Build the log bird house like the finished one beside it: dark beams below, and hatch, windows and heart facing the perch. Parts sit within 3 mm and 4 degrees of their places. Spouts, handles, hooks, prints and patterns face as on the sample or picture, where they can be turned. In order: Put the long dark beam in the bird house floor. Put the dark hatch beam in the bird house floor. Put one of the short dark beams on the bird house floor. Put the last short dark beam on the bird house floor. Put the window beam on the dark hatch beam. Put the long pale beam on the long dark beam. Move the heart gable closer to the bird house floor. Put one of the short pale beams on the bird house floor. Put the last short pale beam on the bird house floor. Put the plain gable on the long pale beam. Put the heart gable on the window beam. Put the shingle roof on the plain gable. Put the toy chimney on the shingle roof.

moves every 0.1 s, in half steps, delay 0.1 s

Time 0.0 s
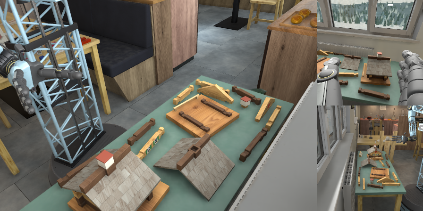C535 R413594407583507444444497417152t500408676i530590678m500590678r470590678e333482410

hold
B503500505
B510500517
B520501533
R506500499 B528501547
R506500499 B535502556
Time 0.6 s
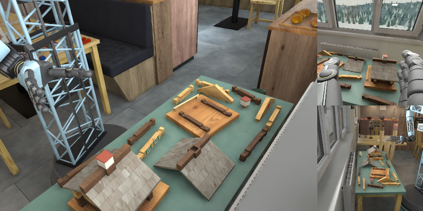C535 R426594408586507450450497413152t500408676i530590678m500590678r470590678e342482407

R502500500 B538502562
B539502564
B536502560
B531502552
B524501538
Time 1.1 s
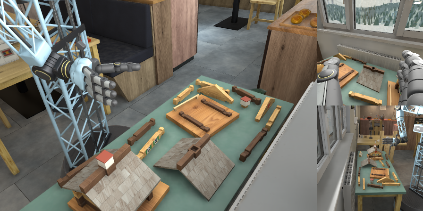C535 R470595415595507471471497404152t500408676i530590678m500590678r470590678e388482395

B515501522
hold
R494498499
hold
R500500500
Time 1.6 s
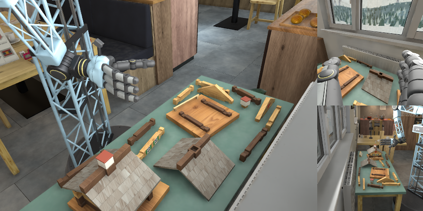C535 R480594418597507476476497403152t500408676i530590678m500590678r470590678e404481394

hold
hold
hold
hold
hold
hold
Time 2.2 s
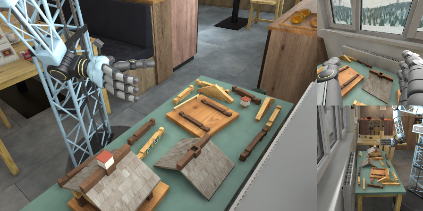C535 R481594418597507476476497403152t500408676i530590678m500590678r470590678e404481394

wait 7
R491502496501496506500t500501500i500499500m500499500r500499500
R482506490503490513500t500504500i500496500m500496500r500496500
R475508484503486521500t500507500i500493500m500493500r500493500
R471510483502482525500t500509500i500491500m500491500r500491500
R468510480502480527500t500510500i500490500m500490500r500490500
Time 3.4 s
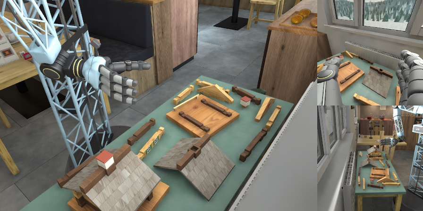C535 R477596416597516482482497402150t500412676i530585679m500585679r470585679e407474395

R466512478501480529500t500509499i500490499m500490499r500490499
R464514477499480531500t500507499i500490499m500490499r500490499
R462516477497480530500t500506500i500490500m500490500r500490500
R459518474498480528500t500506500i500490500m500490500r500490500
R457520472498480528500t500507500i500489500m500489500r500489500
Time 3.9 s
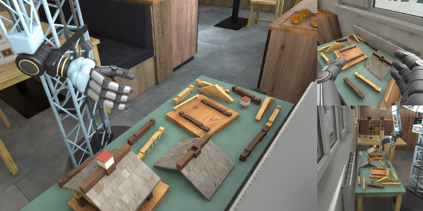C535 R468600411592540500502494400121t500425676i530569678m500569678r470569678e419457399

R455522471495480530500t500508500i500489500m500489500r500489500
R456522469493480529500t500509499i500489500m500489500r500489500
R456524469493482529500t500509499i500489500m500489500r500489500
R453526471491482529500t500510500i500489500m500489500r500489500
R453528471490480526500t500510500i500488500m500488500r500488500
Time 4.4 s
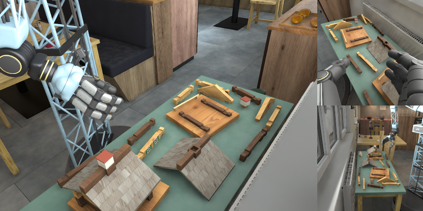C535 R455606403577562513521493403093t500436676i530552678m500552678r470552678e429451402

R456528469490480526500t500511500i500488500m500488500r500488500
R455530471489480528500t500510500i500488500m500488500r500488500
R457530472487480528500t500510500i500489500m500489500r500489500e548504505
R459530474486480525500t500511500i500489500m500489500r500489500e545508502
R461532474484480525500t500511500i500495500m500495500r500495500
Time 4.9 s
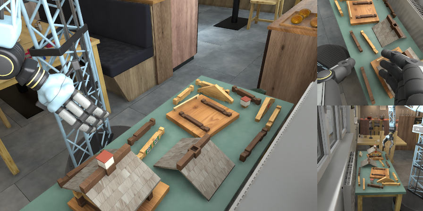C535 R443615395557580518541491409061t500450676i530534678m500534678r470534678e439451403

R463532475484480525500t500512500i500495500m500495500r500495500
R464532477484480525500t500512500
R468532480482482525500t500512500
R469534483482482523500t500505498i500496499m500496499r500496499
R473536483481480520500t500501500i500499500m500499500r500499500
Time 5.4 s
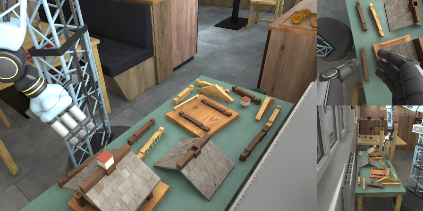C535 R432624388535593513559489420036t500467676i530526678m500526678r470526678e448453403

R475538484481482520500t500502500i500501500m500501500r500501500
R478542489486488515500t500504500i500499500m500499500r500499500e508526492
R485542492492494508500t500511497i500495499m500495499r500495499
R495528497t500501500i500501500m500501500r500501500
R498508500t500499501
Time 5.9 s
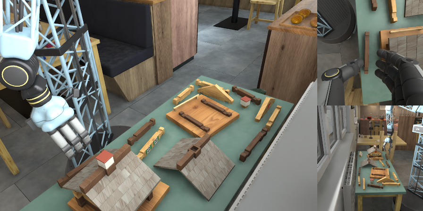C535 R426634384521598505570488430028t500473675i530524678m500524678r470524678e450459401

hold
hold
R500514502
R500528502500500498500
R497542503
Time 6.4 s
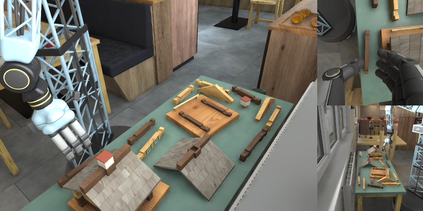C535 R425636384520598504570488430031t500472676i530526678m500526678r470526678e449460401

R498548501
R499552504
R500552500
R500552500
R500550500
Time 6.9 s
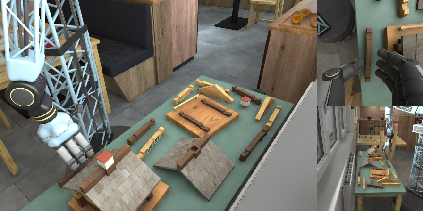C535 R425649385521598505570488430031t500472676i530526678m500526678r470526678e446472397

R502542500
R500530500e501530494
R500516502
hold
hold
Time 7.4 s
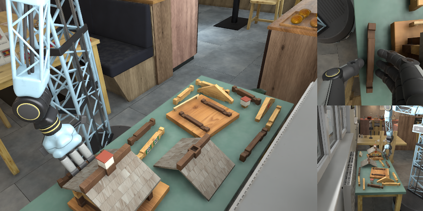C535 R425659385521598505570488430031t500472676i530526678m500526678r470526678e445481394

hold
R498502500t500503500i500497500m500497500r500497500
R498506500t500505500i500496500m500496500r500496500
R498504500t500505500i500496500m500496500r500496500
Rt500505500i500496500m500496500r500496500
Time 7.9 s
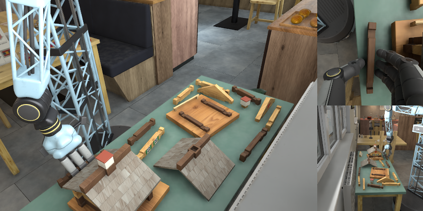C535 R425660385521598504570488430025t500475676i530523678m500523678r470523678e445482394

Rt500505500i500496500m500496500r500496500
Rt500505500i500496500m500496500r500496500
Rt500505500i500496500m500496500r500496500
Rt500502500i500496500m500496500r500496500
Rt500502499i500499500m500499500r500499500
R500498500t500508497i500497499m500497499r500497499
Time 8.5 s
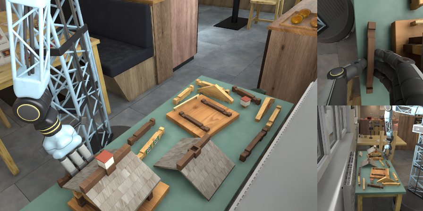C535 R425660385521598504570488430014t500480676i530518678m500518678r470518678e445482394

R500480500t500514495i500495498m500495498r500495498
R500456500t500515493i500493497m500493497r500493497
R507428504t500515494i500492497m500492497r500492497
R518412510
R537408517
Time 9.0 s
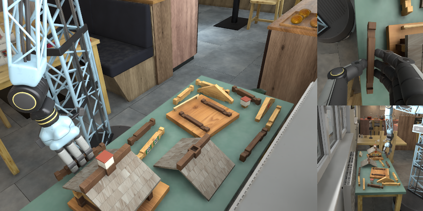C535 R425649385521598504570487430012t500482675i530518678m500518678r470518678e445473396

R554416523
R571428531502500499500e550428540
R582442535e554438541
R590456537e555448539
R592464538e553456539
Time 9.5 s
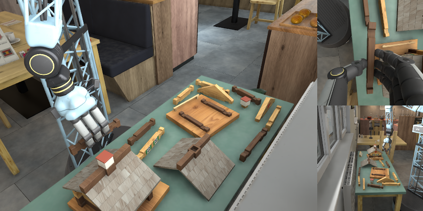C535 R443629392522598504570487430012t500482675i530518678m500518678r470518678e456452406

R595474541e553466537
R597480543e553472537
R599486543502498499500
R599492541
R598498539
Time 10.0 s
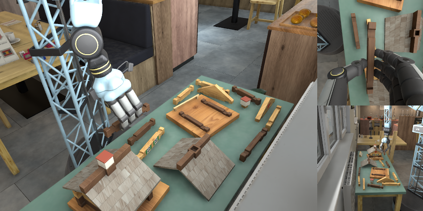C535 R468623404522597505570488430012t500482675i530518678m500518678r470518678e470443416

R597502541
R599504541500502500500
R599508541500504500500
R599512541e558508534
R597514541498504500500e559512536
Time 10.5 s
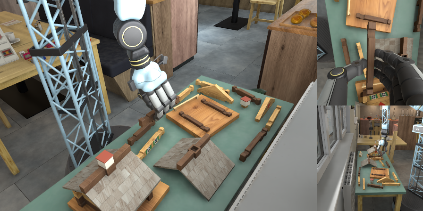C535 R495625415522597505569488429012t500482675i530518678m500518678r470518678e486442426

R597516541498506500500
R596520539500506500500
R598524539500506500500
R594528538498508500500e562528541
R595532541498508500500e560532541
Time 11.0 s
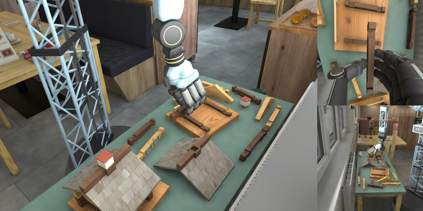C535 R521630426521598504566488425012t500482675i530518678m500518678r470518678e501447436

R592534538498506500500e560536543
R586540536500504500500e558542540
R577544530e552546535
R555544521e543548526
R530536513e531538517
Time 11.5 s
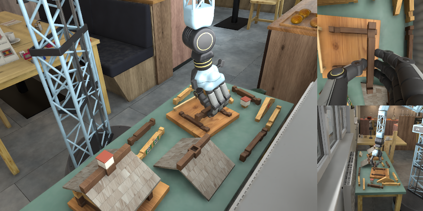C535 R543641435521598502562489423012t500482675i530518678m500518678r470518678e516457445

R511520505e516518510
Re508508508
Re503500505
Re501498502
Re500498500
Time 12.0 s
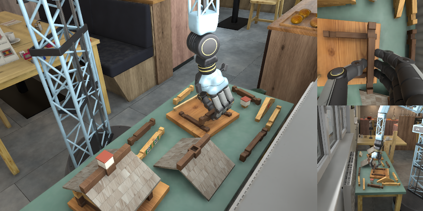C535 R546645437521598502562488423012t500482675i530518678m500518678r470518678e520462448

hold
hold
R498508501498502500500e507508506
R498516501e512516509
R498520501500502498500e513520507
R498520500e511520505
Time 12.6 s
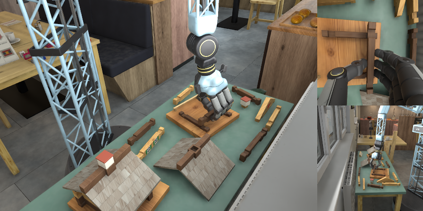C535 R545647437521598501562487422012t500482675i530518678m500518678r470518678e521464448

R498518500
R500516500
R500516500
R500516500
R500514500
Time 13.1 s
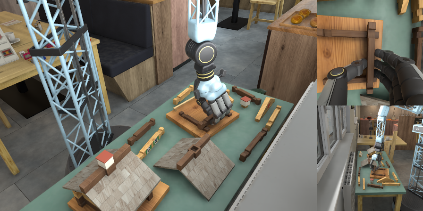C535 R545652437522598502561487422012t500482675i530518678m500518678r470518678e523469449

R500512500
hold
R500502500
hold
R500502502
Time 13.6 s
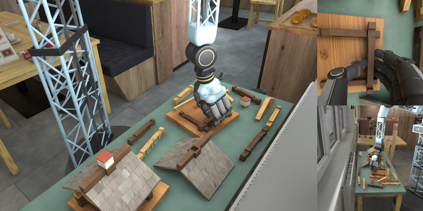C535 R545654436522597501561487422012t500482675i530518678m500518678r470518678e524471450

hold
hold
Rt500510496i500494498m500494498r500494498
R500500500t500504499i500498500m500498500r500498500
Rt500499500i500501500m500501500r500501500
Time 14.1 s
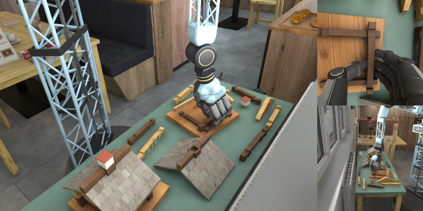C535 R545654436522598501561487422012t500482675i530518678m500518678r470518678e525471450

hold
Rt500499500m500501500r500501500
Rt500499500i500501500r500501500
Rt500497500i500503500m500503500r500503500
R500496500t500491500i500507500m500506500r500508500
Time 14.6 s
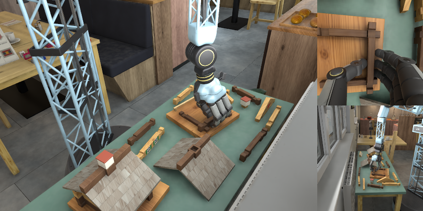C535 R545654436522598502561487422016t500480676i530520678m500520678r470520678e524471450

R500480500t500489500m500506500
R503462497t500492500i500504500r500504500
R517448479497496503500t500497500e460452468
R534446459494494507500
R546458441494492509500t500501500
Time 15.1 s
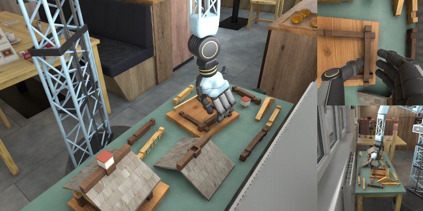C535 R547646434521598500563487423032t500471676i530526678m500526678r470526678e521465448

R547476437494492509500
R551486432494492507500e428526413
R558492427494492507500e444540432
R565500425492492508500e465554449
R563512424490492508500e487566466
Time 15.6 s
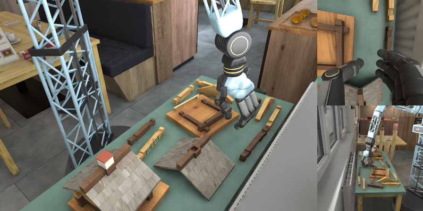C535 R562641416513599496569488429031t500471676i530526678m500526678r470526678e503467426

R551526438492492506500e506564485
R531536462e510554494
R514532485498498501500e512538501
R503518497e509516504
Re507500506
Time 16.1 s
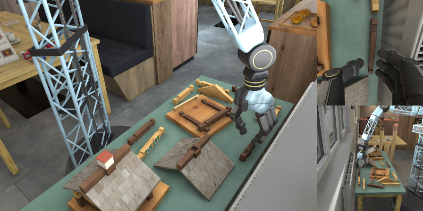C535 R571647404508599492573489433031t500471676i530526678m500526678r470526678e501482421

hold
R500500500
R504504499
R511514498
R515526499500500498500
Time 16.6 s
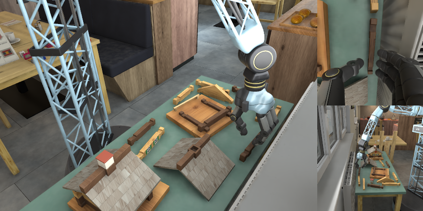C535 R572648404508599492573488433031t500471676i530526678m500526678r470526678e502483421

R515538499
R509542498
R504538499
R500526500
R500512500
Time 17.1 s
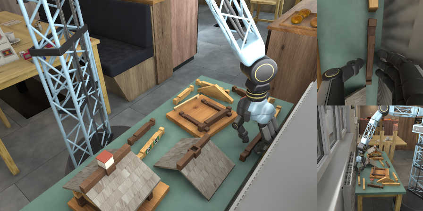C535 R574658404509599492573488433031t500471676i530526678m500526678r470526678e503493421

hold
hold
R498502501i500499500m500498500r500499500
R498504501t500504500i500495500m500495500r500496500
Rm500495500r500495500
Rt500504500i500495500m500494500r500495500
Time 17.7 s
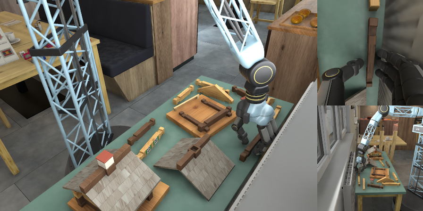C535 R574659404509599492573488433028t500472676i530525678m500524678r470525678e504494421

Rt500504500i500495500m500494500r500495500
Rt500504500i500495500m500494500r500495500
Rt500504500i500495500m500494500r500495500
Rt500504500i500495500m500494500r500495500
Rt500499500i500495500m500499499r500495500
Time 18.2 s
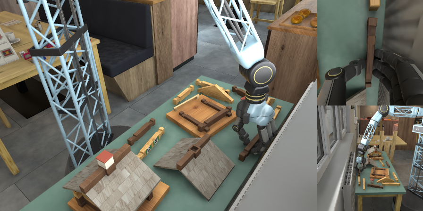C535 R574659404509599492573488433015t500478676i530517678m500516679r470518678e504494421

R500498500i500499500m500500499r500498500
R500478500t500506498i500497499m500495498r500498499
R500452500t500514496i500495498m500492498r500496498
R500420500t500518494i500493497m500490497r500494497e491430502
R497400503t500516494
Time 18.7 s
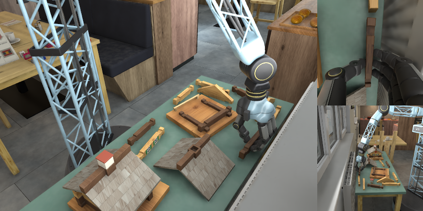C535 R574654404509599492573488433013t500478676i530515678m500514678r470515678e503490421

R499390506500500502500i500492497m500490496r500493497
R496388509499500504500
R495386513499500504500e480406516
R492386519497500503500
R487388528495502505500
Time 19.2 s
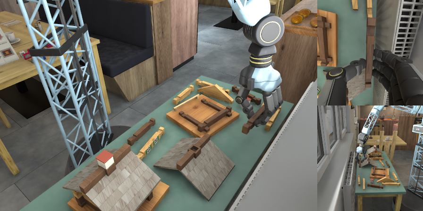C535 R573626406508599491573488433012t500479676i530515678m500514678r470515678e498465423

R482394535494502507500
R472404549493502511500e496406554
R463420563491504512500
R453450579489506512500
R441484587491506510500
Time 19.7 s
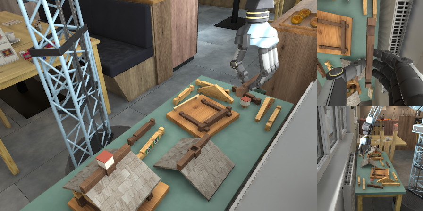C535 R566600417502599484573487432012t500479676i530515678m500514678r470515678e495439436

R435518586496506507500
R434544579499508504500e542490557
R438562572502508500500
R442568565502506499500
R449562550505504497500
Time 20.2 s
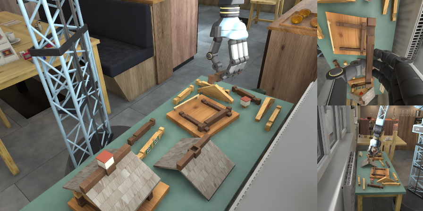C535 R550605438497598480569487428012t500479676i530515678m500514678r470515678e505431453

R458554538505502495500
R466550531505502495500
R471544528503502495500e545526545
R474538523503502497500e525526514
R476534517503502497500e502528474
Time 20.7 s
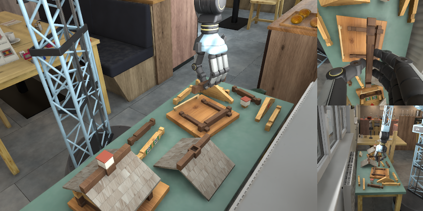C535 R539620448501599484566487426012t500479676i530515678m500514678r470515678e517438466

R476534513505502497500e486530443
R483532512503502497500e479534431
R482538516503502495500e477540429
R472556522506502493500e478562419
R466572523508502492500e479578415
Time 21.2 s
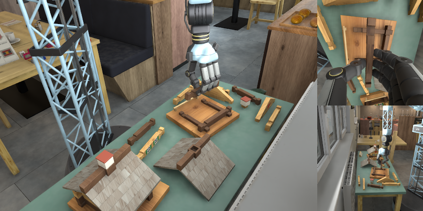C535 R533630452503599486564487425012t500479676i530515678m500514678r470515678e515446453

R475568519e487576433
R487554511503500495500e492562455
R495530505e495536476
Re496514489
hold
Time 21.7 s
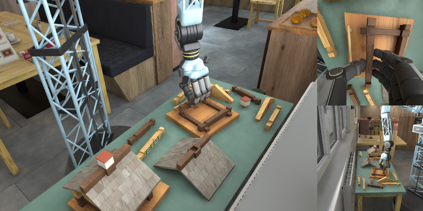C535 R528645456508599490563488424012t500479676i530515678m500514678r470515678e513463439

hold
R500508502502500500500
R498516500504500501500
R499520498
R500518498502502499500
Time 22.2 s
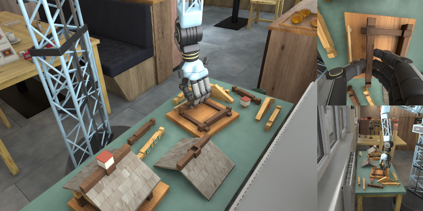C535 R528646456508599492563489423012t500479676i530515678m500514678r470515678e513464438

R500516502
R498514500
R500514500
R502514500m500489496r500494498
R500514500
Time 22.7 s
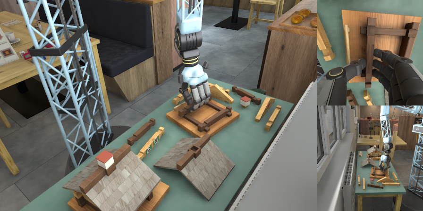C535 R528651456508599493562489423012t500479676i530515678m500514678r470515678e513469435

R500514500
hold
hold
Rt500511496i500494498m500492497r500495499
R500500500t500504499i500498499m500497499r500498500
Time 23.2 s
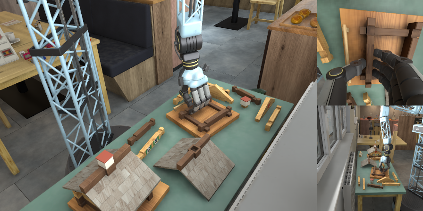C535 R528653456508599493562489423012t500479676i530515678m500514678r470515678e513472435

Rt500499500i500501500m500501500r500500499
Rr500501500
Rt500499500i500501500m500501500
Rr500501500
Rt500497500i500503500m500503500r500503500
R498498500t500493500i500508500m500508500r500508500
R498488500t500492500i500509500m500509500r500509500
R500478500t500495500
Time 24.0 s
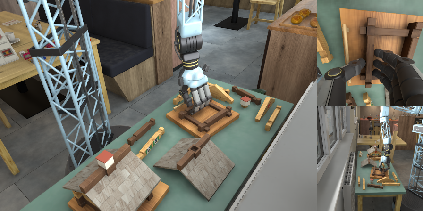C535 R528653456508599493563489423021t500475676i530519679m500519678r470519678e513472435

R500474502t500499500
R500476500t500501500
R500484500
R500494500
Rt500501500
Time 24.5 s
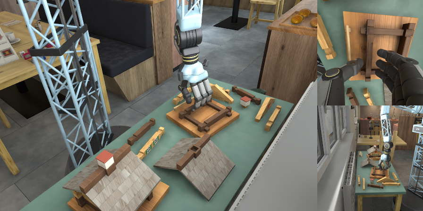C535 R527648456508599493562489423032t500471676i530526679m500526679r470526678e512466436

hold
Ri500501500m500501500r500501500
Rt500491503i500515503m500510502r500514503
Rt500470506i500542504m500530505r500540506
Rt500450504i500573493m500547503r500570495
Rt500447497i500569484m500547498r500571482
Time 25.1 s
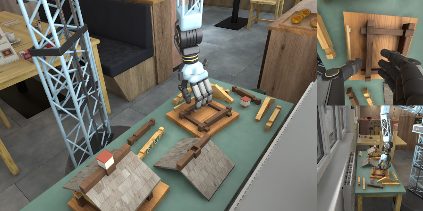C535 R528648456508599493563489423053t500462679i530544683m500538682r470543683e512466437

Rt500458494i500555474m500536494r500547481
Rt500464492r500522487
Rt500464489r500514490
Rt500467487r500510493
Rt500468485i500502498r500507495
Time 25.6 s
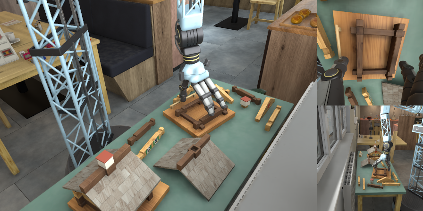C535 R528647455509599492562488423141t500425683i530623659m500590678r470616664e512465437

Rt500469485r500505496
R494500509501498502500t500480490m500499500
R507484504500500502500t500505500m500495500e508482518
R520464501500504502500t500518505m500492500
R534452504498514501500t500520505m500491500
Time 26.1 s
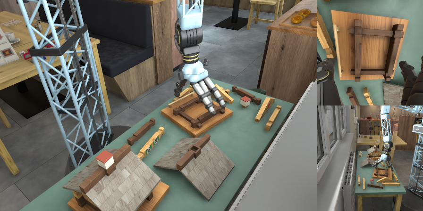C535 R528646456508599493563489423152t500400671i530624657m500588678r470625657e513464438

R547448509498526501500t500517503m500491500
R553454510500536500500t500513501m500490500
R553462510503538497500t500509500m500490499
R552468508501538496500t500506500m500490500
R553472510501538496500t500505500m500490500e527474570
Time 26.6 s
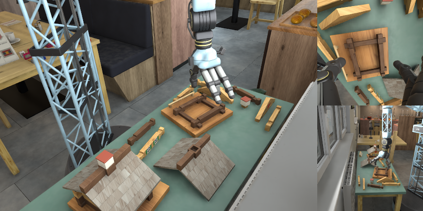C535 R540634458506599491542489410124t500424676i530624657m500572678r470625657e520451456

R558476517501538494500t500506500m500489500e525480567
R558478515500538492500t500508500m500489500e525484567
R558482515500536492500t500509500m500489500e511490533
R561486520500536490500t500509500m500489500e497500495
R558490517498536489500t500509500m500488500e498504491
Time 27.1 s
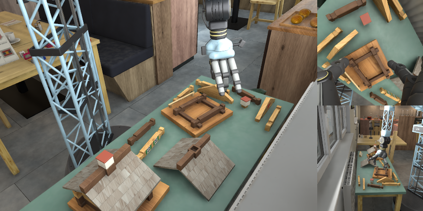C535 R555628462509599489507489401099t500433676i530624657m500555678r470625657e525446472

R560492518497536487500t500509500m500488500
R558498524497536485500t500509500m500488500
R558502526496534483500t500509500m500489500
R554508523494534482500t500509500m500489500
R552510524492534482500t500510500m500489500
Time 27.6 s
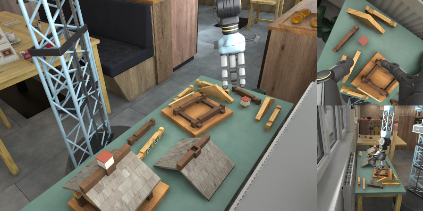C535 R571627468516597483472488405068t500446676i530624657m500538678r470625657e526448471

R549514526492534482500t500510500m500495500
R546518525490532481500t500511500m500495500
R542522524488532481500t500512500
R539526526488532481500t500512500
R537528525486532482500t500502499m500498499
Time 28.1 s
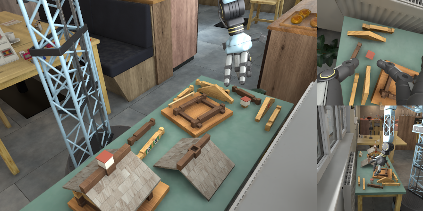C535 R583631474523592469442488419043t500460676i530625657m500527678r470625657e532459472

R533532524485532484500t500505498i500497503m500491497r500497502
R533542524485530486500t500503500i500501500m500501500r500500499
R531554524484528488500t500505500i500501500m500503501r500501499
R522556519488520491500
R512552511493510496500i500499501m500497499r500500501
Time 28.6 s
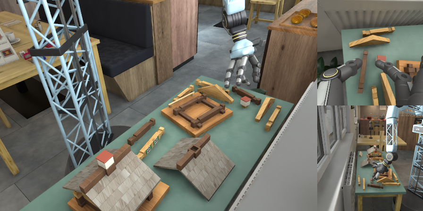C535 R593641480524584451420488441033t500468676i530625657m500525678r470624657e541477484

R503532503t500506498i500497503m500488496r500495505
R500514500t500502500i500501499m500501500r500500501
hold
Rt500499501
Rm500503501
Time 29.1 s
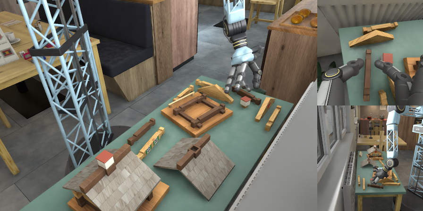C535 R594649481523582447417487445028t500472675i530624658m500523677r470623658e543486488

R500510502
R499522504
R497534503
R500540502
R500538502500498498500
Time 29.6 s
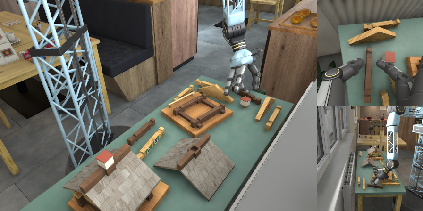C535 R594653482523582447417487445031t500472676i530625657m500526678r470623658e544489489

R498532501
R500518500
hold
hold
hold
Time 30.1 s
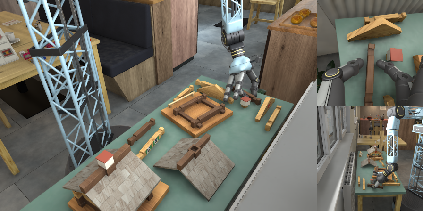C535 R594660482524582447418488444031t500472676i530625657m500526678r470623658e545496490

R499500498t500503500m500498500
R499502498t500505500m500495500
hold
Rt500505500m500495500
R500500500t500505500m500495500
Rt500505500m500495500
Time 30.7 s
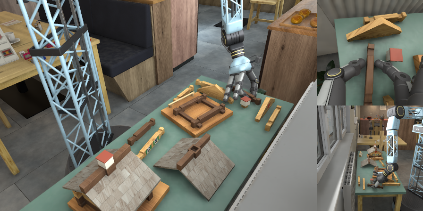C535 R594660482524582447418488444021t500476676i530625657m500521678r470623658e545496490

Rt500505500m500495500
Rt500500501m500499500
Rt500505498i500498502m500491497r500500499
R500496500t500510495i500494505m500483492r500496503
R500478500t500515493i500493506m500477489r500493506
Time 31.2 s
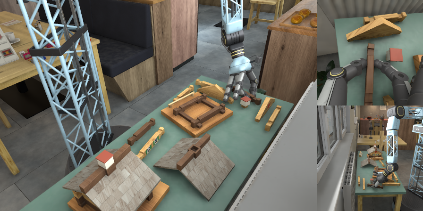C535 R594660482524582447418488445014t500480676i530624657m500518678r470623659e545496490

R498454500t500514494i500492506m500479490r500493505
R487426493i500492506m500478491r500495504
R473410485i500492506r500495503e483412478
R449416474i500492505r500494504e477412468
R426432464500498502500i500492505r500495503e473420465
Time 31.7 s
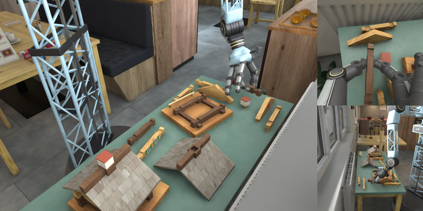C535 R591646480524581447418489444011t500481675i530613667m500516677r470611668e543482487

R411452457500496502500t500514494i500492505r500494504e472436461
R404468453500496502500i500492505r500495503
R400484452500496500500
R400496452498496500500
R404514455498496501500
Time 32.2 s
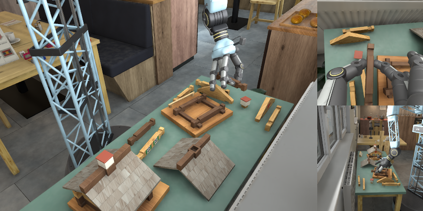C535 R568634469526582448420488441011t500481675i530600674m500516677r470603673e535466476

R412528461500496502500r500498501
R440538474
R468540486
R490526498
hold
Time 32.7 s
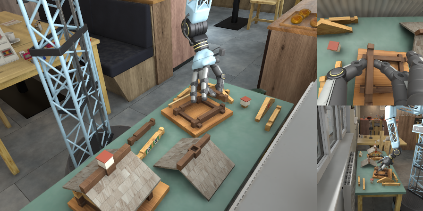C535 R550641460527581449421488439011t500481675i530599675m500516677r470601674e533472466

hold
hold
R500506500502500500500
R500514500506502501500
R498518500506502501500
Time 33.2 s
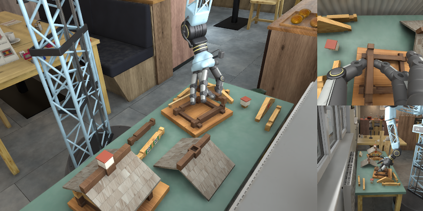C535 R549642460527582449421488439011t500481675i530599675m500516677r470601674e534474465

R498518500
R498518500502500500500
R500516500
R500514500
R500514500
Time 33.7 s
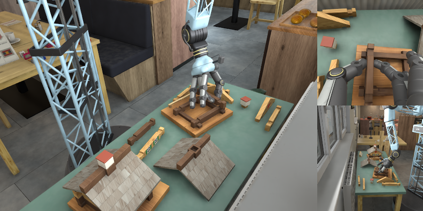C535 R549647460526583451421489440011t500481675i530599675m500516677r470601674e534478463

R500516500
R500514500
R500508500
hold
hold
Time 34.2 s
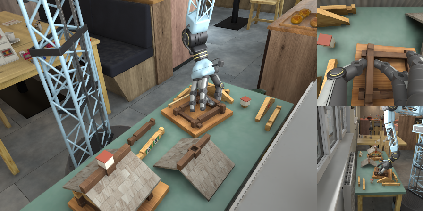C535 R549651460526583451421489440011t500481675i530599675m500516677r470601674e534481463

Rt500511496m500483493r500499500
R500500500t500504499m500494498
Rt500499500m500500501r500501500
Rm500501500
Rt500499500
Rt500499500m500500499r500499500
Rt500497500m500502500
R498496500t500492500i500508495m500507500r500508495
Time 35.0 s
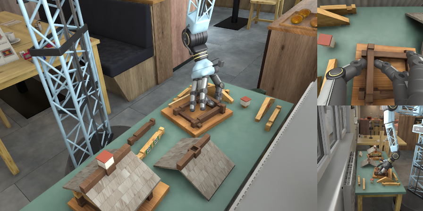C535 R549651460526583451421489440016t500479675i530599675m500518678r470601674e534481463

R498478500t500492500i500514491m500508500r500515491
R496460499500502500500t500495500i500519487r500518488
R479454493499514498500i500515489m500502500r500511492
R458462486499526498500i500511491r500508493
R447474480499532498500r500506494
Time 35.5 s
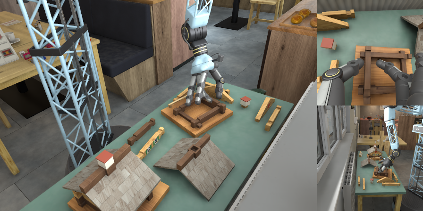C535 R547644460524583450418489443031t500472676i530617663m500526678r470618663e533475463

R440484476497536497500i500504497
R433490472495538497500r500504497
R425494470495538497500i500501499
R419496469497538497500e480514463
R415498466497538497500e475514455
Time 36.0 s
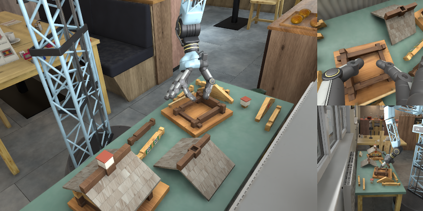C535 R530639453509581442404491473031t500472676i530625657m500526678r470625656e529473457

R412502465494538499500i500504497
R410504465494538499500
R410504465494536499500i500502498
R412506463496536499500
R414508464496538499500
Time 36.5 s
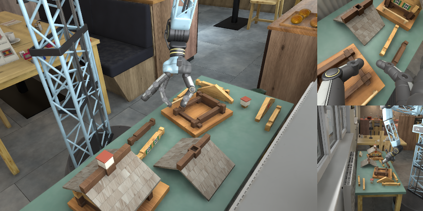C535 R506639443490578439400494507031t500472676i530625657m500526678r470625657e523477445

R419510467494538499500
R425512470494538501500
R431516472496538501500
R438518473496536501500e463520455
R444522475496534501500
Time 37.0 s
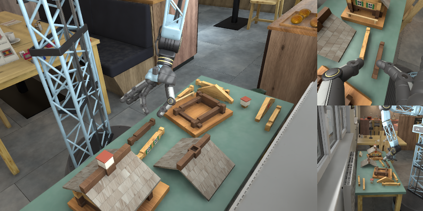C535 R485642435470576442409496542031t500472676i530624657m500526678r470625657e514482433

R459530482498524501500
R476532490498512501500
R489520495
R496506499500500500500
R500500500
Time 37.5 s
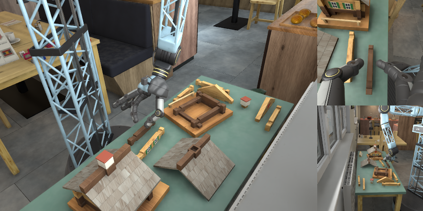C535 R475649430459574447418496558031t500472676i530624657m500526678r470625657e509489427

hold
hold
hold
R499512504
R499524506502500500500
R499536504
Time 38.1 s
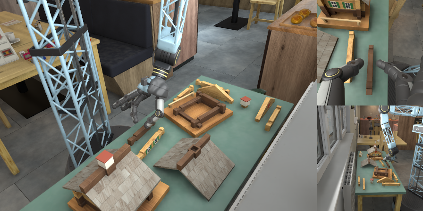C535 R475650431459574447418496557031t500472676i530624657m500526678r470625657e509490426

R500540500
R500536500
R502526500
R500514502
hold
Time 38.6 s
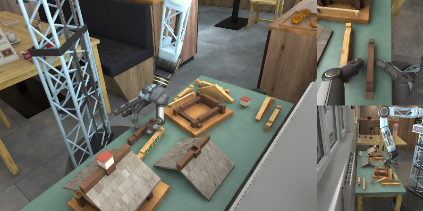C535 R475659431459574447418496557031t500472676i530624657m500526678r470625657e510499427

hold
hold
R500502498t500503500m500497500
R500504498t500504500m500495500
R500504498t500504500
Rt500504500m500495500
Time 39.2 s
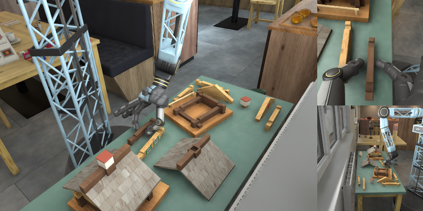C535 R475660431459575447418496557026t500474675i530624657m500524678r470625657e510500427

Rt500504500m500495500
Rt500504500m500495500
Rt500504500m500495500
Rt500504500m500495500
Rt500502499m500496498
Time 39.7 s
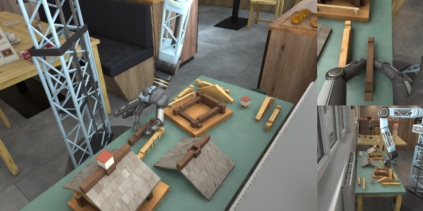C535 R475660431459575447418496557015t500479676i530624657m500517678r470625657e510500427

R500496500t500507497i500495504m500487494r500497503
R500478500t500513494i500493506m500479490r500493506
R503456503500498500500t500514494i500492506m500478490r500492507
R513442507500486500500i500492506r500492506e506446510
R522438509500474500500i500492506r500492506e514444520
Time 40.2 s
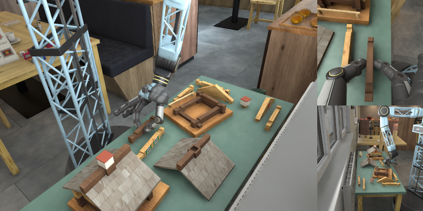C535 R475656431460575447418496557011t500481675i530618662m500515677r470619662e510496427

R528446513500466500500i500492505r500492506
R532458514500464500500i500492505r500492505
R536468514500462500500i500492505r500494504
R540470513498462500500i500492505
R544474514498462500500i500492505r500496502
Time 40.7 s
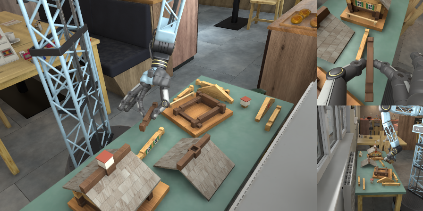C535 R483643434477575438405496530011t500481675i530606671m500515677r470607671e516484434

R548478515498462500500
R550482516500462500500
R550484516500462500500r500496502
R550488516498462500500
R548492515498462500500r500496502
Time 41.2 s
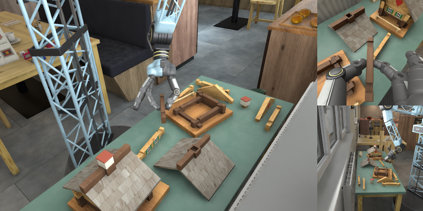C535 R496637438500575434400496495011t500481675i530598676m500515677r470602673e522479444

R548494515500462500500
R546496515500462498500r500497501
R542500514500462498500
R540504511500462498500r500497501
R539510511498462500500
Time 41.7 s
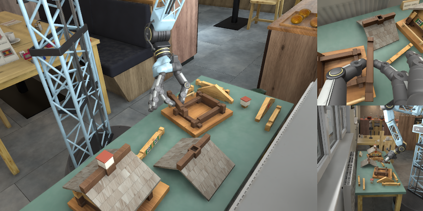C535 R509636442524575438408496460011t500481675i530598676m500515677r470597676e527479451

R537516511498466500500
R529526509500478500500
R521532505500490498500
R510524502500496498500
hold
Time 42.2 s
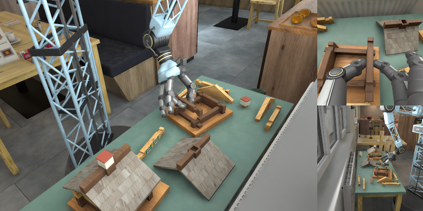C535 R518641444538574445421496439011t500481675i530598676m500515677r470595676e529484453

hold
hold
R498508500501502502500
R498516500501502504500
R498518500499502504500
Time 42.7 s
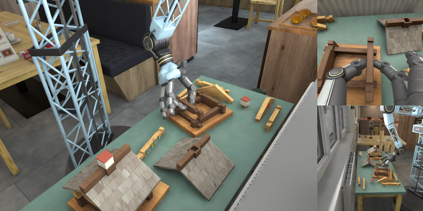C535 R519643444538574445421496439011t500481675i530598676m500515677r470595676e530486453

R498518500500502502500
R500518500
R500516500
R500514500
R500514500
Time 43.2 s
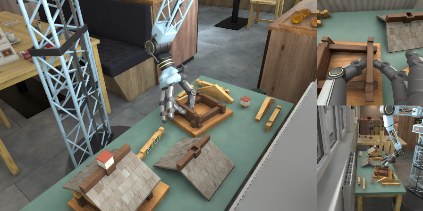C535 R518648444536575445420495440011t500481675i530598676m500515677r470595676e530490453

R500514500
R500514500
hold
hold
hold
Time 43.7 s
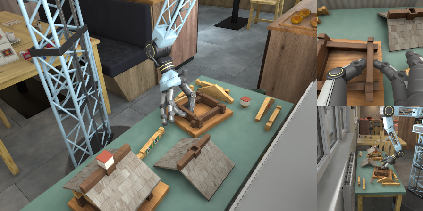C535 R518651444536575445420495440011t500481675i530598676m500515677r470595676e530493453

Rt500510496m500483493
R500500500t500503499m500494498
Rt500499500m500501500
hold
Rt500499500
Rm500501500
Rt500497500m500502500
R500496500t500492500i500509495m500509500r500510495
R500478500i500515491m500508500r500517491
R497458497500502500500i500519487r500517490
R488452491498514500500t500499501i500516488r500516489
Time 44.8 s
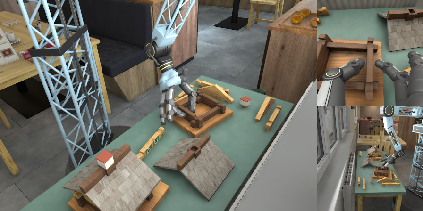C535 R518650444536575445420495440027t500473675i530606671m500524678r470604672e530492453

R478460481496528499500i500512491r500513490
R473474473494536501500i500507494r500510492
R470484470494538501500i500504497
R464490467494538501500
R460494462494538501500i500501499
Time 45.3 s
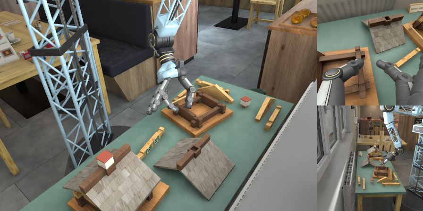C535 R512640439522573435408493461031t500472676i530623658m500526678r470623658e528483451

R458496460494538501500r500501499
R456498459493538503500
R455502457495540503500
R455504457497540503500
R455506455497538503500
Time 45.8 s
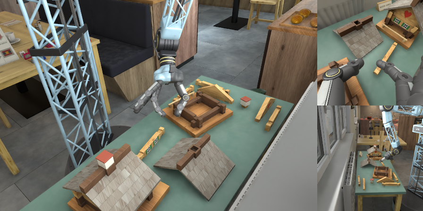C535 R500640428497569428400491496031t500472676i530624657m500526678r470624657e523482445

R457508457499538504500
R460510460500540502500
R463512463500540502500
R469516466500538502500
R474522471501534502500
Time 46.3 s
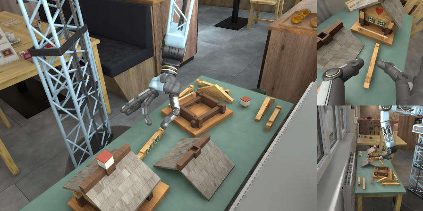C535 R489642417470568433406489532031t500472676i530624657m500526678r470625657e516482435

R478530479501524502500
R485534486501514502500
R493522494
hold
R500500500
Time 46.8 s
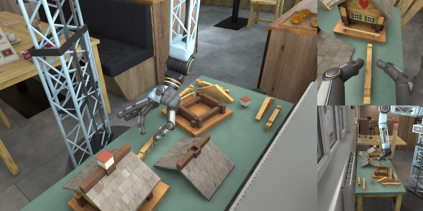C535 R484649412456568441414487550031t500472676i530624657m500526678r470625657e512488430

hold
R500502500
R500510502502500500500
R500522502
R500534502502500500500
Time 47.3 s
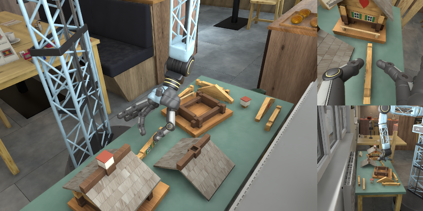C535 R484650412456568441414487550031t500472676i530624657m500526678r470625657e512489430

R500540502502500500500
R498534501
R500526500
R500514500
hold
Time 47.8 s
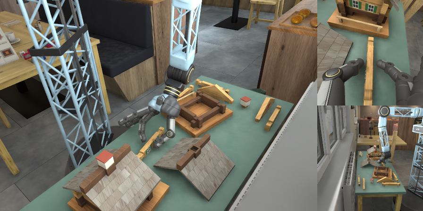C535 R483659412455568442414486550031t500472676i530624657m500526678r470625657e513497430

hold
hold
R500504500t500504500m500497500
R500506500t500505500m500496500
Rt500505500m500496500
Rt500505500m500496500
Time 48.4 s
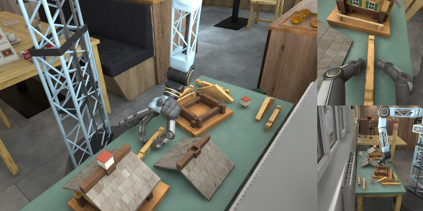C535 R483660412456568442414486549026t500475676i530624657m500524678r470625657e513499430

Rt500505500m500496500
Rt500505500m500496500
Rt500505500m500496500
Rt500501500m500496500
Rt500505498i500498502m500492497r500498502
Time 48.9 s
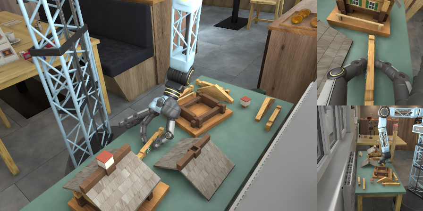C535 R483660412456568442414486549015t500481676i530624657m500519678r470625657e513499430

R500496500t500510495i500493506m500484493r500493506
R501478502500498500500t500515493i500493506m500478490r500493506
R503458505502494499500i500492506r500492506
R508452510502482499500t500514494i500492506m500478491r500492506
R510456517505470497500i500492506r500492506
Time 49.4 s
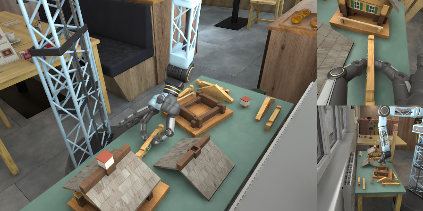C535 R484656413457569442413486548011t500482675i530617663m500517677r470617663e513494430

R514464520507464497500i500492505r500492505
R512468519507464497500i500492505r500492505
R512472519505462497500i500492505r500492505e506476512
R514474520505462497500i500492505r500492505e501480506
R513476522506462499500
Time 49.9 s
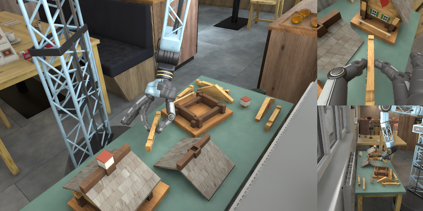C535 R487646417479573435402487517011t500482675i530605672m500517677r470605671e515483434

R513476522506462499500
R517474522506462499500
R519476525504462499500
R519478525504462499500
R519478525506462499500
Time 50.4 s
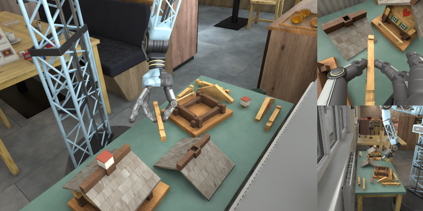C535 R492640423502577436403487482011t500482675i530599675m500517677r470599675e516477436

R519478525504462501500
R518480527504462501500
R520482527504462501500
R522482528502462500500
R520484527502460500500
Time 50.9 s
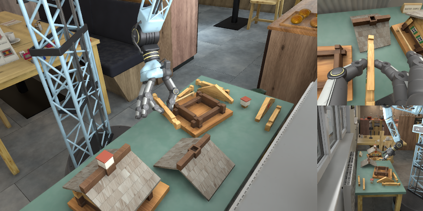C535 R498634430523580444415488448011t500482675i530599675m500517677r470599675e516473438

R522486530502460500500
R520488527500462498500
R522488528500462498500
R522490528500462498500
R522492528499462498500e511502513
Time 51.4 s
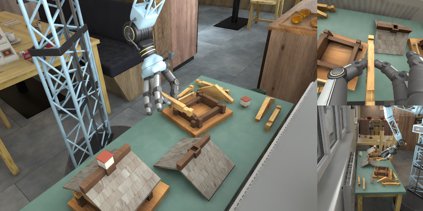C535 R504631438541580457439489421011t500482675i530599675m500517677r470599675e517470441

R520494527499462498500
R520496527499462498500
R518496527499462496500
R519498525499462496500
R519500525499462496500
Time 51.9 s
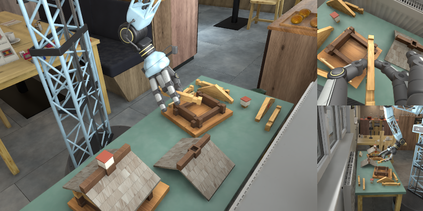C535 R510629446556578473470488405011t500483675i530599675m500517677r470599675e520471443

R519502525499462494500e507512504
R517502522499462494500e507514506
R518504521499462494500e504512501
R518504521501462494500e502510500
R516506520501462494500e502514500
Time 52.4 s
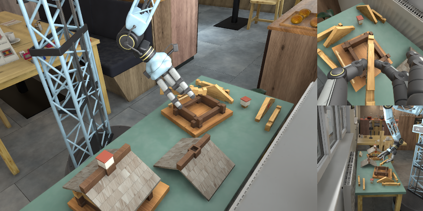C535 R516629453565575494505488401011t500483675i530599675m500517677r470599675e521474445

R514508518501462494500e504512501
R514508518501462494500e505514503
R515510516503462495500e507514506
R515512516503462495500
R515514516503464495500
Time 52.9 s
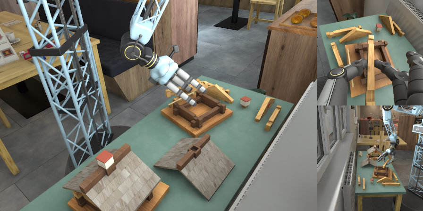C535 R520632459567572519538488408011t500482675i530599675m500517677r470599675e523477446

R515518516503466495500
R511528513503476497500
R508532510501486496500
R504522507
hold
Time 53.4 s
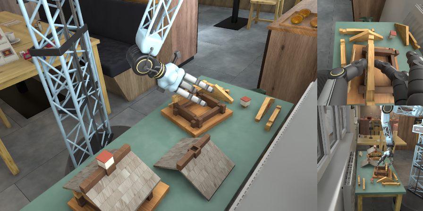C535 R523638463563568537560488421011t500483675i530599675m500517677r470599675e525484446

hold
hold
Rt500514495i500507496r500508495
Ri500509495r500509495
Ri500509494m500478490r500509494
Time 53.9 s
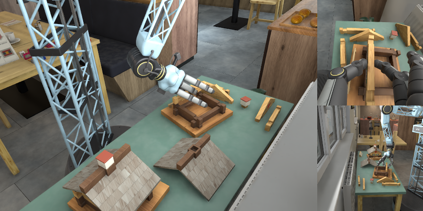C535 R523639463563568538560488421011t500482675i530603673m500517677r470603673e525485446

Ri500509494r500509494
Ri500509494r500509494
Ri500509494r500509494
Ri500508494r500508494
Ri500504497r500504497
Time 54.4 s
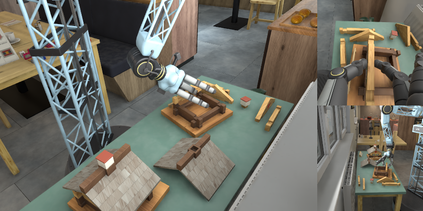C535 R523639463563568537560488421011t500483675i530617664m500517677r470618663e525485446

hold
hold
R500506500501500502500
R500514500501502504500
R501518502
R501518502500502502500
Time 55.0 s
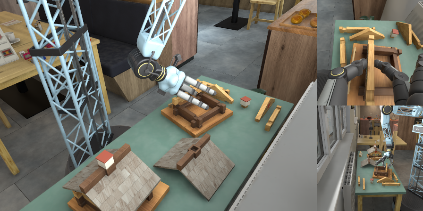C535 R523641463562569537560489421011t500483675i530620661m500517677r470620661e525486446

R500516502
R500516500
R500514500
R500514500
R498514500e507514506
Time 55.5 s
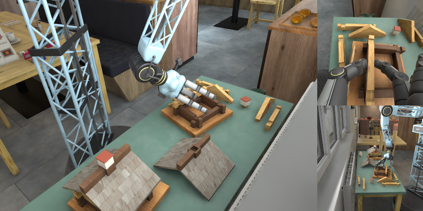C535 R523645463562569537559489420011t500483675i530620661m500517677r470620661e526490446

R498514500e507514506
Re503508503
R500502500
hold
hold
Rt500507498i500502499m500489496r500502499
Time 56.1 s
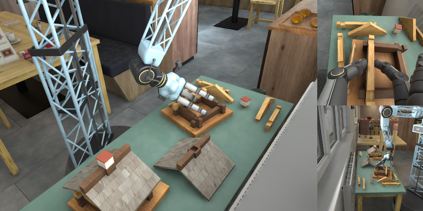C535 R523647463562569537559489420011t500483675i530620661m500517677r470620661e526493446

R500498500t500499500i500499500m500499500r500499500
Ri500499500m500501500r500499501
hold
Rt500500499r500503498
Rt500499500i500505496m500500499
Rt500495500m500504500
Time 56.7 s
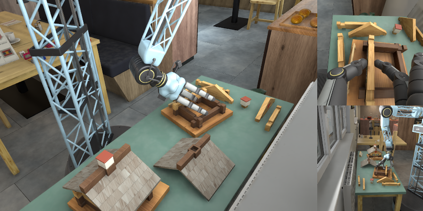C535 R523647463562569537559489420016t500481676i530614666m500520678r470619662e526493446

R500496500t500490500m500509500r500504497
R500480500i500505496m500507500r500505496
R501462502500502502500t500495500i500505496m500503500
R507456514497512505500i500505496r500503497
R512462527494524507500i500505495
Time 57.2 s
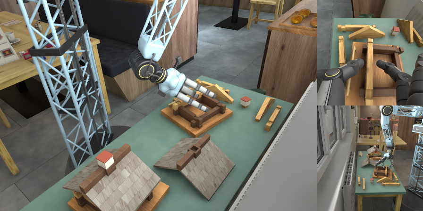C535 R524642463562570535558489419032t500472676i530620661m500527678r470622659e526488447

R516474537493532511500r500503497
R516486537493534513500i500504496r500504496
R518492539493536513500i500503497
R519494541495536513500i500503497e530472566
R521496544495534513500e532472575
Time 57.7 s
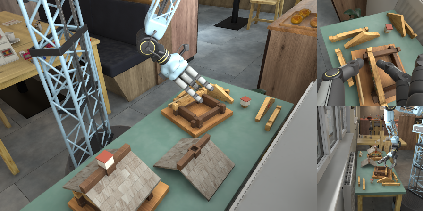C535 R528637473561578512532489406031t500472676i530620661m500526678r470622660e531477458

R524498549497534514500i500503497e531472581
R525500551497536514500i500503497e528472582
R527500551496536516500i500503497e523472587
R527502553498534516500i500503497e520470589
R527504553501534515500e518468590
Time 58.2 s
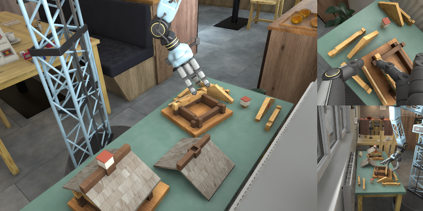C535 R534637485551585491502489401031t500472676i530617664m500526678r470622660e538470479

R527506551501534515500i500505496e513472587
R527506551501534515500
R528506549501536515500i500506495
R526508547503536515500i500505496
R526510547505534515500i500504496
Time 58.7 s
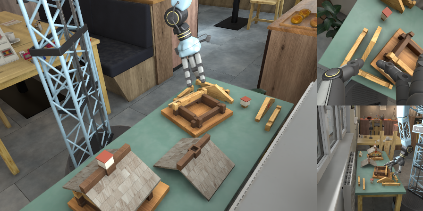C535 R540639498535591478471488405031t500472676i530621660m500526678r470622660e540463501

R525510543505534513500
R522512538505534513500
R521514536507534514500
R519516533507534514500
R518520531507532512500
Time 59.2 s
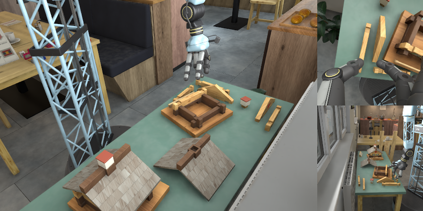C535 R545642509515596476444488418031t500472676i530624657m500526678r470622660e540460519

R513528524506522508500
R509532514503512503500
R503522505
hold
R500500500
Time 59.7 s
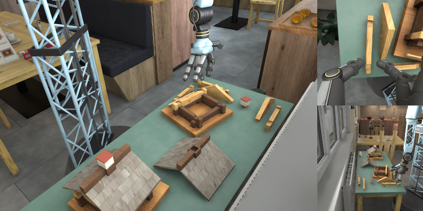C535 R548648514507597477433488427031t500472676i530624657m500526678r470622660e541465530

hold
hold
hold
R498512500500500502500
R498524501
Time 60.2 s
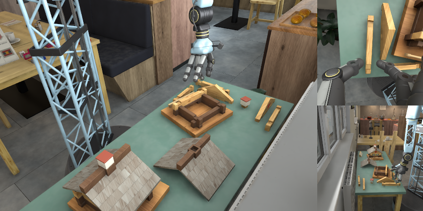C535 R548648514508597477433488427031t500472676i530624657m500526678r470622660e541465530

R500534502
R500538502
R498536500
R500528500
R500514500
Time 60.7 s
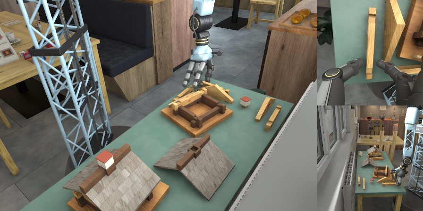C535 R547658514507597477433487427031t500472676i530624657m500526678r470622660e544473530

R500504500
hold
hold
R500502500t500503500m500498500r500503497e499502512
R500506500t500505500m500496500e501506515
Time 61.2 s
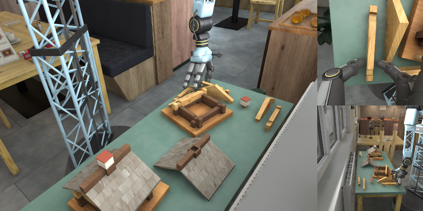C535 R547659514507597477433487427031t500472676i530624657m500526678r470622660e544475529

Re501506504
R500502500t500505500m500496500
Rt500505500m500496500
Rt500505500
Rt500505500m500496500
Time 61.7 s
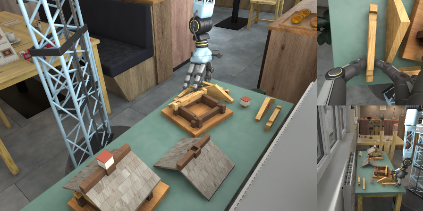C535 R547660514507597477433487427018t500479676i530624657m500521678r470621660e544476530

Rt500505500m500496500
Rt500501500m500500501
Rt500507497i500497503m500488496r500502498
Rt500515493i500493506m500475489r500498501
Rt500521490i500493506m500467483r500495504
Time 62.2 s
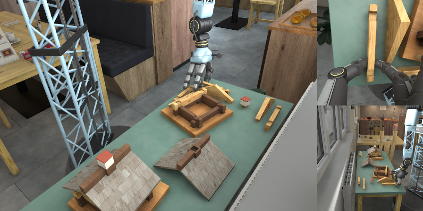C535 R547660514507597477433487427012t500482676i530623658m500518678r470620661e544476530

Ri500492506m500469484r500494505
R500496500t500521490i500492506m500468483r500495504
R500478500i500492506m500468484r500495504
R500456498500498500500i500492505r500495503
R498430489500494500500i500492505r500497502
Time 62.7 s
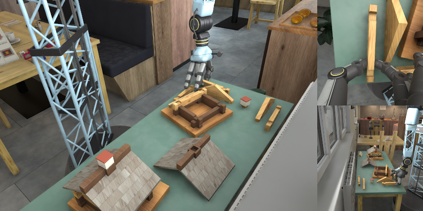C535 R547657514507597477433487426011t500483675i530611668m500517677r470611669e544474531

R496414481500490500500i500492505r500497502
R494414466500480500500i500492505r500495503
R492422455498470500500r500497502
R490434446499464498500
R489442440499464498500i500499500r500498501
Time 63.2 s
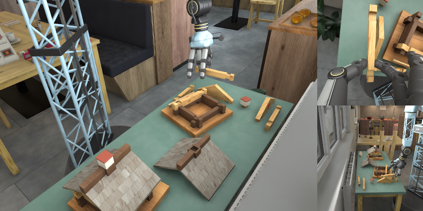C535 R546635506512597478448487415011t500483675i530600675m500517677r470606672e538454524

R489448434499464498500r500499500
R489454432500464498500i500499500
R486462427500464498500i500497501r500498501
R484468420500464498500r500496502
R484474418500464498500
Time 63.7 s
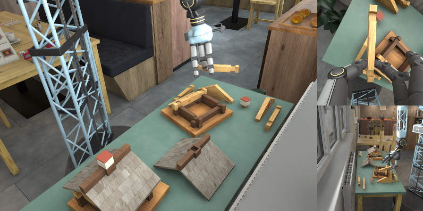C535 R544623488520597483479488403011t500483675i530597675m500517677r470603673e531441499

R482480418500464498500i500498501r500496502
R481490415500464500500
R481498415500464500500r500497501
R482504418500464500500
R482510420500464500500r500498501
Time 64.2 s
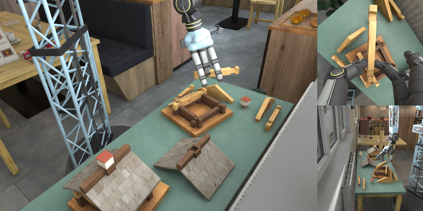C535 R539620466525596491513488402011t500483675i530594677m500517677r470597675e520437471

R481518422500464502500r500497501
R482524426500464502500
R483528432500464502500
R483532439500466502500
R483542441500468502500
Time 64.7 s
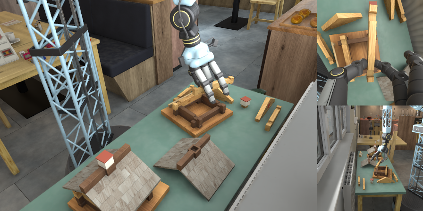C535 R535626447525597499546488412011t500483675i530594677m500517677r470594676e508442447

R484550445500472502500
R487548460500482502500
R492540480498492500500
R499522494
R500508500
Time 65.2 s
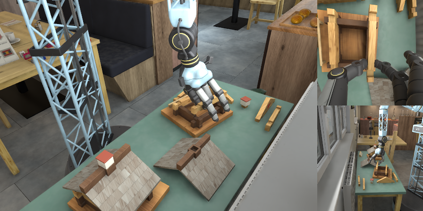C535 R532638436523597503561488422011t500483675i530594677m500517677r470594676e502454432

hold
hold
hold
hold
hold
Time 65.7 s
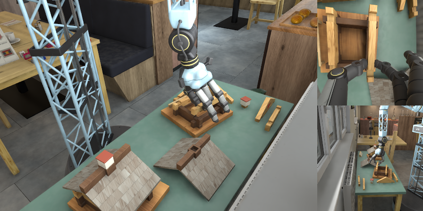C535 R532638436524597503561488422011t500483675i530594677m500517677r470594676e503455432

hold
R502498500
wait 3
R498508501502502499500
R498516501504504499500
R496520501504502499500
R496520501504502499500
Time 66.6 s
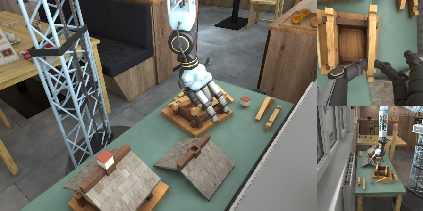C535 R532639437524597504560488420011t500483675i530594677m500517677r470594676e502457430

R498518501
R500516500
R500516500
R500514500
R500514500
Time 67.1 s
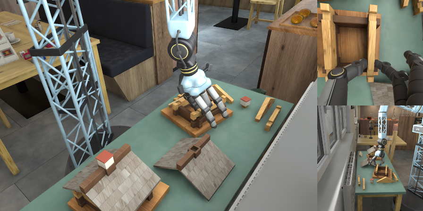C535 R531645437524597506559490420011t500483675i530594677m500517677r470594676e501462427

R500514500
hold
hold
hold
hold
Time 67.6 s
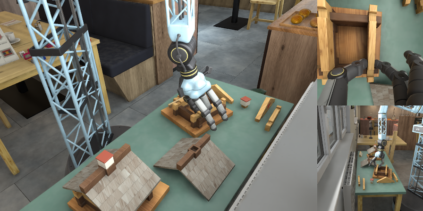C535 R531647437524597505559490420010t500483675i530594677m500517677r470594676e502465427

Rt500511496m500483493
Rt500501500m500499500
Rt500499500m500501500
hold
R500502500t500499500
Rt500499500m500500499
Rt500495500i500502499m500504500r500502499
Rt500490500i500516492m500508500r500515492
Ri500520489r500517491
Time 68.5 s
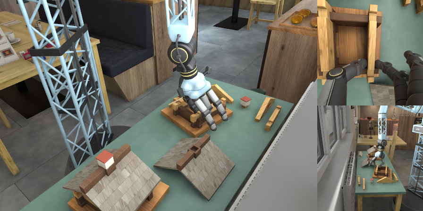C535 R531647437524597506559490420020t500479675i530596676m500522677r470595676e502465427

Ri500516490m500503500r500516490
Rt500498500i500512491r500515490
Ri500511491r500512491
R500494500i500509493r500509493
R500480500r500505496
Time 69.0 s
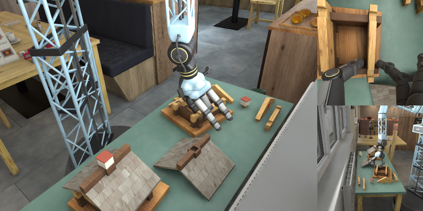C535 R531647437524597506559490420032t500472675i530621660m500527678r470620661e502465427

R500466500
R500454500i500501499r500501499
R500454500
R500464502
R500478500
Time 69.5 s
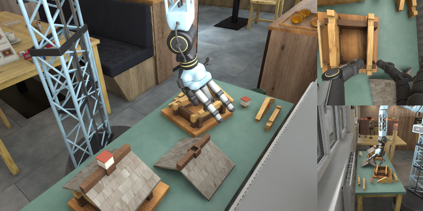C535 R531637437525597505559489420031t500472675i530624657m500527678r470624657e499456428

R500490500
hold
hold
R500500500
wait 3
R500500500
hold
hold
Rt500497502i500498502m500503502r500499502
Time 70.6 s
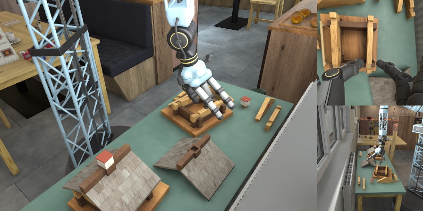C535 R531635437524597506559490420031t500472675i530625657m500527678r470624657e497453428

Rt500481506i500491508m500517505r500491508
Rt500459506i500480514m500540505r500480514
Rt500444499i500472517m500547501r500472517
Rt500454495i500477513m500544495r500477513
Ri500485507m500527494r500485507
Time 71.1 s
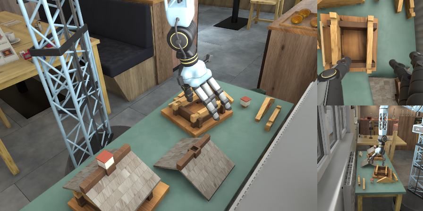C535 R531635437524597506559490420120t500427681i530601673m500571683r470601673e497453428

hold
Rt500494498
hold
R506492501t500501499i500496500m500496500r500496500
R518480504t500506499i500493500m500493500r500493500
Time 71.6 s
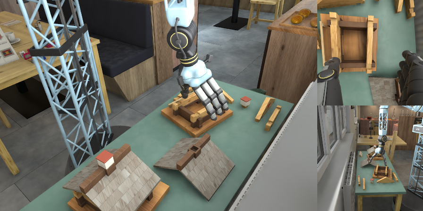C535 R531635437524597506559490420152t500408676i530590678m500590678r470590678e497453428

R535474510t500509500i500491500m500490500r500491500
R548480515t500510500i500490500m500490500r500491500
R556486515t500510500i500490500m500490500r500490500
R558492515t500508500i500490500m500490500r500490500
R558494515500498502500t500507500i500490500m500490500r500490500
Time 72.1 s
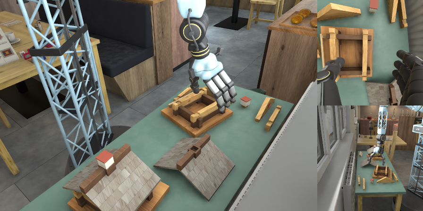C535 R543630440524597506559490420128t500422677i530574678m500574678r470575678e500450433

R560498518498498501500t500506499i500490500m500489500r500489500
R560498516498498501500t500507499i500489500m500489500r500489500
R560500518497496503500t500507499i500489500m500489500r500489500
R558500515495494503500t500508500i500489500m500489500r500489500
R560502516495494503500t500509500i500489500m500489500r500489500
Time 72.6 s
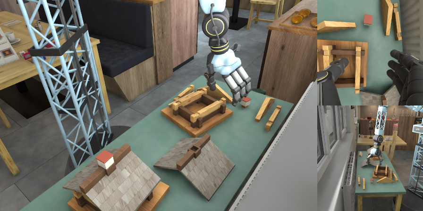C535 R558630444522597505561490422102t500432676i530558678m500557678r470558678e509451441

R560502516495494505500t500510500i500489500m500489500r500489500
R558502515495494505500t500510500i500488500m500489500r500489500
R558504517495494505500t500511500i500488500m500488500r500488500
R560506518495494503500t500510500i500488500m500488500r500488500
R560506518493494503500t500510500i500489500m500488500r500488500e532518538
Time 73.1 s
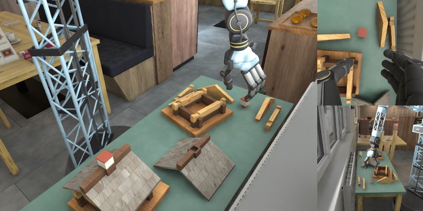C535 R574631449517598502566490426071t500445676i530540678m500540678r470541678e519454453

R558506515493494504500t500510500i500489500m500489500r500489500e532520538
R558506517495494505500t500511500i500494500m500495500r500494500e532522538
R558508517495492505500t500512500i500494500m500496500r500494500
R558510515493492504500t500512500
R558512515493492504500t500512500m500498500
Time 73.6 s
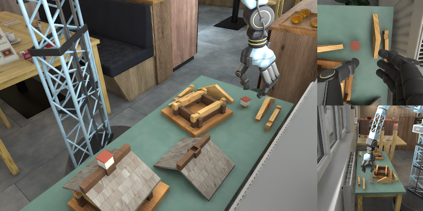C535 R589633453513599498571489431044t500461676i530528678m500528678r470528678e528460462

R558516517493492504500t500503499i500497499m500497499r500498499
R556520517493492504500t500508497i500495498m500494498r500495498
R546528515493494503500t500503500i500501500m500499500r500501500
R531532509496496501500t500503500i500500501m500500501r500500501
R516528504t500506499i500498500m500498500r500498500
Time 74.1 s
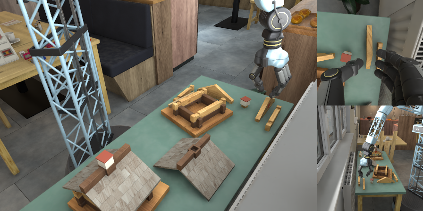C535 R603639457509599493576488436030t500471675i530525678m500524677r470525678e535470472

Rt500501500i500501500m500502500r500501500
R502502500t500500501
hold
hold
R498514500
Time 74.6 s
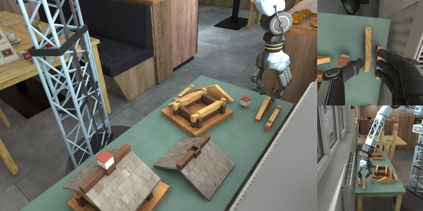C535 R604641458509599492576488436031t500472676i530526678m500526678r470526678e537475473

R498528501
R497540503
R500544502
R500540500500500500500
R500530500
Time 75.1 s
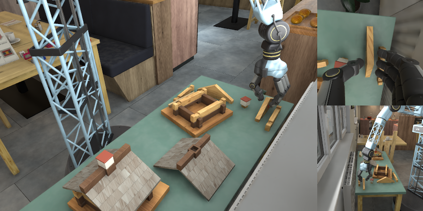C535 R604650458509599492576488436031t500472676i530526678m500526678r470526678e539481474

R502516500
hold
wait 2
R498500500t500502500i500499500m500499500r500499500
R498502500t500505500i500495500m500495500r500495500
Rt500505500
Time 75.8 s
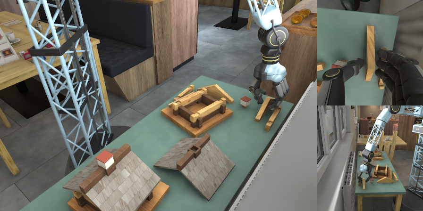C535 R604653458509599492576488436031t500472676i530526678m500526678r470526678e539485474

Rt500505500i500495500m500495500r500495500
Rt500505500i500495500m500495500r500495500
Rt500505500i500495500m500495500r500495500
Rt500505500i500495500m500495500r500495500
Rt500501500i500499500m500495500r500495500
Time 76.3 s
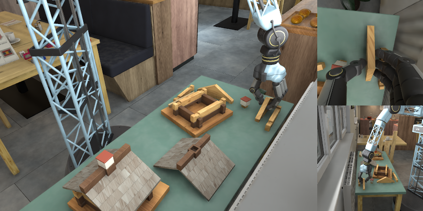C535 R604654458509599492576488436016t500479676i530518678m500519678r470518678e539485474

Rt500503498i500499499m500499499r500499499
R500498502t500510496i500496498m500497498r500497498
R496482499t500516494i500493498m500495498r500494498
R491462496t500516494i500493498m500493498r500493498
R465454482500508500500i500492497r500492497
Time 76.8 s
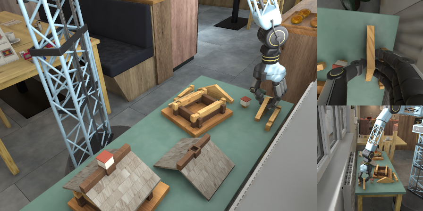C535 R604653458509599492576488436013t500481676i530517678m500517678r470517678e539484474

R436460465500518502500m500492497e480444479
R421470451500528500500e477448474
R418480444502532500500e479458477
R417488442502532500500e481470475
R418492436500532502500e479476468
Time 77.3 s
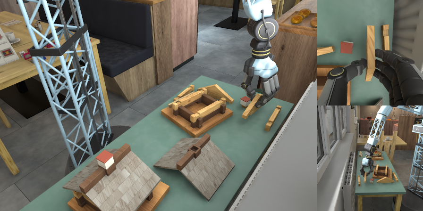C535 R588643448508599491564488424012t500482676i530517678m500517678r470517678e534470470

R421496433500532502500
R424500431500532500500
R426504428500532500500
R431506425500534502500
R440514431500534502500
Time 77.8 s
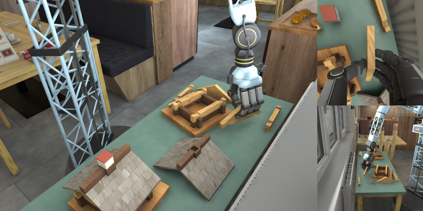C535 R567643430505599489538488408012t500482676i530517678m500517678r470517678e528466460

R451522437500530502500
R467530455500518500500
R483532476
R494520490498502500500
R498506500
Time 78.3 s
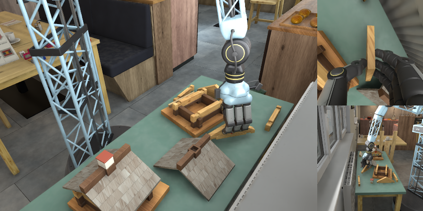C535 R556649416502599489518489402012t500482676i530517678m500517678r470517678e524471450

hold
hold
R500500500
R500504500502500500500
R498506500
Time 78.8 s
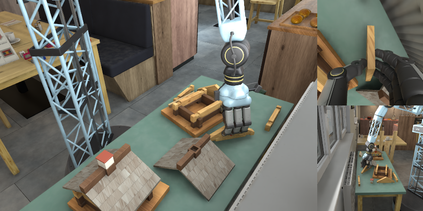C535 R556650416502599488518488402012t500482676i530517678m500517678r470517678e525472451

R498508500504500501500
R500510502
R498510500
R499508498
R500508498
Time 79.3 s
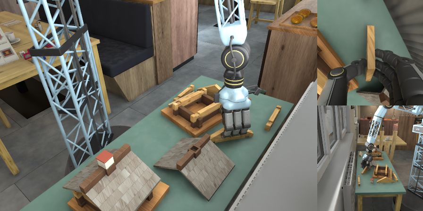C535 R556653416501599490518490402012t500482676i530517678m500517678r470517678e524475448

R500510500
R500510502
R500498500
hold
hold
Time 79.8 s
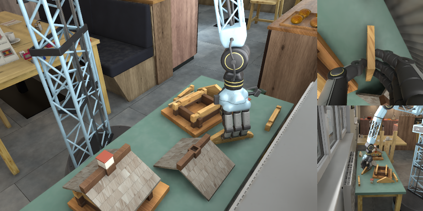C535 R556654416501599490518490402012t500482676i530517678m500517678r470517678e524476448

R498500501
hold
hold
R500498500t500512495i500493498m500493498r500493498
Rt500505498i500497499m500497499r500497499
Rt500499500i500501500m500501500r500501500
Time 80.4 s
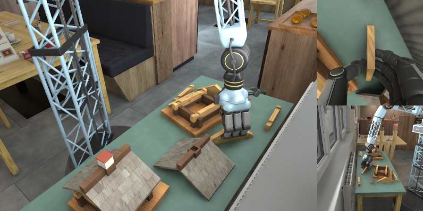C535 R556654416501599490518490402012t500481676i530517678m500517678r470517678e524476448

hold
Ri500501500m500501500r500501500
Rt500499500i500501500m500501500r500501500
Rt500498500i500502500m500502500r500502500
R500498500t500493500i500506500m500506500r500506500
R500488500t500493500i500507500m500507500r500506500
R500478502i500505500m500505500r500505500
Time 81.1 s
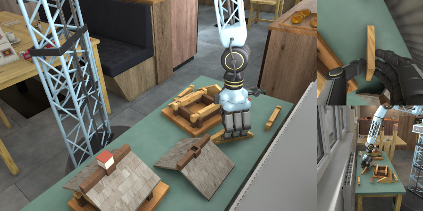C535 R556654416501599490518490402020t500477676i530521678m500521678r470521678e524475448

R500472500
R500474500
R500484500
hold
hold
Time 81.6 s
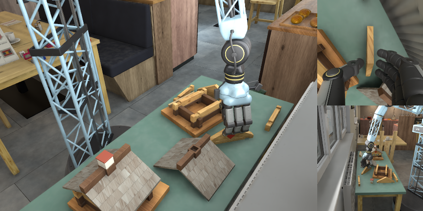C535 R556648416501599490518490402030t500472676i530526678m500526678r470526678e523470449

hold
Rt500496501i500506502m500504501r500505502
Rt500482505i500523504m500519505r500523504
Rt500458506i500563499m500538505r500559500
Rt500444500i500575488m500552500r500575488
Rt500453495i500564480m500545495r500565480
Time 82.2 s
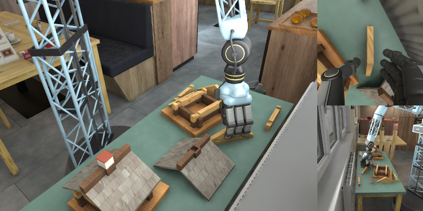C535 R556648416501599490518490402067t500455681i530554683m500545683r470553683e523470449

Ri500539479r500541478
Rt500487495i500520485r500521485
Rr500506495
Ri500505496r500505496
R497490503500502498500t500501499i500505496m500497499r500504496
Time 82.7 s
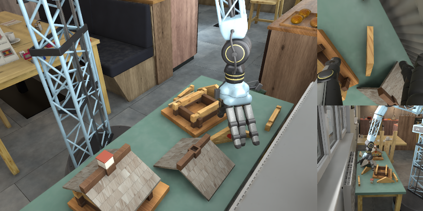C535 R556648416501599490518490402152t500409677i530620661m500590678r470620661e523470449

R494470509500506498500t500506500m500494500r500503497
R491458514501514496500t500509500m500491500
R486460525501524494500t500510500m500491500
R483468529504534491500t500510500m500490500
R483474531502536490500t500508500m500490500
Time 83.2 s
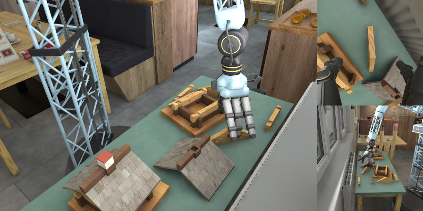C535 R554641419504599490507490401139t500417676i530623658m500580679r470624657e522462451

R483480531502536490500t500507499m500490499
R484482535502536490500t500506499m500489499
R483484537500536490500t500506500m500489500
R480486541500536490500t500507500m500489500
R479488545498536489500t500508500m500489500
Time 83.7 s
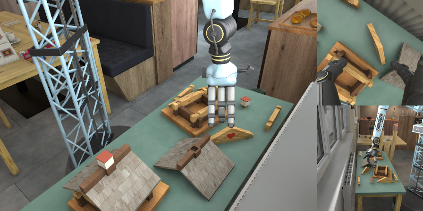C535 R549635428510599489472492404111t500428676i530623658m500563678r470624657e521454455

R479490545498536491500t500509500m500489500
R481490547498536491500t500509500m500489500
R480492549496536491500t500509500m500489500
R480494551496536491500t500509500m500489500
R480496553496536491500t500509500m500489500e522496548
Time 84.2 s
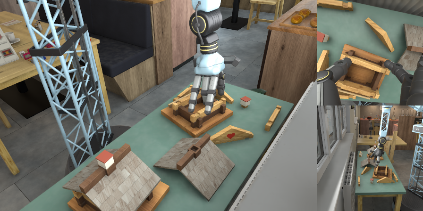C535 R544632440514598483441495419083t500440676i530623658m500546678r470624657e523449463

R479498555494536490500t500509500m500488500e527500553
R481500555494538492500t500510500m500488500e526502555
R481500555493538494500t500510500m500495500
R481502555493536494500t500511500m500496500
R483504558493536494500t500512500m500496500
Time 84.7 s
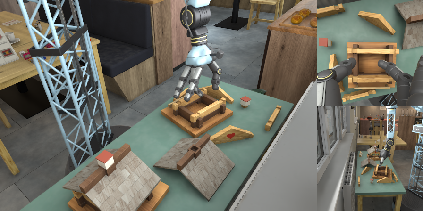C535 R538631454514595473417497445053t500453676i530623658m500530678r470624657e529449476

R483506558491536494500t500512500
R485508558491536494500t500512499
R485508556491536496500t500504499i500501499m500493499r500499501
R485510554493536496500t500501500i500502498m500500501r500501500
R488512553492536498500t500503500i500502498m500501500
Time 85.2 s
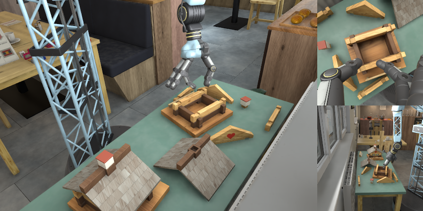C535 R533633468509592462403499476033t500468676i530623659m500525678r470624657e535453493

R488512551490536498500t500505499i500501499m500496498r500499501
R490512553490536498500t500503500i500503497m500501500r500499500e518522584
R488514551492536498500
R491516547492536500500r500503497
R492516543490538500500r500503497
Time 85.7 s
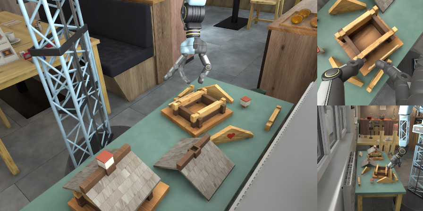C535 R530636482497589454401502510030t500471676i530622659m500524678r470621660e540459513

R492516541490538500500m500501500r500503497
R493516539491536502500r500503497
R494516536491536502500r500503497
R494520534491536502500r500503497
R496524534493534503500
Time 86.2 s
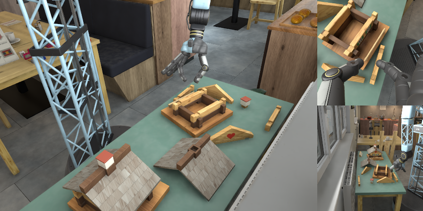C535 R527640493480584450410504543031t500471676i530622659m500526678r470619662e542466518

R497530532495528503500r500503497
R497536524496518501500r500507494
R496530516498508500500r500507494
R501514506500502500500r500505496
Rr500503497
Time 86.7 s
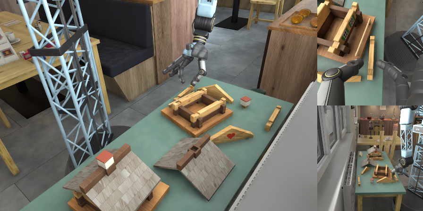C535 R526648500468582451421505561031t500471676i530622659m500526678r470622659e545477517

R500500498
hold
R500506502
R500518500500502500500
R500530500
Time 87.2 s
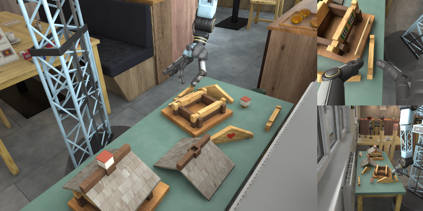C535 R526649501468582452421505561031t500471676i530622659m500526678r470625657e545478516

R500540500
R500540500
R500532500
R500520500
R500510500
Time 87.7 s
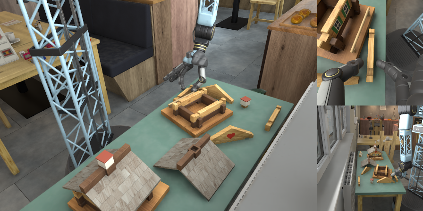C535 R526658501468582452421505562031t500471676i530622659m500526678r470625657e547487517

hold
hold
hold
R500502500t500503500i500502498m500497500
R500504500t500505500m500495500
Rm500495500
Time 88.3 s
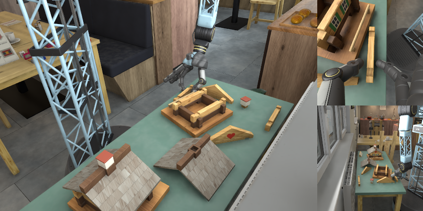C535 R526660501468582452421505561029t500472676i530622660m500525678r470625657e547488517

Rt500505500i500503497m500495500
Rt500505500m500495500
Rt500505500m500495500
Rt500505500m500495500
Rt500499500m500499500
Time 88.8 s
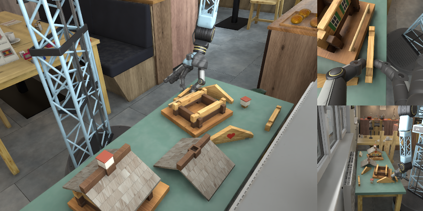C535 R526660501468582452421505561015t500480676i530621661m500518679r470625657e547488517

Rt500505498i500503498m500491496r500497503
R500496500t500510495i500499501m500482492r500493506
R500478500t500515494i500494505m500477490r500493506
R499456498500498500500i500492506r500492506
R496430491500492500500i500491507r500492506
R493414484500486500500i500493505r500492506
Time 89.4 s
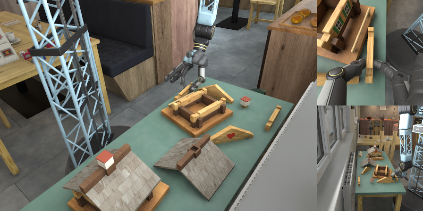C535 R526655501468582452421505561011t500481675i530616664m500516677r470617663e546484517

R491420475500476500500i500493505r500492505
R489434469500468500500i500496503r500492505
R488446464498464501500i500497502r500492505
R487452460498462501500i500499500r500492505
R486458454498462500500
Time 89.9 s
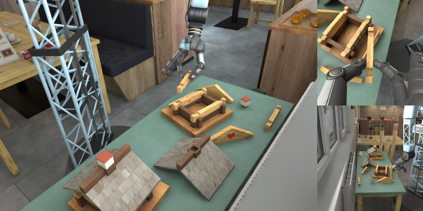C535 R524636493481582446409505541011t500481675i530608670m500516678r470605671e541464523

R485462449500464500500i500498501
R484468447500464500500i500494503
R482472445498464500500
R482478445498462500500
R482484443500462500500i500495502
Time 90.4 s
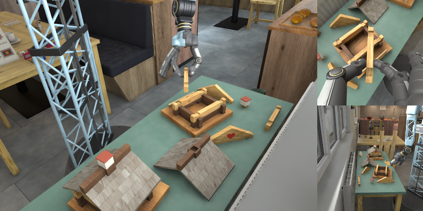C535 R521627480500582443400505507011t500481675i530602673m500516678r470599675e538455526

R483490441500464500500
R484496443498464500500i500495502
R485502447498462500500
R485508449500462500500
R485512451500462500500
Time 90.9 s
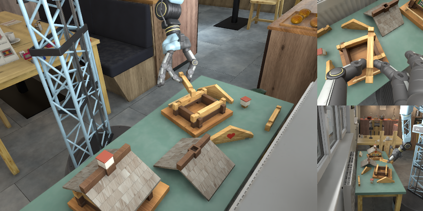C535 R517624465519582445404505473011t500481675i530596676m500516678r470599675e539457509

R486516456500462498500
R487522460500464498500e505550435
R488528462500468500500
R490534471500478500500
R494536482500488500500
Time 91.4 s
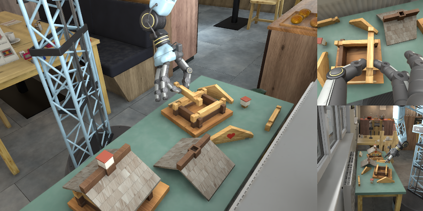C535 R514629453536582455418505443011t500481675i530595676m500516678r470599675e541469491

R497524493
hold
R500500500
R500500500
hold
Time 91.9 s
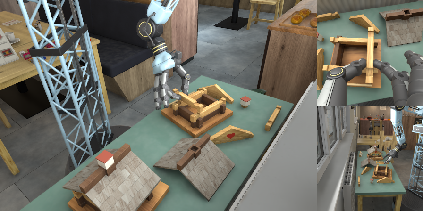C535 R513634451538582457421505439011t500481675i530595676m500516678r470599675e541475487

R500504500498500500500
R500510500494500501500
R500514498494502501500
R500516498494502501500e510526519
R499516498e509526516
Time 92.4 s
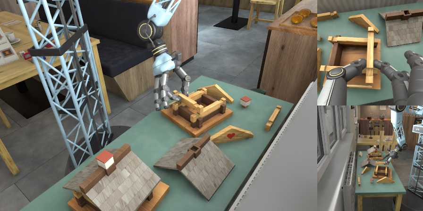C535 R513636451538581455421503439011t500481675i530595676m500516678r470599675e542479489

R498516500
R500514500498502500500
R500514500
R502514500
R500514500
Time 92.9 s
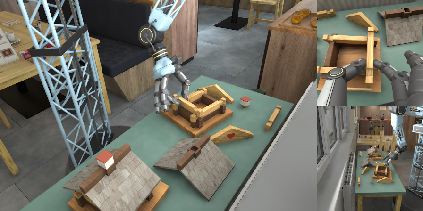C535 R513641450537580452420501440011t500481675i530595676m500516678r470599675e544484492

R500514500
R500512500
R500508500
hold
hold
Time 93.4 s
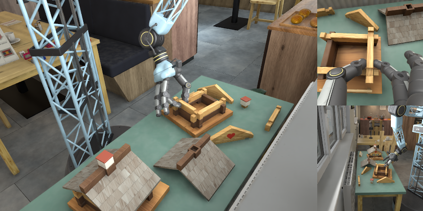C535 R513644450537580452420501440011t500481675i530595676m500516678r470599675e544487491

R500502500t500510496m500483493
R500500500t500503499m500494498
Rt500499500m500501500
hold
Rt500499500
Rt500499500m500501500
Rt500497500m500502500
R500498500t500492500i500510495m500508500r500508495
R500484500i500519489m500508500r500514491
R500466500t500495500i500520488r500515490e496466507
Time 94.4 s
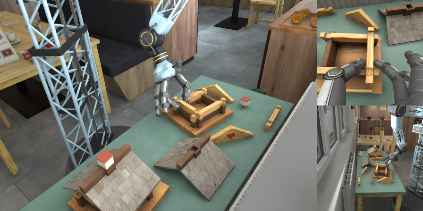C535 R513643450537580452420501440021t500476675i530597675m500521678r470601674e544487491

R498458500t500499500i500517488m500502500r500515489
R500462502i500511492r500512491
R500478500i500507494r500509493
Ri500504497
Ri500502498
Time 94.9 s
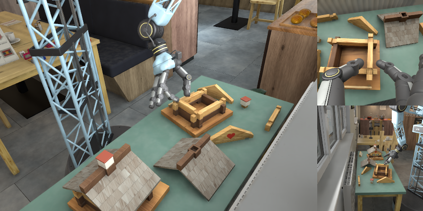C535 R513635450537580452420501440031t500472675i530622659m500526678r470623658e543478492

R500500500i500501499
Rt500499501m500501500
Rt500490504i500498501m500509503r500495504
Rt500470507i500490508m500530506r500487510
Rt500450503i500479513m500544503r500475516
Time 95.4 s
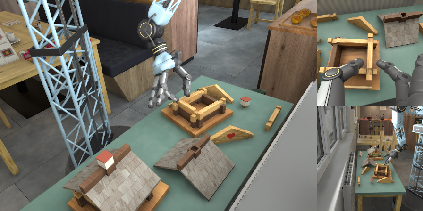C535 R513635450537580452420501440035t500469677i530619662m500528679r470623659e543478492

Rt500447497i500481511m500550497r500473516
Rt500465495i500487507m500536495r500480511
Rt500482495i500490504m500520495
Rt500489496
Rt500493497r500498500
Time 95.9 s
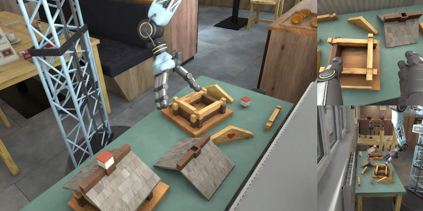C535 R513635450537580452420501440152t500413678i530596676m500588679r470592678e543478492

R502496500t500498499i500497501m500499500r500497500
R515484499t500505500i500494500m500495500r500495500
R531470497t500508500i500491500m500492500r500492500
R563464496501500502500t500510500i500490500m500491500r500491500e486428525
R590468494t500510499i500490499m500490499r500490499e486424536
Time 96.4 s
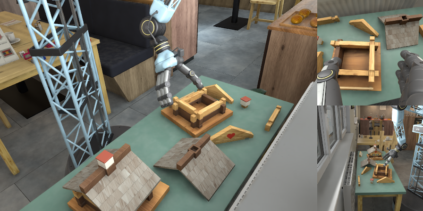C535 R517632450537580452420501440148t500413677i530584678m500584679r470585679e542473493

R606476494t500508499i500490499m500490499r500490499e486436536
R610486493t500507500i500490500m500490500r500490500e489454530
R613496491502498500500t500506499i500490500m500490500r500490500e495472530
R611502491502496500500t500507499i500490500m500489500r500489500e500486527
R603506491503486505500t500507499i500489500m500489500r500489500e497492503
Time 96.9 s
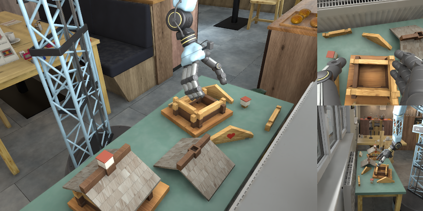C535 R544627448537581454420501439119t500425676i530568678m500568678r470568678e539459501

R592508493504474507500t500508500i500489500m500489500r500489500e494494480
R572508490506466510500t500509500i500489500m500489500r500489500
R555508492506464510500t500510500i500489500m500489500r500489500
R545508494504464509500t500510500i500489500m500489500r500489500
R538508494504462511500t500510500i500488500m500489500r500489500
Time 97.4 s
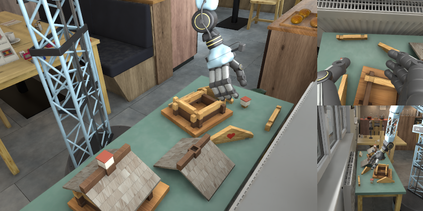C535 R566629447540585465436498423091t500437676i530551678m500551678r470551678e538457496

R534508494504462511500t500510500i500488500m500489500r500489500
R532508493504462511500t500510500i500488500m500488500r500488500
R532510493504464511500t500511500i500489500m500488500r500488500
R534510496502464511500t500511500i500489500m500488500r500488500
R532510495499462512500t500512500i500495500m500495500r500495500
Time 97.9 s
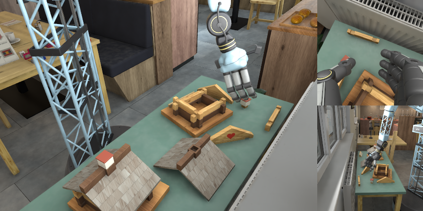C535 R576632446540590481466495406059t500451676i530533678m500534678r470534678e534457482

R530510495499462512500t500512500i500495500m500495500r500495500
R530510495500464510500t500512500i500496500
R530510495498464510500t500512500m500497500r500497500
R532510495497464512500t500502500m500498500r500498500
R530510497495464511500t500506498i500496499m500495499r500495499
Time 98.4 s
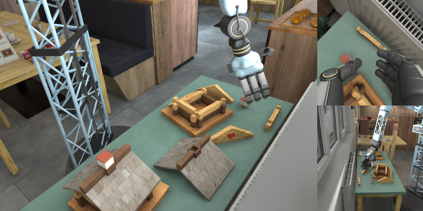C535 R585635445535594492501491400034t500468676i530525678m500525678r470525678e529459467

R528512494496462509500t500502500i500500501m500499500r500499500
R528512496496462509500t500503500i500499500m500499500r500499500
R526510496494464509500t500507498i500497499m500498499r500498499
R523512497492464508500t500501500i500501500m500502500r500502500e481538450
R525512500492464508500t500500501e482538455
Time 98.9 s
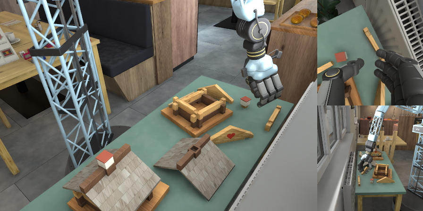C535 R592638444527596498535488407026t500473675i530523678m500522678r470522678e524467451

R523514497492464506500
R523514497492464506500
R523516497490464506500
R525518498491466504500
R525524498491468504500
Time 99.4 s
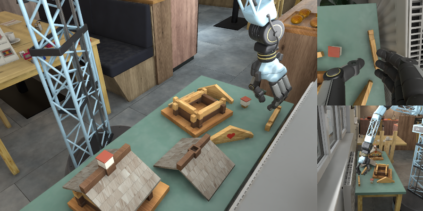C535 R599642444521598498565485426028t500473676i530524678m500524678r470524678e521477442

R521530499493476503500
R515532499496486501500
R508522500
hold
hold
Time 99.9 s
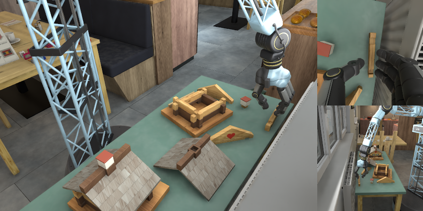C535 R603649443519598497578483440028t500473676i530524678m500524678r470524678e522487442

hold
hold
R507510496
R512522493
R512534493e500546492
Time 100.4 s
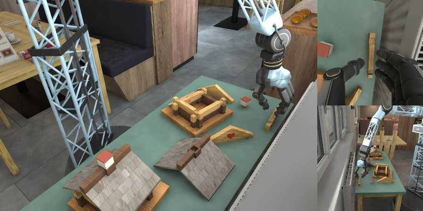C535 R604649443519598497578483440028t500473676i530524678m500524678r470524678e523488442

R508540494e499546494
R503538497e500538498
R502530500e505526505
R500516500e503510505
Re501502502
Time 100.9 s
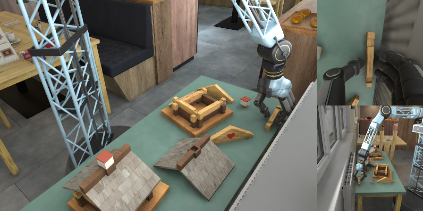C535 R606659441519598497578483440028t500473676i530524678m500524678r470524678e523498441

R500500498500500500500
R500502502
hold
hold
hold
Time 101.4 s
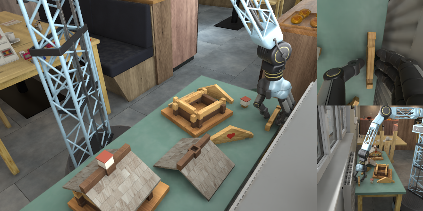C535 R606659442518598497578483440027t500474676i530524678m500524678r470524678e523499441

R500502498t500504500i500497500m500498500r500497500
R500504498t500505500i500495500m500496500r500496500
R500504500t500505500i500495500r500496500
Rt500505500i500495500m500496500r500496500
Rt500505500i500495500m500496500r500496500
Rt500505500i500495500m500496500r500496500
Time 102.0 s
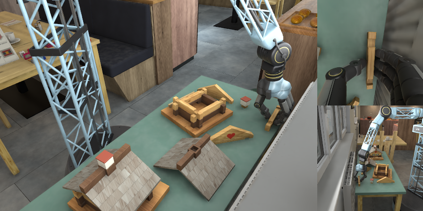C535 R606660442518598497578484440018t500479676i530519678m500520678r470520678e523500441

Rt500499500i500500499m500496500r500501500
Rt500503499i500498499m500499500r500499500
Rt500509496i500495498m500497498r500496498
R500498500t500515495i500492498m500495498r500492498
R500480500t500516493i500492497m500493497r500492497
R498456500500502500500t500515494
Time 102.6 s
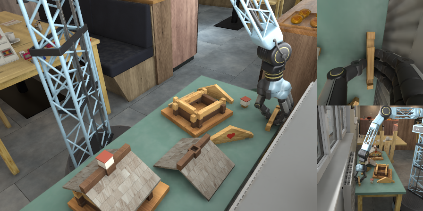C535 R606660442518598497578484440013t500481676i530517678m500518677r470518678e523499441

R487440505500512500500i500492497m500493498
R475438509500524500500
R470446514500532500500
R470458514500536500500
R466466515500538500500
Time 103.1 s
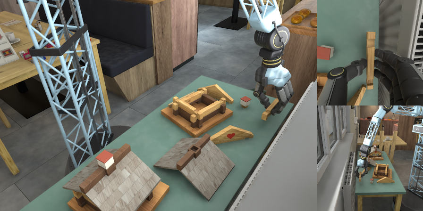C535 R602646443519598494568483429012t500482675i530517678m500518677r470518678e525482446

R464468514502538500500e516446547
R461466516501538502500e513446548
R458468515500538502500e516448557
R457470519500538500500
R454472522500538500500
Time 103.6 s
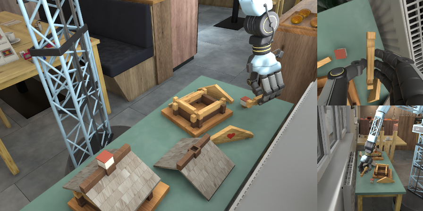C535 R592637446516598489539483409012t500482675i530517678m500518677r470518678e529465461

R452472520500538502500
R452476520500538502500
R450480521500538502500
R449482523500536500500
R450482521500536502500
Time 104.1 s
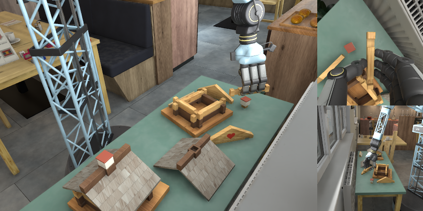C535 R578631451511598484504483402012t500482675i530517678m500518677r470518678e532454478

R450486521500538502500
R450490519500538502500
R452492520500538502500
R455496518500538502500
R457500519500538502500
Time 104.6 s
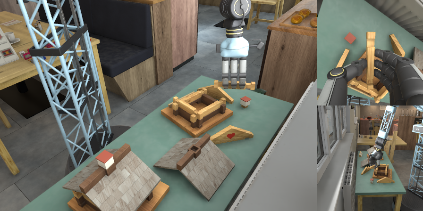C535 R565627457504598481470483406012t500482675i530517678m500518677r470518678e533449491

R459502517500538502500
R459504517500538502500
R464506514500538500500
R466510515502536500500
R468514513502536500500e503510497
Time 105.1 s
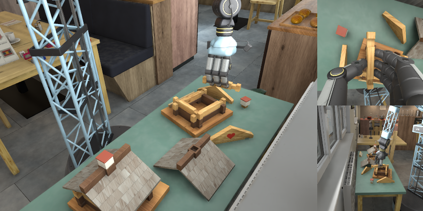C535 R554628461497598480439483423012t500482675i530517678m500518677r470518678e534448498

R471520512501534502500e507514497
R477528511500524502500e511524498
R484532509500512500500e512528501
R491522504500504500500
hold
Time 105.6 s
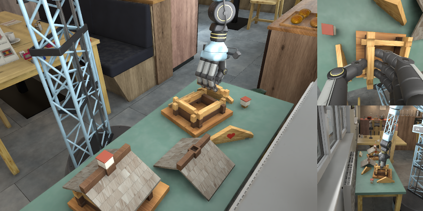C535 R547634464492598482422483440012t500482675i530517678m500518677r470518678e536453498

R500500500
hold
R500502500
R500506502502502499500
R500514502502504499500
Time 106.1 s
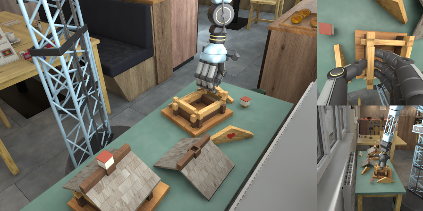C535 R546635464491598482422482440012t500482675i530517678m500518677r470518678e537454499

R498516500502504499500
R500518500
R500516500
R500514500
R500514500
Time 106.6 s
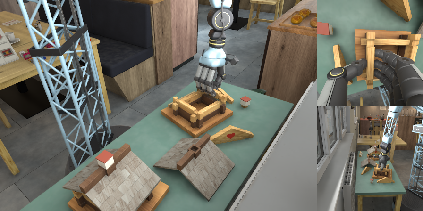C535 R546639464492598484420484442012t500482675i530517678m500518677r470518678e538458496

R500514500
R500514500
R500512500
R498508500
hold
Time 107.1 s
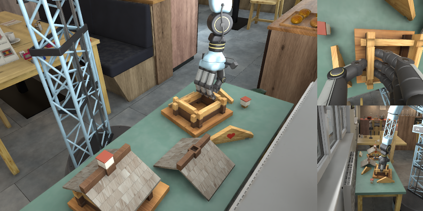C535 R546643464492598484420484442012t500482675i530517678m500518677r470518678e539461496

R500502500500502500500
hold
Rt500511496i500494498m500494498r500494498
R500500500t500504499i500498500m500498500r500498500
Rt500499500i500501500m500501500r500501500
R500500500
Rt500499500i500501500m500501500
Ri500501500m500501500r500501500
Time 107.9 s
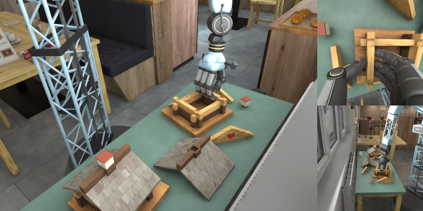C535 R546643464492598484420484443016t500480676i530518678m500519678r470520678e539461496

Rt500497500i500503500m500503500r500503500
Rt500492500i500507500m500507500r500507500
R500496500t500492500i500507500
R500480500m500504500r500503500
R500464502498498500500
R504462519495494495500t500499500
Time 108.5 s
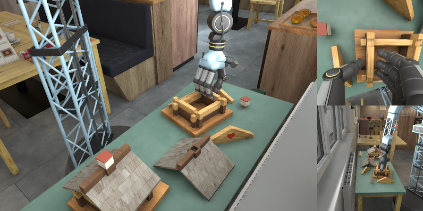C535 R546640464492598484420484443030t500472676i530526678m500526678r470526678e539460496

R509470539490488490500
R512480554489486487500
R515492559489486487500
R517504561487486487500
R516512563487486487500e501532636
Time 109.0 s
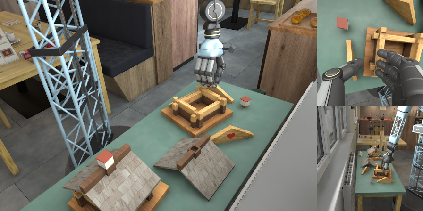C535 R549635476504597476425487435031t500472676i530526678m500526678r470526678e538455519

R519518568485484484500e496542633
R518524564486484482500e493550626
R512532546491486488500e496552589
R506534526494492492500e501546549
R502524509e503530523
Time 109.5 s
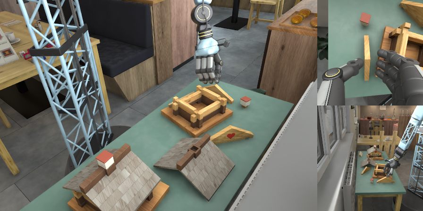C535 R554641491520592467433488427031t500472676i530526678m500526678r470526678e537466550

hold
R500500502
hold
hold
hold
R500514498
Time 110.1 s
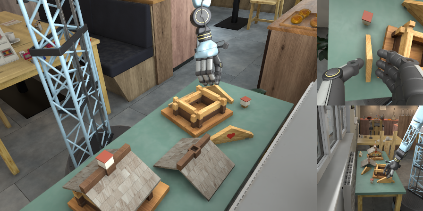C535 R554643491521592467433489427031t500472676i530526678m500526678r470526678e538470553

R500528498
R499540498500498500500
R500542500
R500538500
R500530500
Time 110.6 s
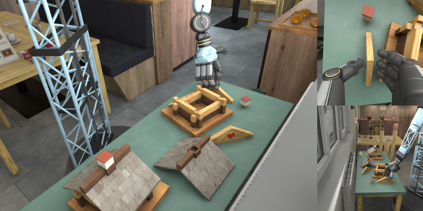C535 R554650491521592467433488426031t500472676i530526678m500526678r470526678e540477553

R500516500
hold
R500500500
hold
hold
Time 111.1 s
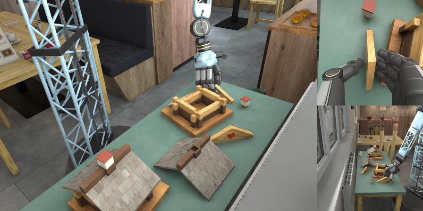C535 R554654491521592467433489426031t500472676i530526678m500526678r470526678e541481552

hold
R500502500t500504500i500496500m500497500r500497500
R500504500t500505500i500495500m500495500r500495500
Rt500505500i500495500r500495500
Rt500505500i500495500m500495500r500495500
Rt500505500i500495500m500495500r500495500
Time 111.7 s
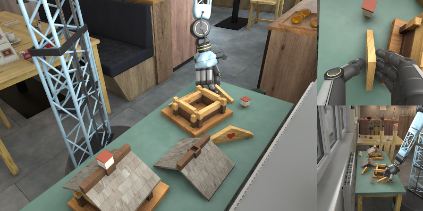C535 R554655491521592467433489426023t500476676i530522678m500522678r470522678e541482552

Rt500505500i500495500m500495500r500495500
Rt500505500i500495500m500495500r500495500
Rt500501500i500499500m500499500r500499500
Rt500506498i500497499m500498499r500497499
R500498500t500512495i500495498m500495498r500495498
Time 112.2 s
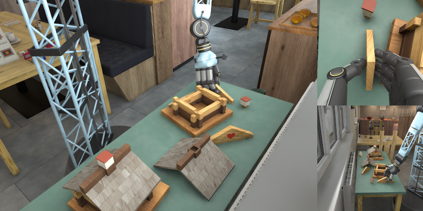C535 R554655491521592467433489426014t500480677i530517679m500517678r470517679e541482552

R500480500t500516493i500492497m500493497r500492497
R499456498500498500500m500493497e492454498
R499426487502492500500t500515494i500491497m500492497r500491497e488426483
R497408479502484500500e485408468
R495404468501474502500e484400447
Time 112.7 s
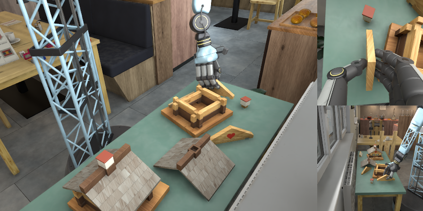C535 R554646490522592468435489424012t500481676i530517678m500517678r470517678e539473551

R494408462500466502500e482404434
R494416455500462502500e480412419
R493422451501462502500e478418417
R489430448501462502500e475428412
R488438446502462500500e474436410
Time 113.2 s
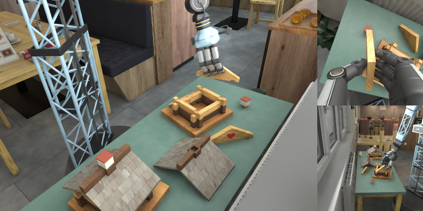C535 R553623480529593476461488409012t500481676i530517678m500517678r470517678e534448534

R484448443502462500500e474446408
R483456441500464502500e474456408
R483468441500464500500e478468409
R481480440500462500500e481482412
R479492442500462500500e487496415
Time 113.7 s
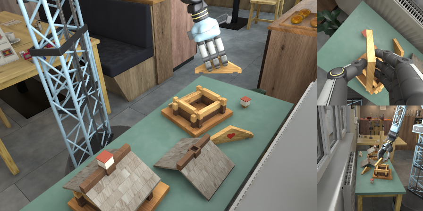C535 R549610466534593487495488401012t500481676i530517678m500517678r470517678e528435510

R478502444500462498500e492508420
R479512448502462499500e497520425
R478522452502464499500e502530429
R478530454500464498500
R479536458500464498500
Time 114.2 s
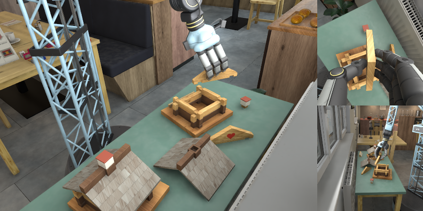C535 R544611451537593501530489405012t500481676i530517678m500517678r470517678e527438490

R480544463500464498500
R481550467500466498500
R487552476500478498500
R491546486500490500500
R497526495500498500500e510532492
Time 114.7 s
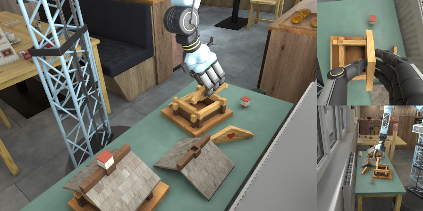C535 R539623442537592513556489418012t500481676i530517678m500517678r470517678e530452475

hold
hold
R498498500
hold
hold
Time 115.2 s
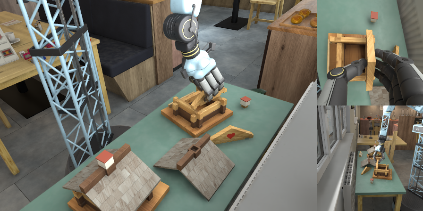C535 R538627441537592513557489419012t500481676i530517678m500517678r470517678e531456474

R500508498502500500500
R500516498
R501518496502500500500
R502516499
R502516500
R500516500
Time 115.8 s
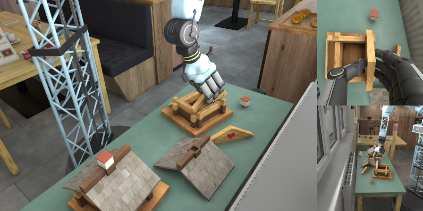C535 R539630441536592514557490419012t500481676i530517678m500517678r470517678e532459472

R500514500
R500512500
R500512500
R500512500
R500508500
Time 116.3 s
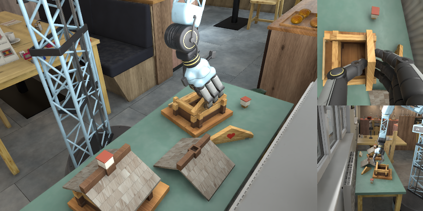C535 R539634441536592514557490419012t500481676i530517678m500517678r470517678e533463471

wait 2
Rt500511496i500493497m500494498r500493498
R500500500t500504498i500498499m500498499r500498499
Rt500499500i500501500m500501500r500501500
hold
Rt500499500i500501500m500501500r500501500
Ri500501500m500501500r500501500
Rt500497500i500503500m500503500r500503500
R500498500t500493500i500507500m500506500r500507500
R500488500t500492500i500507500m500507500r500507500
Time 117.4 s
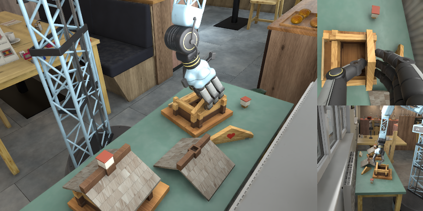C535 R539635441536592514557490419017t500478676i530519678m500519678r470519678e533464471

R500478500t500495500m500505500
R500474502e496478509
R500476502e496480509
R500484500e497486505
hold
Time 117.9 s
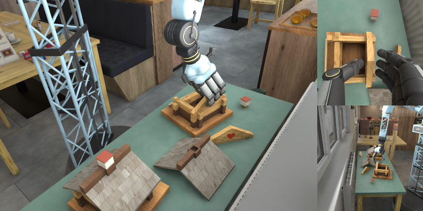C535 R539630441536592514557490419031t500472676i530526678m500526678r470526678e532459473

hold
hold
Rt500497501i500505501m500503501r500505501
Rt500483505i500523504m500519505r500523504
Rt500458506i500566498m500537505r500566498
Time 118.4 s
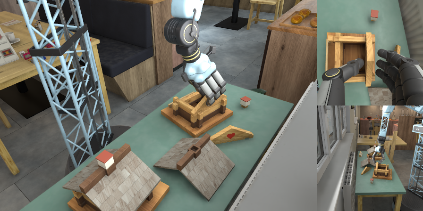C535 R539629441536592514557490419034t500470676i530529679m500528679r470529679e532459473

Rt500443500i500576487m500552500r500576487
Rt500453495i500561480m500545495r500561480
Ri500531484r500532484
Rt500487495i500516489r500517489
Ri500510493r500511492
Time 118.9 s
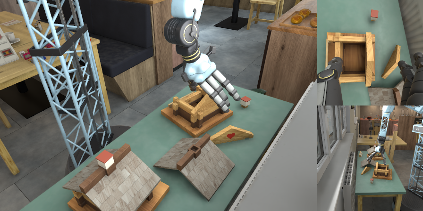C535 R539629441536592514557490419152t500412678i530614665m500588679r470615664e532459473

Ri500507495r500508494
R500490500t500502500i500505496m500497500
R502474499t500506500m500493500
R503460495502502499500t500509500i500502498m500491500
R506456491505504497500t500510499m500490499
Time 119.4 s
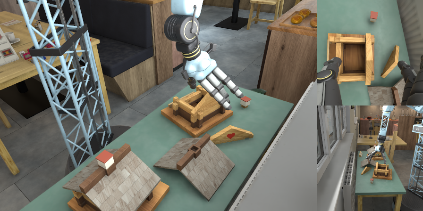C535 R539626441537592514557490419147t500413677i530624658m500584679r470623659e531456473

R509460486505508495500t500509499m500490499
R515468481506510493500t500508500m500490500
R518476477508512492500t500507500m500490500
R520482474508512492500t500507500m500490500
R523490472506512491500t500507500m500489500
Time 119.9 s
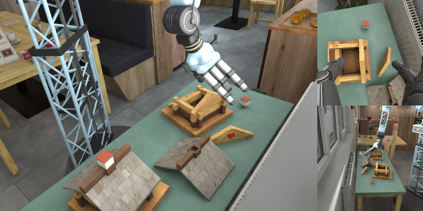C535 R543617436543589516549492413118t500426676i530625657m500567678r470623659e525448469

R525498471506512491500t500507499m500489500e495512478
R523508470506514491500t500508499m500489500
R524516469506514491500t500508500m500489500
R526520469506512491500t500509500m500489500
R526524469504512491500t500509500m500489500
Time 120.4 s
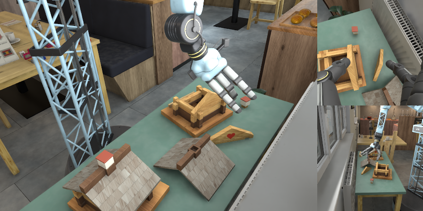C535 R550618428551584516538494408091t500436676i530625657m500551678r470623659e524452462

R523528472504512491500t500510500m500488500
R520530476504510491500t500509500m500488500
R518534475504510491500t500509500m500488500
R518538477504512491500t500510500m500489500
R517538479502512490500t500511500m500495500
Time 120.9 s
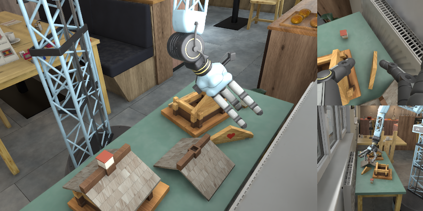C535 R556627421559579514528496404060t500449676i530625657m500533678r470623659e523462453

R515540481502510490500t500512500m500495500
R514540485502510492500t500512500e503552480
R511542486501508494500t500512500e504550484
R508542492501506496500t500501500m500498500e503548486
R506540493501504496500t500504499i500498502m500492498r500500499e503544488
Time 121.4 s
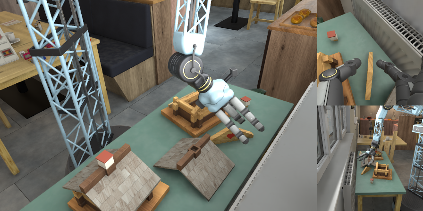C535 R560638416565575511520496402037t500466676i530625657m500527678r470623659e523475447

R501532496t500502500i500501500m500499500r500502498
Rt500505500m500502501
R500502500t500505500m500504501
Rt500503499i500499501m500496499r500503497
Rt500502500i500501499m500501500r500504496
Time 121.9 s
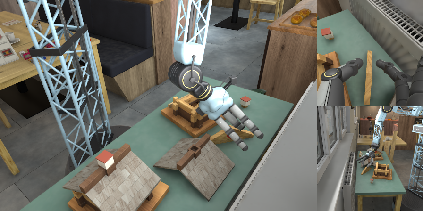C535 R560643416566574510519497402032t500470676i530624658m500525678r470622660e524482445

R500506500
R502520500
R502534500500500502500
R502544500
R500544502
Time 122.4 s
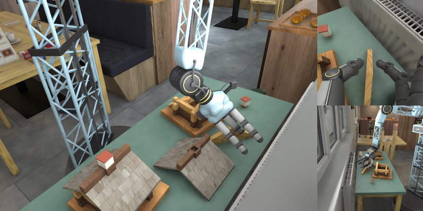C535 R561648416566575510519497402031t500471676i530623658m500526678r470621660e524485445

R498538501
R500524500500502500500
R500510500
R500500500500500500500
hold
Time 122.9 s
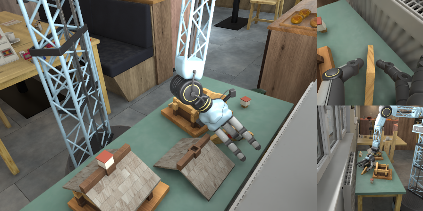C535 R561655416566575510518497402031t500471676i530623658m500526678r470621660e524493443

hold
hold
Re484492480
R500500500e470488462
Re461488454
Re461488456
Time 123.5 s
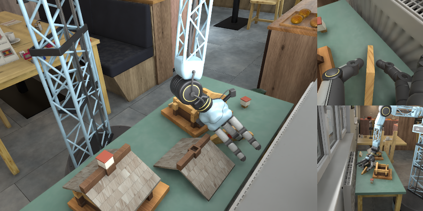C535 R561655416566575510518497402031t500471676i530623658m500526678r470621660e521491439

Re464490461
Re462492460
Re460494460
Re458496460
Re461496464
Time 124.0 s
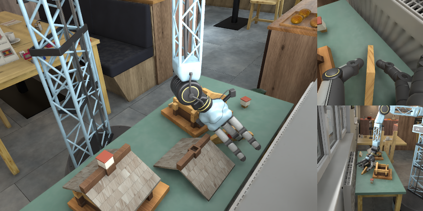C535 R561655416566575510518497402031t500471676i530623658m500526678r470622660e511489429

Rt500501500m500499500r500503497e459500464
R500500500t500504500m500495500
Rt500505500
Rt500505500m500495500
R500502500t500505500m500495500
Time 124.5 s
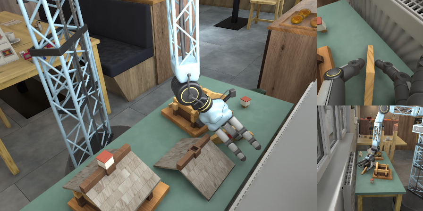C535 R561655416566575510518497402023t500475676i530623658m500522678r470621661e504488422

Rt500505500m500495500
Rt500505500m500495500
Rt500505500m500495500
Rt500502499i500501499m500496498
Rt500507497i500499501m500487494r500501499
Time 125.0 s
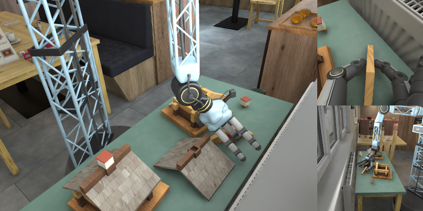C535 R561655416566575510518497402014t500480676i530623658m500517679r470621661e504489422

R500498500t500512494i500495504m500479490r500497502
R500480502t500514494i500492507m500478490r500494505
R500456502t500514494i500492506m500478490r500494505
R499428506i500492506r500496503
R497406512i500492505r500496503
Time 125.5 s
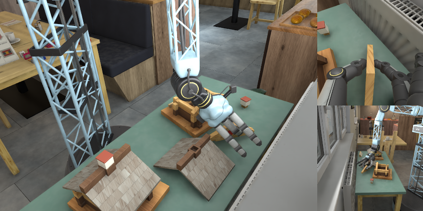C535 R561649416566575510518497402011t500481675i530614666m500516677r470612667e503484422

R494394519500500502500i500492505
R489392528499500504500i500493505r500497502
R487394540501502504500i500492504
R482400549501506504500i500496502
R478416550501518504500
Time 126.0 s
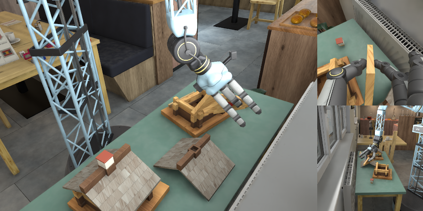C535 R558622423564576508516497401011t500481675i530602674m500516677r470608670e500457429

R479436546501530504500i500497501
R483456539501536502500e531448571
R484470533500538502500i500496502e537462570
R485478527500538502500i500496502e538472566
R486482525500538502500e537478564
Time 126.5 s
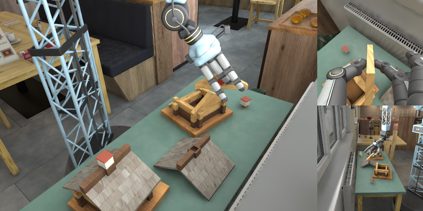C535 R552608433562578490487497401011t500481675i530598675m500516677r470608670e504439446

R486484524500538502500e536484566
R486488525500540502500
R486490525500540500500
R486492524500540500500
R487494522500540502500
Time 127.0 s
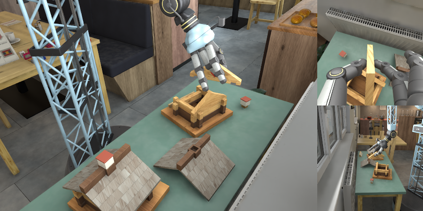C535 R548604439554579469453498412011t500481675i530595676m500516677r470608670e513434462

R486494524500540502500
R486496525498540500500
R484500523498540500500
R485502521500540502500
R485502521500538502500
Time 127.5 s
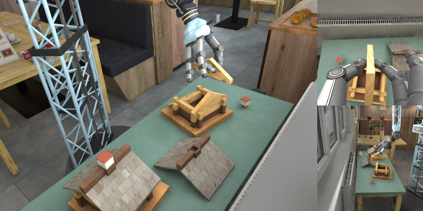C535 R543603445539579452425498434011t500481675i530595676m500516677r470608670e520432478

R484504523498538500500e525506569
R485508521498540500500
R485510519498540501500
R485510519500540502500
R485510519500540500500
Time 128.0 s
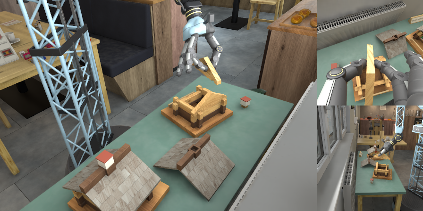C535 R538604450519578441406497465011t500481675i530595676m500516677r470608670e525434495

R486512517498540500500
R486514515498538501500
R484514515498538501500
R484514515498540501500
R485516513498540500500
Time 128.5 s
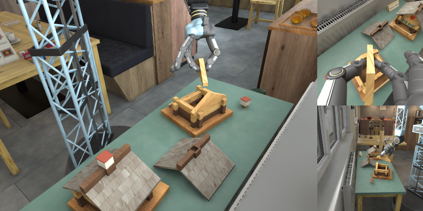C535 R533607454497577436400497501011t500481675i530595676m500516677r470608670e529438504

R485518513500538500500
R483518510500538502500
R486518509500540502500
R486520509500540502500
R486520507498538501500
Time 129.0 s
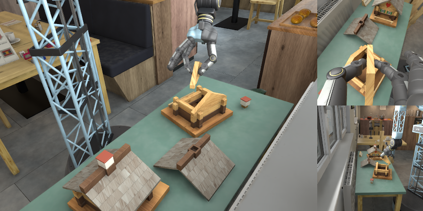C535 R529612458474576441407497537011t500481675i530595676m500516677r470608670e532443501

R486520507498538501500
R486520507500538500500
R487522505500538500500
R485526505500538502500
R484532507500536502500
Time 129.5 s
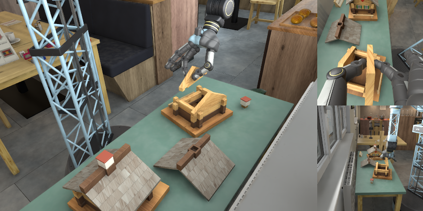C535 R524618460454575452426497567011t500481675i530595676m500516677r470608670e534451491

R487538505500528502500
R489540504500516500500
R493528503500506500500
R498510501500502500500
hold
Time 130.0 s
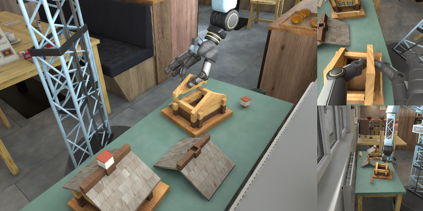C535 R521627461445574461439497579011t500481675i530595676m500516677r470608670e536461484

hold
R498508500
R498514500502502500500
R498518500
R500518500502502500500
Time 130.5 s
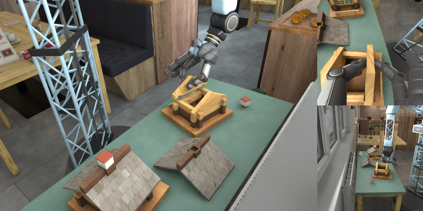C535 R521628461445574462440496580011t500481675i530595676m500516677r470608670e537463483

R498518501
R500516500502500499500
R500514500
R500514500
R500514500
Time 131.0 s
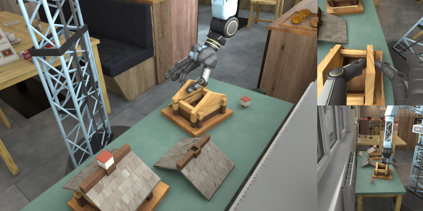C535 R521633461445575463440495580011t500481675i530595676m500516677r470608670e538467482

R500514500
R500514500
R500516500
hold
hold
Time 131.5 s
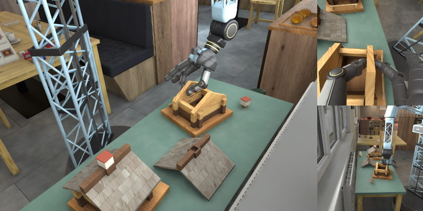C535 R521636461445575463440495580011t500482675i530595676m500516677r470608670e538470482

hold
R500502502498500501500
R500498502497500503500
R502496500495502505500
R502494500492502506500
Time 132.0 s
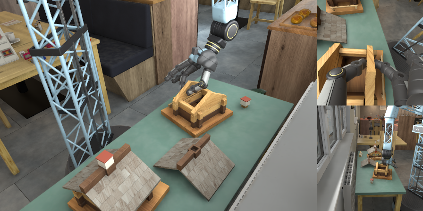C535 R521635461443573462440495580011t500481675i530595676m500516677r470608670e539470482

hold
hold
hold
hold
hold
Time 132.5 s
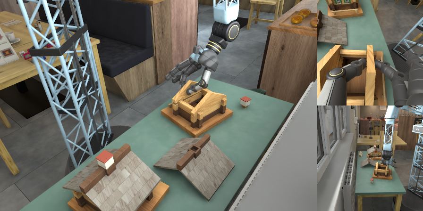C535 R521635461441571461441496581011t500481675i530595676m500516677r470608670e540472484

R498500500
R496502499502498500500
R496508499
R498514500
R498516500
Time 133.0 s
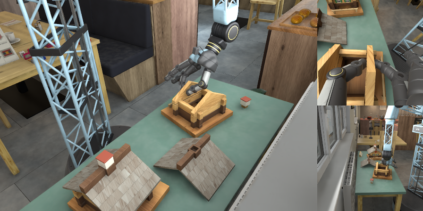C535 R521636461442571461440495580011t500481675i530595676m500516677r470608670e540472484

R500512500
R500512500
hold
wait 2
R500504500t500506498m500488496
R500502500t500501500m500499500
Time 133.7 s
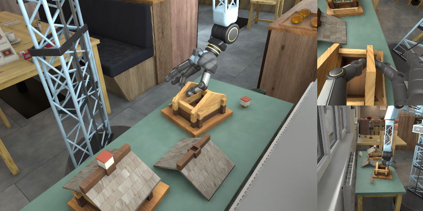C535 R521637461441571460440495580011t500481675i530595676m500516677r470608670e540474484

R500502500t500499500m500501500
hold
R498500500t500499500m500500499
Rm500501500
Rt500495500i500502499m500505500r500501499
R500496500t500490500i500515492m500510500r500509494
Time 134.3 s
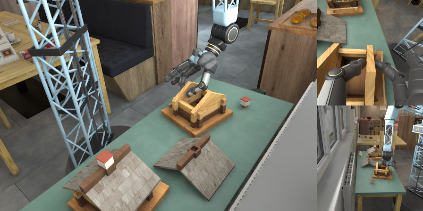C535 R520637461442571461440495580016t500479675i530595676m500518677r470608670e540474484

R500482500t500486500i500520488m500512500r500510493
R501464496t500490501i500520487m500510501r500511492
R496440481i500515489r500509492
R489428458i500510492
R486438429t500499500r500505496
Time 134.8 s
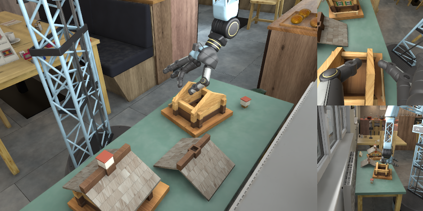C535 R520630460442571460440495580042t500466676i530618662m500531678r470619662e538467483

R485462406500498502500i500503497m500501500r500503497
R487482394500492502500r500503497
R490494393498484501500r500505496
R492502393495476503500r500503497
R496510394493474503500r500504497
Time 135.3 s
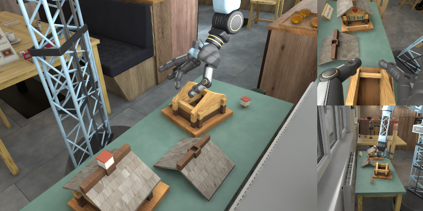C535 R517620435444571457436495576044t500465676i530624657m500533678r470618662e531458472

R500516393494476501500r500505496
R504520392496482499500r500505496
R506524393r500504496
R510528396498496500500r500502498
R513536400r500503497
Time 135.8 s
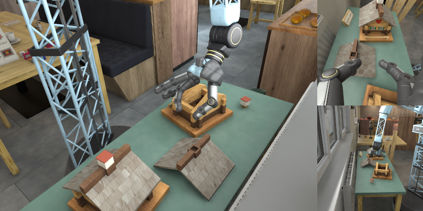C535 R518624407451568446424496565044t500465676i530624657m500533678r470623659e530464464

R514540411
R512542439
R507540469
R504526491
hold
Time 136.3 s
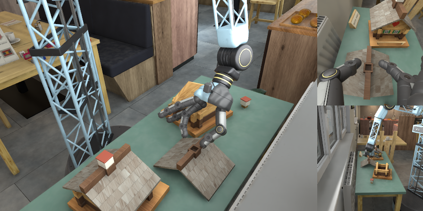C535 R521634387451568446424496564044t500465676i530624657m500533678r470622659e528478453

hold
hold
hold
hold
R502512500
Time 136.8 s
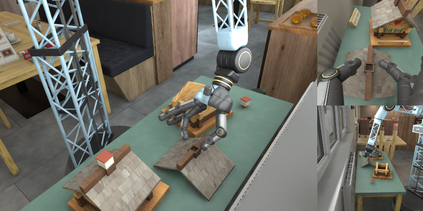C535 R521635387451568445423497564044t500465676i530624657m500533678r470622659e528479453

R502526500502500500500
R502538500
R502540500
R500536502
R500528500
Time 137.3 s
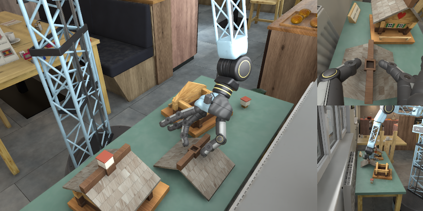C535 R521643387451568446423496564044t500465676i530624657m500533678r470622659e529485452

R500514500e505512505
hold
hold
hold
R500502498t500502500m500498500r500503498
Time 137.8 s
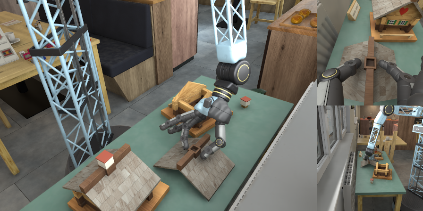C535 R521646387451568446423496564044t500465676i530624657m500533678r470622659e530489453

R500506498t500505500m500495500
Rt500505500m500495500
Rt500505500m500495500
Rt500505500m500495500
Rt500505500m500495500
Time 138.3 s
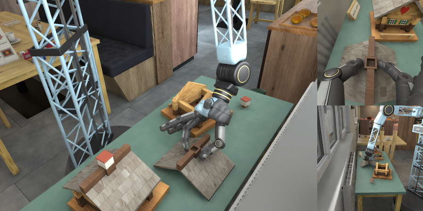C535 R521647387451568446423496564033t500470676i530624657m500527678r470624657e530490452

Rt500505500m500499500
Rt500505500
Rt500503499m500492498r500500501
Rt500511496i500495504m500478492r500494505
Rt500519492i500493506m500467486r500493506
R500496500t500521491i500492506m500465484r500490508
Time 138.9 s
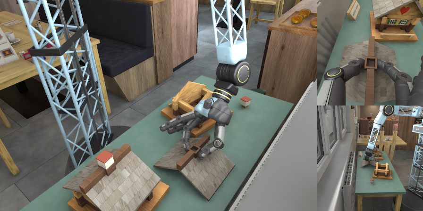C535 R521647387451568446423496564026t500475676i530623658m500524678r470624658e530490452

R501478502t500522491i500492506m500465484r500494505
R501454506500498500500i500492506r500496503
R501428521500486500500i500492505r500498501
R504414538500476500500i500492505r500498501
R507412549500468500500i500492505r500498501
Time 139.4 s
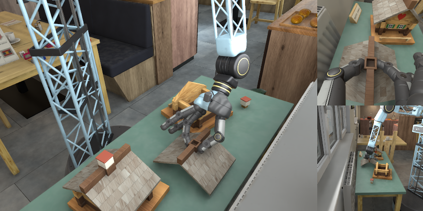C535 R521639388454569444421496561024t500476675i530611667m500523678r470610669e530481455

R506418555500466500500i500492505r500495503
R503422558500464502500i500492504r500494503
R506424563498464501500i500492504r500495503
R509430570498464501500i500494503r500496502
R508436572500464500500r500496502
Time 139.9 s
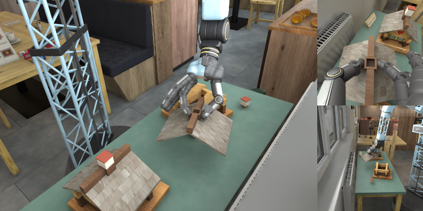C535 R523618402475569432405497532024t500476675i530598674m500523678r470603673e533458477

R508444572500464500500
R508450574500464500500r500497501
R509462576498464501500r500497501
R511470576498464501500r500497501
R511482576500464500500r500497501
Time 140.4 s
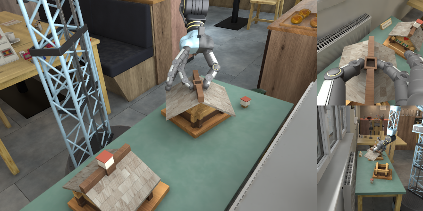C535 R526604422499568427400497498024t500476675i530595676m500523678r470598675e530442493

R510492574500464500500
R509502570500464500500
R509510566500462500500
R509518560500462500500
R508528555500464500500
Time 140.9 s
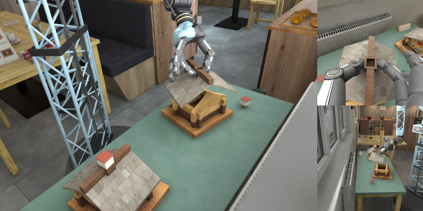C535 R529603441524568431407496464024t500476675i530595676m500523678r470595676e531441499

R507538551500466500500e529560509
R506546546500468498500e533570510
R504548534500480498500e528566504
R502542519500492500500e520554503
R500524508
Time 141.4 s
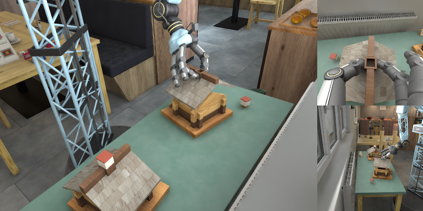C535 R532614454542568440420497440024t500476675i530595676m500523678r470595676e538456501

hold
hold
hold
hold
R498500500
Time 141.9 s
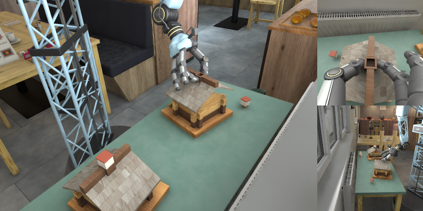C535 R532617455543568441421496439024t500476675i530595676m500523678r470595676e540460501

R499506498
R499508498
R500508498500500502500
R500506500
R500506502
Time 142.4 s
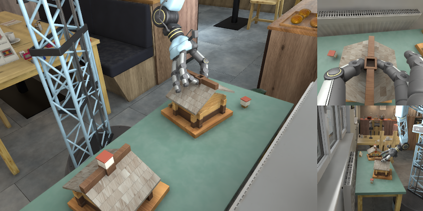C535 R532619454542568440421496439024t500476675i530595676m500523678r470595676e540462501

R498508501
R498508500
R498508500
R500508500
R500508502
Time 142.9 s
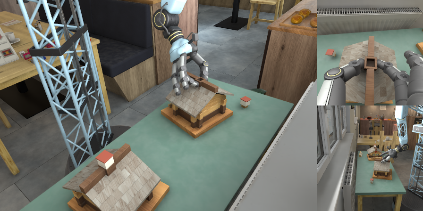C535 R532622454542568440421496439024t500476675i530595676m500523678r470595676e541466500

R500506502
R498506501
R498508500
R498508500
R500496502
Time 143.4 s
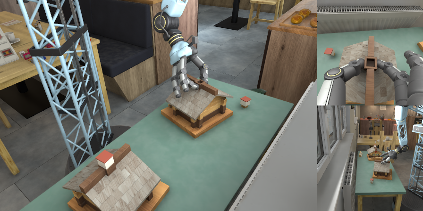C535 R532625454542568440421496439024t500476675i530595676m500523678r470595676e542469500

hold
hold
hold
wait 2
R498500500t500519492m500470487
Rt500508497m500487496
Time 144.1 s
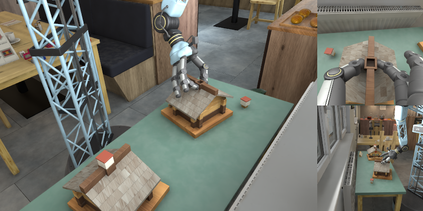C535 R532625454542568440421496439024t500476675i530595676m500523678r470595676e542468500

Rt500499500m500500501
Rm500501500
R500500500
Rt500500499m500500499
Rt500498500m500501500
Rt500494500i500507497m500505500r500507497
Rt500489500i500517491m500510499r500518490
Rt500491500i500517490m500508499r500520488
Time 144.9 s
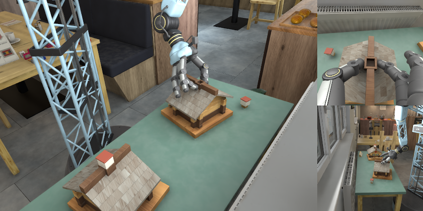C535 R532625454542568440421496439032t500472675i530596676m500527678r470596675e542468500

Rt500495500i500516489m500504500r500518488
Ri500514489r500512491
R500498500i500511492r500509493
R500482500i500507495
R500460500500498500500
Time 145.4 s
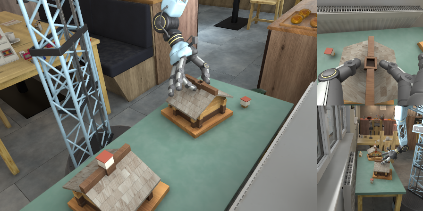C535 R532625454542568440421496439047t500464676i530621660m500535678r470621660e542468500

R508438502501490502500i500501499r500501499
R518428500505482503500
R527438500505472505500
R531458501507466506500i500502498
R536474502507464506500e469450472
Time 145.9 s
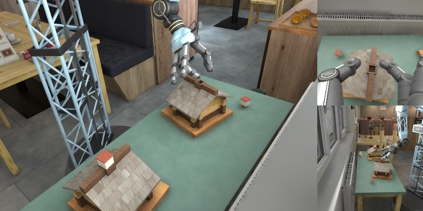C535 R535610455547571448429495429047t500464676i530623659m500535678r470624657e535450498

R538482503506462508500e471458473
R542490504506462508500i500503497e476464472
R546494505506462508500e477472468
R550504505504462509500e481480469
R552510508504462509500e485488468
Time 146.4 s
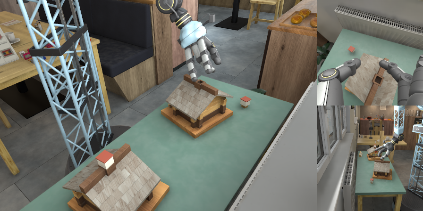C535 R546606457556577470458496410047t500464676i530622659m500535678r470625657e528440491

R553518510504462509500
R554524508504464509500
R554532508502464509500
R553536510502464509500
R553542512502462511500
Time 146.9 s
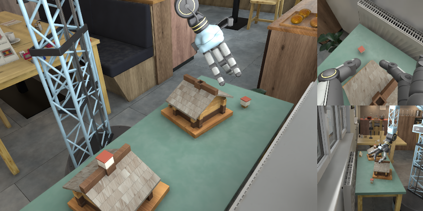C535 R561612459556582491491495401047t500464676i530622659m500535678r470625657e526440483

R551546510500462510500
R549548511500462508500e508540465
R549550511500464508500
R544554512498464510500
R539556509498464510500
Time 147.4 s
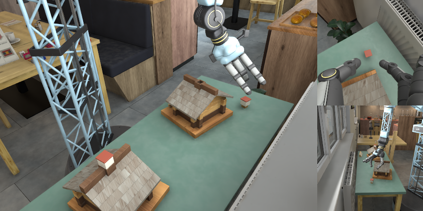C535 R574625463549587510526496404047t500464676i530622659m500535678r470625657e528450473

R537558511498464508500
R535560510496466507500e504562458
R525558508497476505500e510560476
R515550506500488502500e512552491
R505530503500496500500e509532498
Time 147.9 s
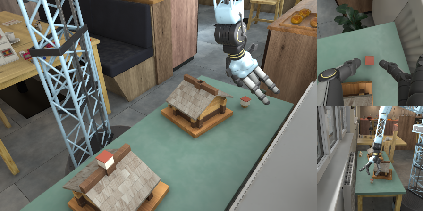C535 R584641466537591520554496416047t500464676i530622659m500535678r470625657e530466462

R501512502
hold
hold
R500512498
R499528498
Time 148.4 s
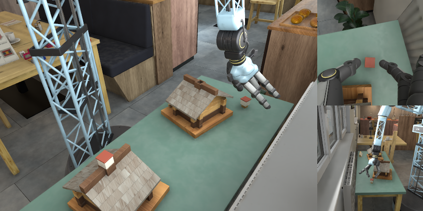C535 R584645467537591521555497417047t500464676i530622659m500535678r470625657e531470462

R498542500
R498546500
R500542498
R500532500
R498518500
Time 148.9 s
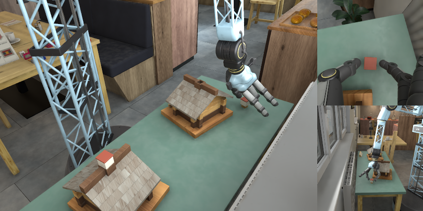C535 R584655466537591521555497417047t500464676i530622659m500535678r470625657e533479461

hold
hold
hold
R502500500t500501500i500502498m500498500
R502502500t500504500m500495500
Rm500495500
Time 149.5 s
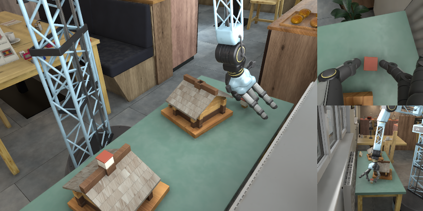C535 R584657466537591521555496417047t500464676i530622659m500534678r470625657e533482462

Rt500504500i500503497m500495500
Rt500504500m500495500
Rt500504500m500495500
Rt500504500m500495500
Rt500504500m500495500
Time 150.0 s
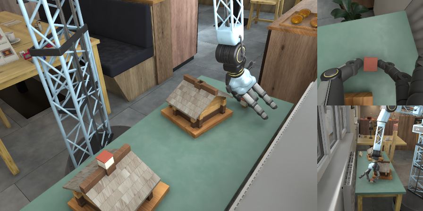C535 R584658466537591521555496417033t500470675i530621661m500526678r470625657e533482462

Rt500504500m500495500
Rt500504500m500495500
Rt500502499m500495498
R500496500t500507498i500501499m500487495r500494505
R500480500t500513495i500497503m500479491r500493506
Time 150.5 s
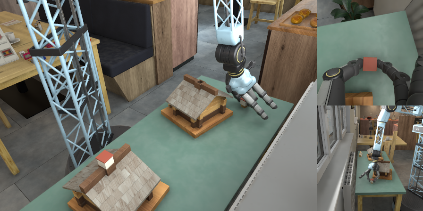C535 R584657466537591521555496417025t500473676i530621661m500522678r470624657e533482462

R496456499500502500500t500515495i500493505m500478491r500492506e493460503
R488430497500510500500t500515495i500492506r500492506e491430514
R478414497500520500500i500492506r500492506e488412524
R472412498500528500500i500492505r500492505e489410537
R468420497502532500500i500495503m500478491r500492505e492418545
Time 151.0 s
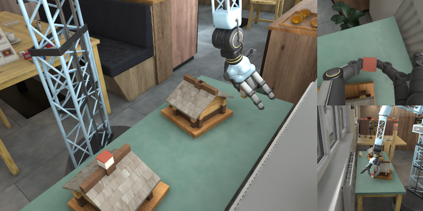C535 R581641465539591516546496411023t500474675i530611668m500520677r470612667e532468464

R464428496502536500500i500497502r500492505e491424549
R460430495500538500500i500495503r500492505
R455434492500538500500i500495502r500492504
R453436491500536500500i500498501r500493503
R451442491500536502500i500497501r500495502
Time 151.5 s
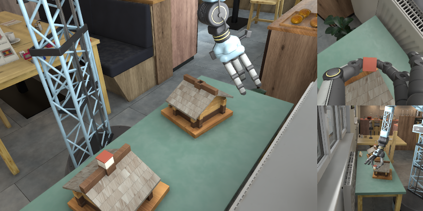C535 R570622463543590503514497401023t500474675i530602673m500520677r470599674e528447477

R451446491500536502500i500495502r500497502
R449450490500536500500e483452545
R447456490500536500500i500496502e486458544
R447462490500538502500e486464542
R449468490500538502500e489468539
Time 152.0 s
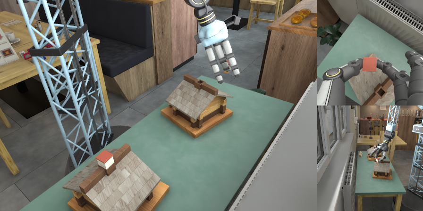C535 R557608460541590489480497402023t500474675i530597676m500520677r470595676e523433488

R449476490500536502500e493478537
R451482491500536500500
R451490491500536500500
R455494490500538502500
R459498491500538502500
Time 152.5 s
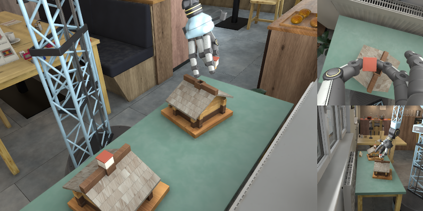C535 R543603457535591476448497414023t500474675i530596676m500520677r470595677e521427496

R463504493500536502500
R466512494498534501500
R471520493498532500500
R477528495500524500500e525534518
R482534496500514502500e525536508
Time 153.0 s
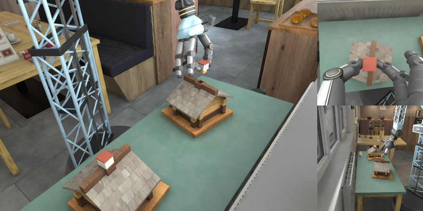C535 R534606455525591466424497435023t500474675i530596676m500520677r470595677e524429502

R492522498e516524504
Re506510501
R500500500
R500500500
hold
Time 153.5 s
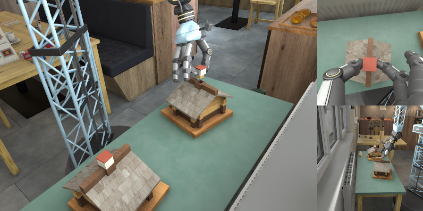C535 R532610454523591465422496438023t500474675i530596676m500520677r470595677e527434503

R500506498
R499514496
R499520496
R500520498
R500516500
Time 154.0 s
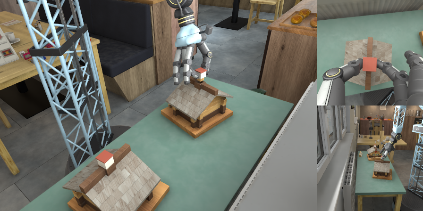C535 R532613453523591465422496438023t500474675i530596676m500520677r470595677e529437502

R498514500
R498514500e509516504
R500514500
R502514500
R500512500
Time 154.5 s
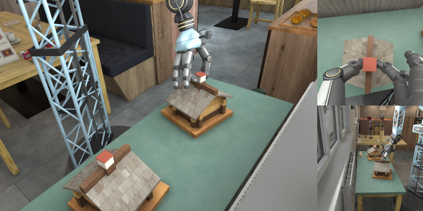C535 R532617454523591465422496438023t500474675i530596676m500520677r470595677e531441502

R500508500
hold
hold
hold
R500500500t500507498m500489497
Rt500499500m500499500
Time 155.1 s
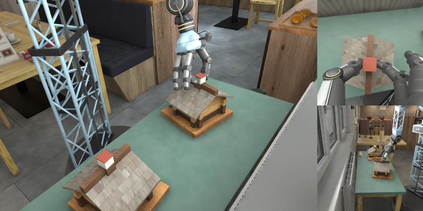C535 R532618454523591465422496438023t500474675i530596676m500521677r470595677e532443502

Rm500501500
Rt500499500
Rt500499500
Rt500499500m500500499
Rt500495500i500502499m500505500r500502499
R500496500t500490500i500515492m500512500r500515491
R500480500t500488500i500520488m500514500r500521487
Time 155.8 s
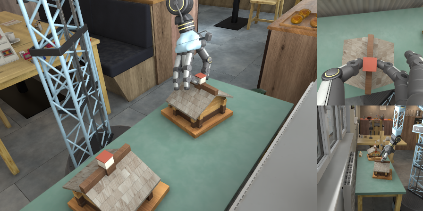C535 R532618454523591465422496438029t500471675i530596676m500524677r470595676e532443502

R498460501t500492500i500520487m500509500r500519487
R489438514t500497500i500514490r500513491
R477422528i500509492r500509493
R468422540r500506495e451422544
R463434547i500504496r500504497e456436547
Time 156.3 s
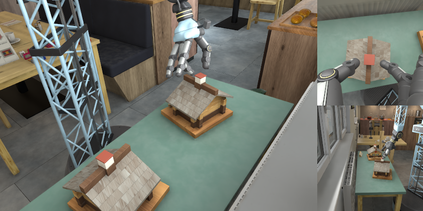C535 R530606456523591465422496438052t500461675i530621660m500536678r470620661e524430505

R470464542i500503497r500503498e475464537
R479490528i500503497e493490523
R489504514e502504511
Ri500506495e501502504
Ri500507494
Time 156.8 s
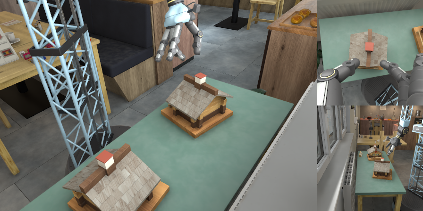C535 R523597465523591465422496438052t500461675i530618663m500536678r470625657e519421513

Ri500505496
Ri500503497
hold
hold
hold
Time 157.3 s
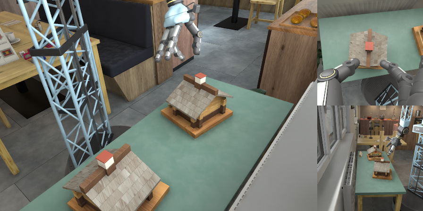C535 R523597465523591465422496438052t500461675i530624657m500536678r470625657e518422513

hold
hold
hold
hold
hold
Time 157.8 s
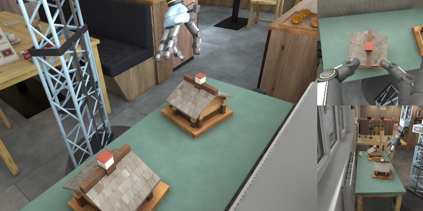C535 R523597465523591465422496438052t500461675i530625657m500536678r470625657e518422513

hold
hold
hold
hold
hold
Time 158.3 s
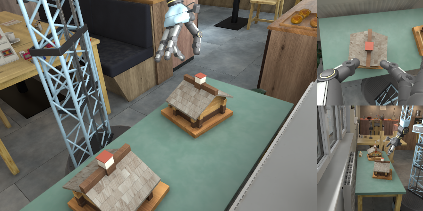C535 R523597465523591465422496438052t500461675i530625657m500536678r470625657e519422513

done
